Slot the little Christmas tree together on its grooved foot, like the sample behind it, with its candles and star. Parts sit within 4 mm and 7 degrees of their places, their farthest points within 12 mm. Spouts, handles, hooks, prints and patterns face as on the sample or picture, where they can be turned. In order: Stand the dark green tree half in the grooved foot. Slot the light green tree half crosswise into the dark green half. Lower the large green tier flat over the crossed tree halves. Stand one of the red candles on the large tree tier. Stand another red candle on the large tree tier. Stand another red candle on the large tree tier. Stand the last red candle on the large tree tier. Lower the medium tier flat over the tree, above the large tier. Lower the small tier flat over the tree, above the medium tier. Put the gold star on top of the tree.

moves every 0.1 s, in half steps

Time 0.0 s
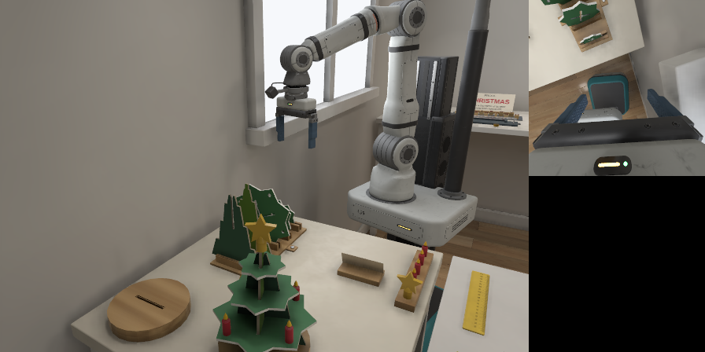C520 R523570506499600500432499573110e606486541

hold
R500496500
R500490500e500490500
R500478500e500478500
R500468500e500466500
R500458500e500460500
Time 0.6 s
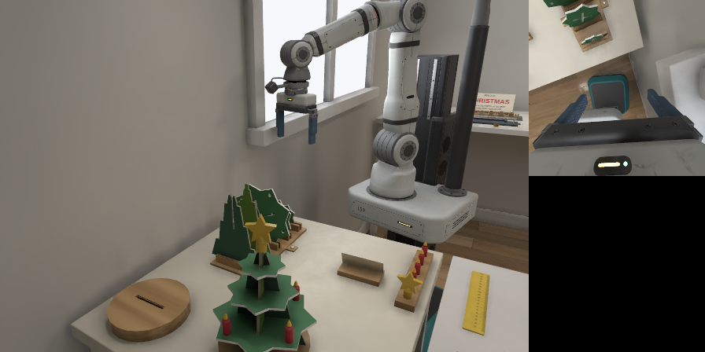C520 R523566506499600500432499573110e606483541

R500450500e502456501
R500446500e502456501
R500450500e502456501
R500454500e500456500
R500456500e500456500
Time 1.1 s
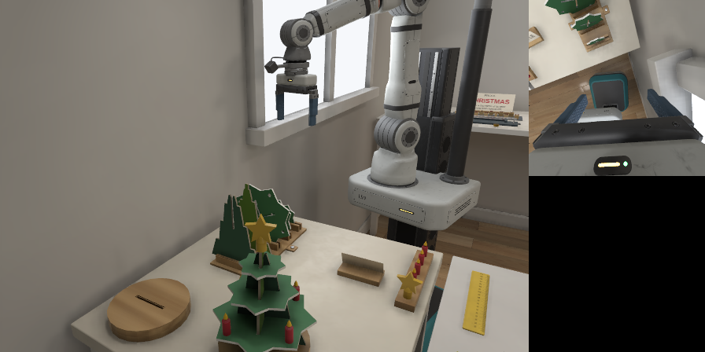C520 R523553505499600500432499573110e606471541

R500460500e500456500
R500458500e500456500
R500456500e500456500
R500456500e500456500
R500456500e500456500
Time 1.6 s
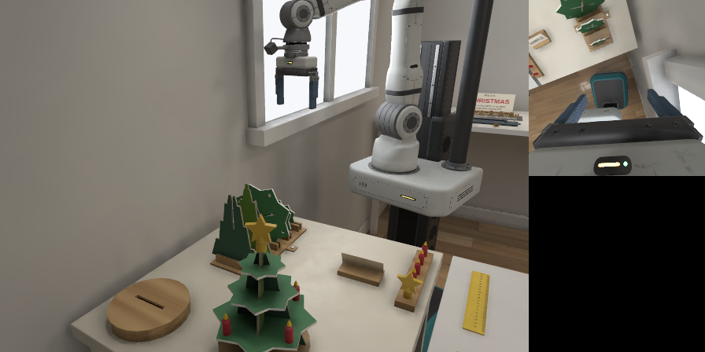C520 R523542505499600500432499573110e606460541

R500456500e500456500
R500454500e500456500
R500456500e500456500
R500456500e500456500
R500460500e500456500
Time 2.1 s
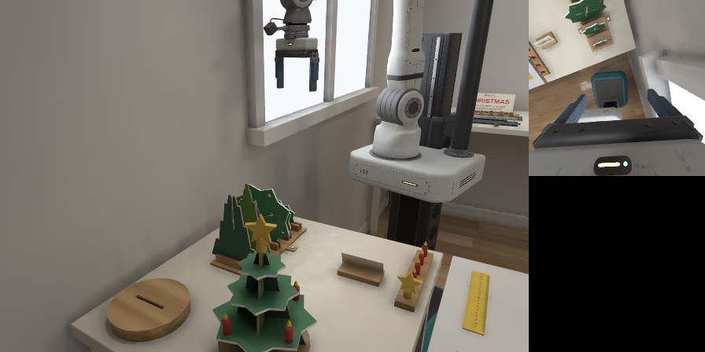C520 R523530505499600500432499573110e606449541

R502458501e500456500
R500456500e500456500
R500456500e500456500
R500458500e500456500
R500462500e498456499
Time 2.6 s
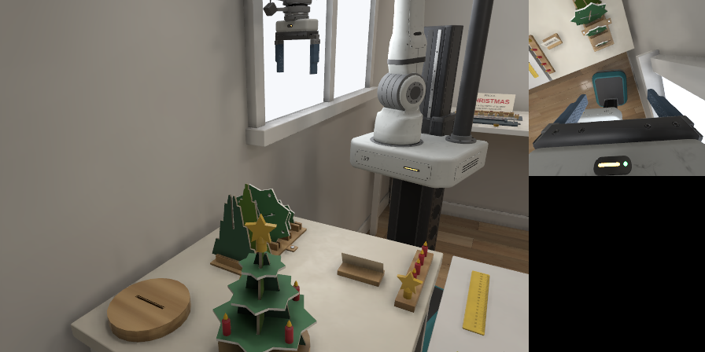C520 R523520505499600500432499573110e606437541

R500470500e496458498
R500482500e498472499
hold
hold
R501498498500500500460
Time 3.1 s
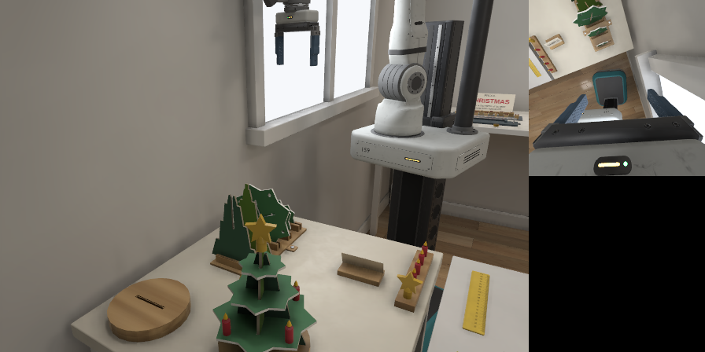C520 R523515505499600500432499573110e606431541

R502506483500506500460
R504516464500512500460
R510530438500518500460
R517540419500524500460
R528548407500528500460
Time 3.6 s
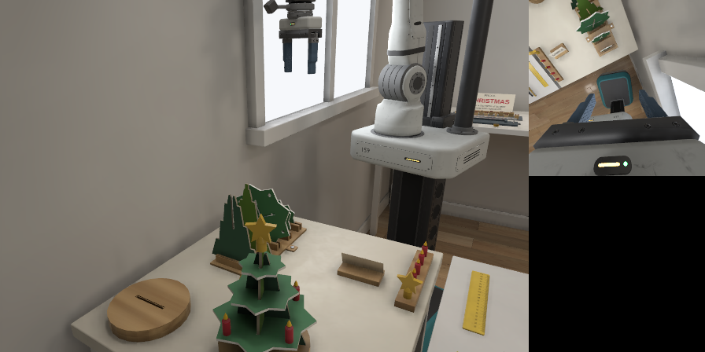C520 R525521494499600500441499581075e601432538

R533550405500530500460
R537548411498528499460
R535542424498526499467
R530530443498520499500
R522520464500512500500
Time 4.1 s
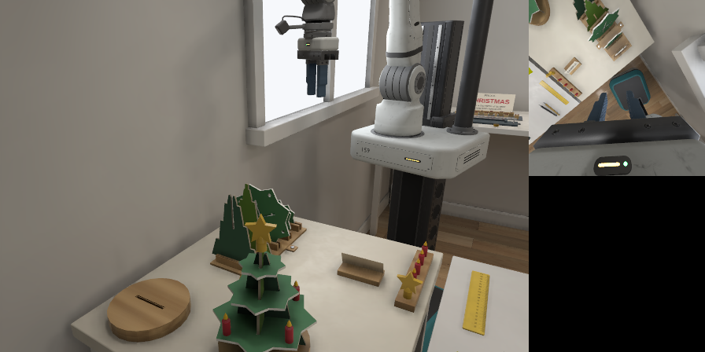C520 R533532473499600501461499592030e595433529

R511508483
R503502495497502501500
hold
hold
B501500499
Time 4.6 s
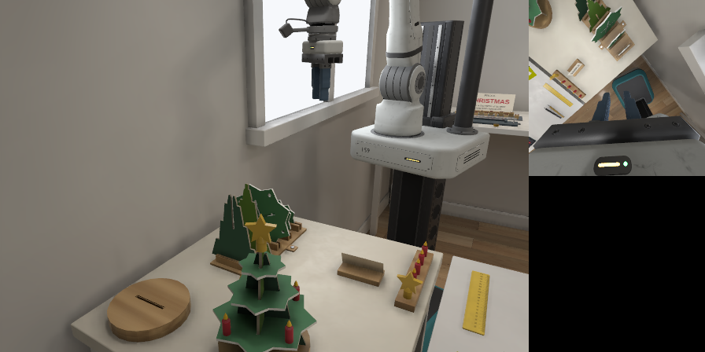C520 R535533471499600500464500593024e595433529

B504500490
B511500473
B519499451
R496502500 B525499432
B527499419
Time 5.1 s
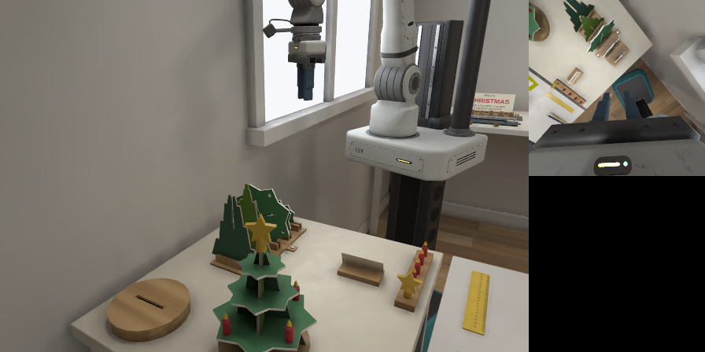C520 R524533473499600500471500596024e588433526

R499500502 B527498413
B524497417
B518496431
B509495455
R505496498
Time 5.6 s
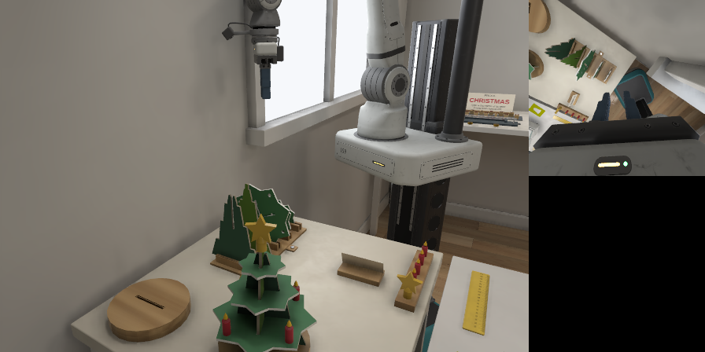C520 R502533486499600500491500600024e576433525

R504498500
R503498499
R501500498
hold
hold
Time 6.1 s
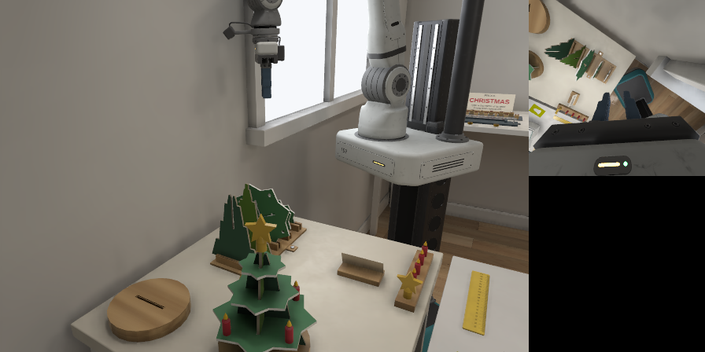C520 R503533486499600500491500600024e577433525

hold
B500500500
B501500503
B504500511
B508500523
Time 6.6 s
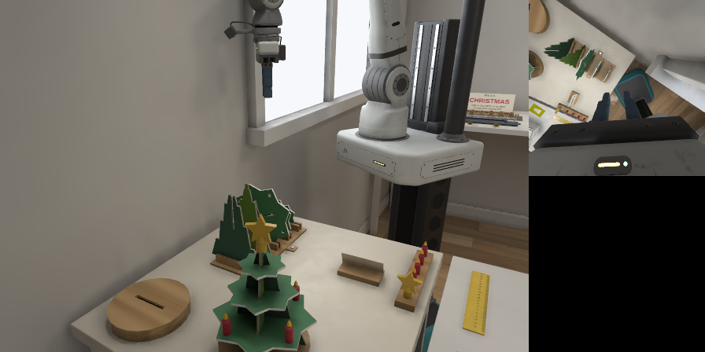C520 R503533486499600500491500600024e577433525

B511500539
R501500498 B513501556
B516502571
R502500496 B518502584
B521503595
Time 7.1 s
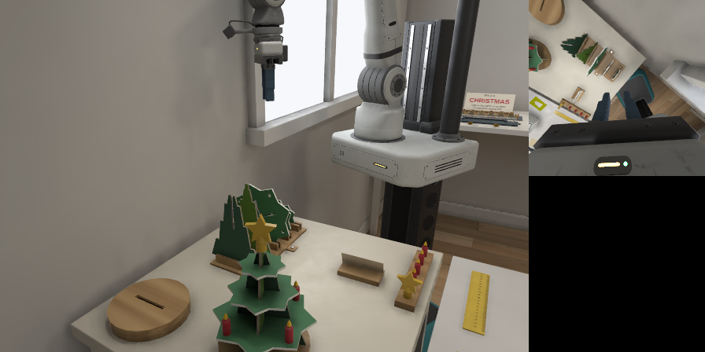C520 R504533473499600500481500598024e573433518

B523504606
R501500498500498500500 B524506615
B525507620
B525508621
B527511617
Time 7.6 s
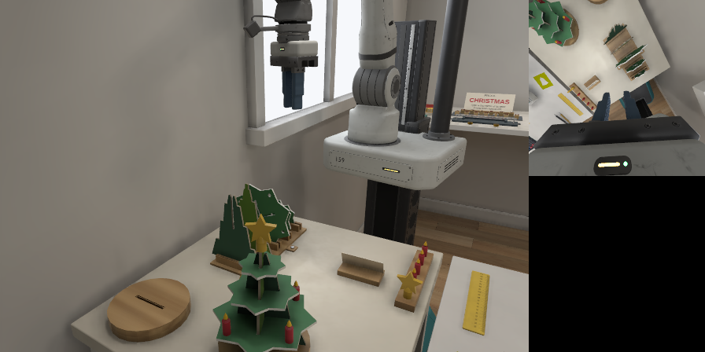C520 R519533439499600499451500587024e570433504

B526513609
B524512600
B520512591
R498496508 B521517572
B517518563
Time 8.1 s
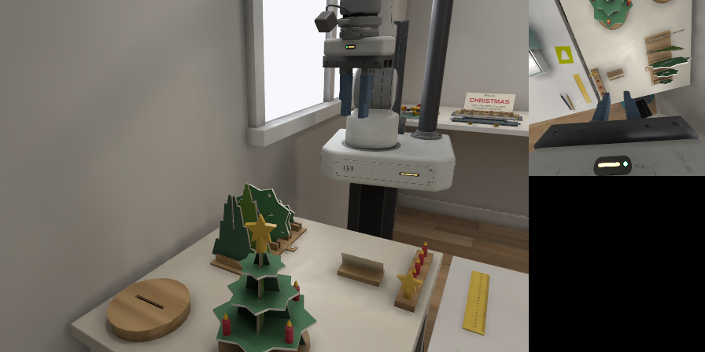C520 R545533408499600499426500567024e572433487

B512515553
R493494514498502499500 B511519538
B509522524
B507522522
R496496505 B506522517
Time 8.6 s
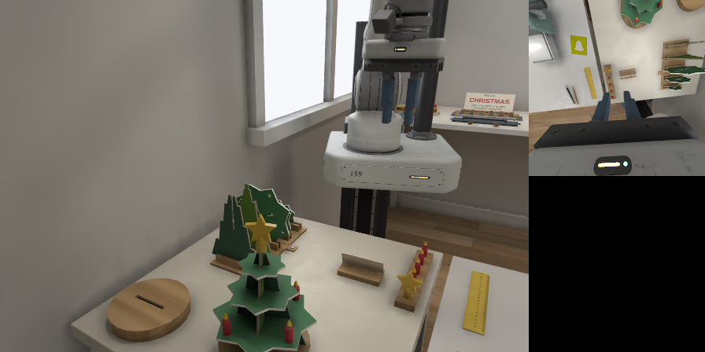C520 R557533400500600499417500556024e574433482

hold
hold
hold
hold
hold
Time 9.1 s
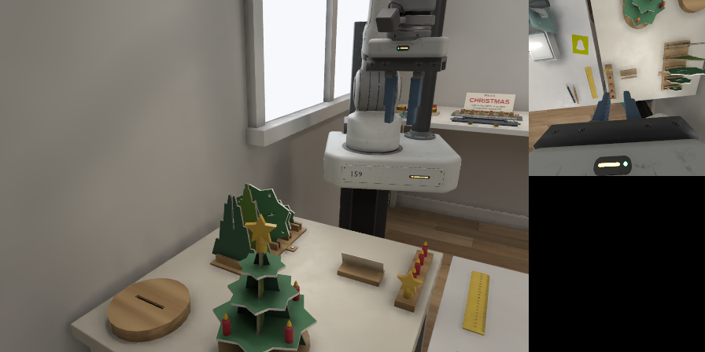C520 R558533399500600499417500555024e574433481

R499500502
hold
hold
hold
R489502499500506500500 B500500500
R476506499500514500500
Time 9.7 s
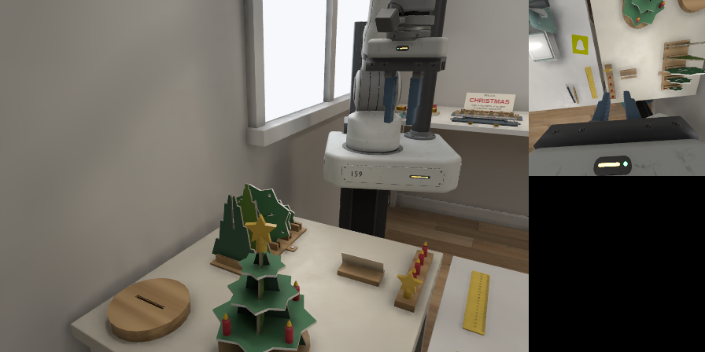C520 R557533399500600499417500556024e574433482

R462510501500522500500
R447516499500530500500
R435522497500536500500
R431518504500538500500
R431518509500540500500
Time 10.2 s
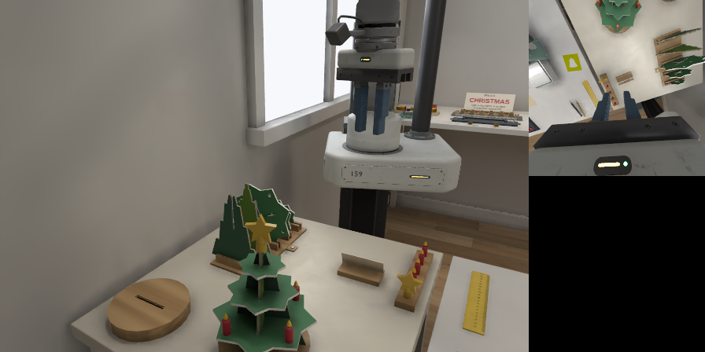C520 R546537400500600499433501574024e570434477

R432520507500540500500
R430522510500538500500
R430520515501538503500
R431520518501540503500
R433520518500540500500
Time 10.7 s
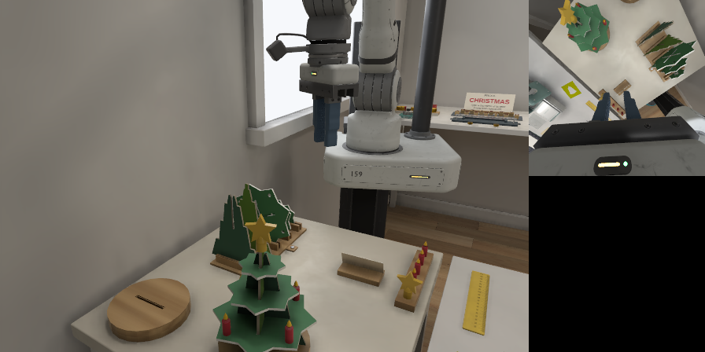C520 R526543403500600500466500594024e563436473

R432522520500538500500
R433522523500538500500
R433522527502538501500
R434522530500540500500
R435522533499540502500
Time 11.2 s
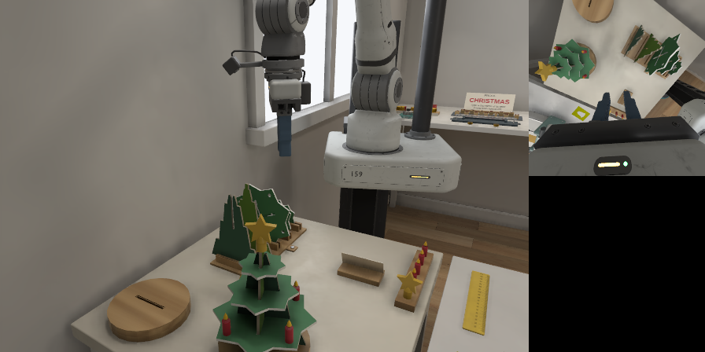C520 R509548409500600500500500600024e555438471

R437522534499538502500
R437522538502538501500
R436524540502538501500
R438524541500540500500
R443524543500538500500
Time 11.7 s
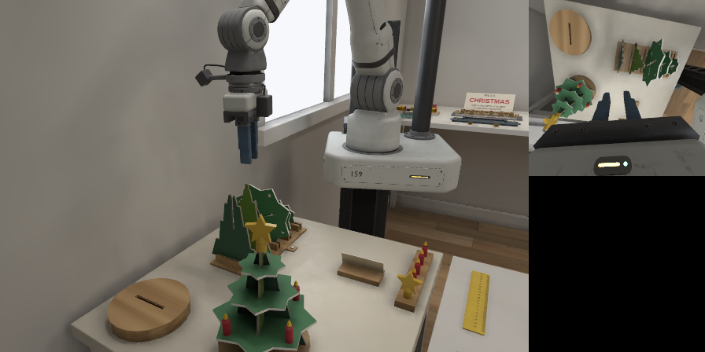C520 R492555419500600500535500594024e546441471

R449530540500534500500
R459538533502526501500
R474540521502516501500
R488534510501508503500
R498520504
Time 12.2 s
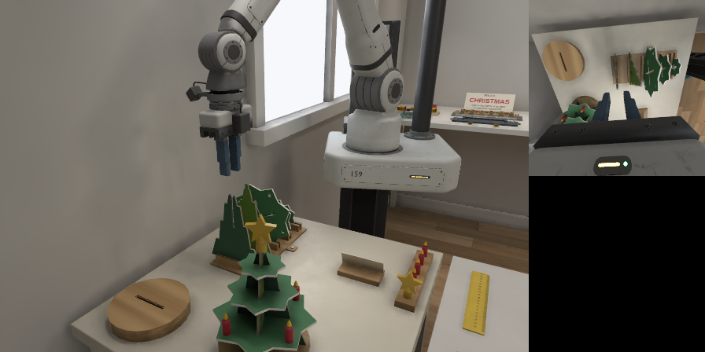C520 R483563426500600500553500585024e539444470

hold
hold
hold
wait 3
R500514500
R500532500
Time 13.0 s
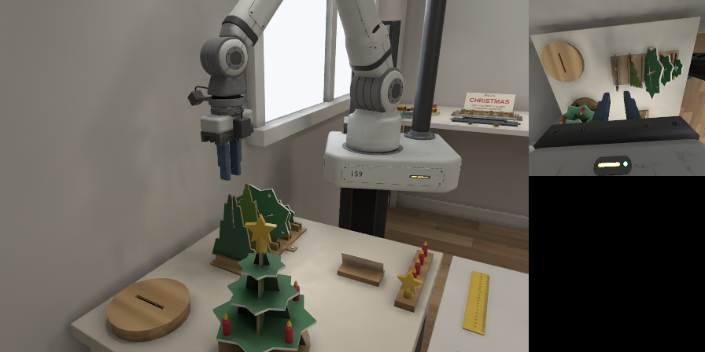C520 R484566426499600500553500585024e538445469

R500550500
R500556500
R500560500
R498560499
R500554500
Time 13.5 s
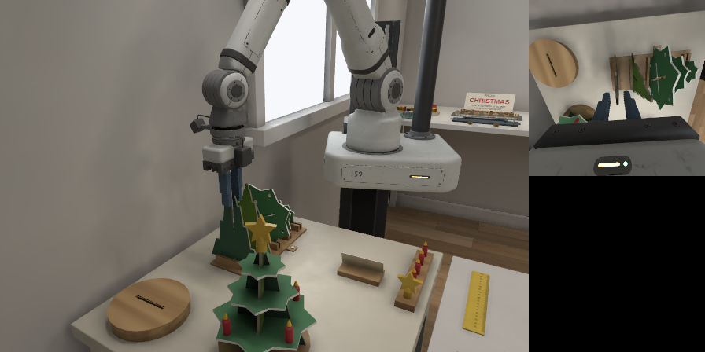C520 R483581426499600500553500585024e531450463

R500546500
R500534500
R500524500
R500514500
hold
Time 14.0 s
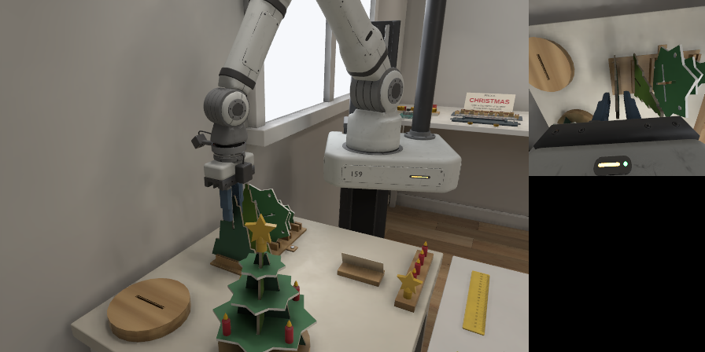C520 R483588426499600500553500585024e527455460

hold
hold
R502498501500500500476
hold
hold
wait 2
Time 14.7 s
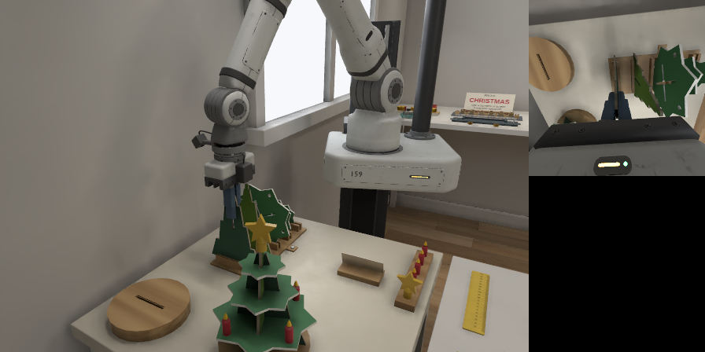C520 R484588426499600500553500585004e527455460

hold
hold
hold
R500482500
R498464499
R496446498
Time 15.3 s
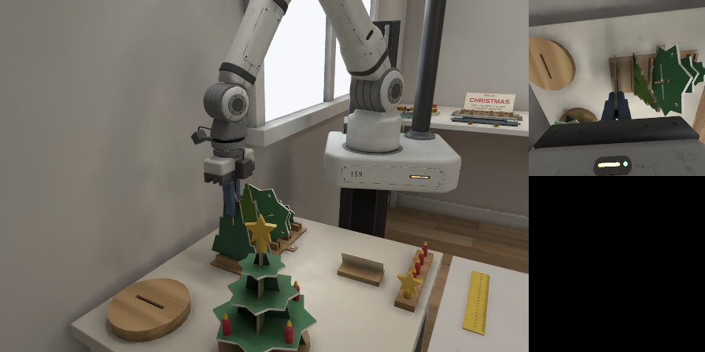C520 R483584426499600500553500585004e529453461

R490442493
R468448473
R448464452497498501500
R431480437
R422486428499498502500
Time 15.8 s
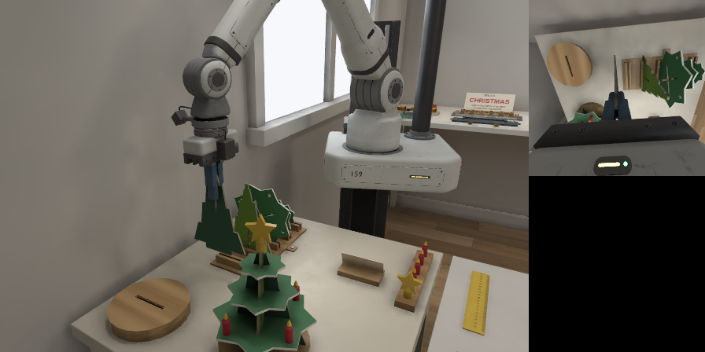C520 R474573418499600499552501585004e529453461

R419492425
R419500425499498502500
R421510426
R426516428500498500500
R439526439
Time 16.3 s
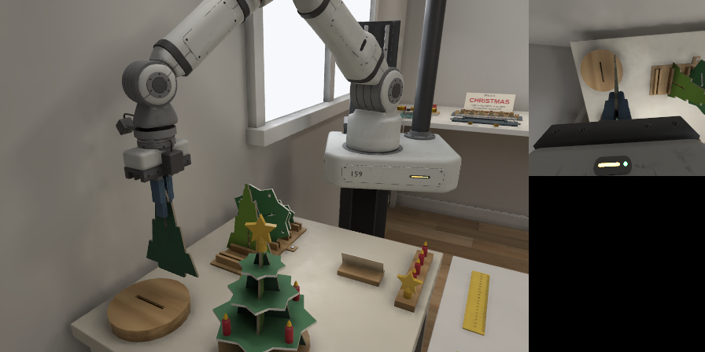C520 R453574399499600500551501586004e516470450

R453530455500498500500
R474528476500498500500
R489522490
R497512496
hold
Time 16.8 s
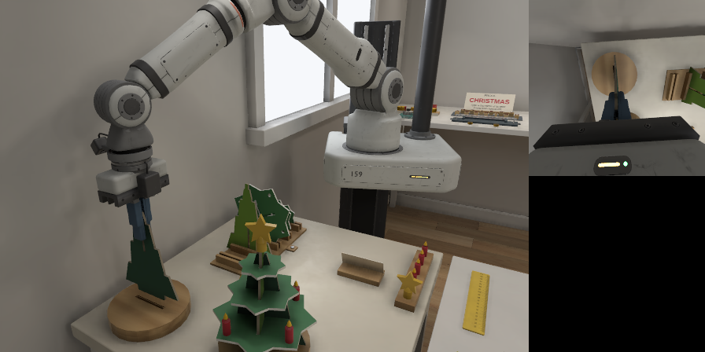C520 R447580392499600500550500586004e511480445

hold
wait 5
R500502500
R499504497
R496508494
R496508494
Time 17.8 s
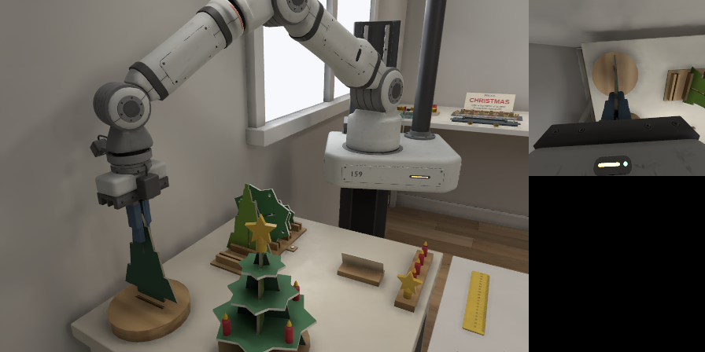C520 R446581392499600500550500586004e511481444

R495510496
R497510496
R499512497
R500512500
R500512500
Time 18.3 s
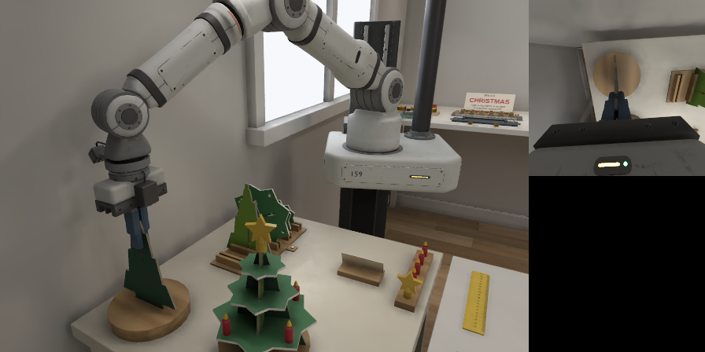C520 R446584391499600500550500586004e510483444

R500516500
R500516500
R502516501
R502516501
R502516501
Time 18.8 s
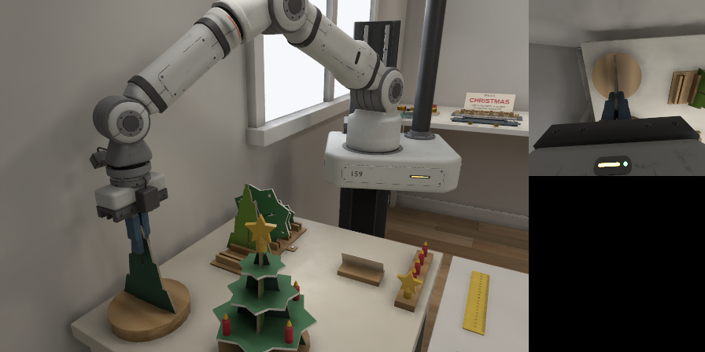C520 R446586391499600500550501586004e509485443

R502516501
hold
hold
R500508500502500501520
R500502500
R502500501
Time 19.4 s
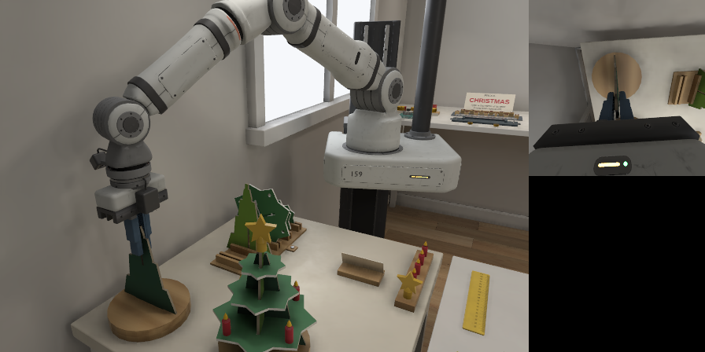C520 R446586391499600500550500586009e509485443

R502492501
R500480500
R498464499
R500446500
R504436502
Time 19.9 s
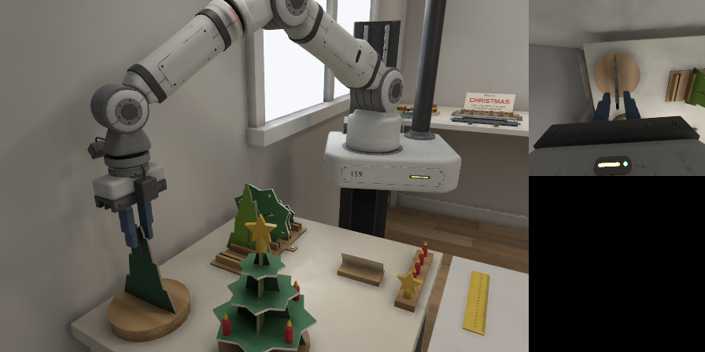C520 R446580391498600501550500586024e511481444

R505436507499500497500
R509440518
R519456547498500495500
R532474571497500492500
R544490588496500489500
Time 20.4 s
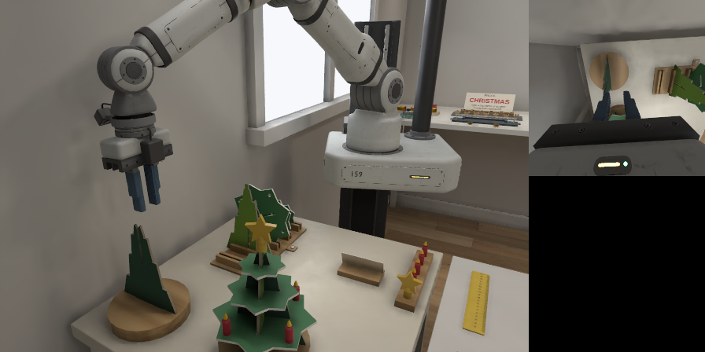C520 R450567399502600499550500587024e515470451

R553496593494500490500
R559500593495500491500
R562500593495502491500
R566500588495502491500
R570500585497502492500
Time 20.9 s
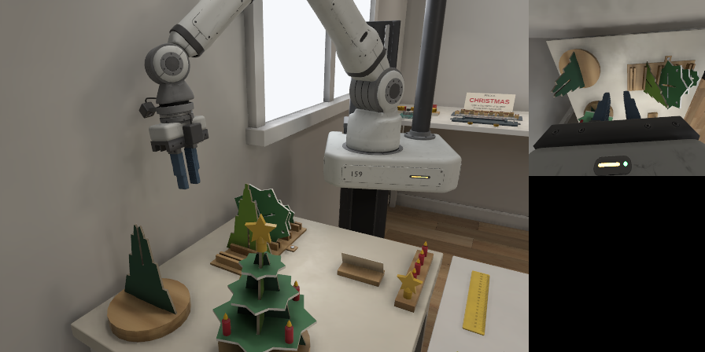C520 R465567423510599494551500586024e523454466

R573502583496502494500
R573504578496502494500
R566514566498502495500
R555524547500502496500
R534532526
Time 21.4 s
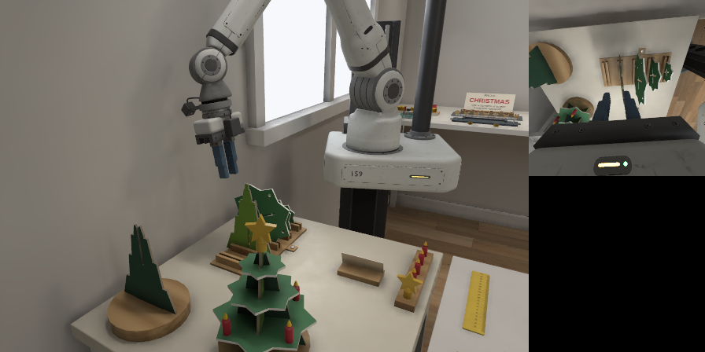C520 R483570440514599491552500585024e531446476

R517530511
R508518502
R503506499
hold
hold
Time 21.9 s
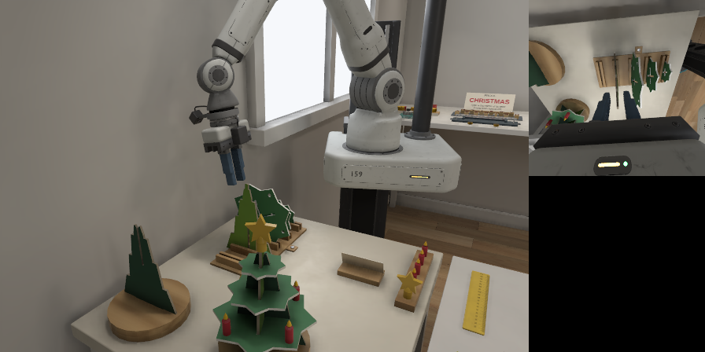C520 R485574442514599491552500585024e530447475

R501516498
R504534495
R507552495
R509558495
R509556495
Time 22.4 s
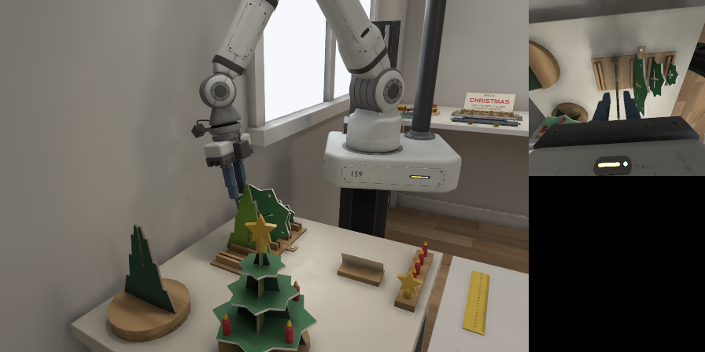C520 R486583441515599491552500585024e525451472

R506550496
R505538498
R505526498
R504512497
R501504498
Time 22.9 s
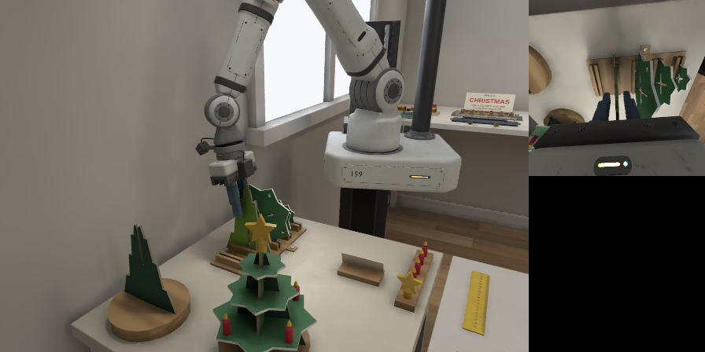C520 R488592440515599491552500585024e521455468

hold
hold
R500500500500502500476
hold
hold
hold
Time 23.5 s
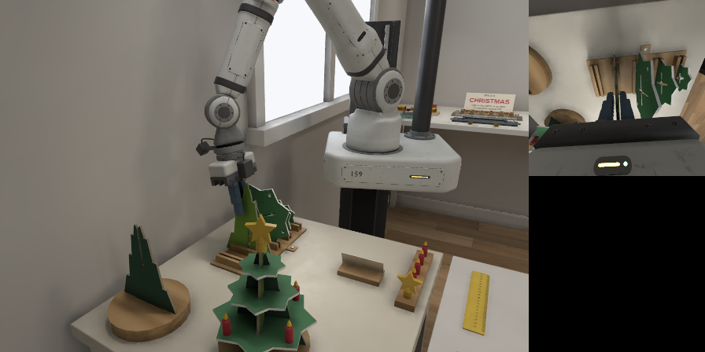C520 R488593440514599491553500585006e521455468

hold
hold
hold
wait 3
R500482500
R500464500
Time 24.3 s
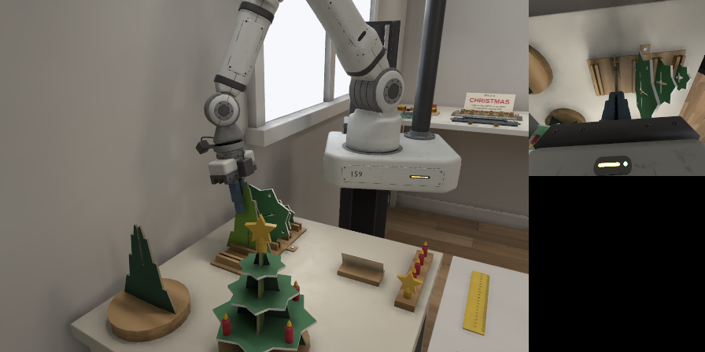C520 R487590440514599491553500585003e521455469

R498444499
R495438491500504500500
R487438471499514502500
R479444452501522503500
R474448436503530504500
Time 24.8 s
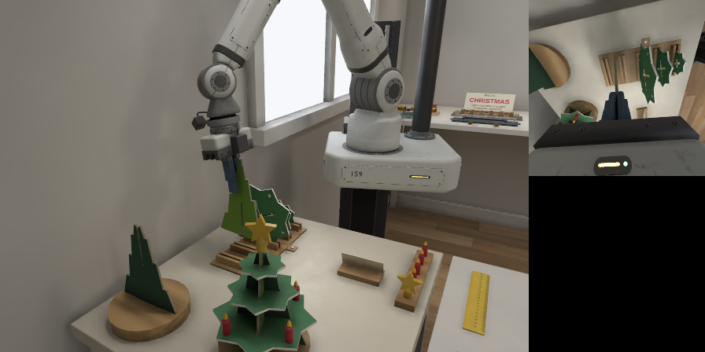C520 R485577435512599490560500580003e529448471

R471448428500536504500
R474446425500538504500
R478446427498536504500
R478448431498536504500
R475450437498538504500
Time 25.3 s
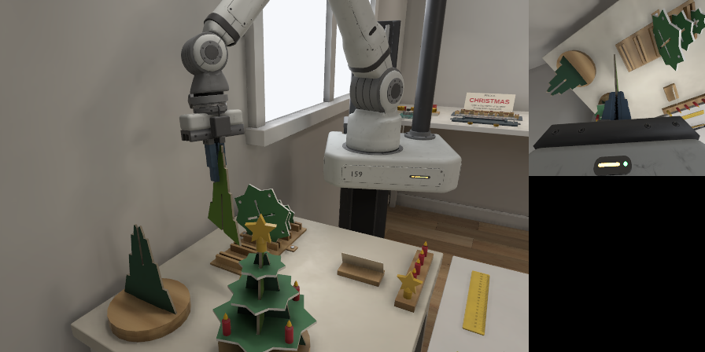C520 R478563416505599487582503557003e534448467

R477454442499538502500
R475458447497538501500
R474462454497538501500
R471464459497538501500
R469470467498536499500
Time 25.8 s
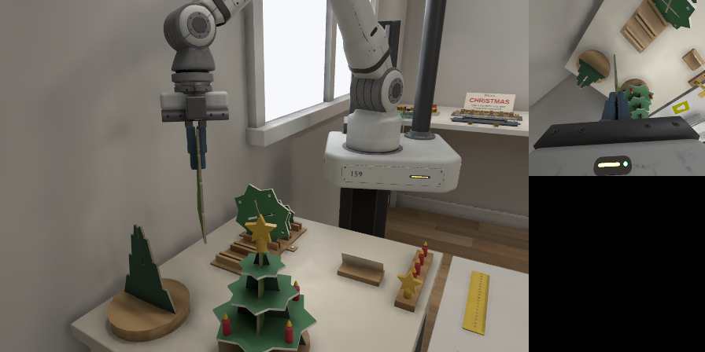C520 R471551402499599485597504522003e534449464

R465474472498536499500
R460480478498538499500
R458482482498538499500
R458484486499538497500
R458486486499536497500
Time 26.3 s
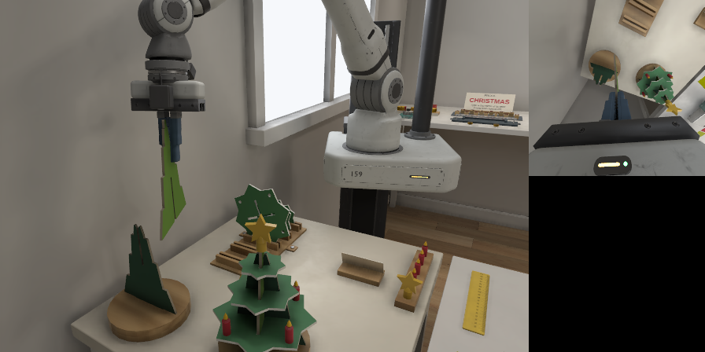C520 R461547397496599485599502489003e530453461

R457486488498536499500
R458486491498538499500
R460486491498538499500
R461488492498534499500
R468492493498530499500
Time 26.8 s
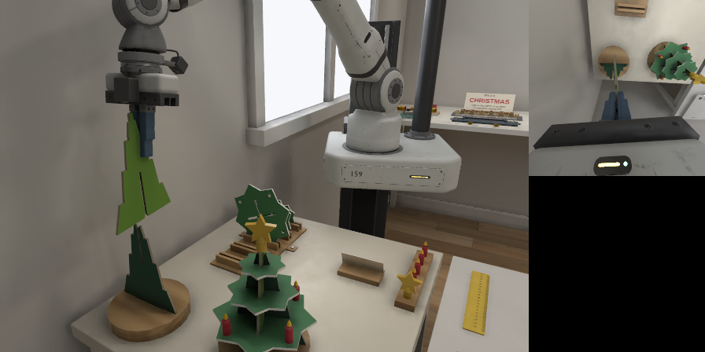C520 R451544395492599485592501460003e525457458

R476498495500524500500
R486508497499514502500
R492514498499506502500
hold
hold
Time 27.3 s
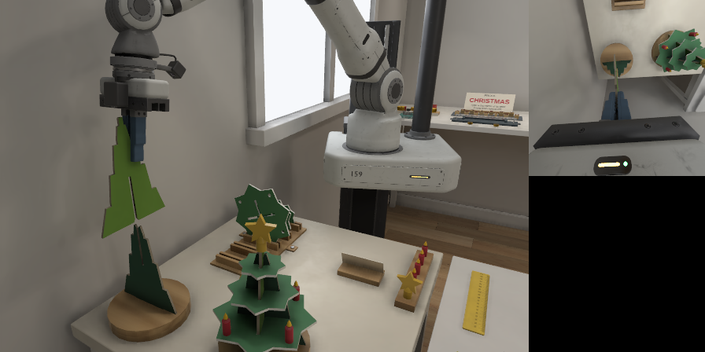C520 R447545394490598485586501450003e522459457

hold
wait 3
R502512501
R504524502
R502532501
R503534499
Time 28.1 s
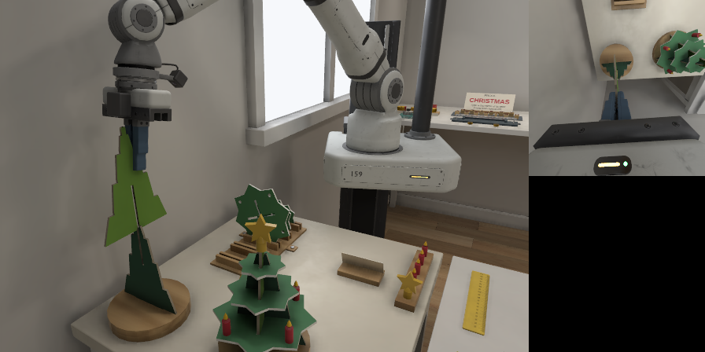C520 R448550394490598485586501450003e522460457

R500542500
R500554500
R500562500
R502562501
R502556501
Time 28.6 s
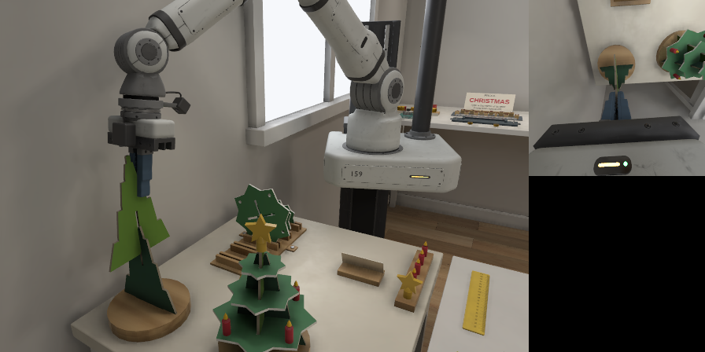C520 R448562394490598485586501450003e519464455

R500548500
R500542500
R500540500
R500546500
R502554501
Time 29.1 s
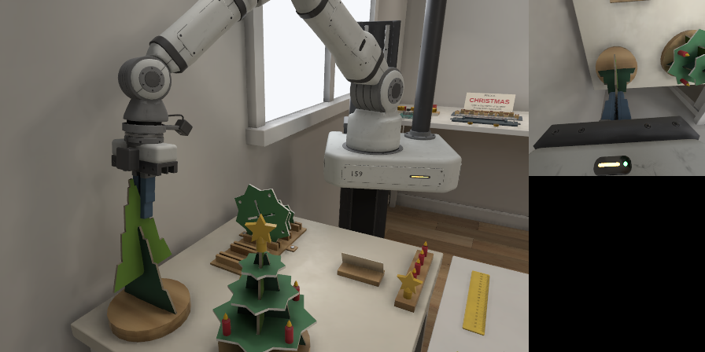C520 R448572394490598485586501450003e517467452

R502560501
R502562501
R500558500
R500550500
R500538500
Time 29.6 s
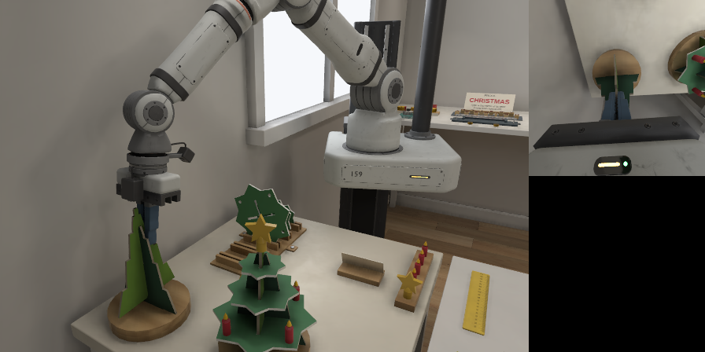C520 R448585394490598485586501450003e513473450

R502528501
R502524501
R500520500
hold
R502514501
hold
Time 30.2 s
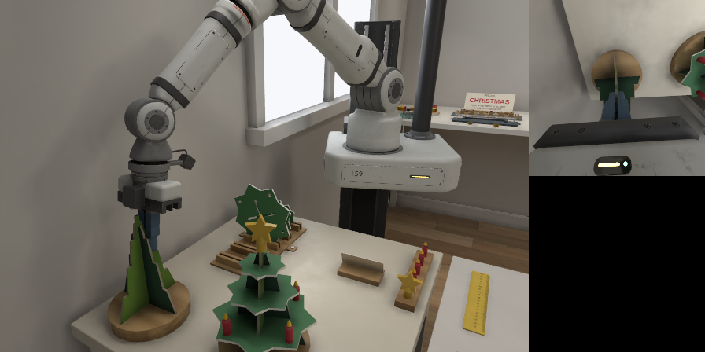C520 R448588394490598485586501450003e512475449

hold
R500508500501500498521
R500502500
hold
R500496500
R503478504
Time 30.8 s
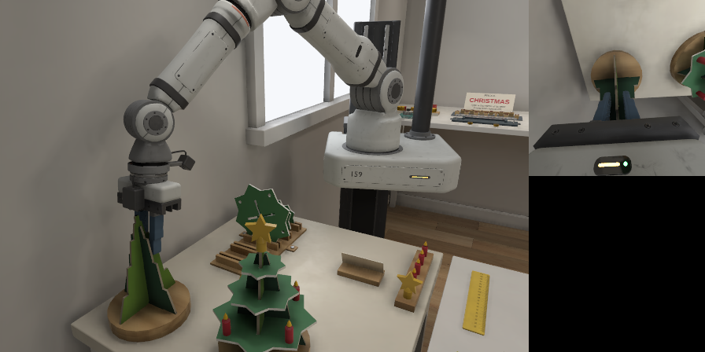C520 R448588394491598485586501450024e512475449

R504460506
R507442508
R510436512502498501500
R519442516505492503500
R531456522510484503500
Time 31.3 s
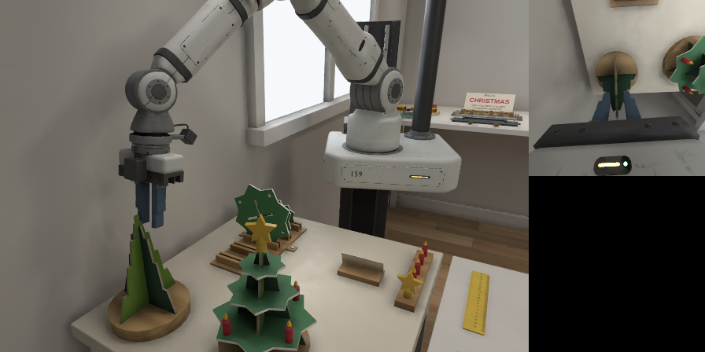C520 R450575397490599486588502452024e517467453

R544476528513476504500
R553492533517470506500
R556500536520466505500
R556500536518464504500
R553500537518464504500
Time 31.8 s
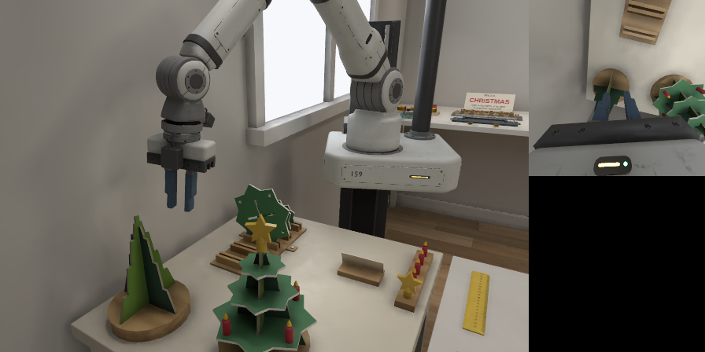C520 R463572405488599498597512478024e526458455

R552498539518466504500
R555498538518466504500
R552498539516464503500
R551496541516464503500
R551496541516464503500
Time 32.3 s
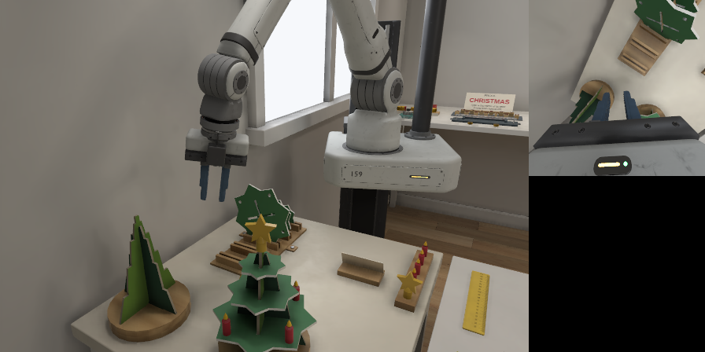C520 R477571415483598508598517511024e535451458

R550498540517464502500
R550498540517464502500
R547496541515464501500
R549496542515464501500
R548496543515464501500
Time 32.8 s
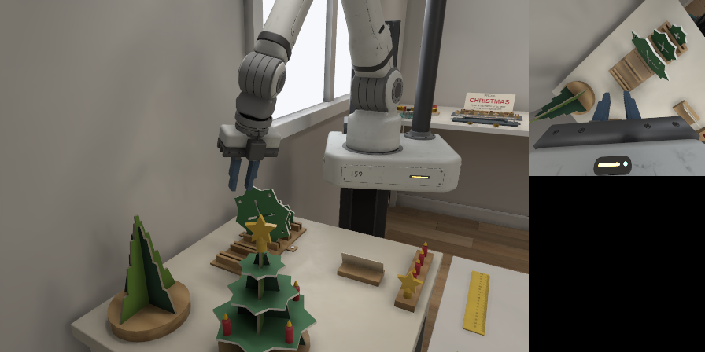C520 R489571425477596515589514544024e544445462

R546498543515464501500
R546498543513464500500
R546498543513464500500
R546498543516464499500
R543500543516464499500
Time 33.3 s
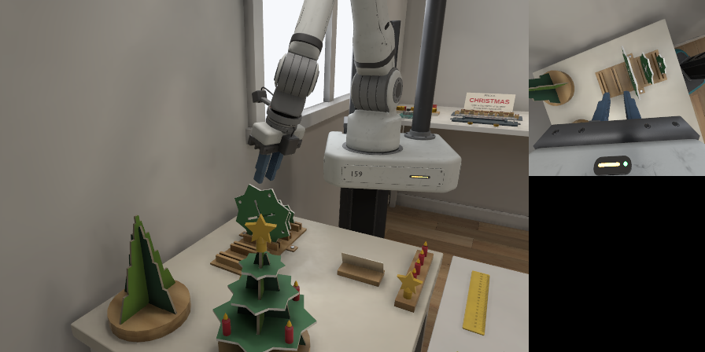C520 R502570436471594519569507572024e552440468

R535508542513466500500
R526516537510472498500
R511526528507482499500
R498528517
R496520507501498498500
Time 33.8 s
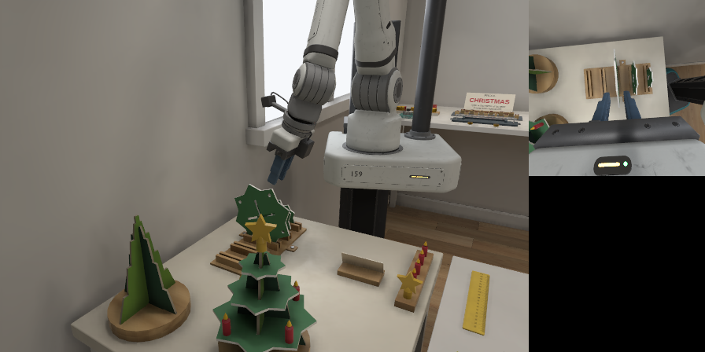C520 R507575444467592520553501585024e553440468

hold
R500500500500500500500
hold
hold
R494514504
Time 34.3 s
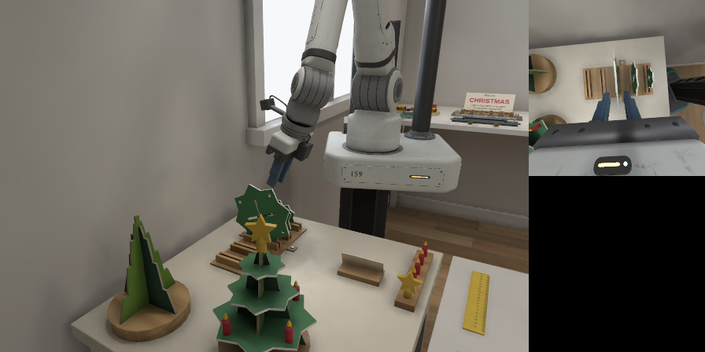C520 R507576444467592520553500585024e552440467

R490530506
R484544510
R481550511
R481548511
R485542508
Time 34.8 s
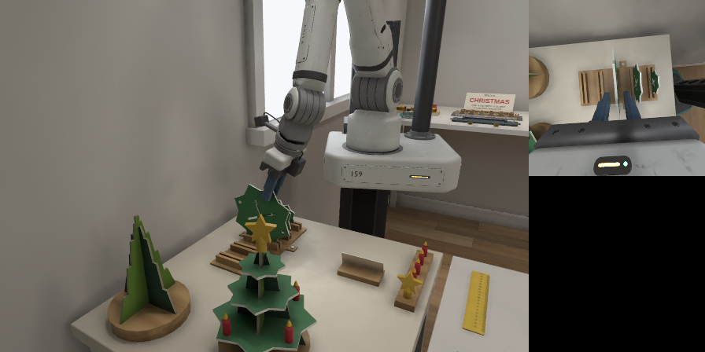C520 R503586446468592520553500585024e544446460

R488532507
R493522505
R496512503
hold
hold
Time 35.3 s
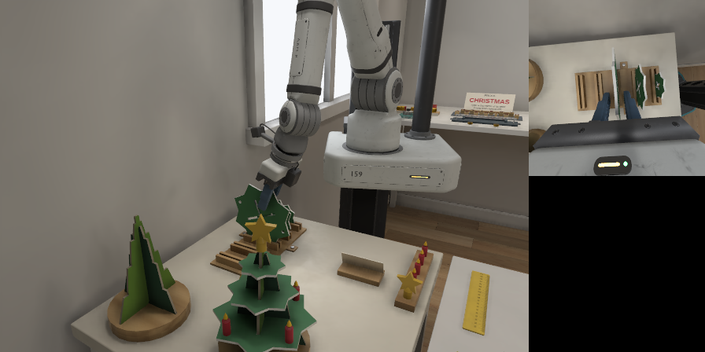C520 R501592447468592520553500585024e539449457

hold
R500500500500500500476
hold
hold
hold
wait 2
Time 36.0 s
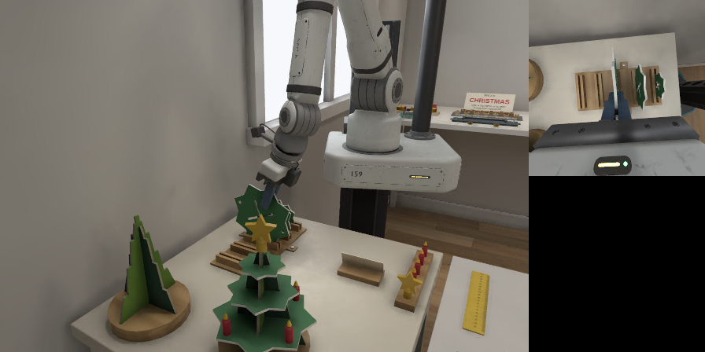C520 R501592447468592520553500585004e539449457

hold
hold
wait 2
R500480500
R500460500
R499442502502498501500
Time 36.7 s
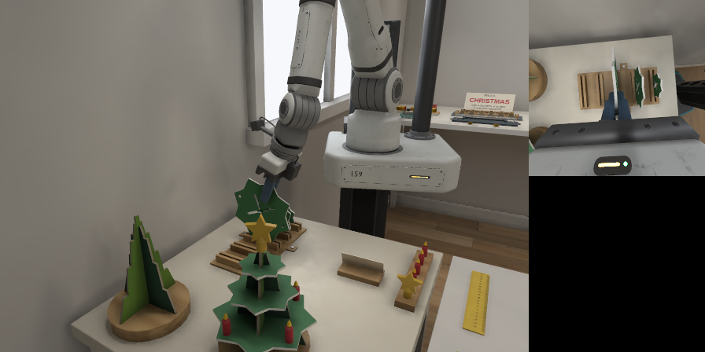C520 R501587447467592520553500585004e542447460

R500436504504494502500
R499448506512486503500
R500464509518478504500
R496474509522472506500
R493476510523470507500
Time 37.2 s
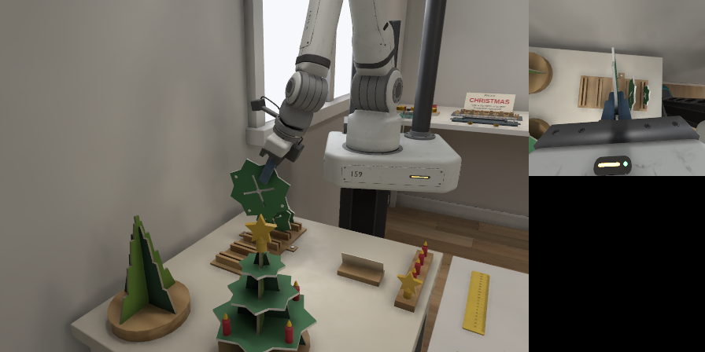C520 R500576449460588525537490592004e550441467

R493474510524470510500
R493474505524470510500
R492472503524470510500
R490470502524470510500
R487468500523472511500
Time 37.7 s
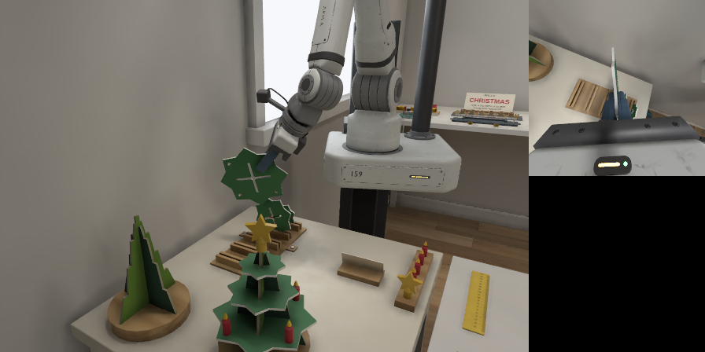C520 R498568451445578531513472595004e554440467

R486466497523472511500
R481464493524472514500
R479462488523470516500
R476460481521470517500
R471458477520472519500
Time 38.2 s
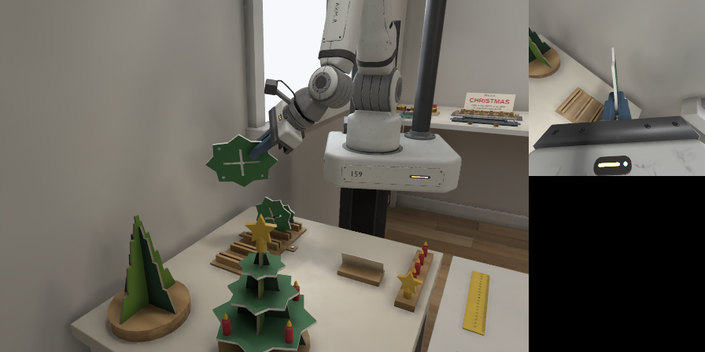C520 R493559448428564529494454588004e557439467

R469456472519472520500
R468454466517472520500
R466452461516472521500
R465450458515472523500
R467450453515470525500
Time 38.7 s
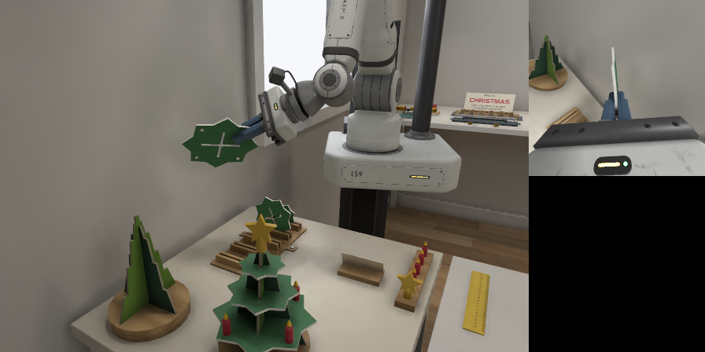C520 R484547438412545517484439577004e558439467

R469448449512470526500
R471446446512472526500
R474444443512474526500
R480444441509472527500
R484444441508472529500
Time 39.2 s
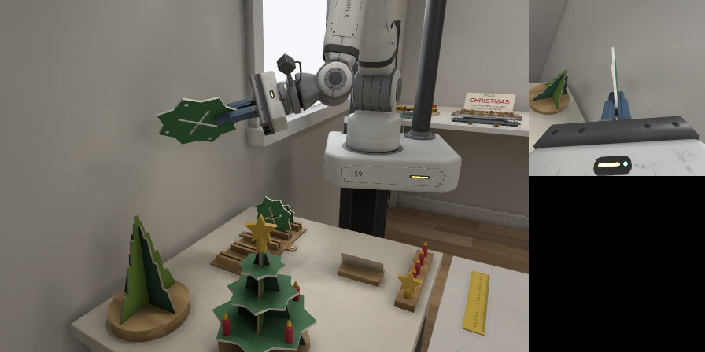C520 R478534425403525499481428567004e558439466

R489442441508472529500
R493442437508474529500
R499440437506474528500
R506442438506472529500
R510442438506472529500
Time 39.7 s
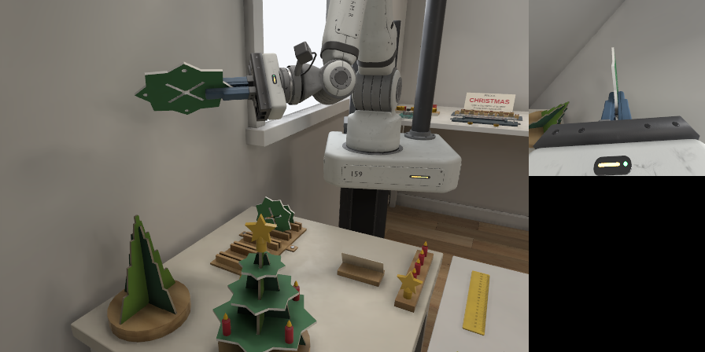C520 R477518408403498474486419557004e558440465

R513444437506474529500
R516448436506474529500
R514460435507476530500
R501490434515480528500
R483524434522488524500
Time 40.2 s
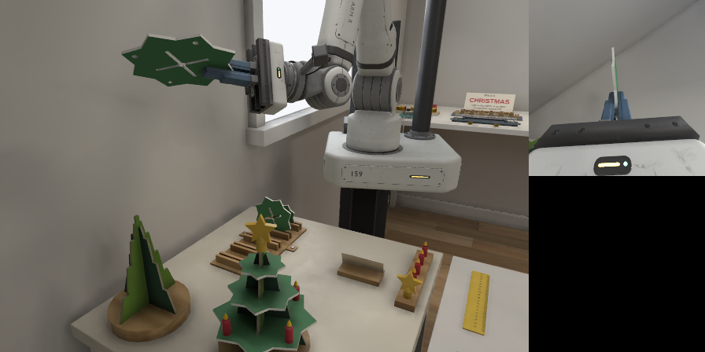C520 R479509391414479454497412547004e555442461

R462562450526500515500
R449588473528510507500
R444602492529516501500
R442606505526520497500
R446610511525520494500
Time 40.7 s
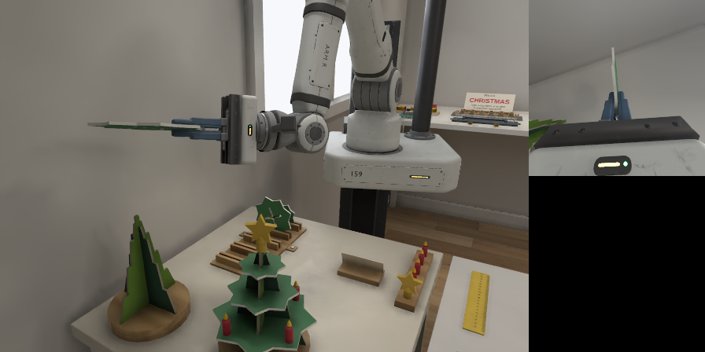C520 R466533386410486460504403525004e542456445

R450610516526520493500
R455610520526518493500
R460606523525518494500
R466596524522516495500
R475580519516512495500
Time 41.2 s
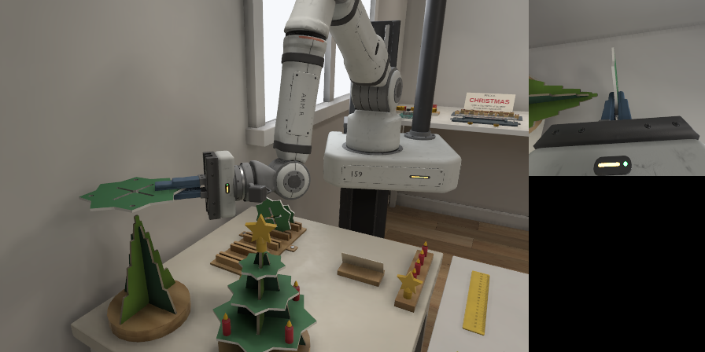C520 R455560391404498472501400503004e531473434

R487556514511506496500
R495534506
R499516502
hold
hold
hold
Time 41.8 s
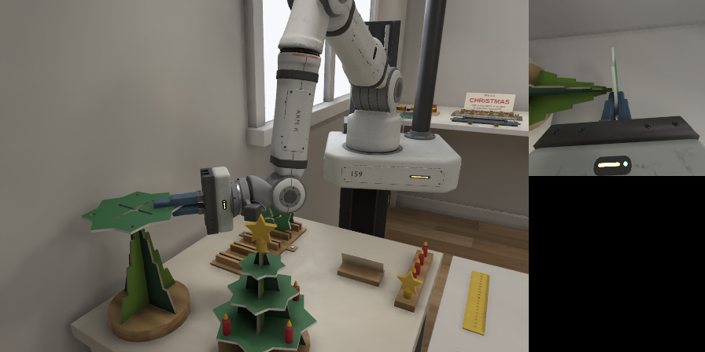C520 R454566392403500474500400500004e527478431

hold
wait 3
R502508501500502500500
R502518501
R503522499
R500522500
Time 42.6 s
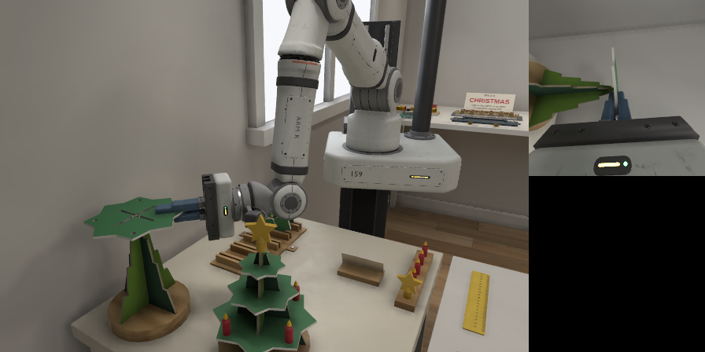C520 R454570392403500475500400500004e527481430

R500516500
R500514500
R500514500501500498500
R500514500
R500512500
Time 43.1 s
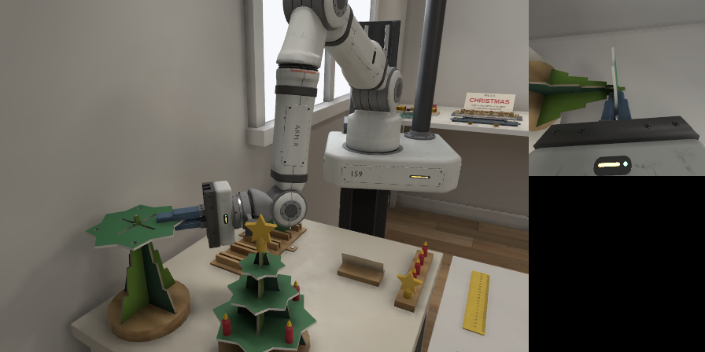C520 R454574392403501475499400499004e526484428

R500514500
R502524501
R500534500
R500540500
R499544502
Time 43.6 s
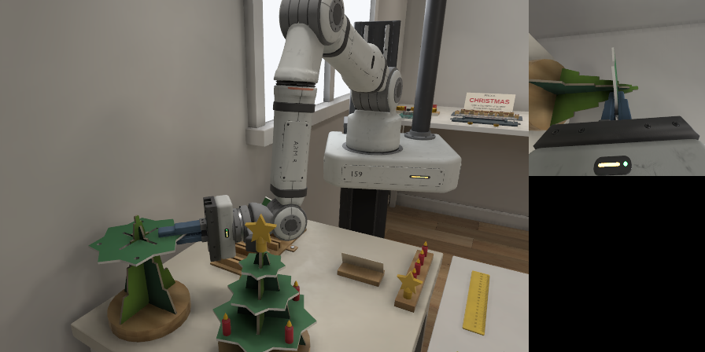C520 R454581392403501475499400499004e524490426

R499546502
R500546500
R502546501
R502546501
R500546500
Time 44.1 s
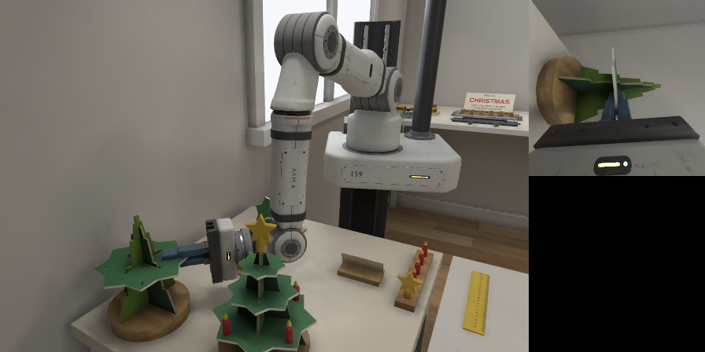C520 R454594392403501475499400499004e522501422

R500544500
R500538500501500498500
R500530500
R500520500
R501514503
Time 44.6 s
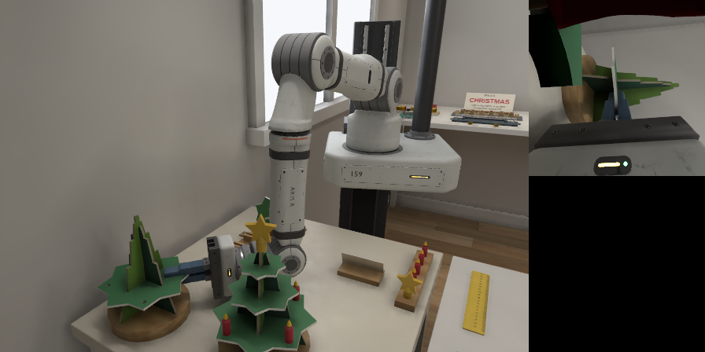C520 R454602392403502475498400499004e520509420

R500506500
hold
R500502500
hold
R500502500501500498520
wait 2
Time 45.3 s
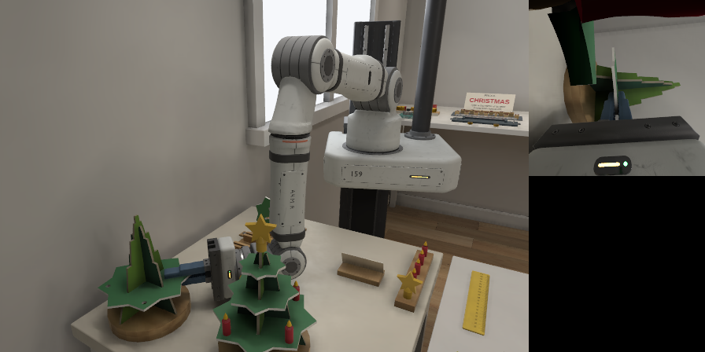C520 R454603392403501475499400499010e520511420

hold
hold
R500498500
hold
hold
R504498502
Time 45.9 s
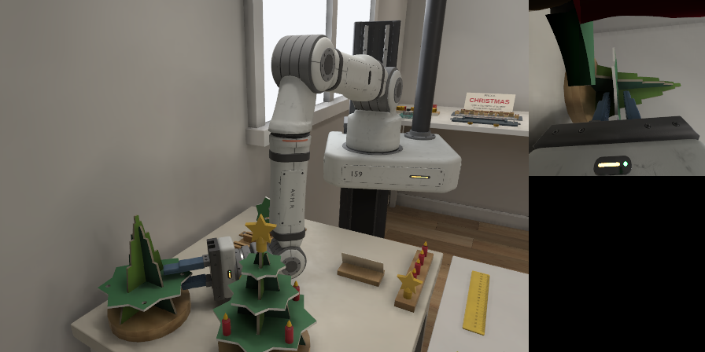C520 R454602392403502475498400499024e520510420

R517496506
R535496510
R553494515
R561492517499502497500
R562486515497506492500
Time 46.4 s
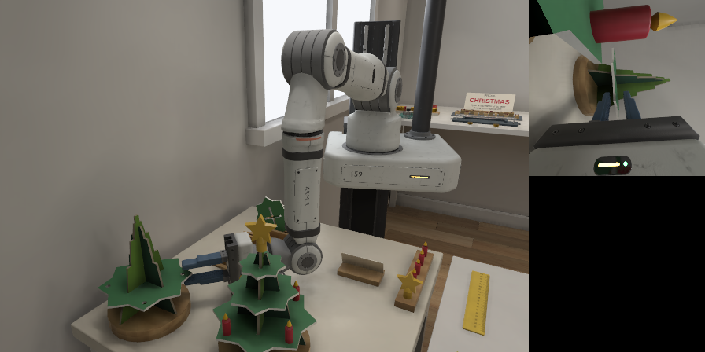C520 R462602395403502475498400499024e526508417

R556482517494512486500
R552480517491518478500
R549482517489520472500
R552486517488522470500
R556492518488522470500
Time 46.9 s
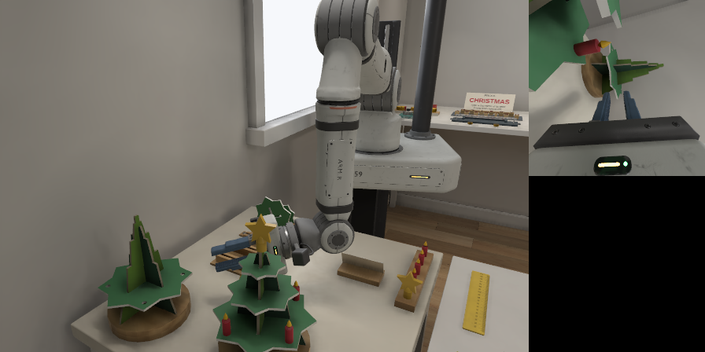C520 R478597399403520488479403509024e539493416

R560498518487522471500
R565502518485522471500
R569506518485522471500
R572508517484522470500
R576510517484520470500
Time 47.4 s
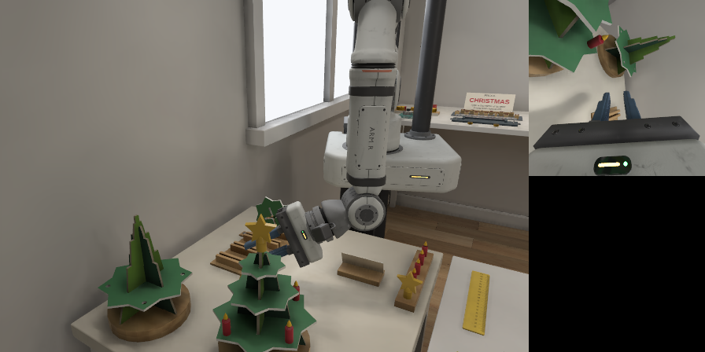C520 R495598404410544502458414527024e552481418

R578510514484520470500
R582512514484520470500
R583510512484520470500
R586510511484520470500
R587508509483522472500
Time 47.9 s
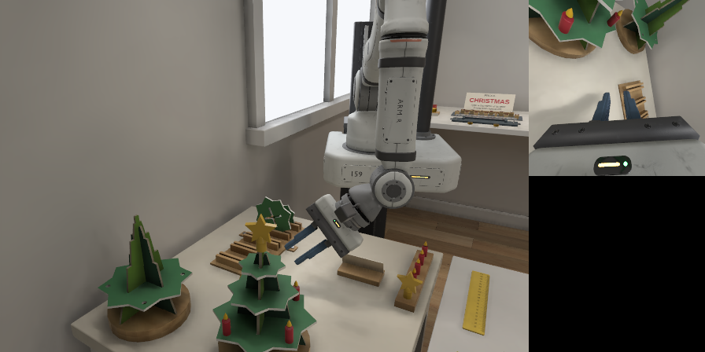C520 R516601407426567508444433548024e563471422

R588506507483522472500
R589504506483520472500
R589502504481520471500
R592502503481520471500
R592500498481520471500
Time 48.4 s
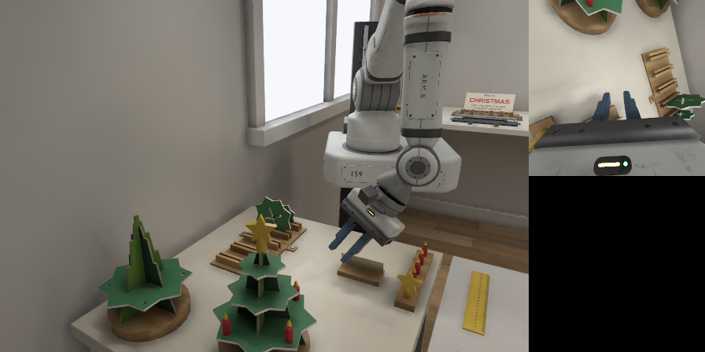C520 R540602408447585507440457568024e572462428

R592496498481518471500
R591494496481520471500
R591492496481520471500
R590488493480520472500
R588488492482518473500
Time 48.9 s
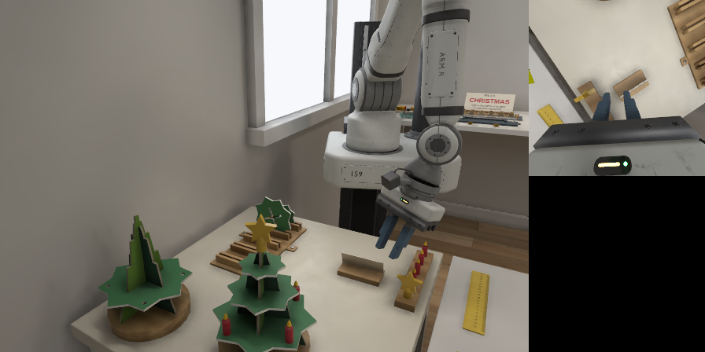C520 R564600407470595498446485583024e580455435

R578494491484516474500
R563504489485514477500
R535520493491510487500
R512528497496504494500
R501522498
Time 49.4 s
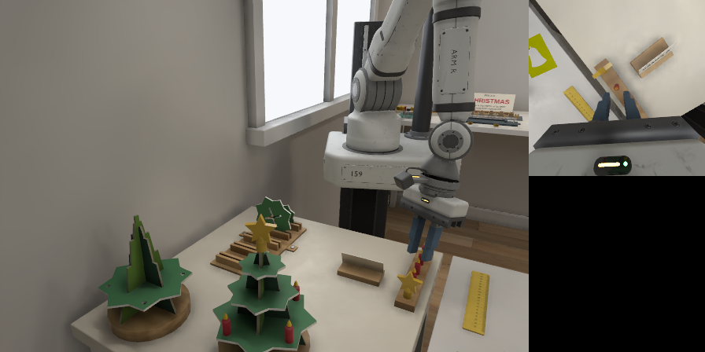C520 R577602405484598491454501589024e584455435

R498508499
hold
hold
hold
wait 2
R496514498
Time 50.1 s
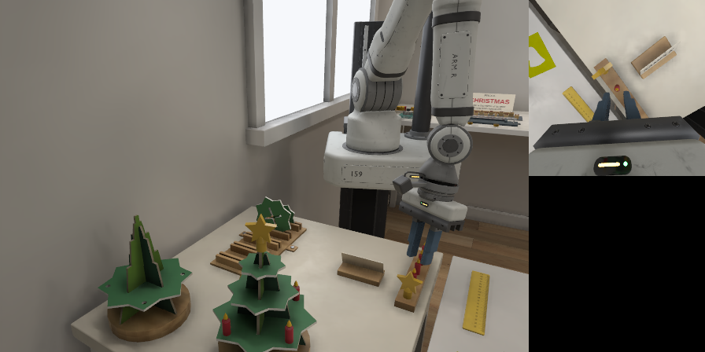C520 R577603405485598490454502589024e583456435

R493530496
R491542496
R493542496
R495536497
R496526498
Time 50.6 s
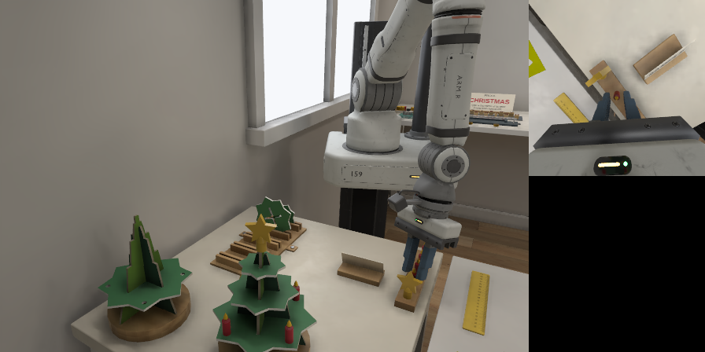C520 R575613404485598491454501589024e583464427

R498514499
hold
hold
hold
hold
R500498500500500500476
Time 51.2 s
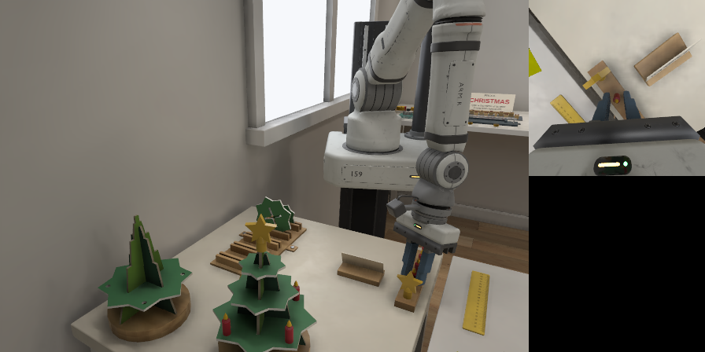C520 R575614404485598491454502589024e583465425

hold
hold
hold
hold
hold
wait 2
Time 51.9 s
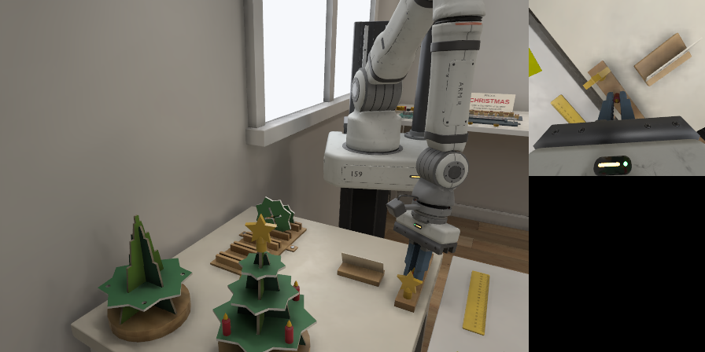C520 R575614404485598491454502589011e583465425

R500482500
R500462500
R500444500
R498436499
R495432493
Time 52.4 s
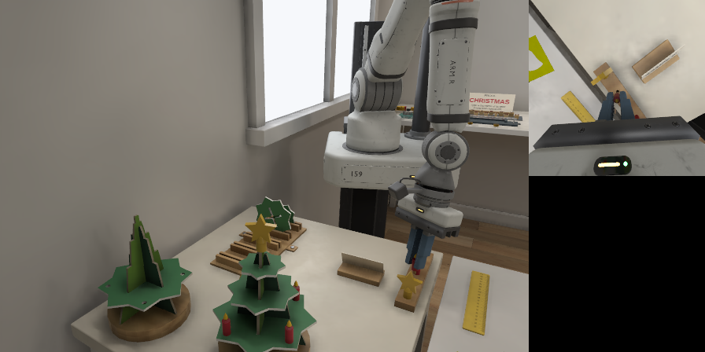C520 R574604404485598490454502589011e582457433

R488432483497502501500
R474436463492504503500
R458436444488506505500
R445434435487508505500
R437428433484510505500
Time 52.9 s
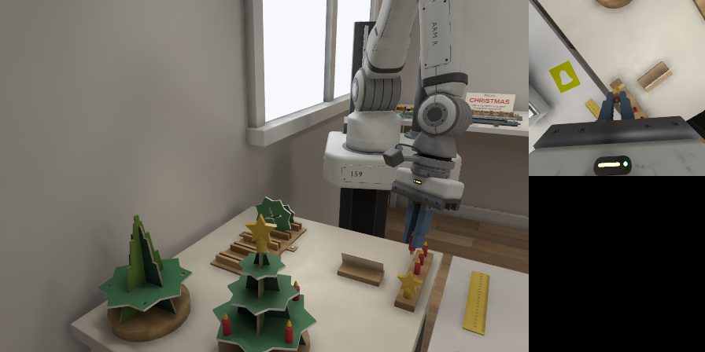C520 R566587393482597484458507590011e577448445

R433424436483510507500
R433422441485510508500
R428422447486510506500
R424424451488510507500
R417428455488510507500
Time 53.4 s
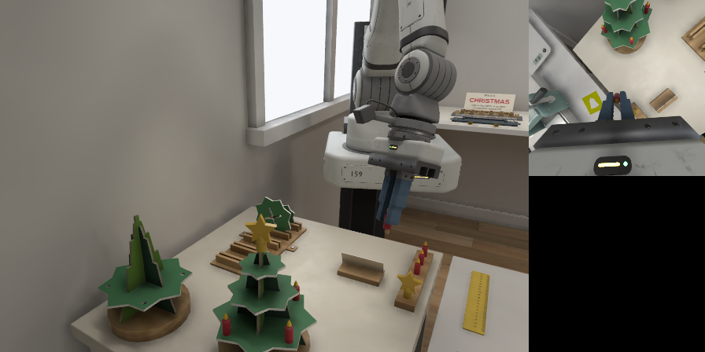C520 R548567379475593473465517592011e571443454

R414432458492512507500
R408438461492512507500
R403446466495512506500
R398456472497512505500
R394462475500512504500
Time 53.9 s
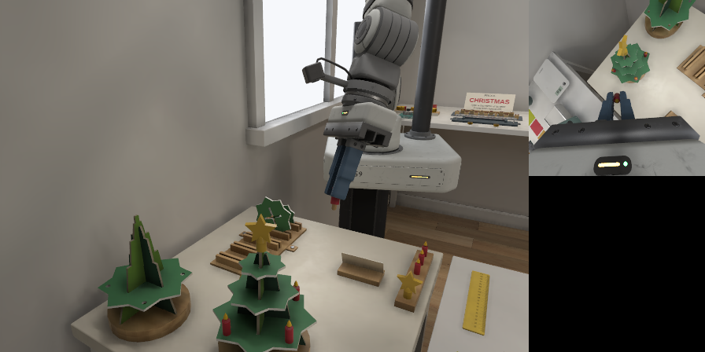C520 R524552370467590471474520594011e564442456

R390472479502512505500
R387480485503512504500
R387488489504512502500
R386492496504512502500
R386494502504510500500
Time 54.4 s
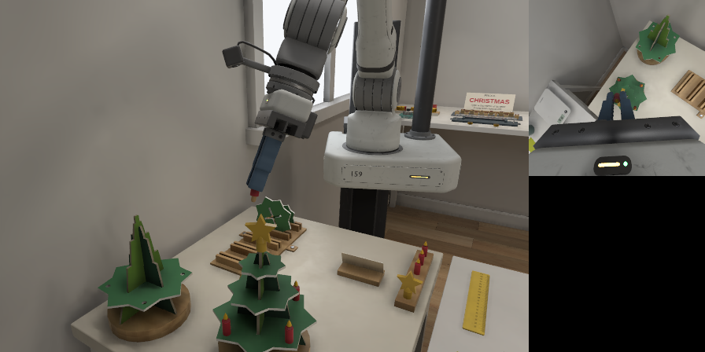C520 R495547366462590478484517597011e553448451

R386494506504510500500
R386494511504510500500
R387496516504510500500
R388498523504510497500
R390500529502508496500
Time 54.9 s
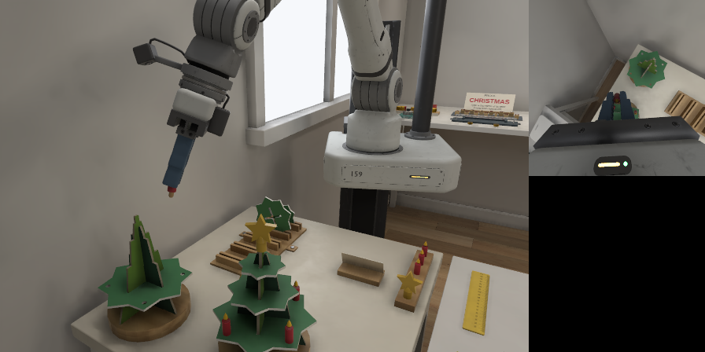C520 R465546370462591485493513599011e538456447

R392502534502508496500
R395508538504506497500
R398522539504506495500
R403540539504506493500
R417560537504506491500
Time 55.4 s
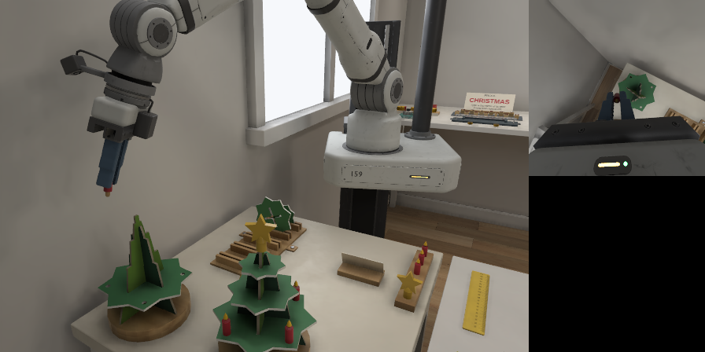C520 R439551379466594490499511599011e522467447

R432580534507504490500
R454596526507502490500
R473606518507500490500
R489610513509500491500
R502610510509500491500
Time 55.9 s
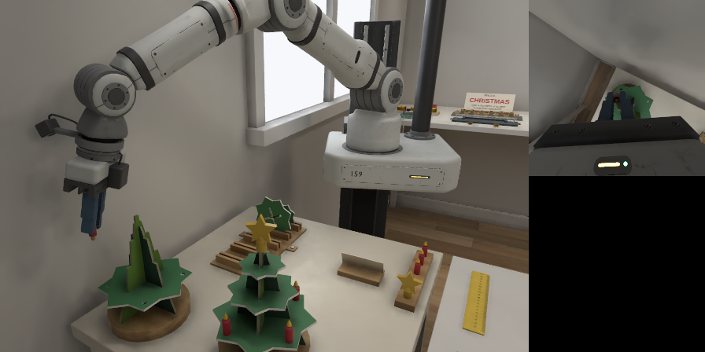C520 R428572386474596496502505600011e509485443

R505598507506500492500
R506580505505500494500
R505554503
R504536502
R502516501500500500500
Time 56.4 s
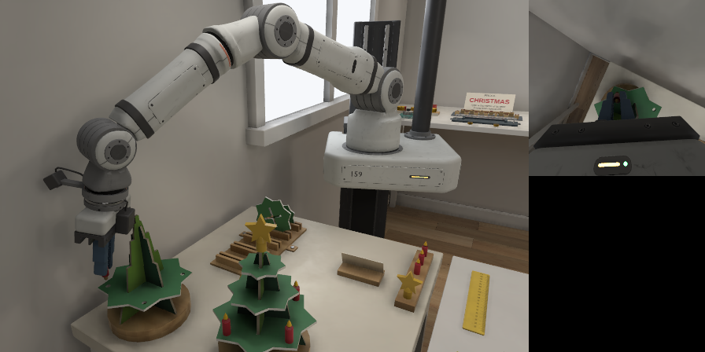C520 R429594387479598501502500600011e505496440

hold
hold
hold
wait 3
R500502500501500498500
R500506500501500494500
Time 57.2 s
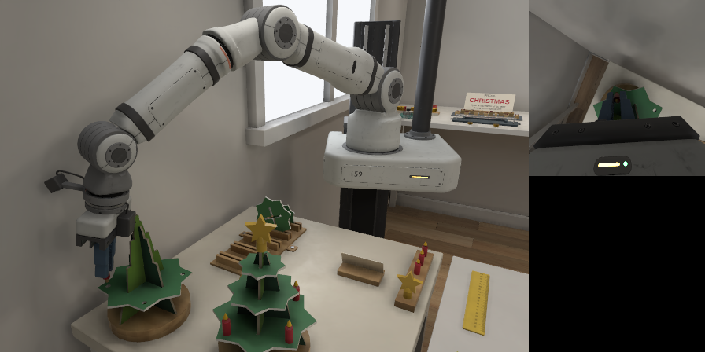C520 R429595387480598501502499600011e505497440

R498510499502500492500
R496510498503500490500
R498510499503500488500
R497510501503500486500
R497508501503500486500
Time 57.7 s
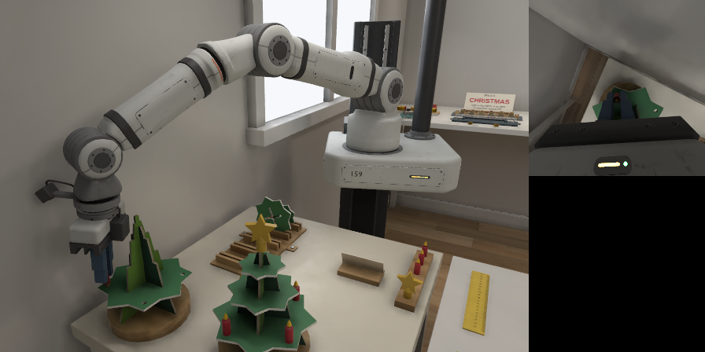C520 R428597387489599503502497600011e502506439

R497508501503500488500
R500508500502500492500
R502510501
R502512501501500498500
R502516501
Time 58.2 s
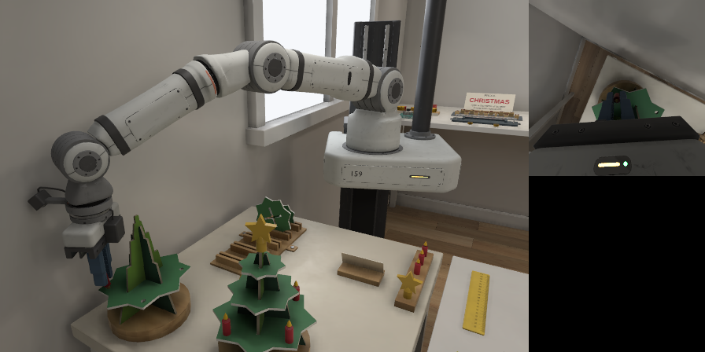C520 R428599387496600505502496600011e500513439

R502516501
R504516502
R504516502
R500500500
hold
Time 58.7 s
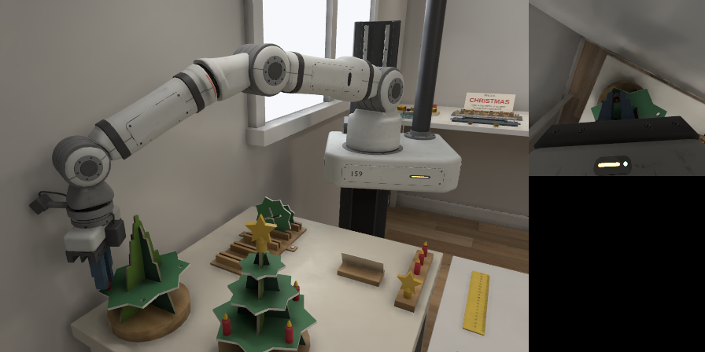C520 R428600387496600505502495600011e500514439

hold
hold
hold
hold
R500500500499500502500
R502498501497500510500
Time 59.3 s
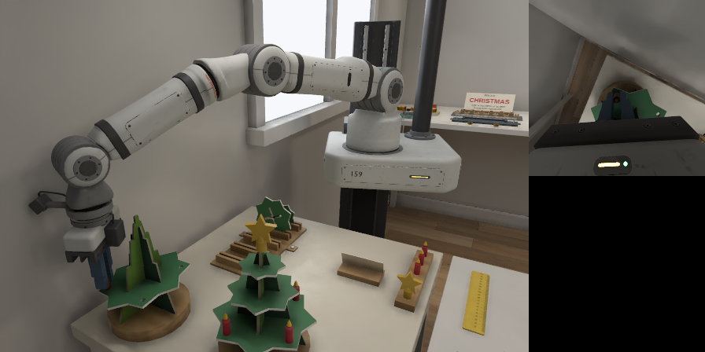C520 R428600387496600505502495600011e500513439

R502494501495500520500
R502490501495500524500
R504490502495500520500
R502494501497500512500
hold
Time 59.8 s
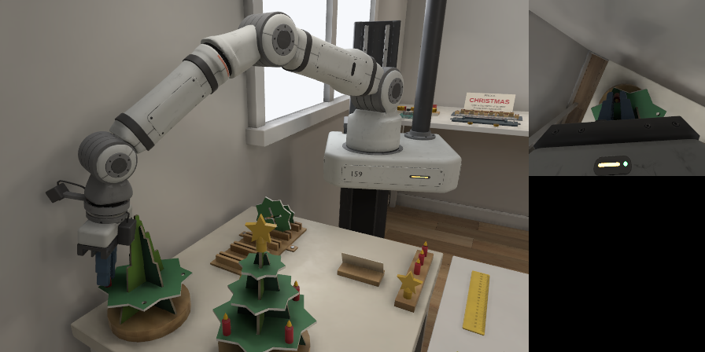C520 R429599387480598501502500600011e504499439

hold
R500500500500500500513
hold
hold
hold
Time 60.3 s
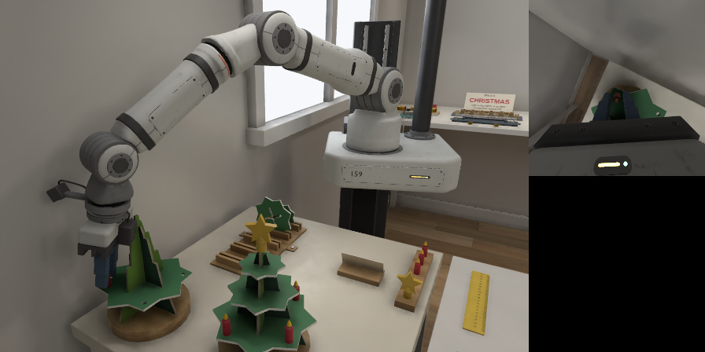C520 R429599387480598501502500600024e504499439

hold
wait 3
R502496501
R504480500
R509462500
R512444497
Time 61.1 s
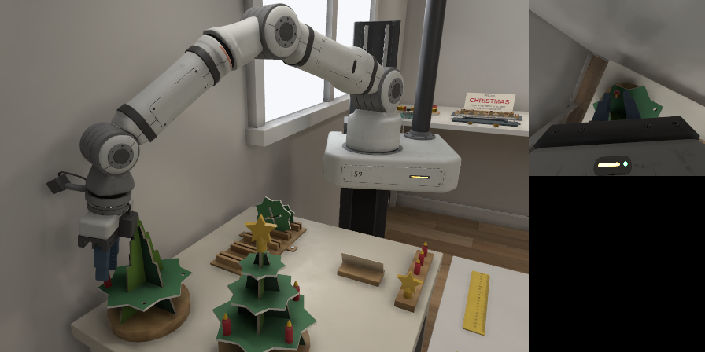C520 R430594387480598501502500600024e505496440

R517432493500498500500
R525422485499496502500
R533416478496492503500
R540408473494488504500
R549402468494486504500
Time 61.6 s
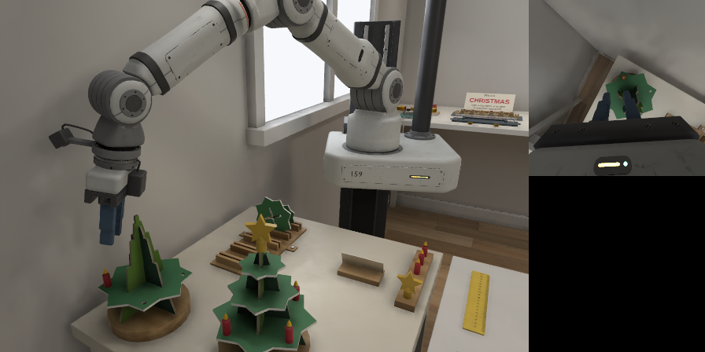C520 R437575383478597497497502600024e513482442

R561404467496484505500
R571410468496482505500
R582422469496480503500
R590432471498478499500
R600448473499476497500
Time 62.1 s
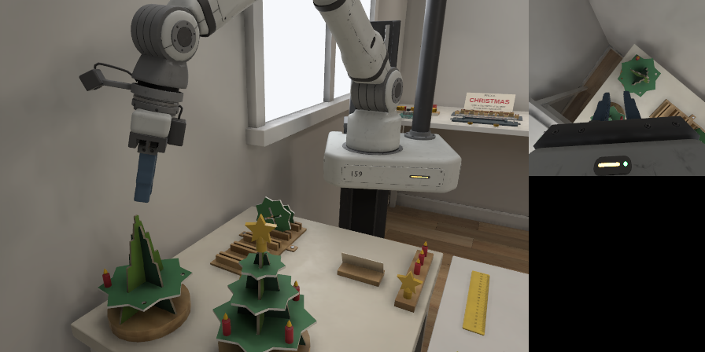C520 R458552374476597489478505597024e528464445

R608460475500474496500
R615474478503472495500
R616486481504472495500
R618496487505472494500
R620502492505472494500
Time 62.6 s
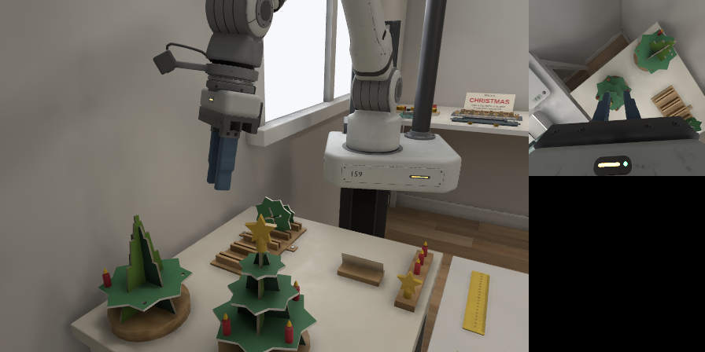C520 R488547369483598487455504589024e542454447

R619506498506470492500
R618508504506470492500
R617510511506470492500
R619508516505470494500
R618508522508470493500
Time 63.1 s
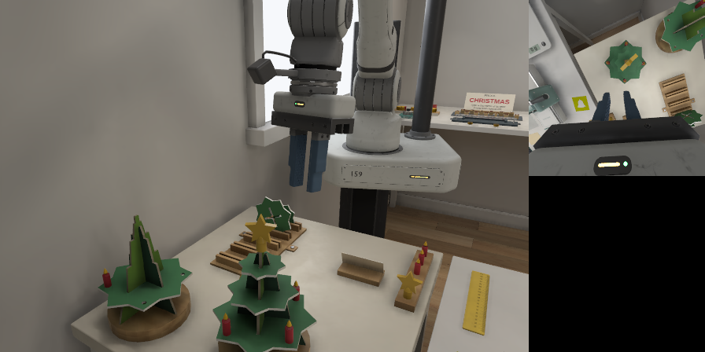C520 R519550371492599489433503574024e555447451

R616508528508470493500
R615512534508470493500
R612514539508470493500
R609522545511470492500
R604534547511470492500
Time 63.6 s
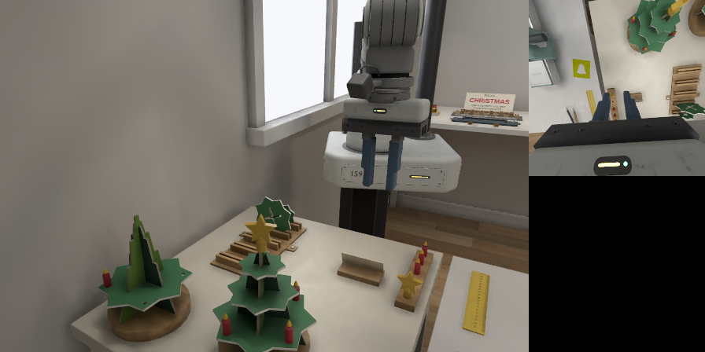C520 R545553379499600495417502556024e565442456

R596550549515470492500
R588562552518472491500
R577574551522476491500
R567584549524478492500
R557592548526480493500
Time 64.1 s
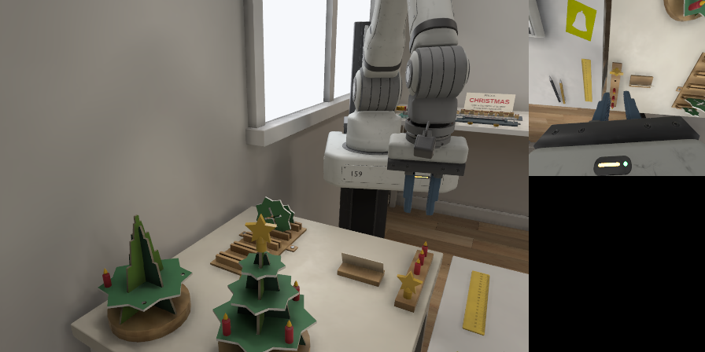C520 R569573393506599514406501533024e571446449

R548598548526484493500
R541598549525486494500
R535596551525486494500
R528586547522490495500
R520574541515494496500
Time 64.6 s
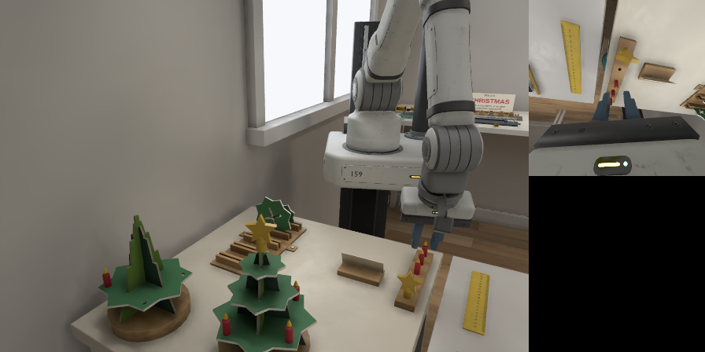C520 R578597405507593536402499522024e575460430

R512554530507496499500
R507538521
R502520510
hold
hold
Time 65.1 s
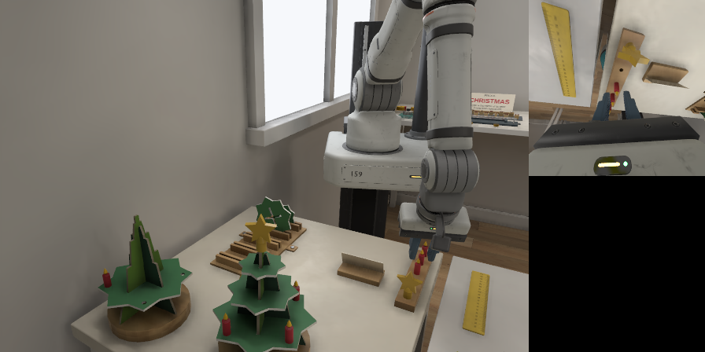C520 R579604409507592538402499521024e576465425

hold
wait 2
R501514507
R504530515
R504540520
R505540518501500498500
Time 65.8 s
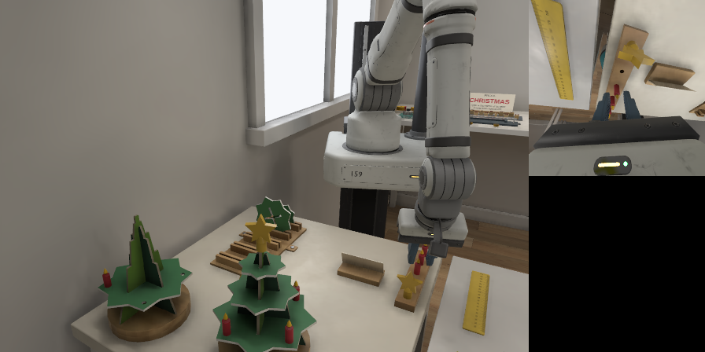C520 R580609411507592538402499521024e576468422

R504534515
R501526512
R499514506
hold
R500500500
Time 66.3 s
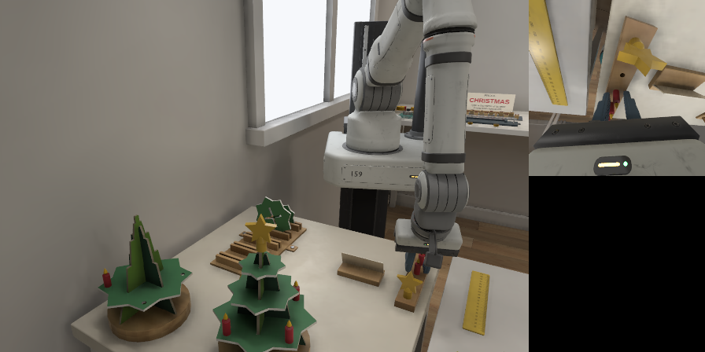C520 R580615413508592538402500521024e576472419

hold
R500500500500500500476
hold
hold
hold
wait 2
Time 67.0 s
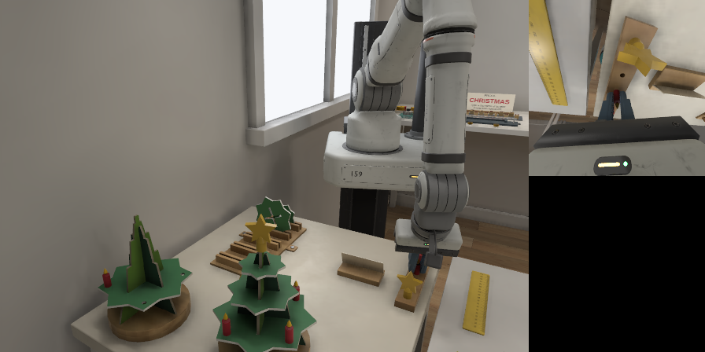C520 R580615413508592538402500521011e576472419

hold
hold
R500480500
R500460500
R498442499
R488436497500498500500
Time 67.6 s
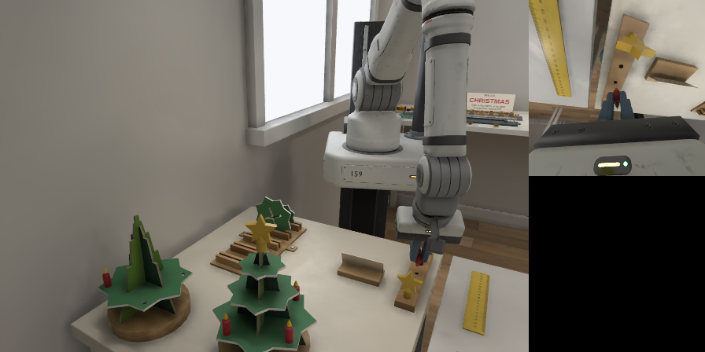C520 R580606413508592538402500521011e576467423

R464440487496492498500
R436452480494484495500
R409460476492480494500
R395464478492478494500
R389466481491478496500
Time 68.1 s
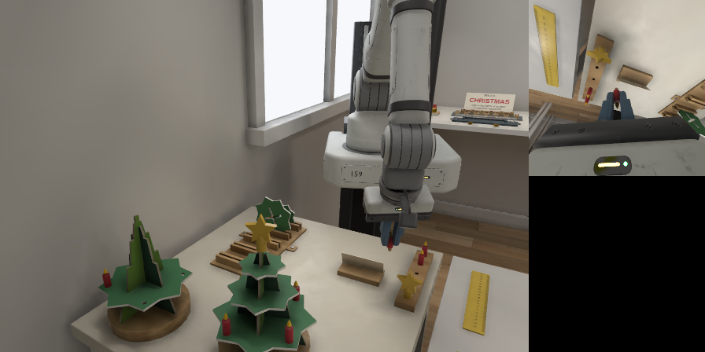C520 R560594408507594533400506505011e566459432

R388466487492476498500
R387466494494476499500
R385466497494476499500
R384470496493476501500
R384474492495474502500
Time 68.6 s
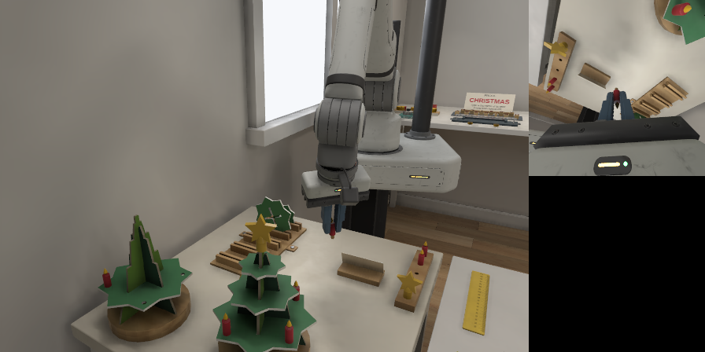C520 R530586407502596528402506484011e552455440

R384478486496472503500
R384484479497470505500
R385490471497468505500
R387496462499466506500
R389504454499466506500
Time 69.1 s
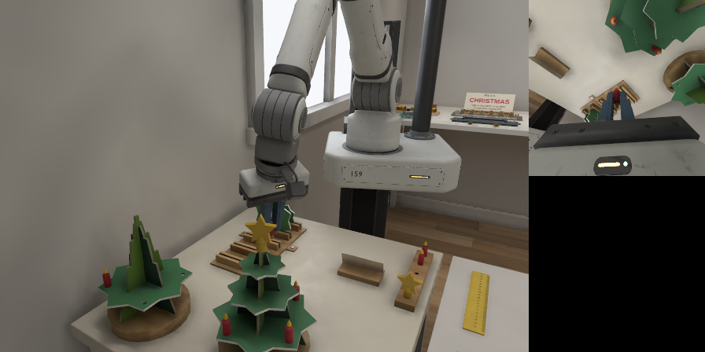C520 R500583400491596526410503457011e541459441

R390510446501466507500
R395516442501466507500
R397520438503464508500
R397522438504462511500
R395524442504462511500
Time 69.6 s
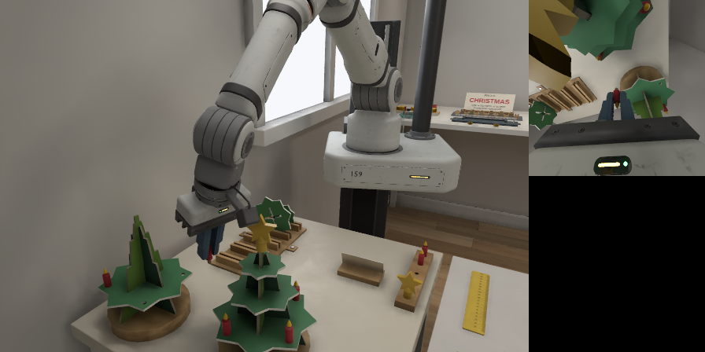C520 R473587385477594523427499431011e530474433

R395524446505464512500
R397524452508464511500
R410524460508468511500
R430526470507474508500
R458524482504484506500
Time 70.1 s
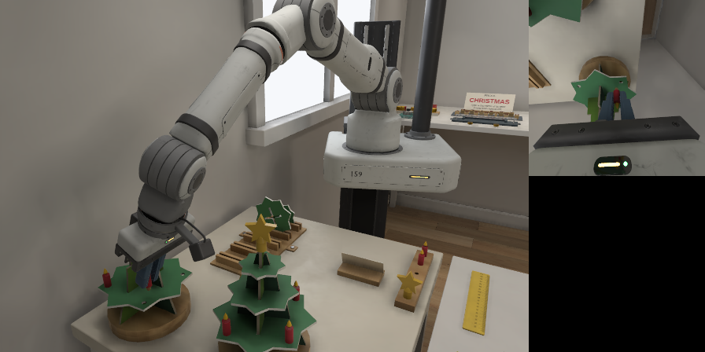C520 R450593376464591522448500415011e521492427

R480522490
R495514497
hold
hold
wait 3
R503498499
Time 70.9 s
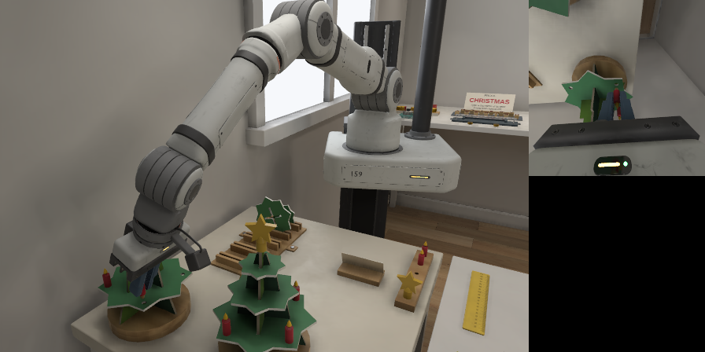C520 R448595375463590522449500414011e520496426

hold
hold
R500500500
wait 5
R500502500502498501500
R500506500504498500500
R501510498508500502500
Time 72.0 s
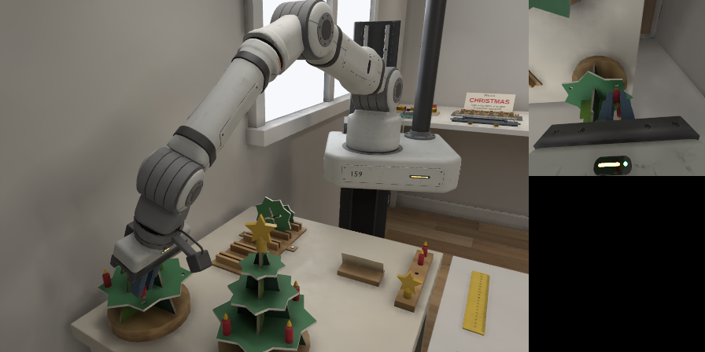C520 R449595375463590522450501413011e520497426

R501510498510500503500
R501508498512500503500
R503508499512500503500
R501508498513500504500
R501508498512500503500
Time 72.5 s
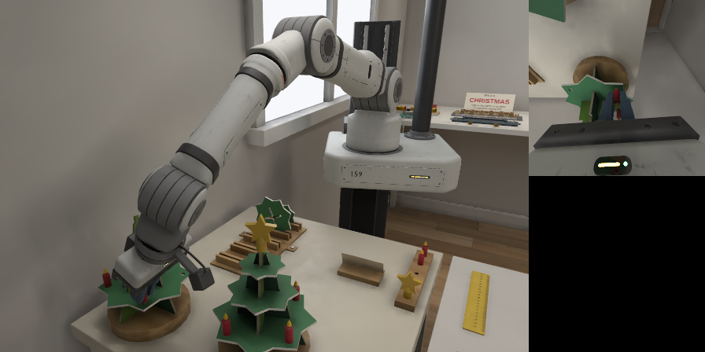C520 R449598375460586532450508414011e521504422

R500508500510500503500
R500510500506500501500
R499510502504500500500
R499512502
R498516504
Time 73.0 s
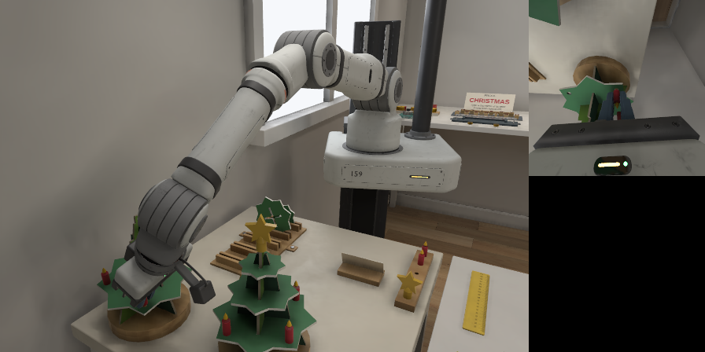C520 R449599374459584536449512415011e521509420

R498516504
R500516504
R500514504
R500500500500500500500
hold
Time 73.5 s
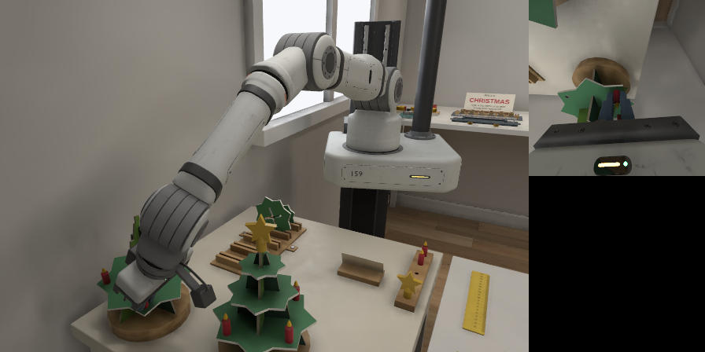C520 R449601375459583537449512415011e521509420

hold
hold
hold
hold
R501496503488500497500
R501494503477500493500
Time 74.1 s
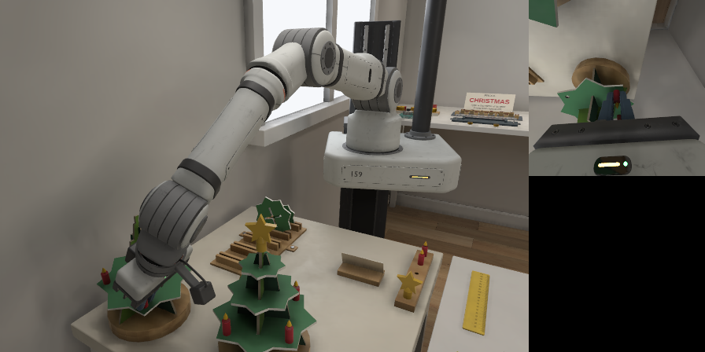C520 R449601375460586532450509414011e521508421

R501492503475500492500
R499492502480500495500
R499494502488500497500
hold
hold
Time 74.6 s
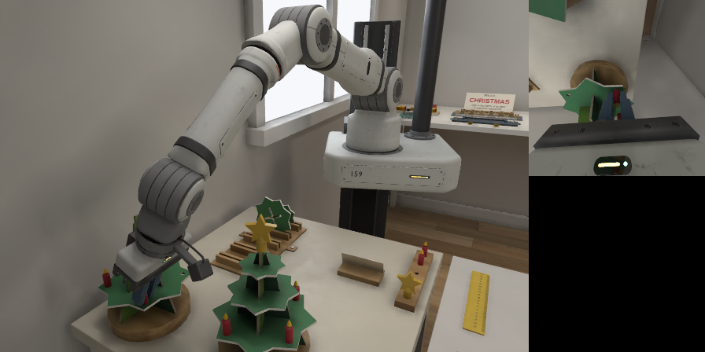C520 R449599375463591521450500413011e519498425

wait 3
R499500502
hold
hold
R499500502500500500513
hold
hold
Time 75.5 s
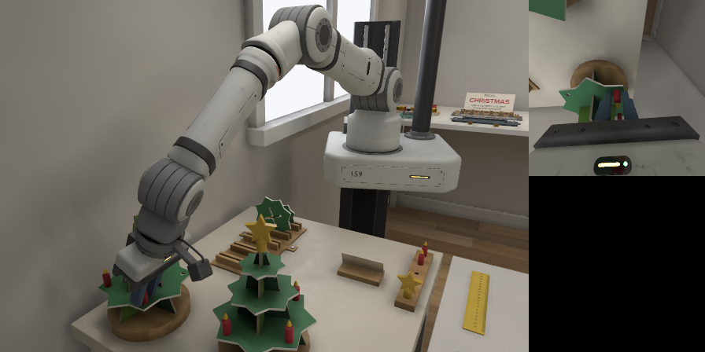C520 R449599375463591521450500413023e519498425

hold
hold
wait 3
R504490497
R510474494
R518456491
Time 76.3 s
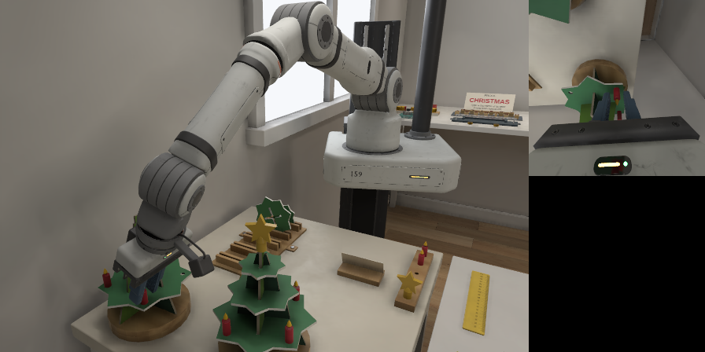C520 R450596374463590521450500413024e520497425

R524442487
R528436485
R528436485
R528434483499500502500
R537430480496502503500
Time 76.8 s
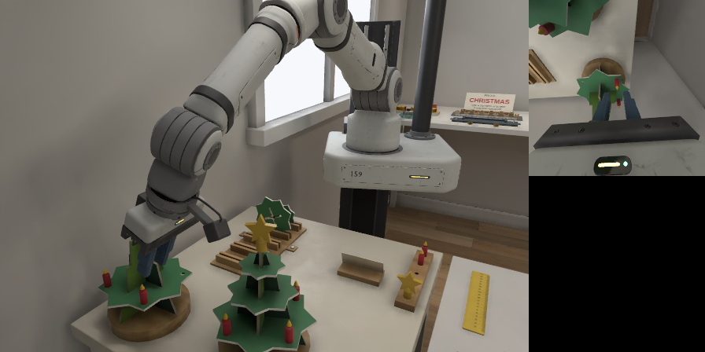C520 R457580370462590521450499413024e526487426

R546422478494502504500
R556414476491502505500
R565410476489504504500
R576414477489504504500
R586426480490504502500
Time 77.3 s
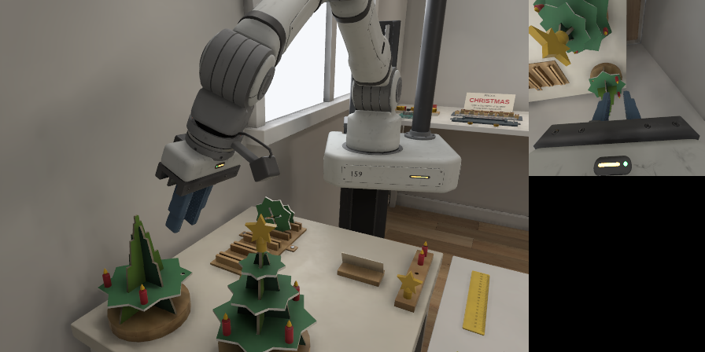C520 R474558364459590514448490415024e538471430

R596440482493504501500
R604454488496506500500
R611470492496506498500
R615484496
R615496501499504497500
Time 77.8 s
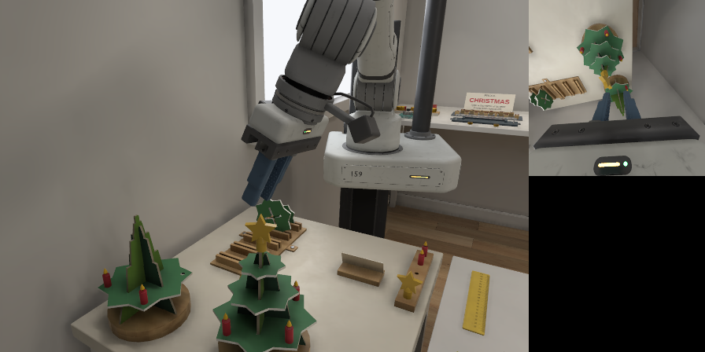C520 R502550362460591512445486418024e552460434

R615506507502506496500
R615514512504508497500
R615518516505506498500
R614520522507506499500
R613520529507506499500
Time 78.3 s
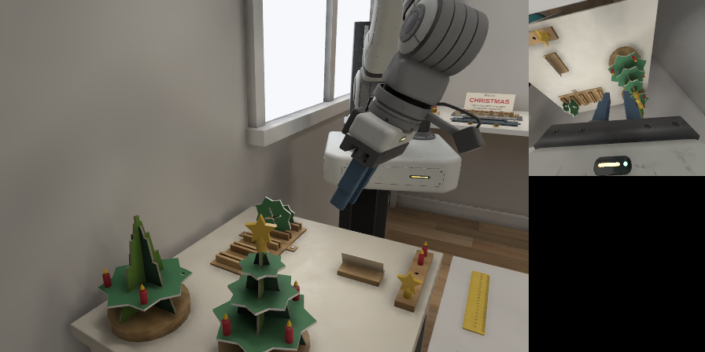C520 R531554365462591517440490421024e565456435

R610520534506506501500
R608520539506506501500
R604518547505506503500
R601516552507506504500
R601514558506506505500
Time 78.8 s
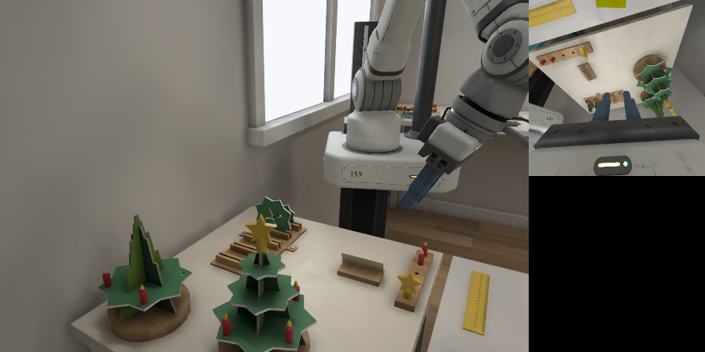C520 R559558377461589524436492424024e578453438

R597520561508506506500
R591528565510506507500
R584538566513506511500
R577550566514504512500
R569564563515504514500
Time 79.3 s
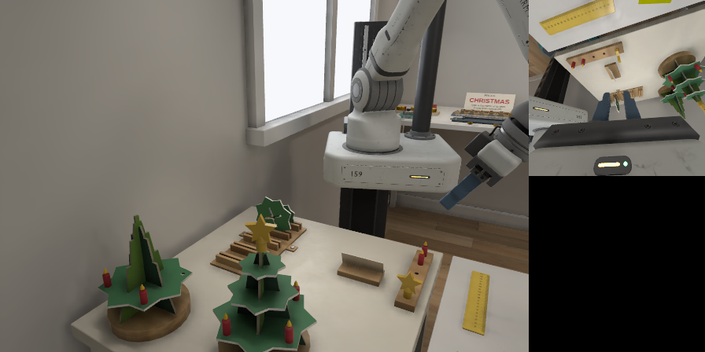C520 R581568393454582534433494426024e591454438

R560578560517504515500
R547586554519502516500
R537592552519502516500
R529596550519502516500
R522598551519500516500
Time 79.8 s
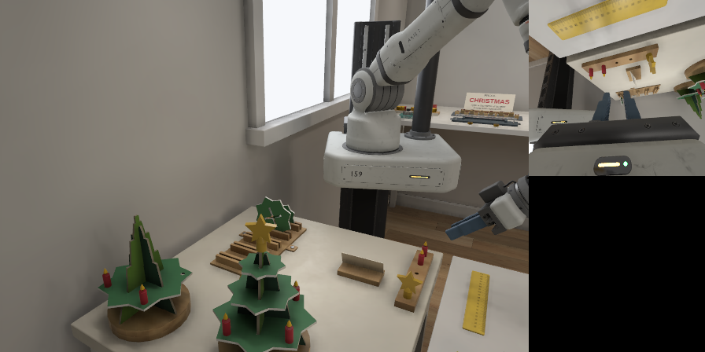C520 R592591407443567548433496426024e606471426

R512592548518500513500
R499578547513500511500
R487558540507500508500
R482538531
R487522518
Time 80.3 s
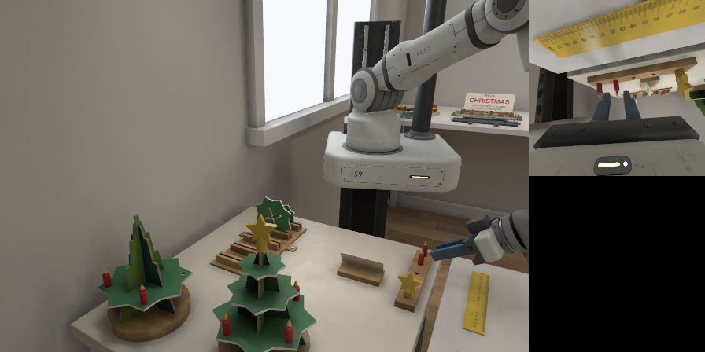C520 R590608417438558553433497426024e613487418

R492508507
hold
hold
hold
R492508507
R484516514
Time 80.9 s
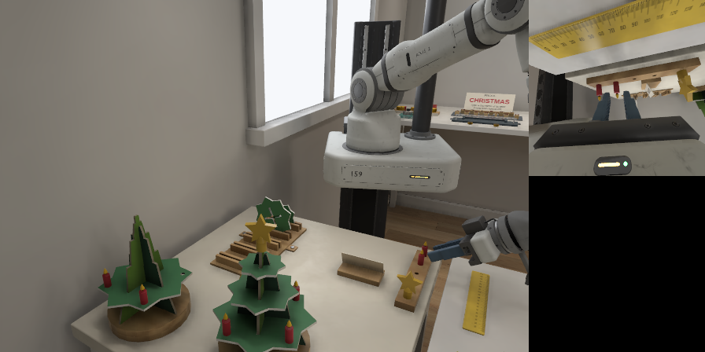C520 R589609418439559553433497426024e613488417

R478520518503500499500
R480518517
R483516516
R488512512
R492506507
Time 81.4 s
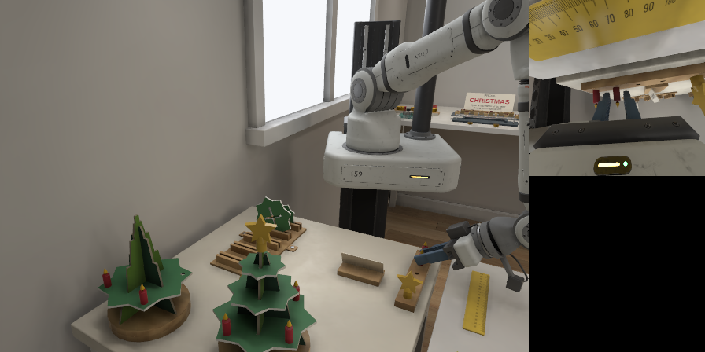C520 R585613422439558553433498426024e611490415

hold
hold
hold
R500500500500500500476
hold
hold
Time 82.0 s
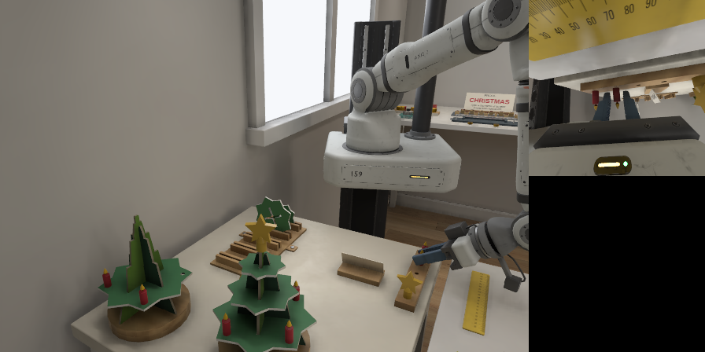C520 R584614422439559553433498426018e611490415

hold
hold
hold
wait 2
R500482500
R498462499
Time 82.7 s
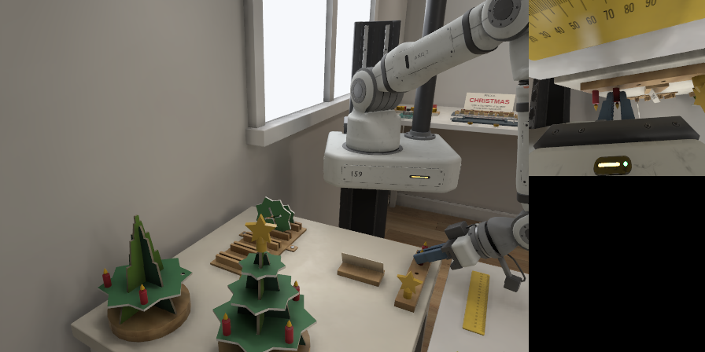C520 R584613422439558553433498426011e611489415

R488448497498500499500
R472444493498498499500
R443452485497494501500
R416460481497492501500
R399466479496490500500
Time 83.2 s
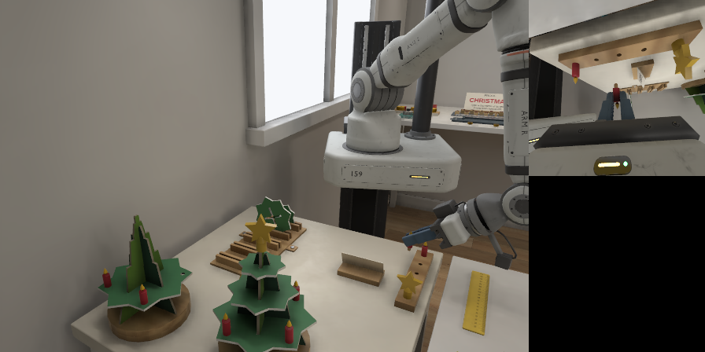C520 R573600419437560550436497423011e602478419

R393468481496490500500
R392468489496488500500
R390466493496488500500
R391464500496488500500
R391464504497488501500
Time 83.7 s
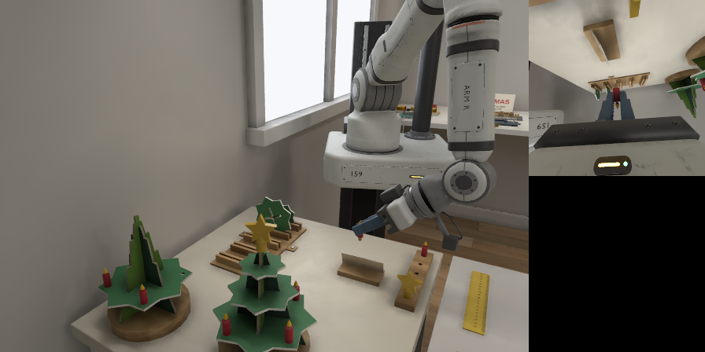C520 R545592417434562542443494418011e582468423

R392464512497486501500
R392466516497486501500
R393466519497486501500
R392470516499484502500
R391476509499480502500
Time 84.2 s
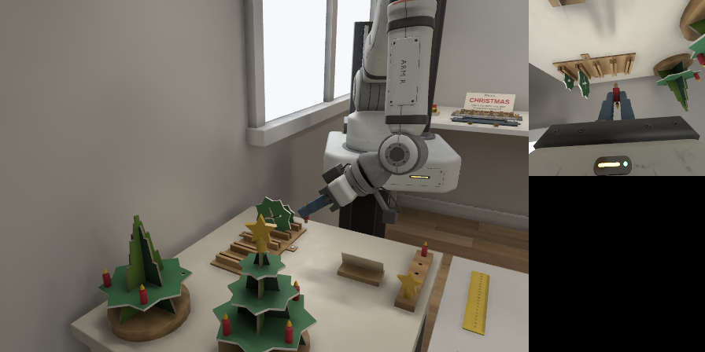C520 R518583421429563532453493412011e565459432

R387484503500478500500
R387490489497476501500
R385498479499474502500
R388504470499472502500
R389510463501472503500
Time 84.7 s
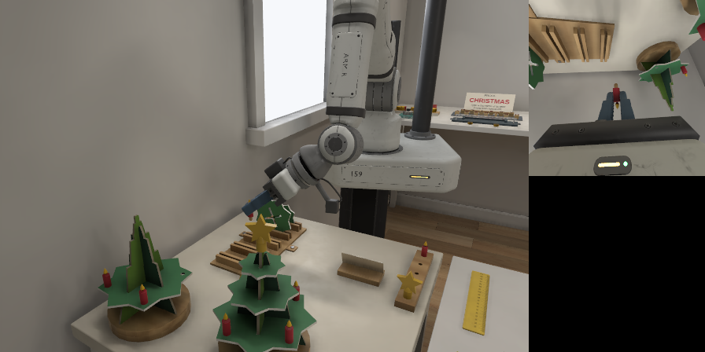C520 R489581418424562517473492404011e548458439

R391516458500472504500
R392520456502472505500
R392522461503470504500
R392524467505470504500
R392526474505470504500
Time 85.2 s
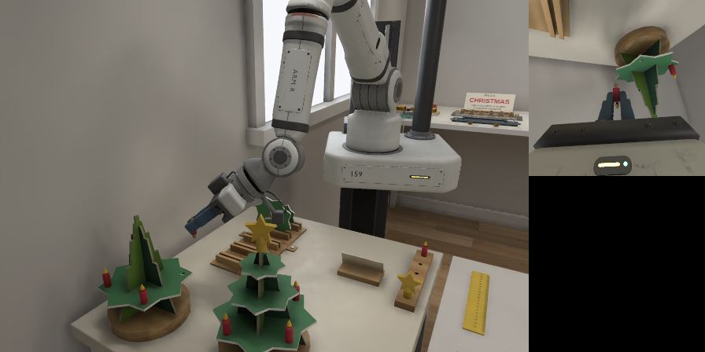C520 R461586409420560499497494400011e531466440

R396526480506472505500
R410526489506476505500
R429526494507480504500
R459526498504488502500
R480522499502494501500
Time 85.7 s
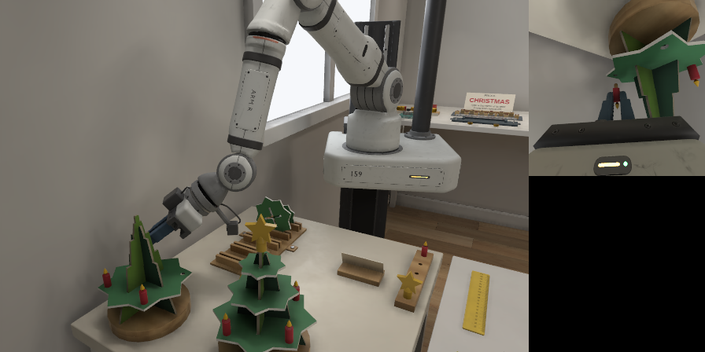C520 R440593407419558487516500401011e517476442

hold
R500504500
hold
hold
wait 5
R500502500497500501500
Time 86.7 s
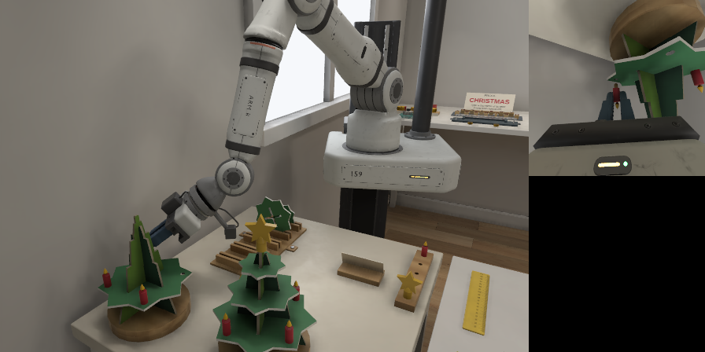C520 R440594407419557486517500401011e516477442

R500506500494500499500
R500510500492500498500
R500510500488500497500
R499510502486500497500
R498510504486500497500
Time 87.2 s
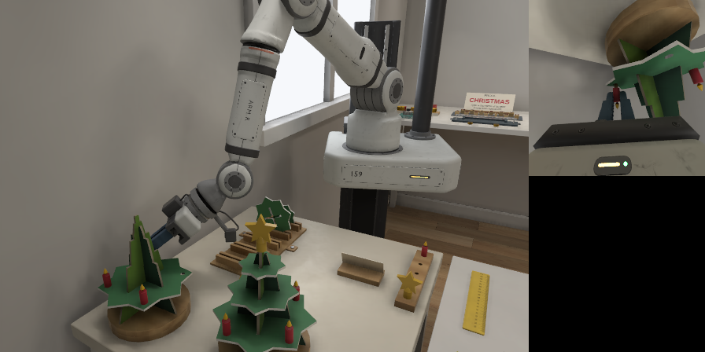C520 R440597407420557481517491402011e515478443

R500510504487500496500
R501508503488500497500
R500510500492500498500
R500510500
R500510500
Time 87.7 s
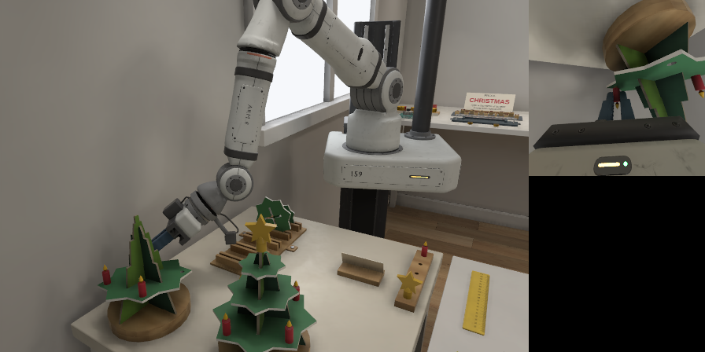C520 R440599407421557477516483403011e513480444

R500510500
R501514498
R501514498
R500500500500500500500
hold
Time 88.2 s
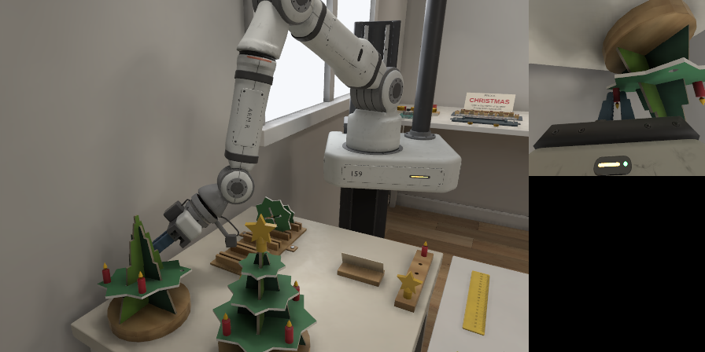C520 R440600407421556477516483403011e512481443

hold
hold
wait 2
R500500500503500499500
R500498500511500501500
R501494498521500503500
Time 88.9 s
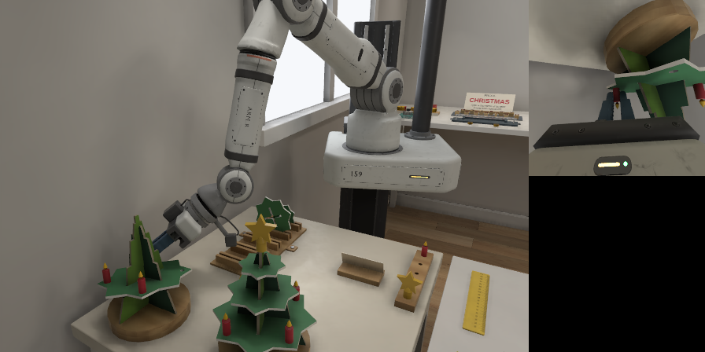C520 R440600407421557479516488402011e513481443

R499490497523500507500
R500490496522500506500
hold
hold
hold
R500498500500500500513
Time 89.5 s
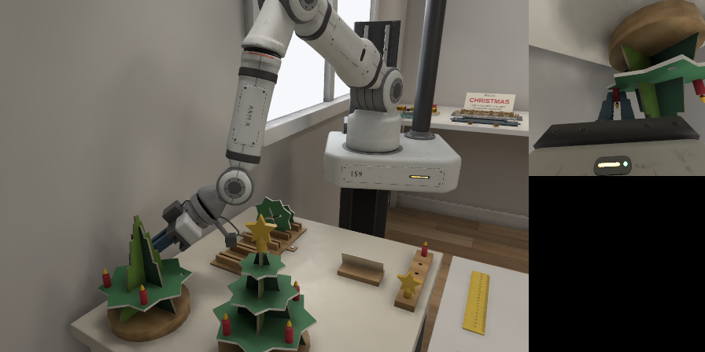C520 R440598406419557486517500401011e515480440

hold
hold
hold
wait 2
R504498502
R516490503
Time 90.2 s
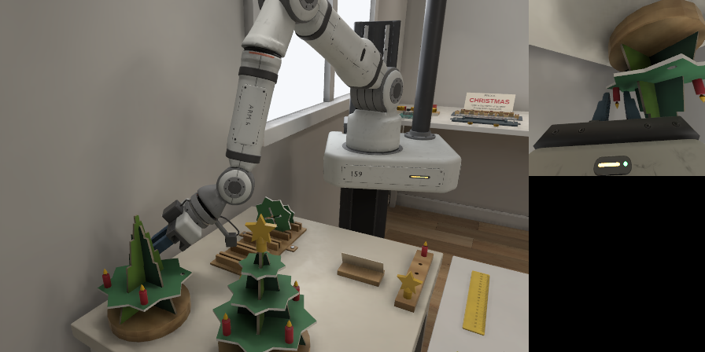C520 R440598406419557486517500401024e515480440

R530480506
R547472503
R563470499499500497500
R580476490498502495500
R595482484499504493500
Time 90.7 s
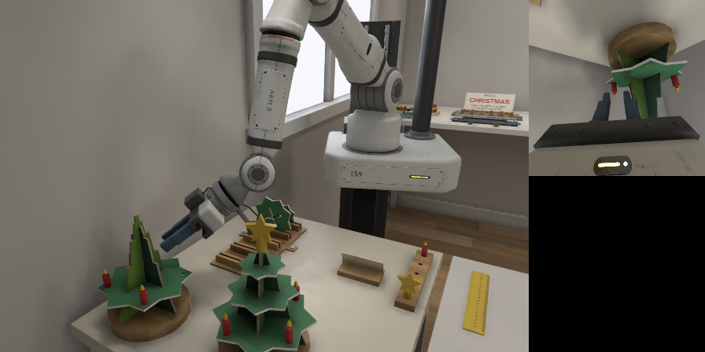C520 R453592406420558486516499401024e524472440

R608488479499504493500
R615490483497504492500
R616490490498506490500
R615490496498506490500
R618490504500506491500
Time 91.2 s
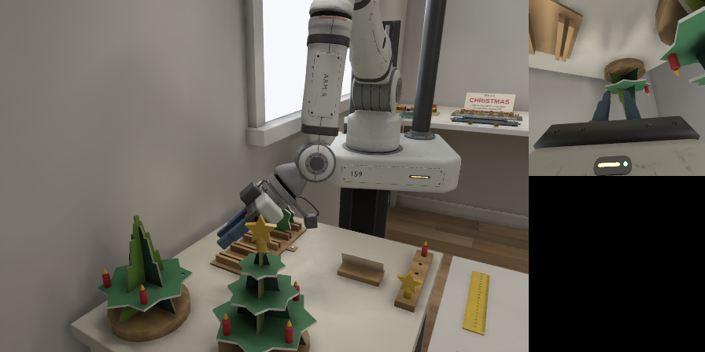C520 R482589402424564488512496401024e542464435

R618490513500506491500
R616488519501506489500
R615490525503506490500
R614494527502506492500
R616496528502506492500
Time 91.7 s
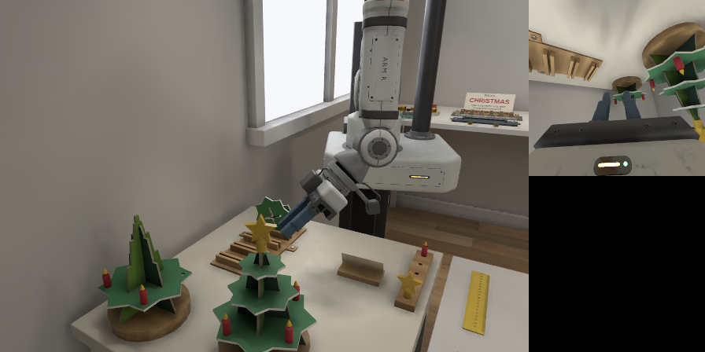C520 R513587407428569492507496400024e561457435

R614500527502506492500
R615506525501506494500
R616512521503504495500
R616516517503504495500
R616520514501504494500
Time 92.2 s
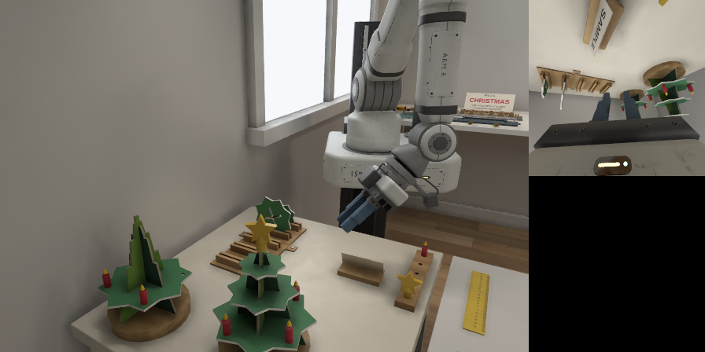C520 R542588413431573496502497400024e582455435

R615524512501504494500
R616528514
R615530516502502496500
R613530524502504496500
R611530528
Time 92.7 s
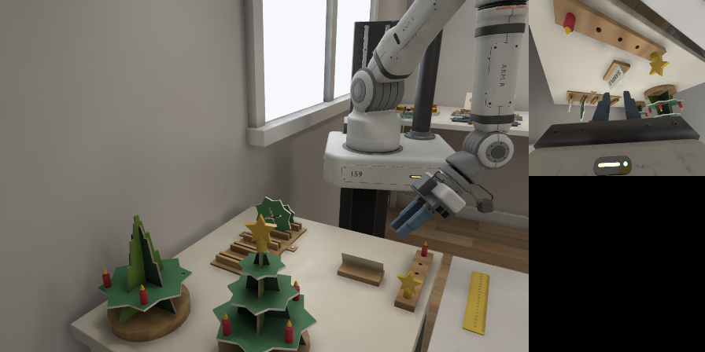C520 R572595417434575499500498400024e604460435

R607530537502502496500
R604530542502502496500
R589534546
R567538544501502498500
R532538529
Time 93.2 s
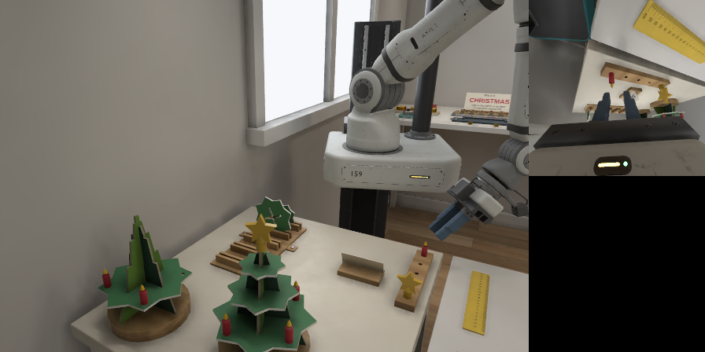C520 R596603428434576500498498400024e625467440

R503532512501502498500
R490520502
hold
hold
hold
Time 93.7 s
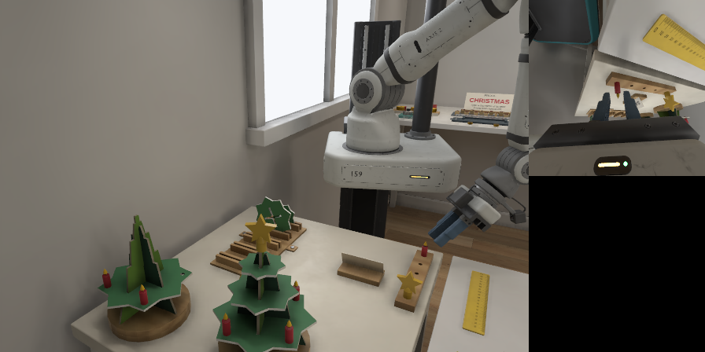C520 R596607430435576501497499400024e627471438

R491510500
R482520500
R476526499
R477524498501500498500
R480520499
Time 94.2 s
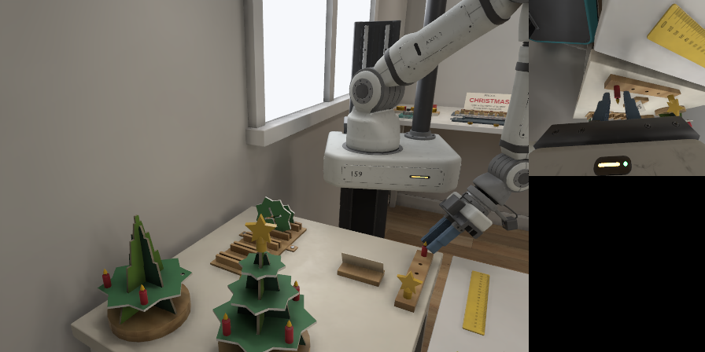C520 R592612429435576501497499400024e626475434

R487516500
hold
R498502499
hold
hold
R500500500500500500476
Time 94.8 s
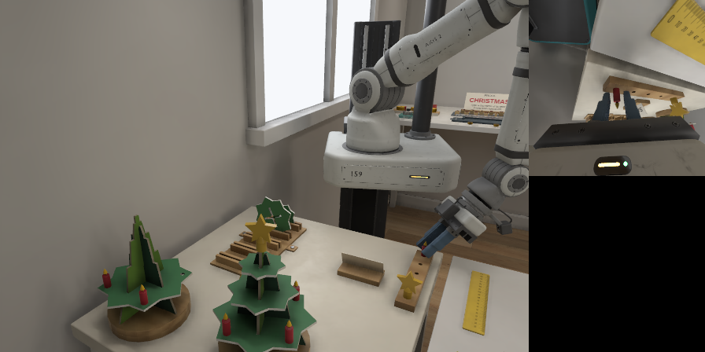C520 R590614429436577501497499400024e626476432

hold
hold
hold
hold
hold
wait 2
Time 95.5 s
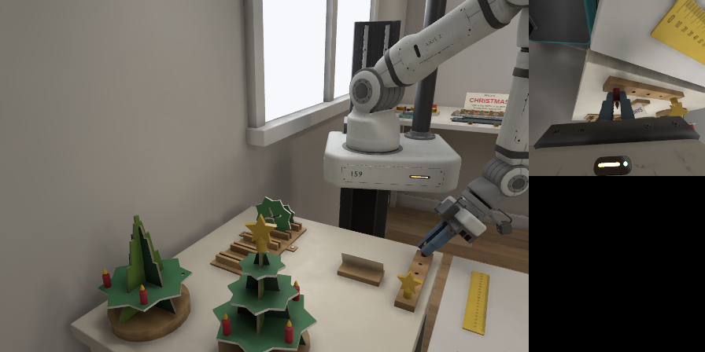C520 R590614429436576501497499400011e626477432

R500482500
R498462499
R491446496500502500500
R478442491501504498500
R450446480502506496500
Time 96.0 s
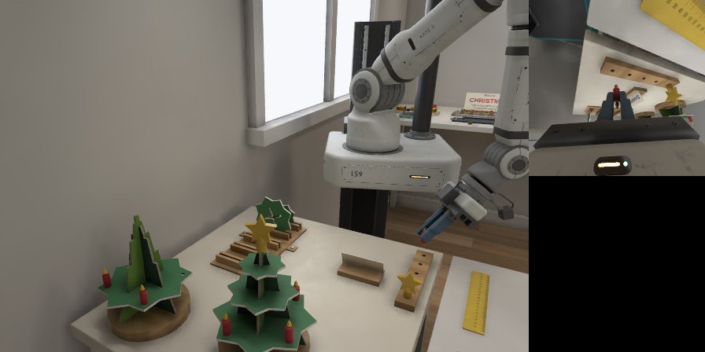C520 R587603428437577503495500400011e620467436

R425454472504510493500
R407458472504512493500
R401458476503510495500
R398458486502510496500
R395460491500510496500
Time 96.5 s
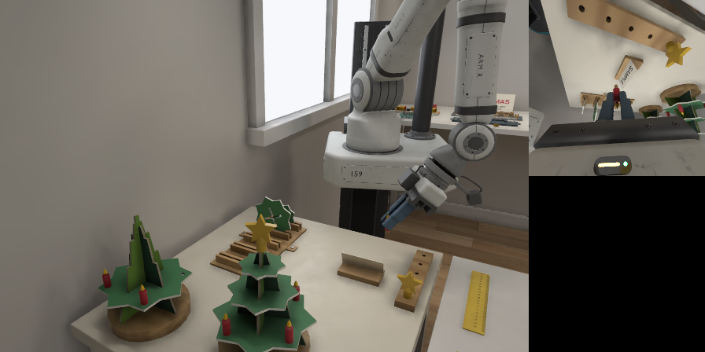C520 R562592422442581511486503401011e594456437

R393464490500510496500
R393466487499508497500
R393472483498506499500
R393478477498506499500
R393486468
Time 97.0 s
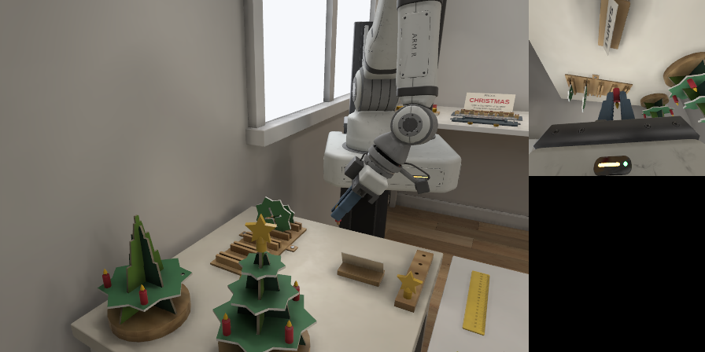C520 R534585418445583514479503402011e572450442

R393492459499502502500
R396500453
R398506445498498504500
R398512444
R401514443497496505500
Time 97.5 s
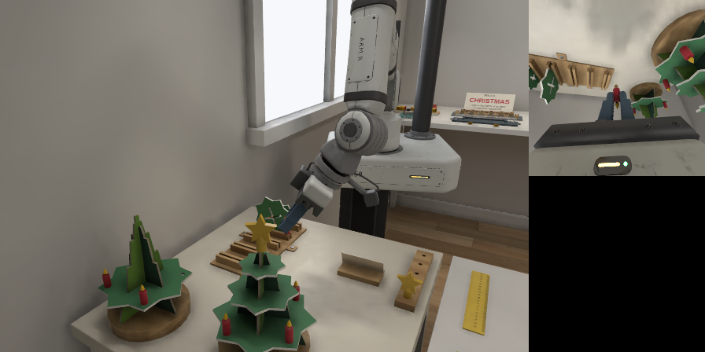C520 R507586406444582513479502402011e556455439

R399516448
R396516453497496505500
R391516462499498506500
R391514469499498506500
R390514475501498507500
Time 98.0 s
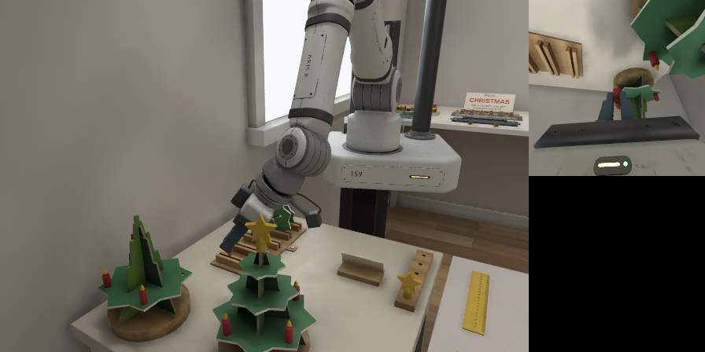C520 R480589397440579512481500402011e542464435

R392514480501496507500
R406516487501498507500
R427516493
R457518497500498504500
R479518498
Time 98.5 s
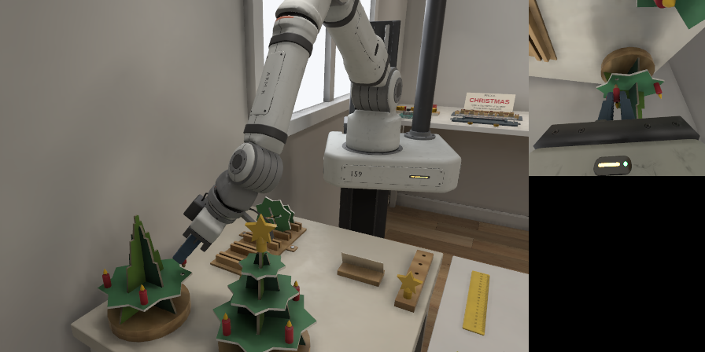C520 R461593395437577512482500402011e530473433

R494512499
hold
R501500498
R501500498
hold
hold
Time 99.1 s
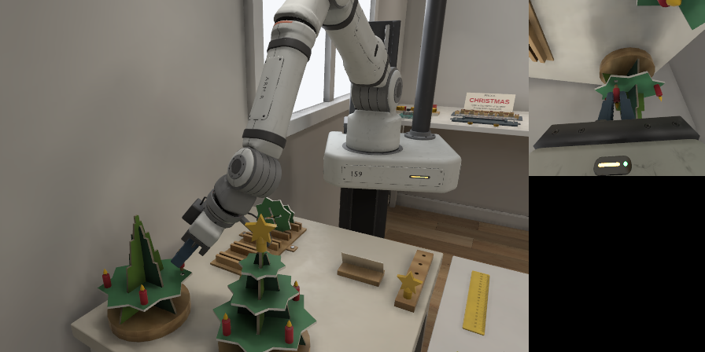C520 R460594395436576511483500402011e529475433

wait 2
R502502501
R503506499498500504500
R503508499497500505500
R503508499497500510500
R502508501498500513500
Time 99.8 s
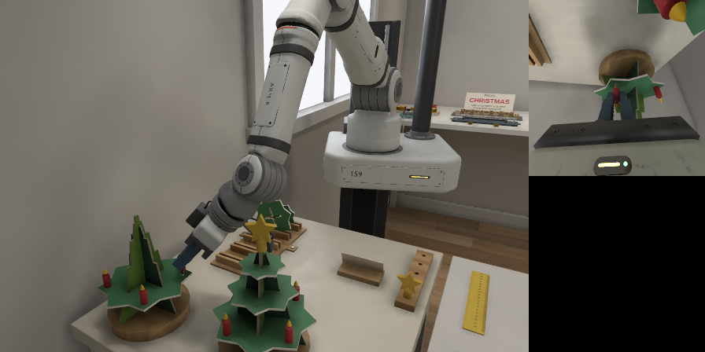C520 R461596395433573510482498402011e530476431

R502510501498500513500
R502510501497500512500
R502508501497500512500
R502506501497500512500
R502508501498500508500
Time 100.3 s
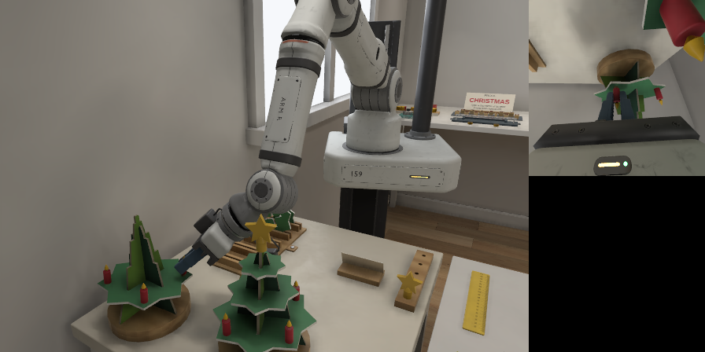C520 R461598395425566509483493402011e530479429

R500510500
R497512501499500502500
R497512501
R497512501
R498514499
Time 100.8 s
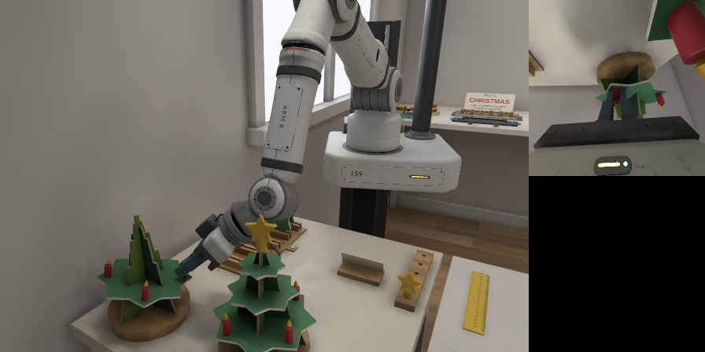C520 R461600395424564508483493402011e530481427

R500500500500500500500
hold
hold
hold
R500500500501500498500
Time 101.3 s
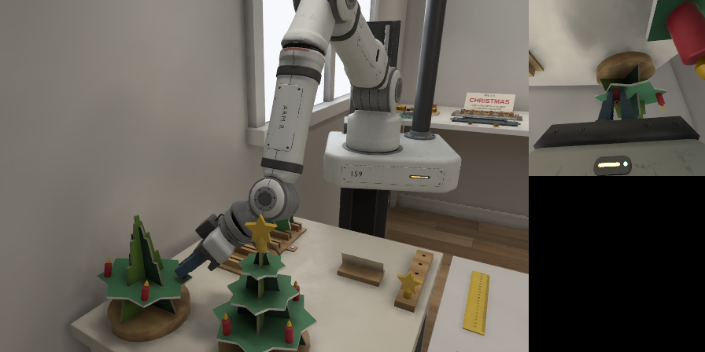C520 R461600395424564508483493402011e530481427

hold
hold
R500498500503500490500
R497496501505500480500
R497494501505502476500
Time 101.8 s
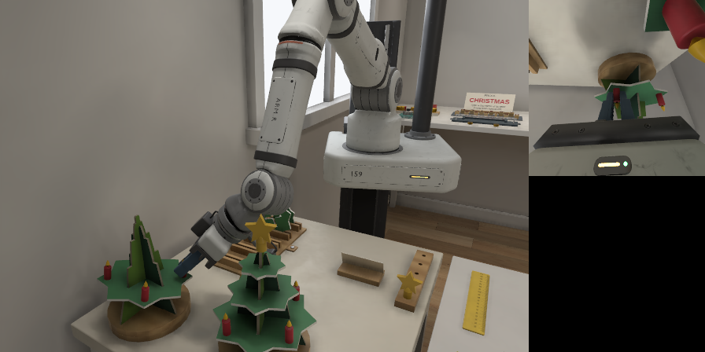C520 R461600395430571510482497402011e529480429

R498492499504500478500
R499494497503500486500
R498496499
hold
hold
R500500500500500500513
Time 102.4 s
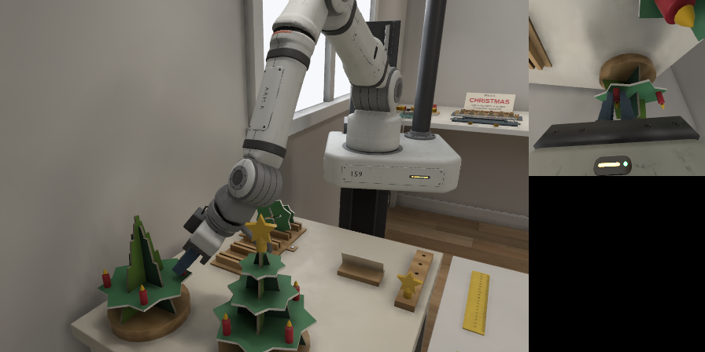C520 R460599395437576512482500402011e528478431

hold
hold
hold
hold
hold
R500498500
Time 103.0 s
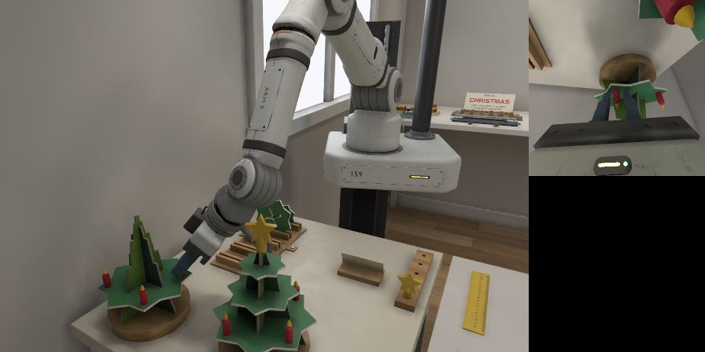C520 R460599395437576512482500402024e528478431

R507490499
R519476498
R531462495
R538454494
R546452493
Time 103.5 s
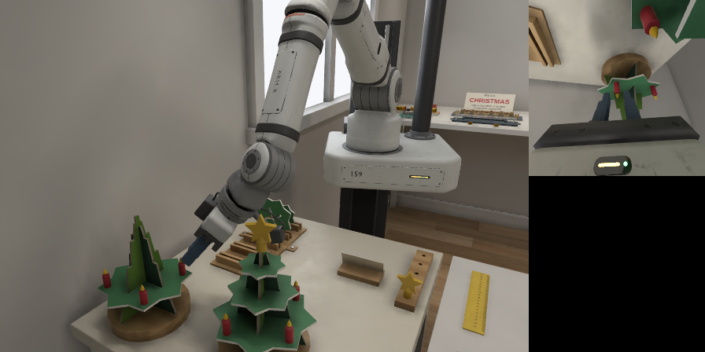C520 R466592394436576511482500402024e533472432

R551454496
R562460506501502498500
R575466515
R589472523499504497500
R598478532499504497500
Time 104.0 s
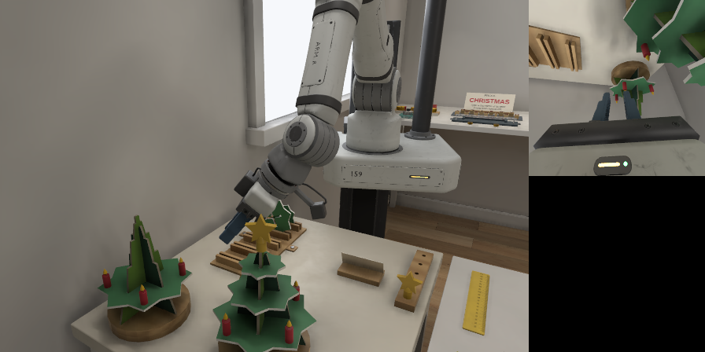C520 R486582396438577512480500402024e545462436

R601484539502504496500
R604490538502504496500
R607494532
R607500528
R607506523502500501500
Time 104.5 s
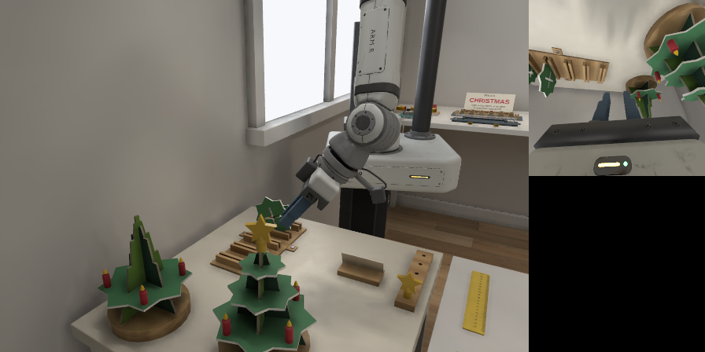C520 R513580405439578514479500402024e559453440

R607512519
R608518515502498501500
R607520510501496503500
R599522506501494503500
R587524505501494503500
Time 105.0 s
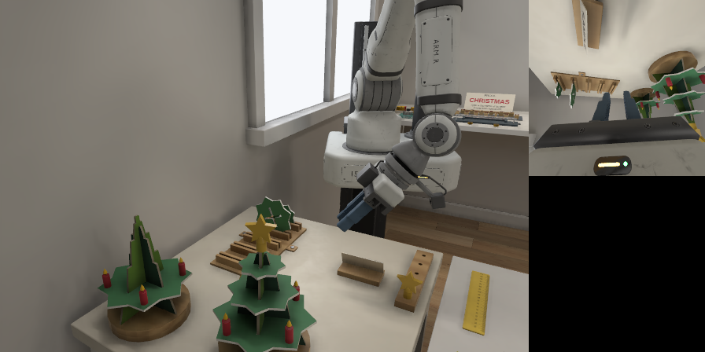C520 R540585407436576512482501402024e576454437

R565520503501494503500
R546514502
R525508503
hold
R500500500
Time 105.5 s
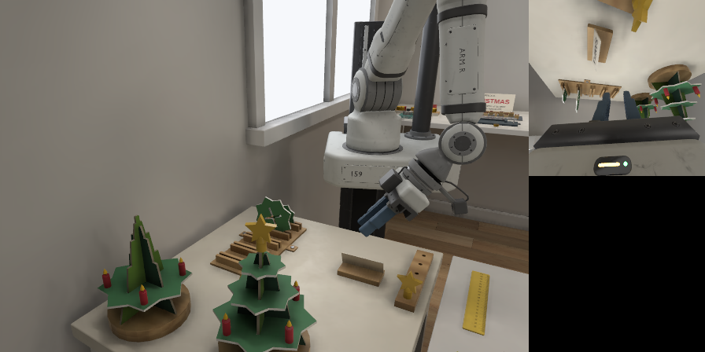C520 R548587408435576511484501401024e583456434

hold
hold
B497500494
B492500482
R499498502 B484500463
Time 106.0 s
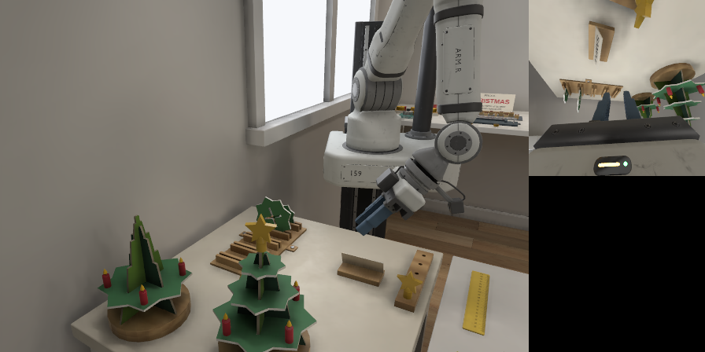C520 R547587410436576512482501402024e583456435

B477500445
R497500501 B471500429
B468500416
R499500502 B467499407
B468498403
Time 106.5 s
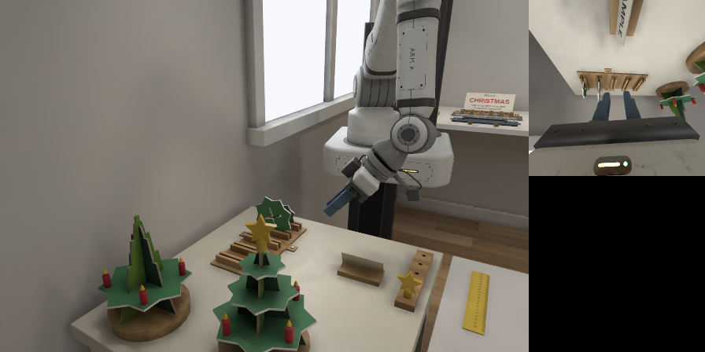C520 R534587433439576524465501406024e575456449

B471498403
R498500499 B476498409
B484497421
B492497440
R501502498
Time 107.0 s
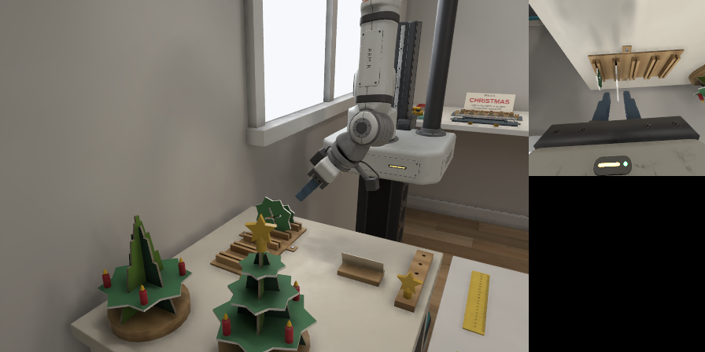C520 R522587451444576534449501414024e565456462

hold
hold
R501500498
hold
hold
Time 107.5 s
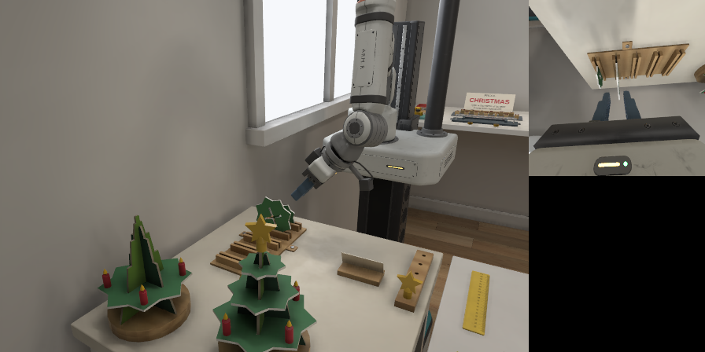C520 R520587452445576535447501415024e563456463

hold
hold
R491510505 B500500500
R481522511
R471536519
R466542519499500502500
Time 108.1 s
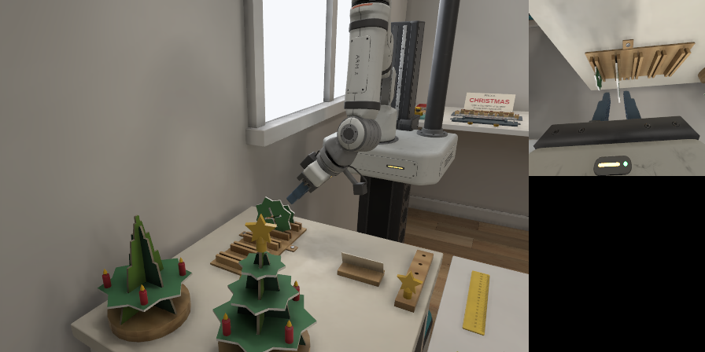C520 R517591454445576535447501415024e559459461

R469538518
R472532515
R480524513
R487518509
R493510505
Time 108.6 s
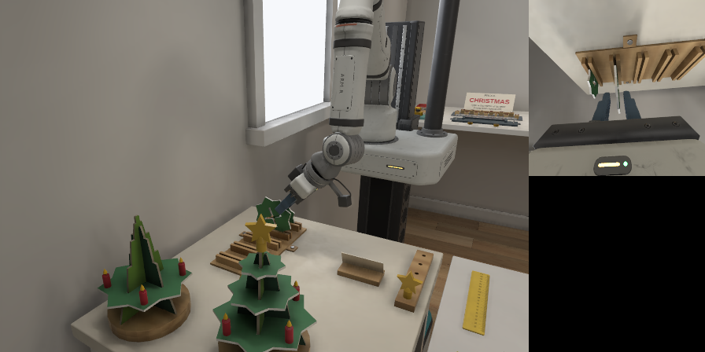C520 R511599458444575535447500415024e552465458

hold
hold
hold
R500500500500498500476
hold
hold
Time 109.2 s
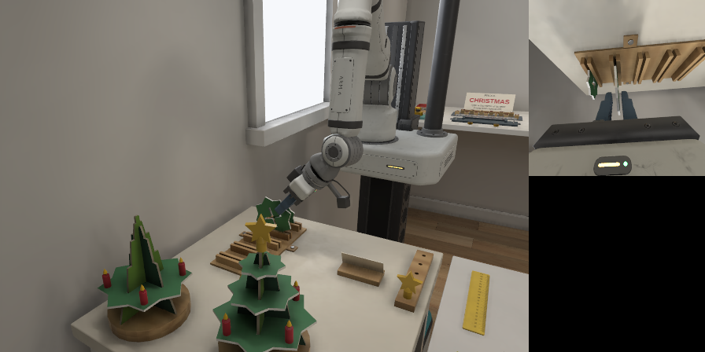C520 R510600458444575535448500415016e552465457

hold
hold
hold
hold
hold
R500480500
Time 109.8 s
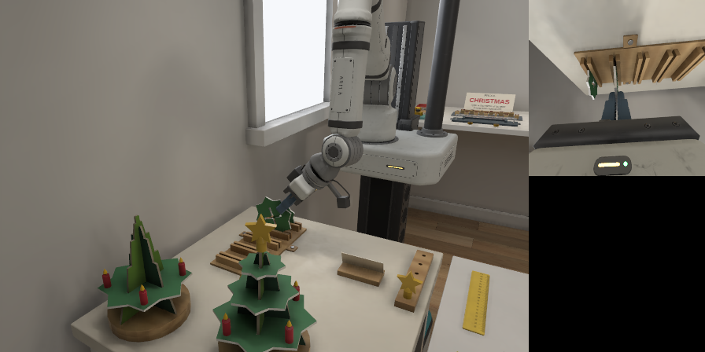C520 R510600458444575534448500415003e552465457

R500458500
R502440501
R502434501498502499500
R504434497496504498500
R508442497490508497500
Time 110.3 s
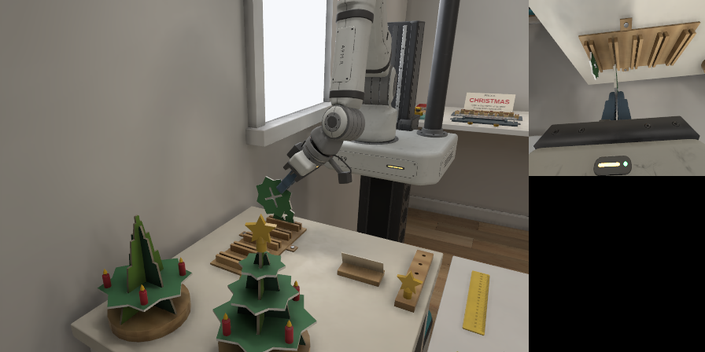C520 R511584458445577534446499416003e557454468

R515472492483516494500
R522500486477522493500
R525518481473526491500
R526522479471526490500
R524522478471526490500
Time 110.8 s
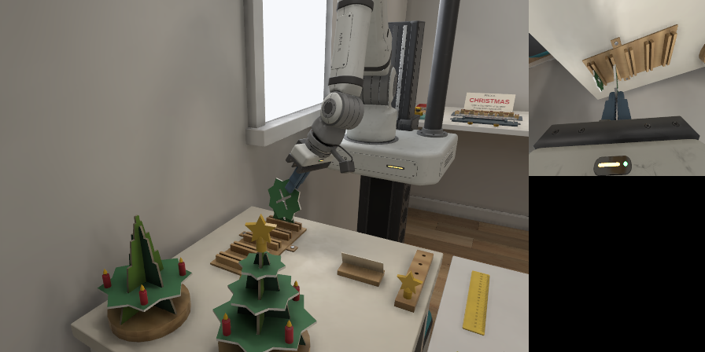C520 R517585454457587526430486430003e558450473

R525520477471526490500
R524516474473528491500
R522514473474528489500
R520512472472528489500
R519510469471528490500
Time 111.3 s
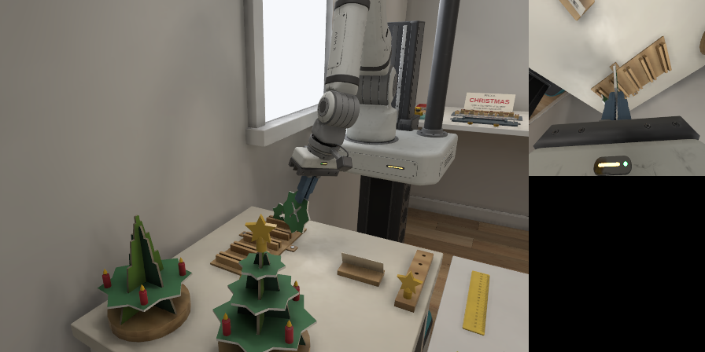C520 R522589447470595512414478455003e557450474

R519508469473528491500
R518506469473528491500
R514504467473528491500
R512502466474528489500
R512500466474530489500
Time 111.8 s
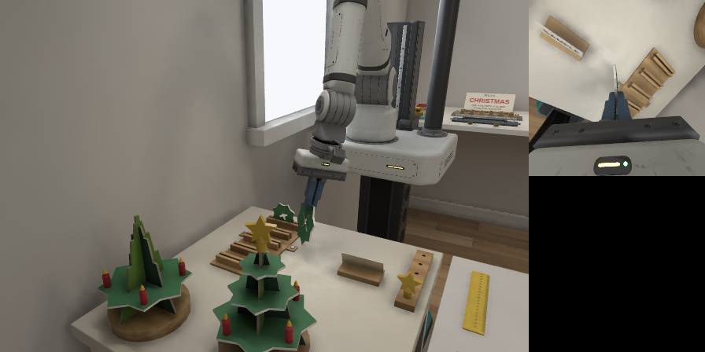C520 R526591438479598496404478483003e557449475

R510498465476530490500
R509496464475530492500
R507494463473528491500
R504492464474528489500
R502490465474528489500
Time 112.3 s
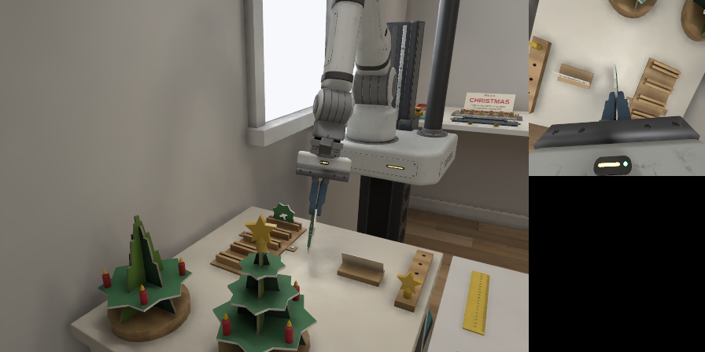C520 R528589429484596479402486514003e556449476

R500488464473530491500
R498486463475530492500
R495484464476528490500
R495484464474528489500
R492482467474528489500
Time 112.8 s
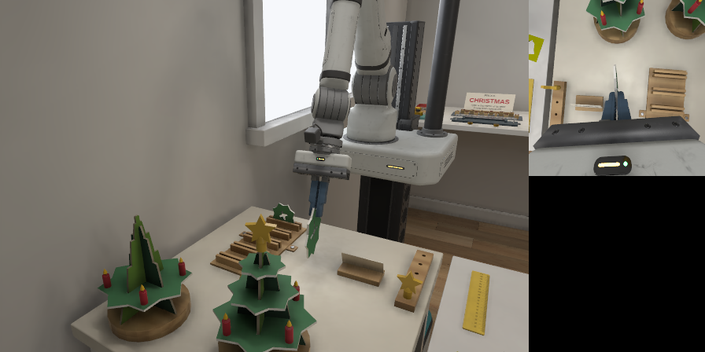C520 R527586420484592463407499538003e556449477

R489478468474528489500
R487476467474528489500
R487476467474530489500
R484474470474528489500
R483474472473528491500
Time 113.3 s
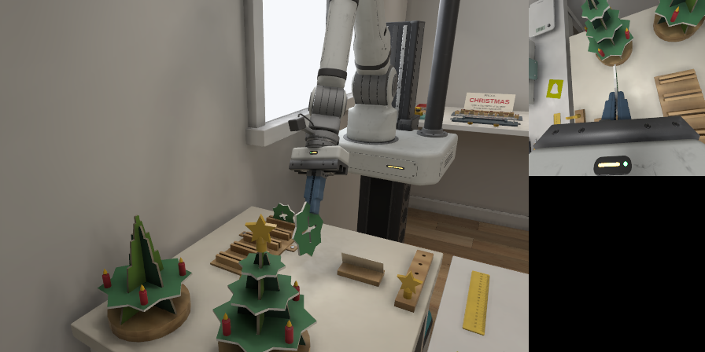C520 R524580412481583447421518558003e555448478

R480472472471528490500
R479470474472528489500
R476468477472528489500
R473466478473526491500
R472466480473526491500
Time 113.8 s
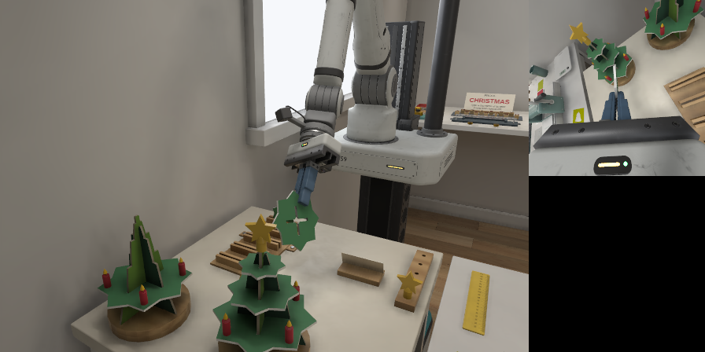C520 R517571405472569433441543569003e555448479

R471464481471526490500
R472464484471528490500
R471462486471526490500
R468460489471526490500
R466460492470526492500
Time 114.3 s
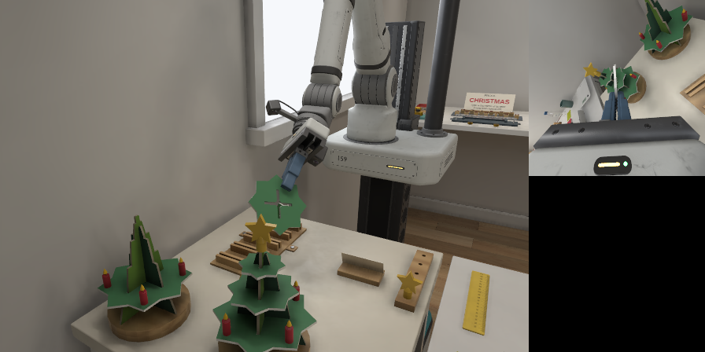C520 R509562401461554425463565566003e554447480

R465460494469526491500
R466458497469524491500
R462458499470524492500
R462458501470524494500
R458462499468524493500
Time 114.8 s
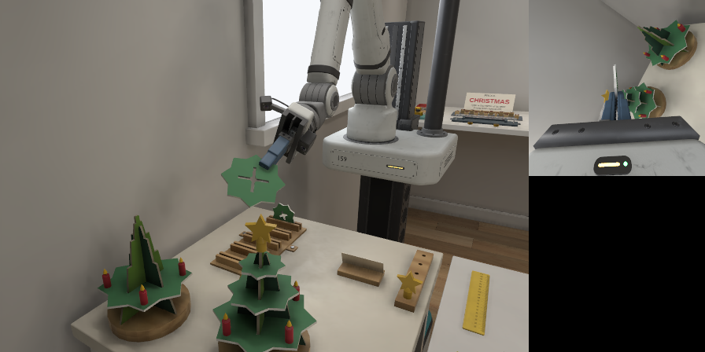C520 R500551401447536423481583552003e554447481

R453468497468524493500
R445474495470524494500
R436480493469526496500
R427490489469526496500
R419502487469524496500
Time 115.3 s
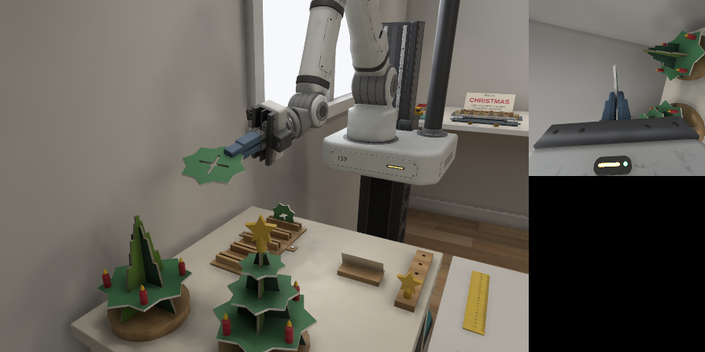C520 R484546399432518429495596529003e549452476

R410520483468524498500
R402536481470524498500
R402552481473522500500
R407560486476520499500
R423562493480518499500
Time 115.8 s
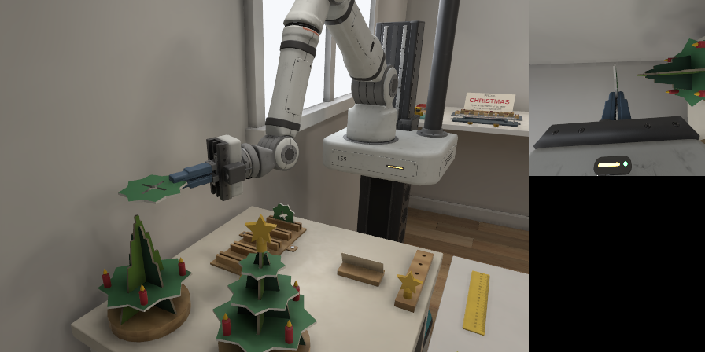C520 R459557395420502440499600505003e534471463

R441558498487514500500
R467546499493508501500
R485530499
R496514500497500501500
hold
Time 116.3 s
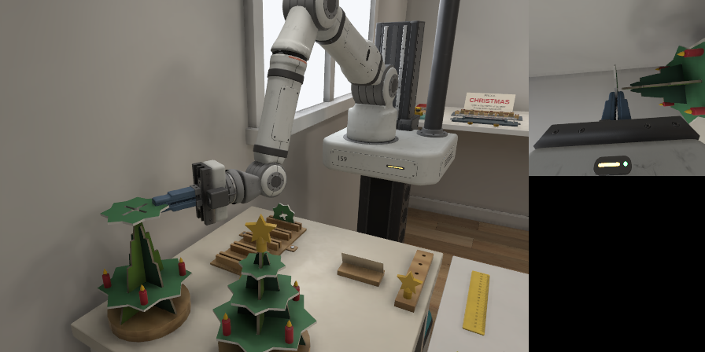C520 R453566395417499444499600499003e527483458

R502500501500500500500
hold
hold
hold
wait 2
R499508502
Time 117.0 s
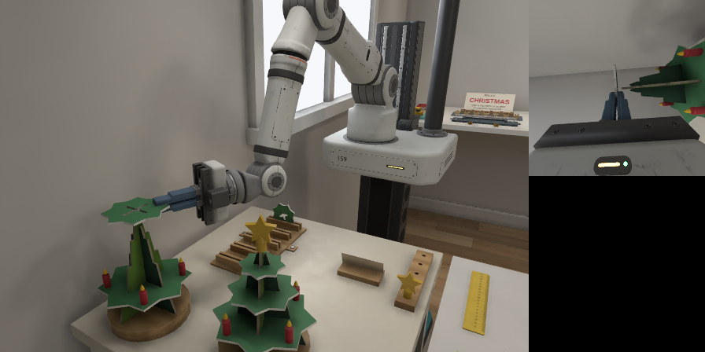C520 R453566395417499444499600500003e527483458

R497516501
R497522501
R500520500
R502516501
R500512500
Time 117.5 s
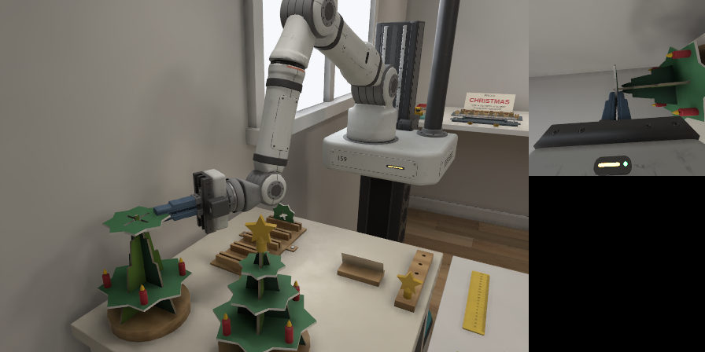C520 R453571395417499444499600500003e526487457

R500512500
R499512502
R500512500501500498500
R500512500
R500518500
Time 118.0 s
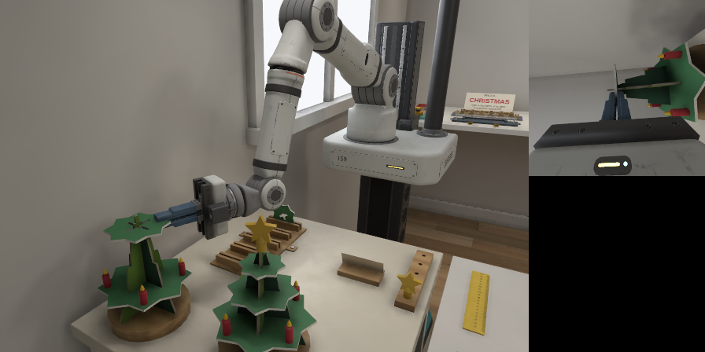C520 R453574395417500445500600500003e525489456

R502524501
R499534502
R500540500
R500542500
R502540501
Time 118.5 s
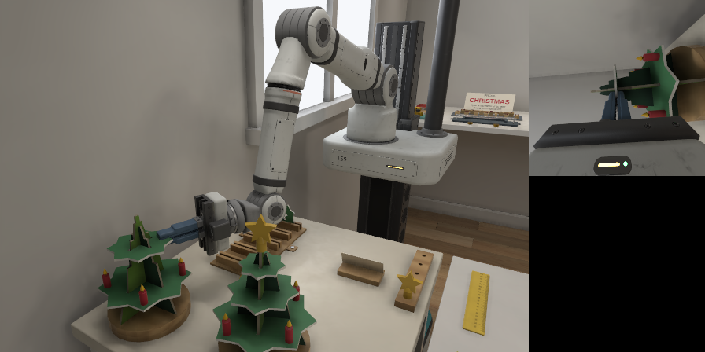C520 R453584395417500445500600500003e523497453

R502534501
R500526500
R500520500
R500512500
hold
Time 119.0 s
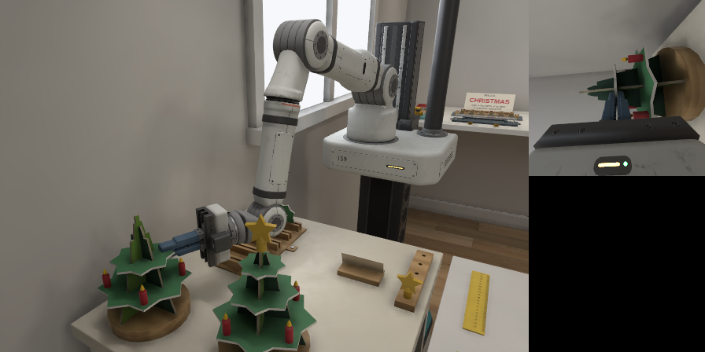C520 R453589395417500444500600500003e522502452

hold
hold
R500500500501500498521
hold
hold
hold
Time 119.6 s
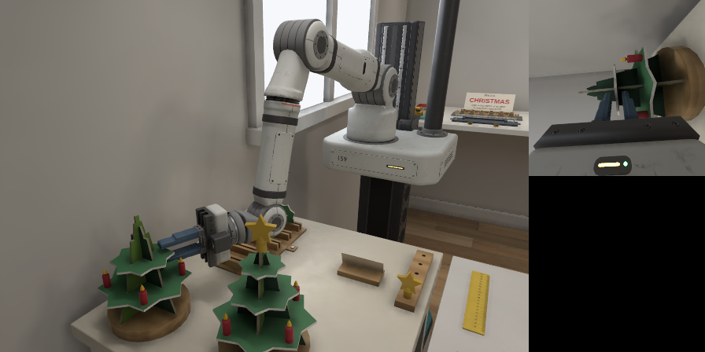C520 R453589395417500445500600500023e522502452

hold
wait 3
R508498506
R521494517502502501500
R530492530506504501500
R529492541513510500500
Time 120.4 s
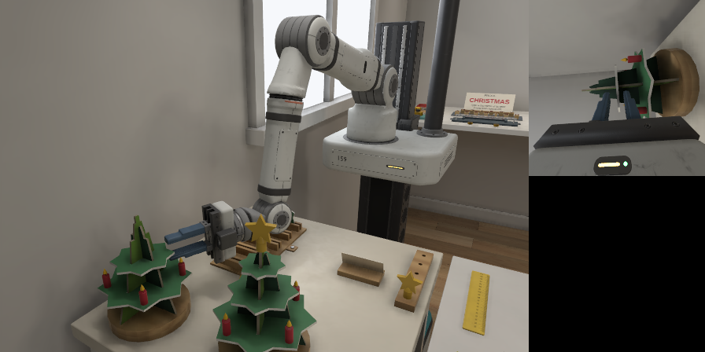C520 R456589398416501446500600502024e523500452

R517496546521514499500
R505500549527518500500
R498502550530520497500
R499502553533520496500
R503502553532520493500
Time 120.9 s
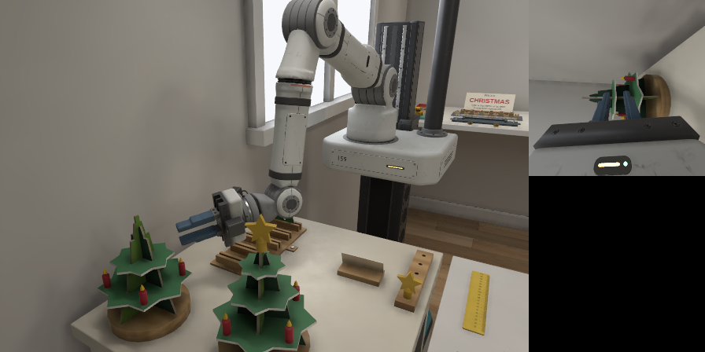C520 R458589410409514461504597526024e527491453

R505502554533518492500
R510504556534518490500
R514504558533516487500
R518504558531514486500
R522504560532514485500
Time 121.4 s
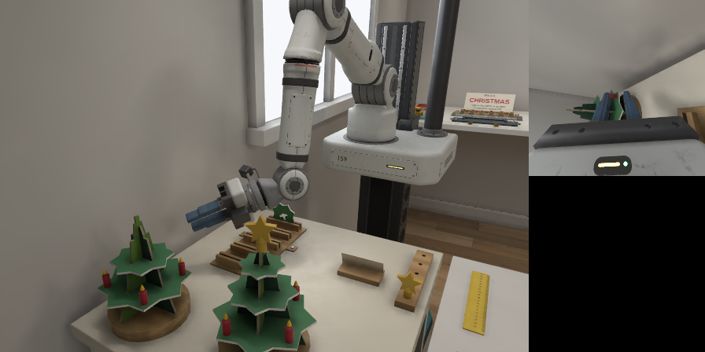C520 R461590425407532481518584551024e531482456

R526504560533514483500
R533506561532512480500
R537506561530510479500
R542504560528510478500
R547504559528508476500
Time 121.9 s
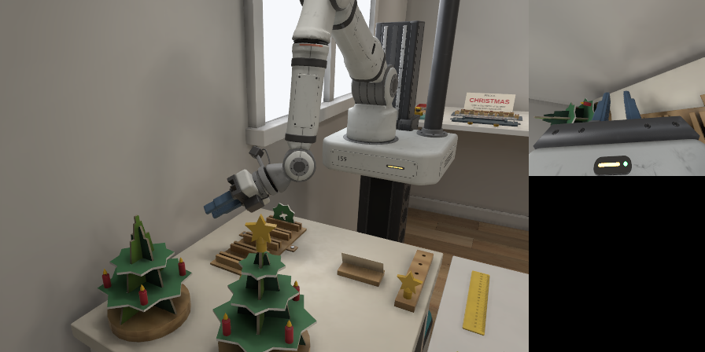C520 R469591439412548499535565567024e536473460

R553506559527506473500
R557506557526504470500
R562504555524504469500
R568504551522502469500
R574504549519500467500
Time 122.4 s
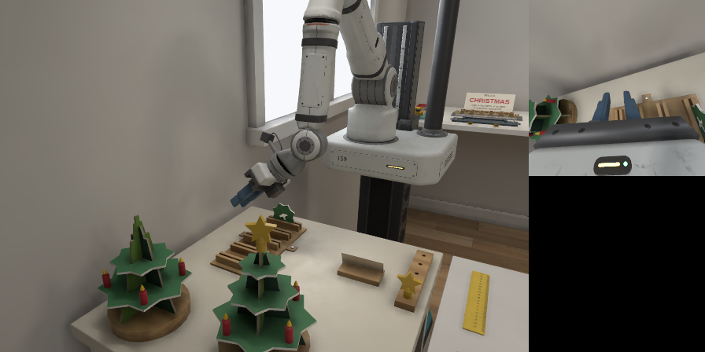C520 R485593455429568517552535578024e541463465

R577502547515500465500
R581500544513498464500
R585498540510494462500
R590498535505492462500
R586502529502492465500
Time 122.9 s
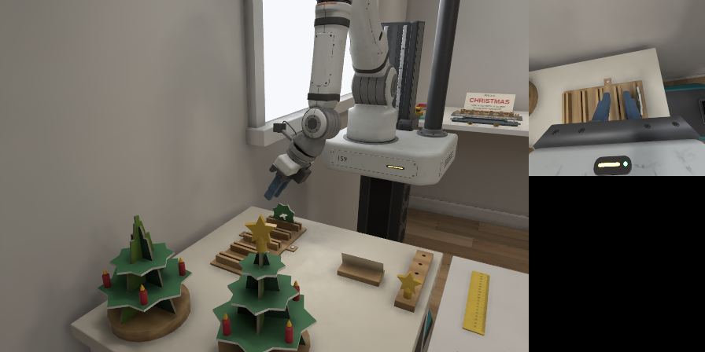C520 R507593466453585522555509583024e548454473

R575508524500492469500
R549518517498494477500
R520528514500498487500
R502526510501500494500
hold
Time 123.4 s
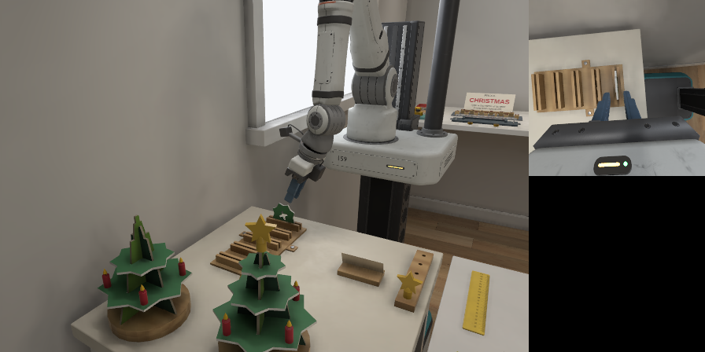C520 R517598470467592520553500585024e548453474

hold
hold
R498500499
hold
hold
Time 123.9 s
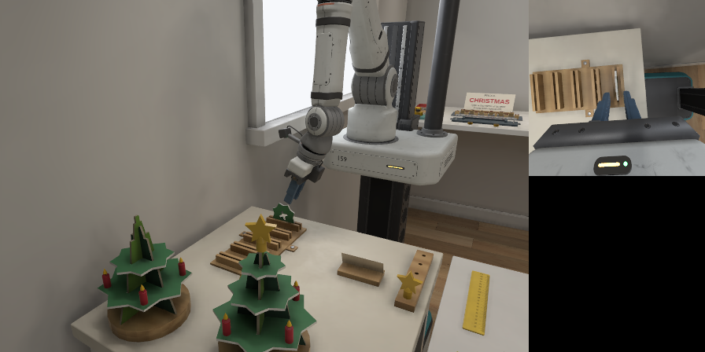C520 R517598470467592520553500585024e548453474

R498500499
hold
hold
hold
R496512503
R493526505
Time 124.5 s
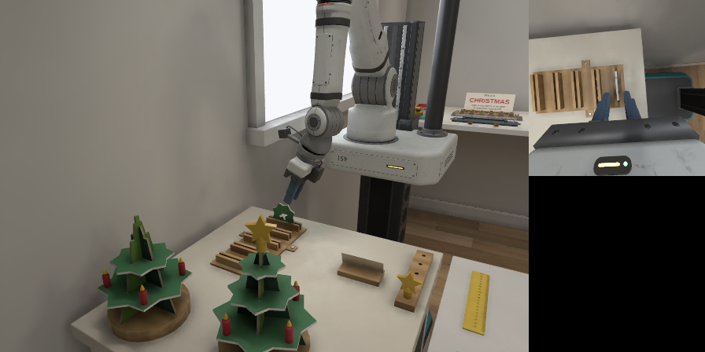C520 R517599470467592520553500585024e547454474

R489532508
R488530507
R490524506
R494520504
hold
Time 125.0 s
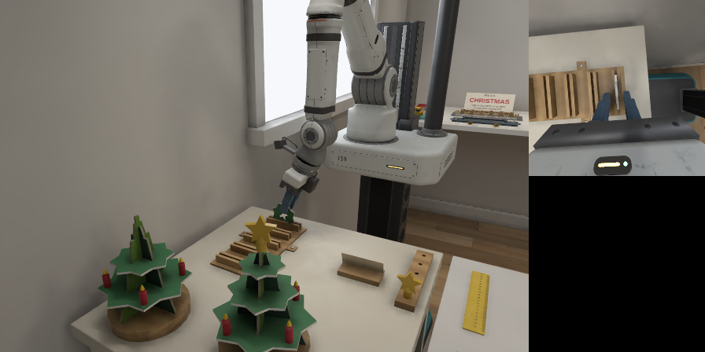C520 R514606471467592520553500585024e541460470

hold
hold
hold
hold
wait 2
R501500503
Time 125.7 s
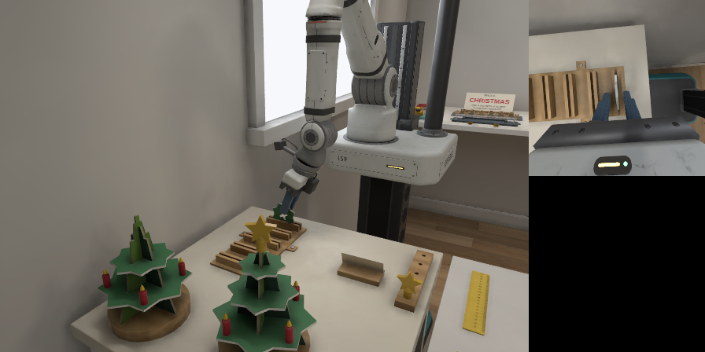C520 R514606472467592520553500585024e541460470

hold
hold
hold
R500500500500500500476
hold
hold
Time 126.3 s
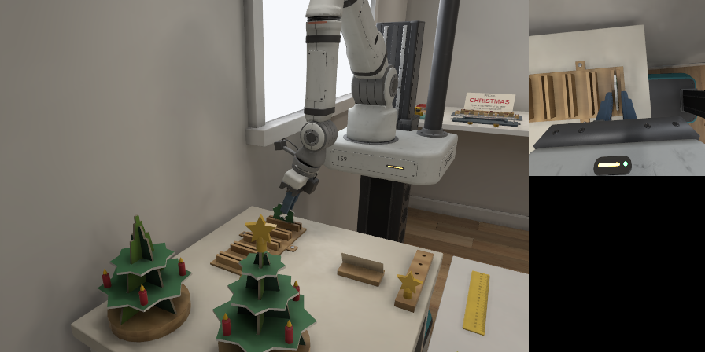C520 R514606472467592520553500585015e541460470

hold
hold
hold
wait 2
R500480500
R500460500
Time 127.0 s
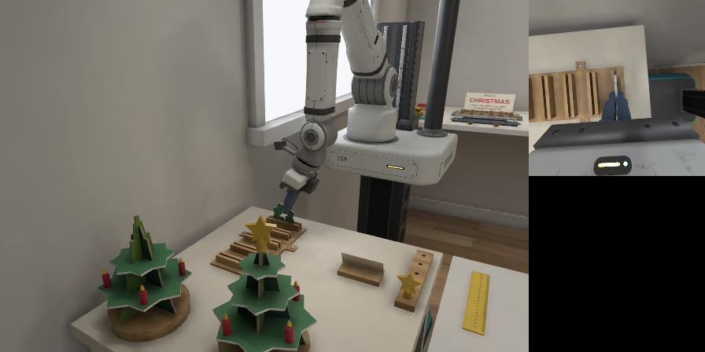C520 R514605472467592520553500585003e542459470

R500442500
R498436499499498502500
R488442492503492504500
R478452487507482504500
R464470478513474506500
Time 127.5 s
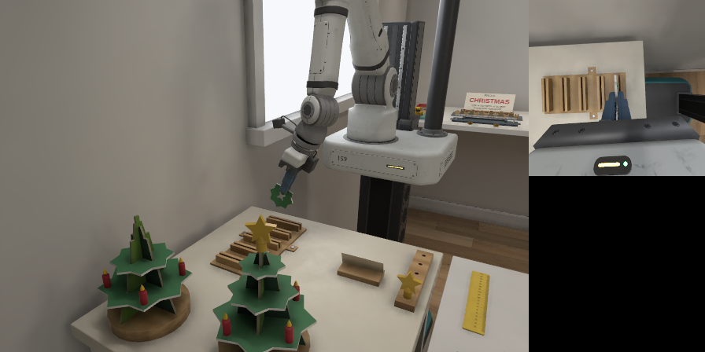C520 R512591470464591520547499588003e549449481

R453482473513468509500
R451488469515466510500
R450486466514466512500
R450484466516466512500
R450484466516466512500
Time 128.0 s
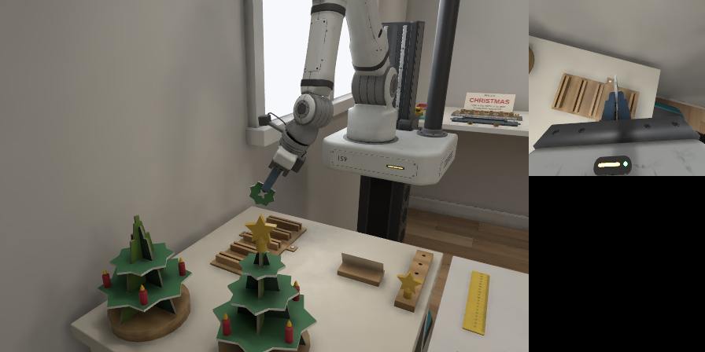C520 R500587463451585520520489597003e548450478

R451482465518468513500
R451480465518468513500
R452478461518468513500
R450478460518468513500
R451476458519470516500
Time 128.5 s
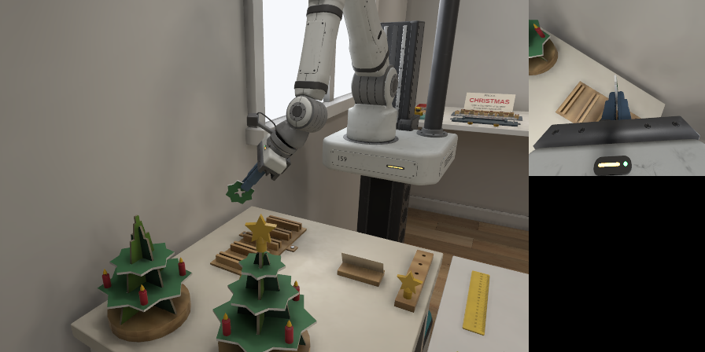C520 R487582453437576516494474596003e547453475

R453476459521470517500
R454474457521470517500
R455470456521470517500
R456468454520472519500
R456468454520472519500
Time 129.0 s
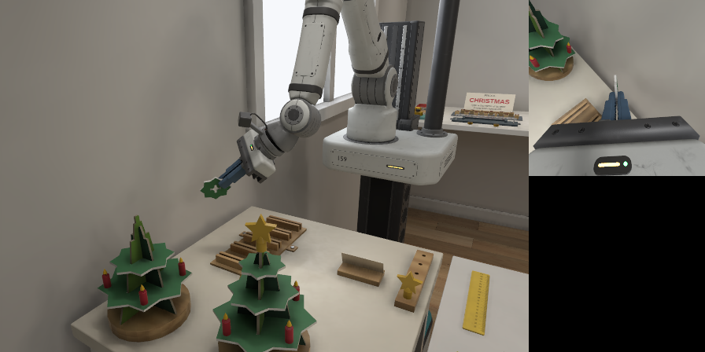C520 R475574442423562511475454585003e545456472

R458466453520474519500
R458464453522474520500
R462464450523474522500
R462462450523476522500
R465460449523476522500
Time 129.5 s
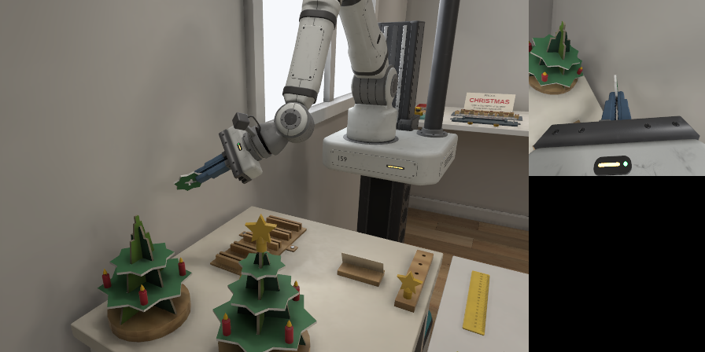C520 R464565429411546503468434568003e544460468

R467458448523478522500
R470462447523478522500
R472464448523480525500
R475472447523480525500
R477480447524480523500
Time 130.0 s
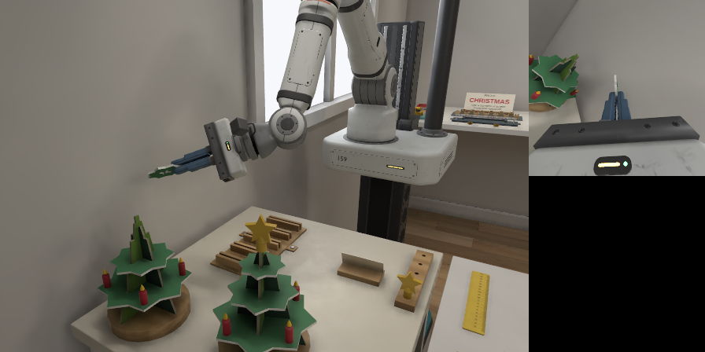C520 R456556416404528494473415546003e542464464

R479488447526482524500
R480494446526482524500
R484504446527484522500
R486512446527484522500
R490522448529484523500
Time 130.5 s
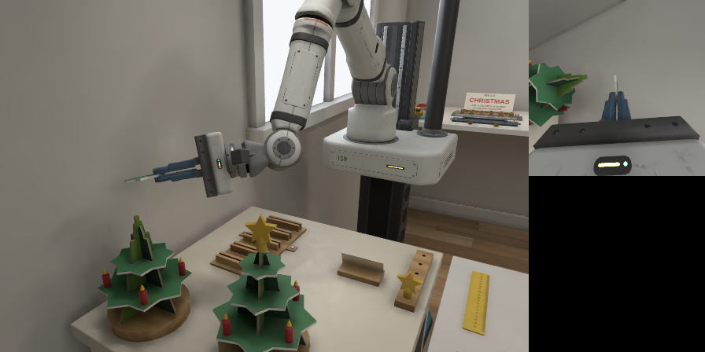C520 R452555402402511484486403520003e539474457

R491532451527486522500
R494536457523488520500
R499536466519490516500
R501532480513492511500
R500524491
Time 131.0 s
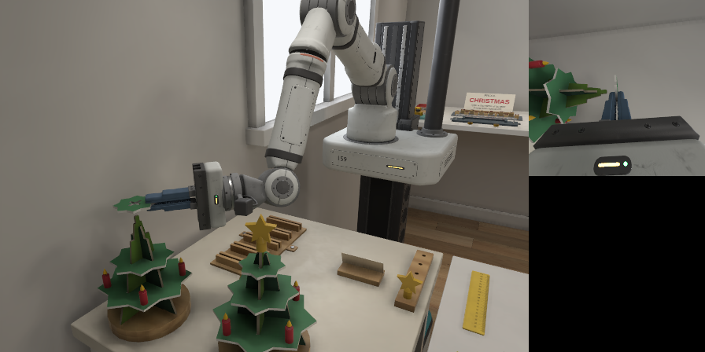C520 R450564392403499475501400500003e535487450

R499514497
R500504500
hold
hold
hold
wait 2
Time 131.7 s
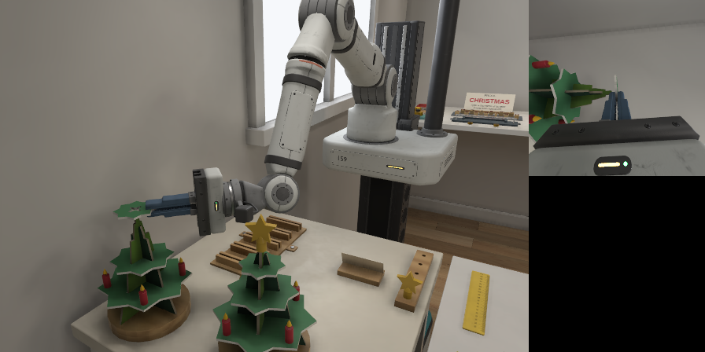C520 R450566392403499474501400500003e534489449

R500508500
R500518500503500499500
R500522500
R501520503
R501516503
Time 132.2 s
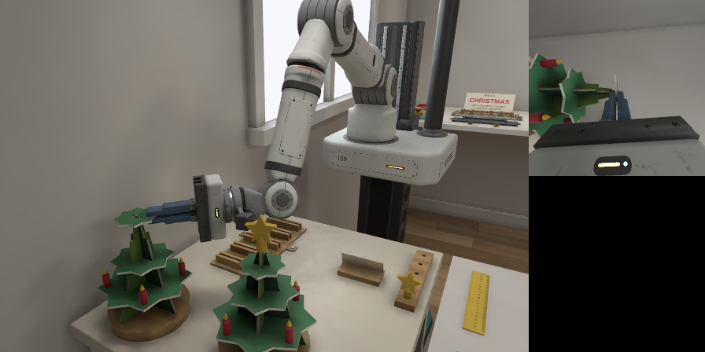C520 R450570392403500475500400499003e534492448

R500512500
R500510500
R500512500
R500512500
R500512500
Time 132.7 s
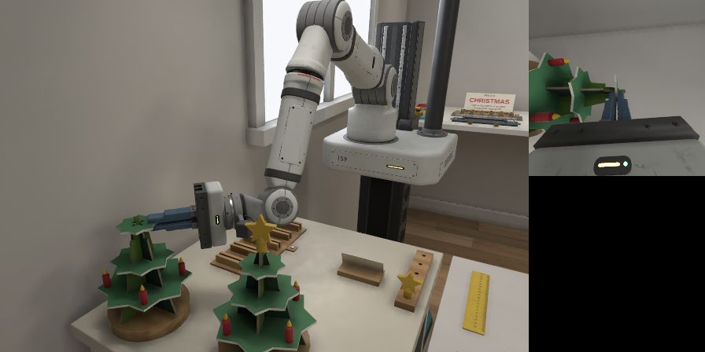C520 R450573392403500475500400499003e533494447

R502512501
R502512501
R500514500
R500514500
R500514500
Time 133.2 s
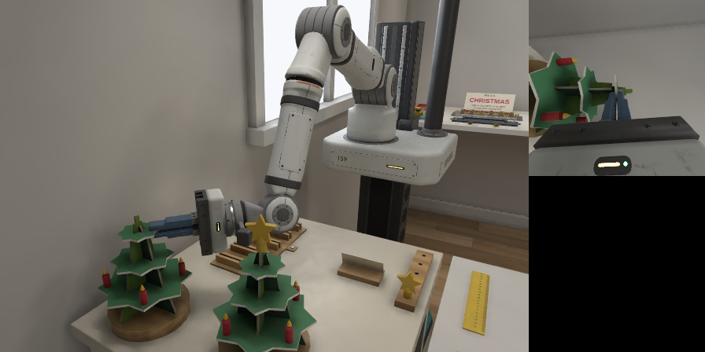C520 R450577392403500475500400499003e533497446

R500510500499500497500
R500506500
R500502500500500500500
hold
hold
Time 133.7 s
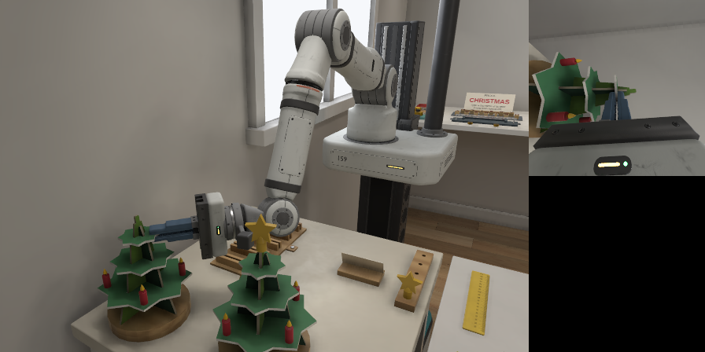C520 R450578391403500475500400499003e532498446

R501500503501500498521
hold
R500500500
hold
hold
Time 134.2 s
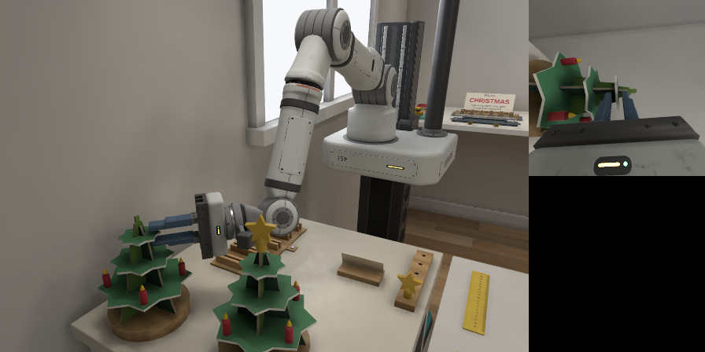C520 R450578391403501475500400499024e532498446

hold
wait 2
R504498502
R517494506
R535490510496502498500
R549482517489506495500
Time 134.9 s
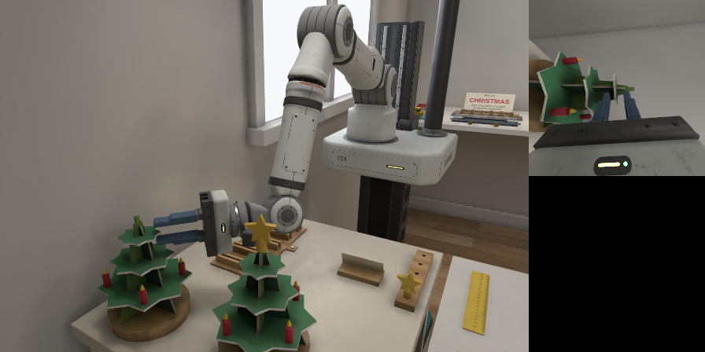C520 R452578392403501475499400499024e534496446

R557476524482512491500
R555470529477516489500
R554470531473520487500
R554472535469522485500
R556472536469522485500
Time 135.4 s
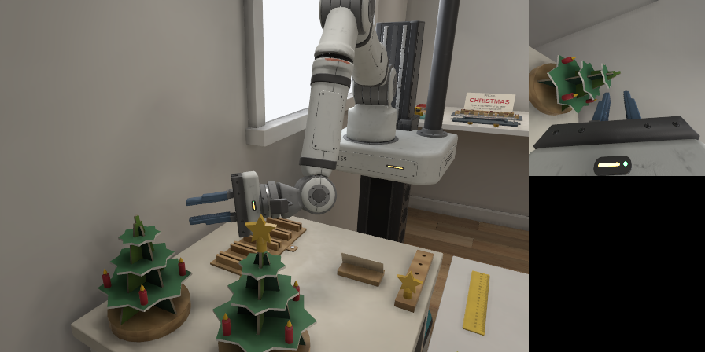C520 R468571400401507488490403521024e545484446

R558474540471522486500
R560476541470524488500
R563476544470524488500
R564478547470524488500
R564480547470524490500
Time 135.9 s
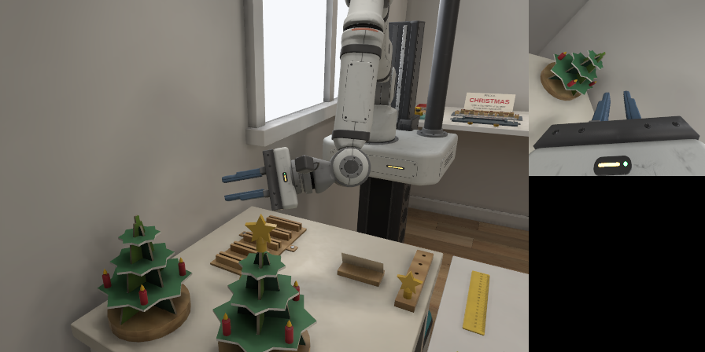C520 R484564411402518504487414549024e556472450

R564484542470526490500
R565490536471526490500
R564496529471526490500
R563502517470524492500
R564508507470524494500
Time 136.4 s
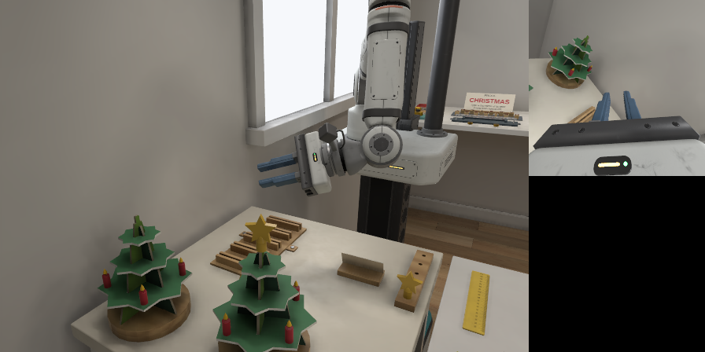C520 R500562419406529519493431572024e566465453

R563514498470524494500
R563520489469524491500
R566526479469524491500
R569530469470524494500
R573536460470524494500
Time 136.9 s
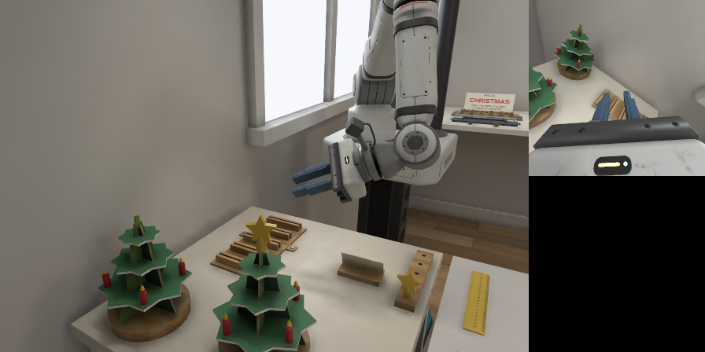C520 R517568415413541528507454588024e574467450

R576542455470524492500
R579544452469524491500
R584544452470524490500
R589544455471524490500
R593544456471524490500
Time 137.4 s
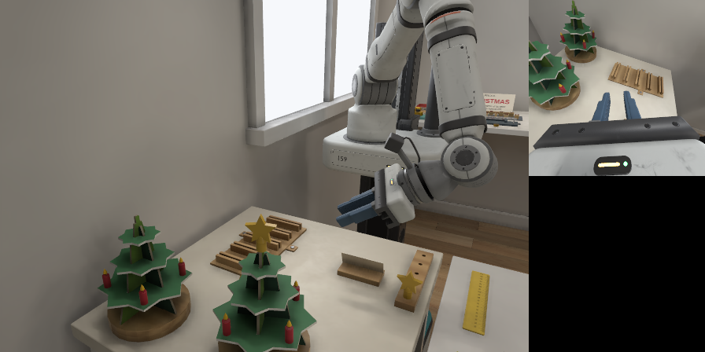C520 R538579403423555533525477594024e583476443

R599546457472524489500
R603546457473526487500
R604544460475526488500
R603544463477524489500
R594544472479522488500
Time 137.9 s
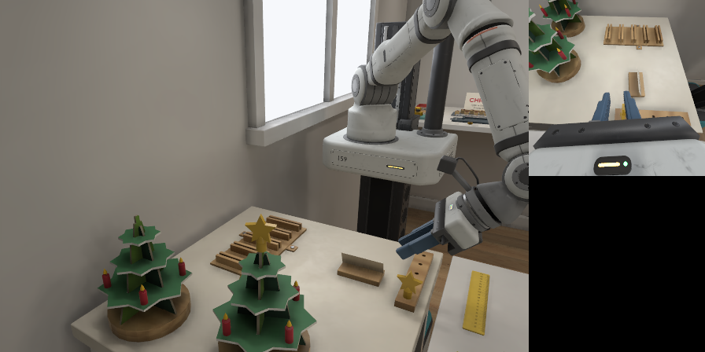C520 R565591392437570534544496590024e594485438

R576546481484520488500
R539540493488512492500
R507534504495506496500
R495518506
hold
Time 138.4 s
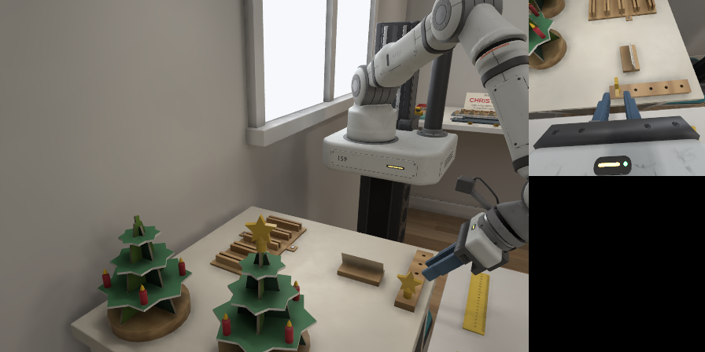C520 R574600390445576534553500585024e597490436

hold
hold
R489512508
R480528514
R473536518
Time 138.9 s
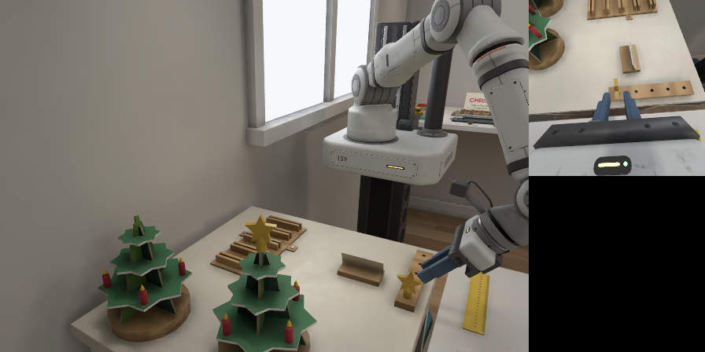C520 R573602391445576534553500585024e596491435

R474534516
R479528512498500499500
R484520510
R493510505
hold
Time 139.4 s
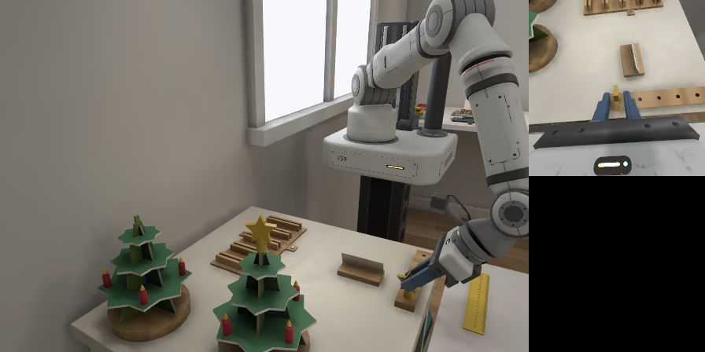C520 R567609395445576534553500585024e593493434

R500500500
hold
R500500500500500500476
hold
hold
hold
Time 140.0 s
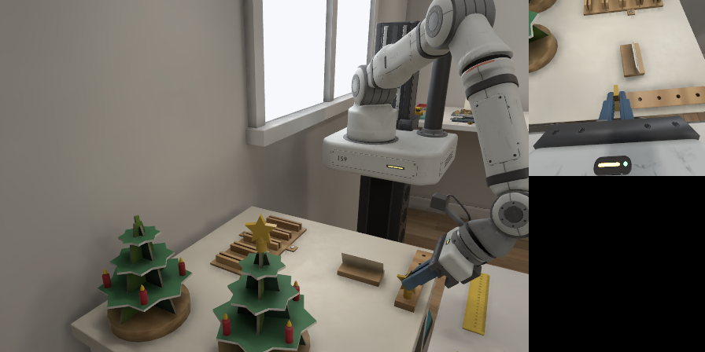C520 R567609395445576534553500585008e593493434

hold
hold
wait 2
R500480500
R500460500
R500440500
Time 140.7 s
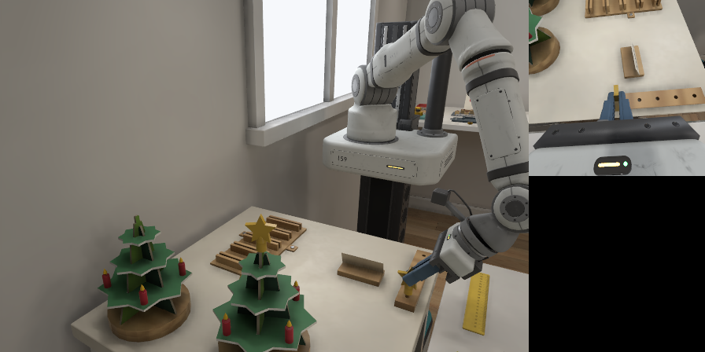C520 R567605394445577534553500585007e593490435

R497434501
R491430500
R479432498
R453438497503500499500
R426444497504500497500
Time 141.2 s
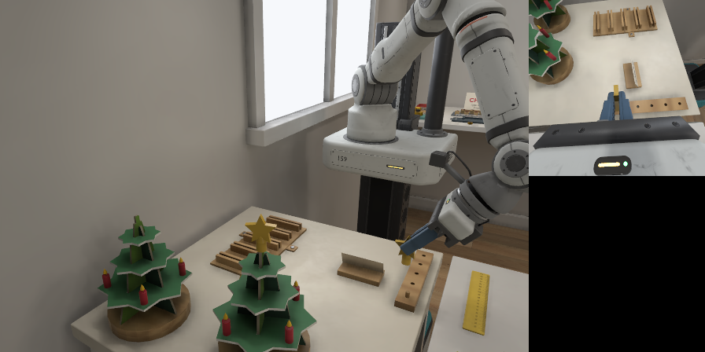C520 R563588394445577534553500585007e590479441

R405446498504502495500
R399446502504502495500
R398446508
R398446512504500497500
R395448513504500497500
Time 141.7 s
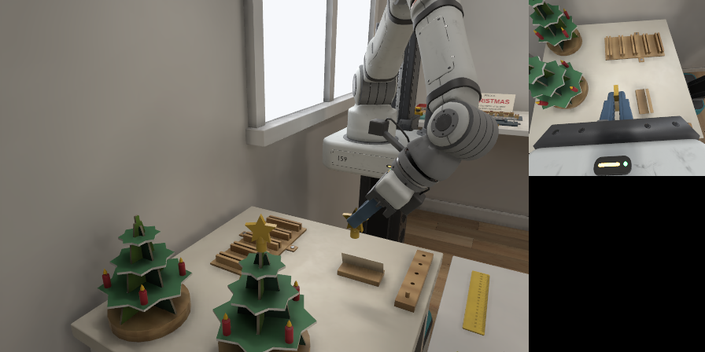C520 R537575396449577537554495584007e575472446

R395452511504500497500
R393456505502500496500
R392458498
R390464493
R390472488
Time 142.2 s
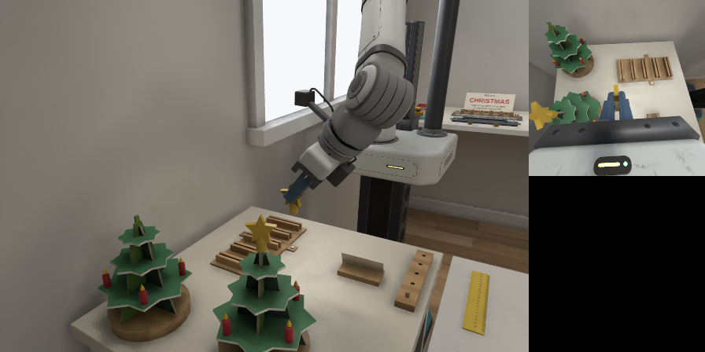C520 R509563397451578539554492584007e561470450

R388476483497498501500
R385480479
R386484478496496503500
R385490475496496505500
R386490478
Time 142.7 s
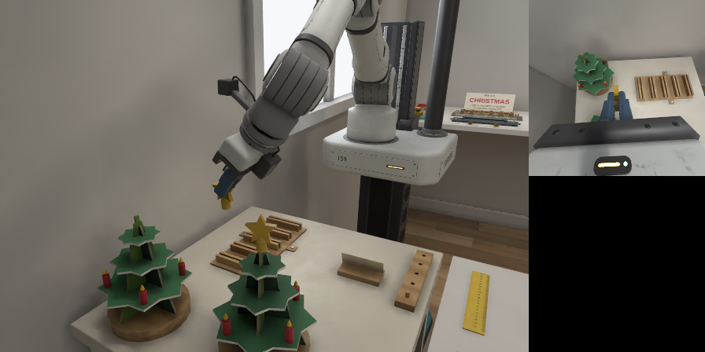C520 R480559392450579536552495585007e547479449

R383492485497498505500
R384492492496496507500
R388492501496496507500
R403494506497498505500
R422500509499498506500
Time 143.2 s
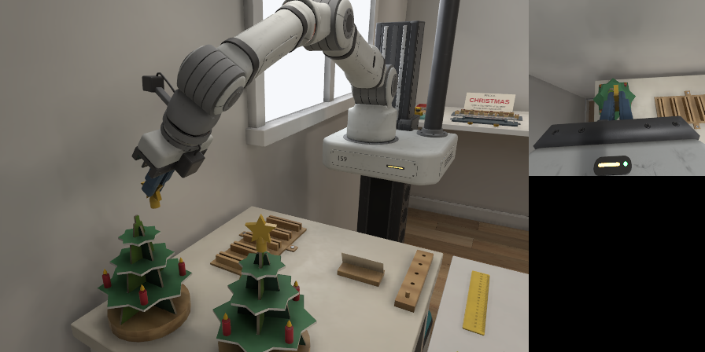C520 R454557390446577533551498586007e533494448

R452508508
R478512505
R495510502
hold
hold
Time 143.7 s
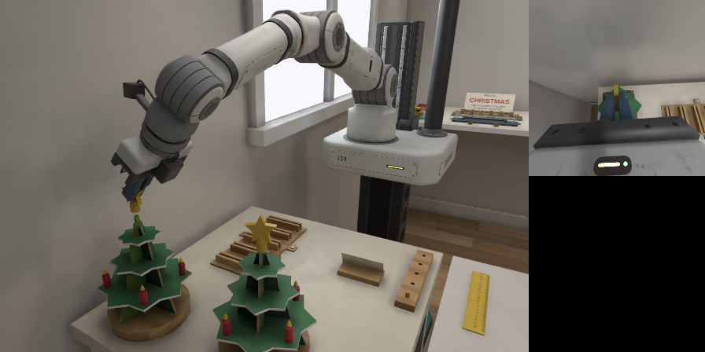C520 R445559392444576533550500586007e530499448

R500498500
hold
hold
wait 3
R502502501
R502506501
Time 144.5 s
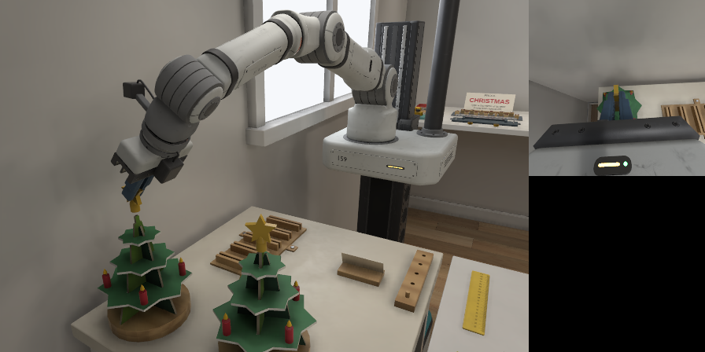C520 R445559392444576533550500586007e530499448

R500510500
R500512500
R500512500
R500510500
R500510500
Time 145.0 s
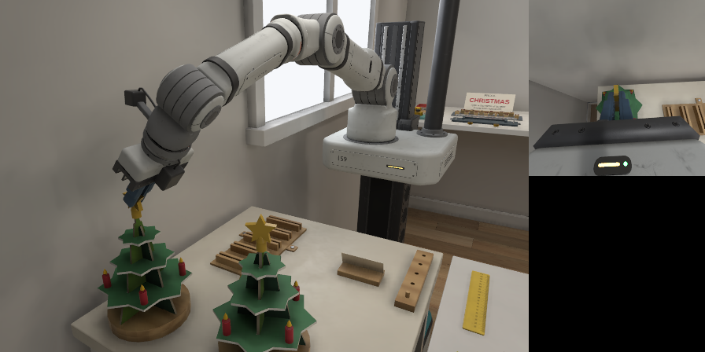C520 R445562391444576533550500586007e529500447

R500510500
R502508501
R500508500
R500508500
hold
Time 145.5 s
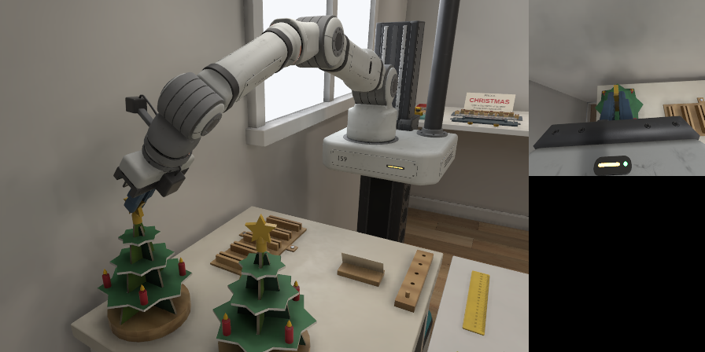C520 R445564391444576533550500586007e529501447

hold
R500500500
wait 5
R500500500500500500540
R500500500500500500540
R500500500500500500540
R500498500500500500540
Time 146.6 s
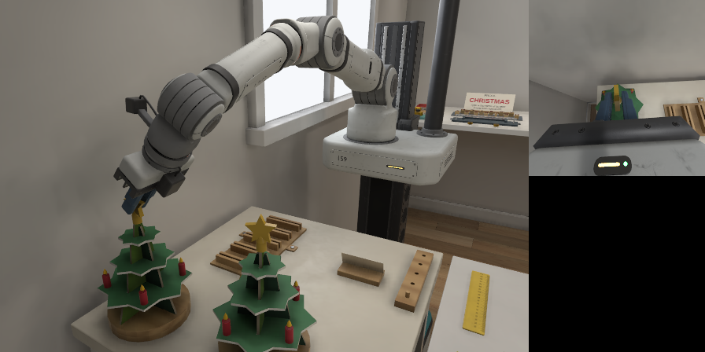C520 R445565391444576533550500586021e529501447

R499498502500500500540
R501500503500500500540
R500500500500500500540
R500498500499500502540
R500498500500500500540
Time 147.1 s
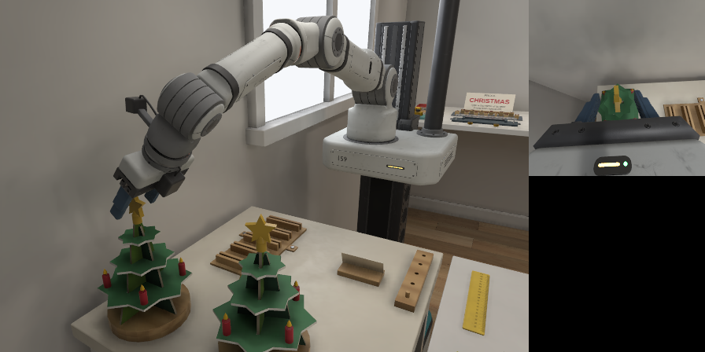C520 R445564391444576533550500586066e529501447

R502498501500500500540
R500500500500500500535
R500500500
hold
hold
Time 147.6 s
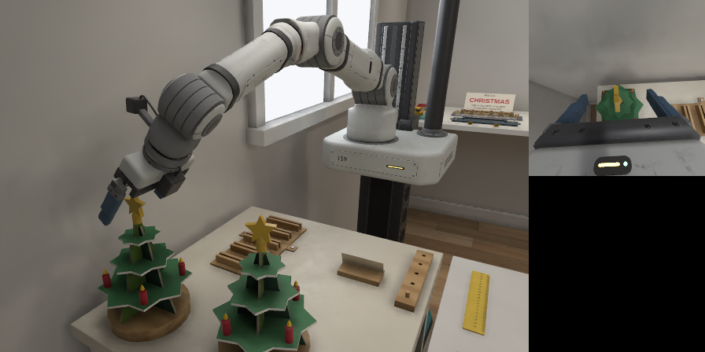C520 R445564391444576533550500586110e529501447

hold
hold
hold
hold
R505494498
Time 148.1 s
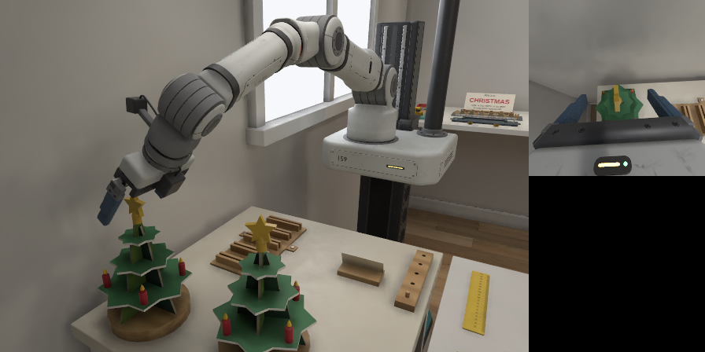C520 R445564391444576533550500586110e529501447

R514480494
R525464485
R535446479
R540434477
R539426479
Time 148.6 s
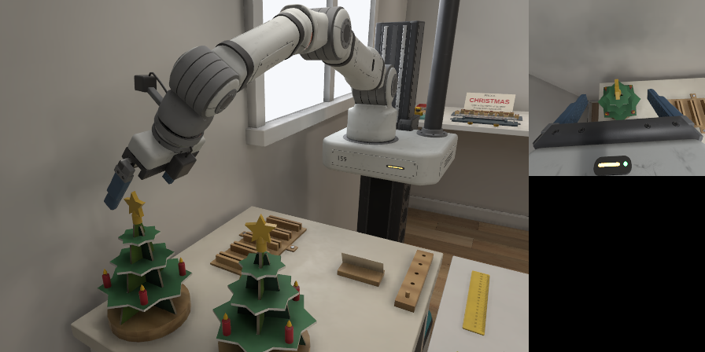C520 R451554387444576533550500586110e533497446

R533432483
R522448486
R513466491
hold
hold
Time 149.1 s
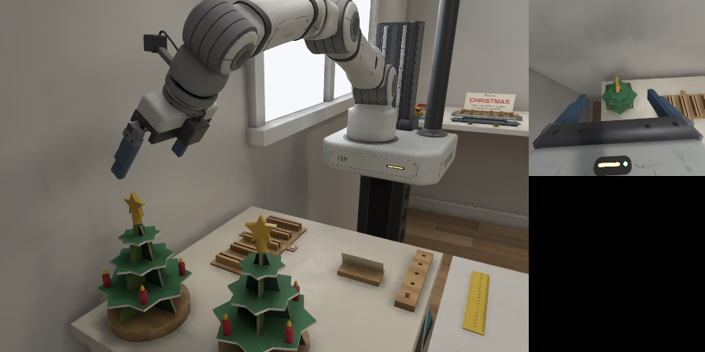C520 R457543384444576533550500586110e536494445

hold
hold
hold
hold
hold
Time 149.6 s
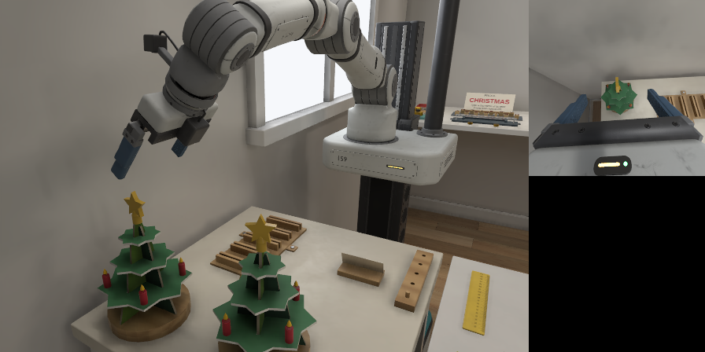C520 R457543384444576533550500586110e536495445

hold
hold
hold
hold
hold
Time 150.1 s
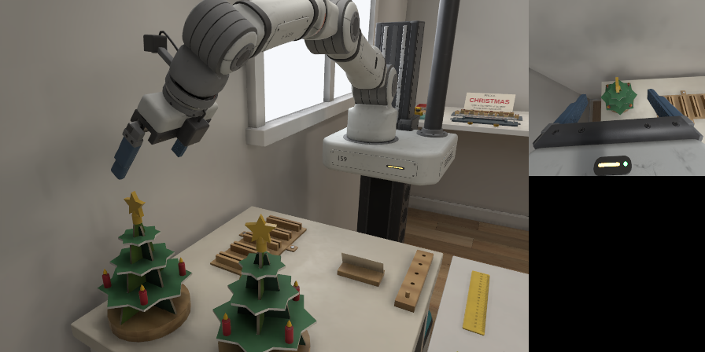C520 R457543384444576533550500586110e536495445

done
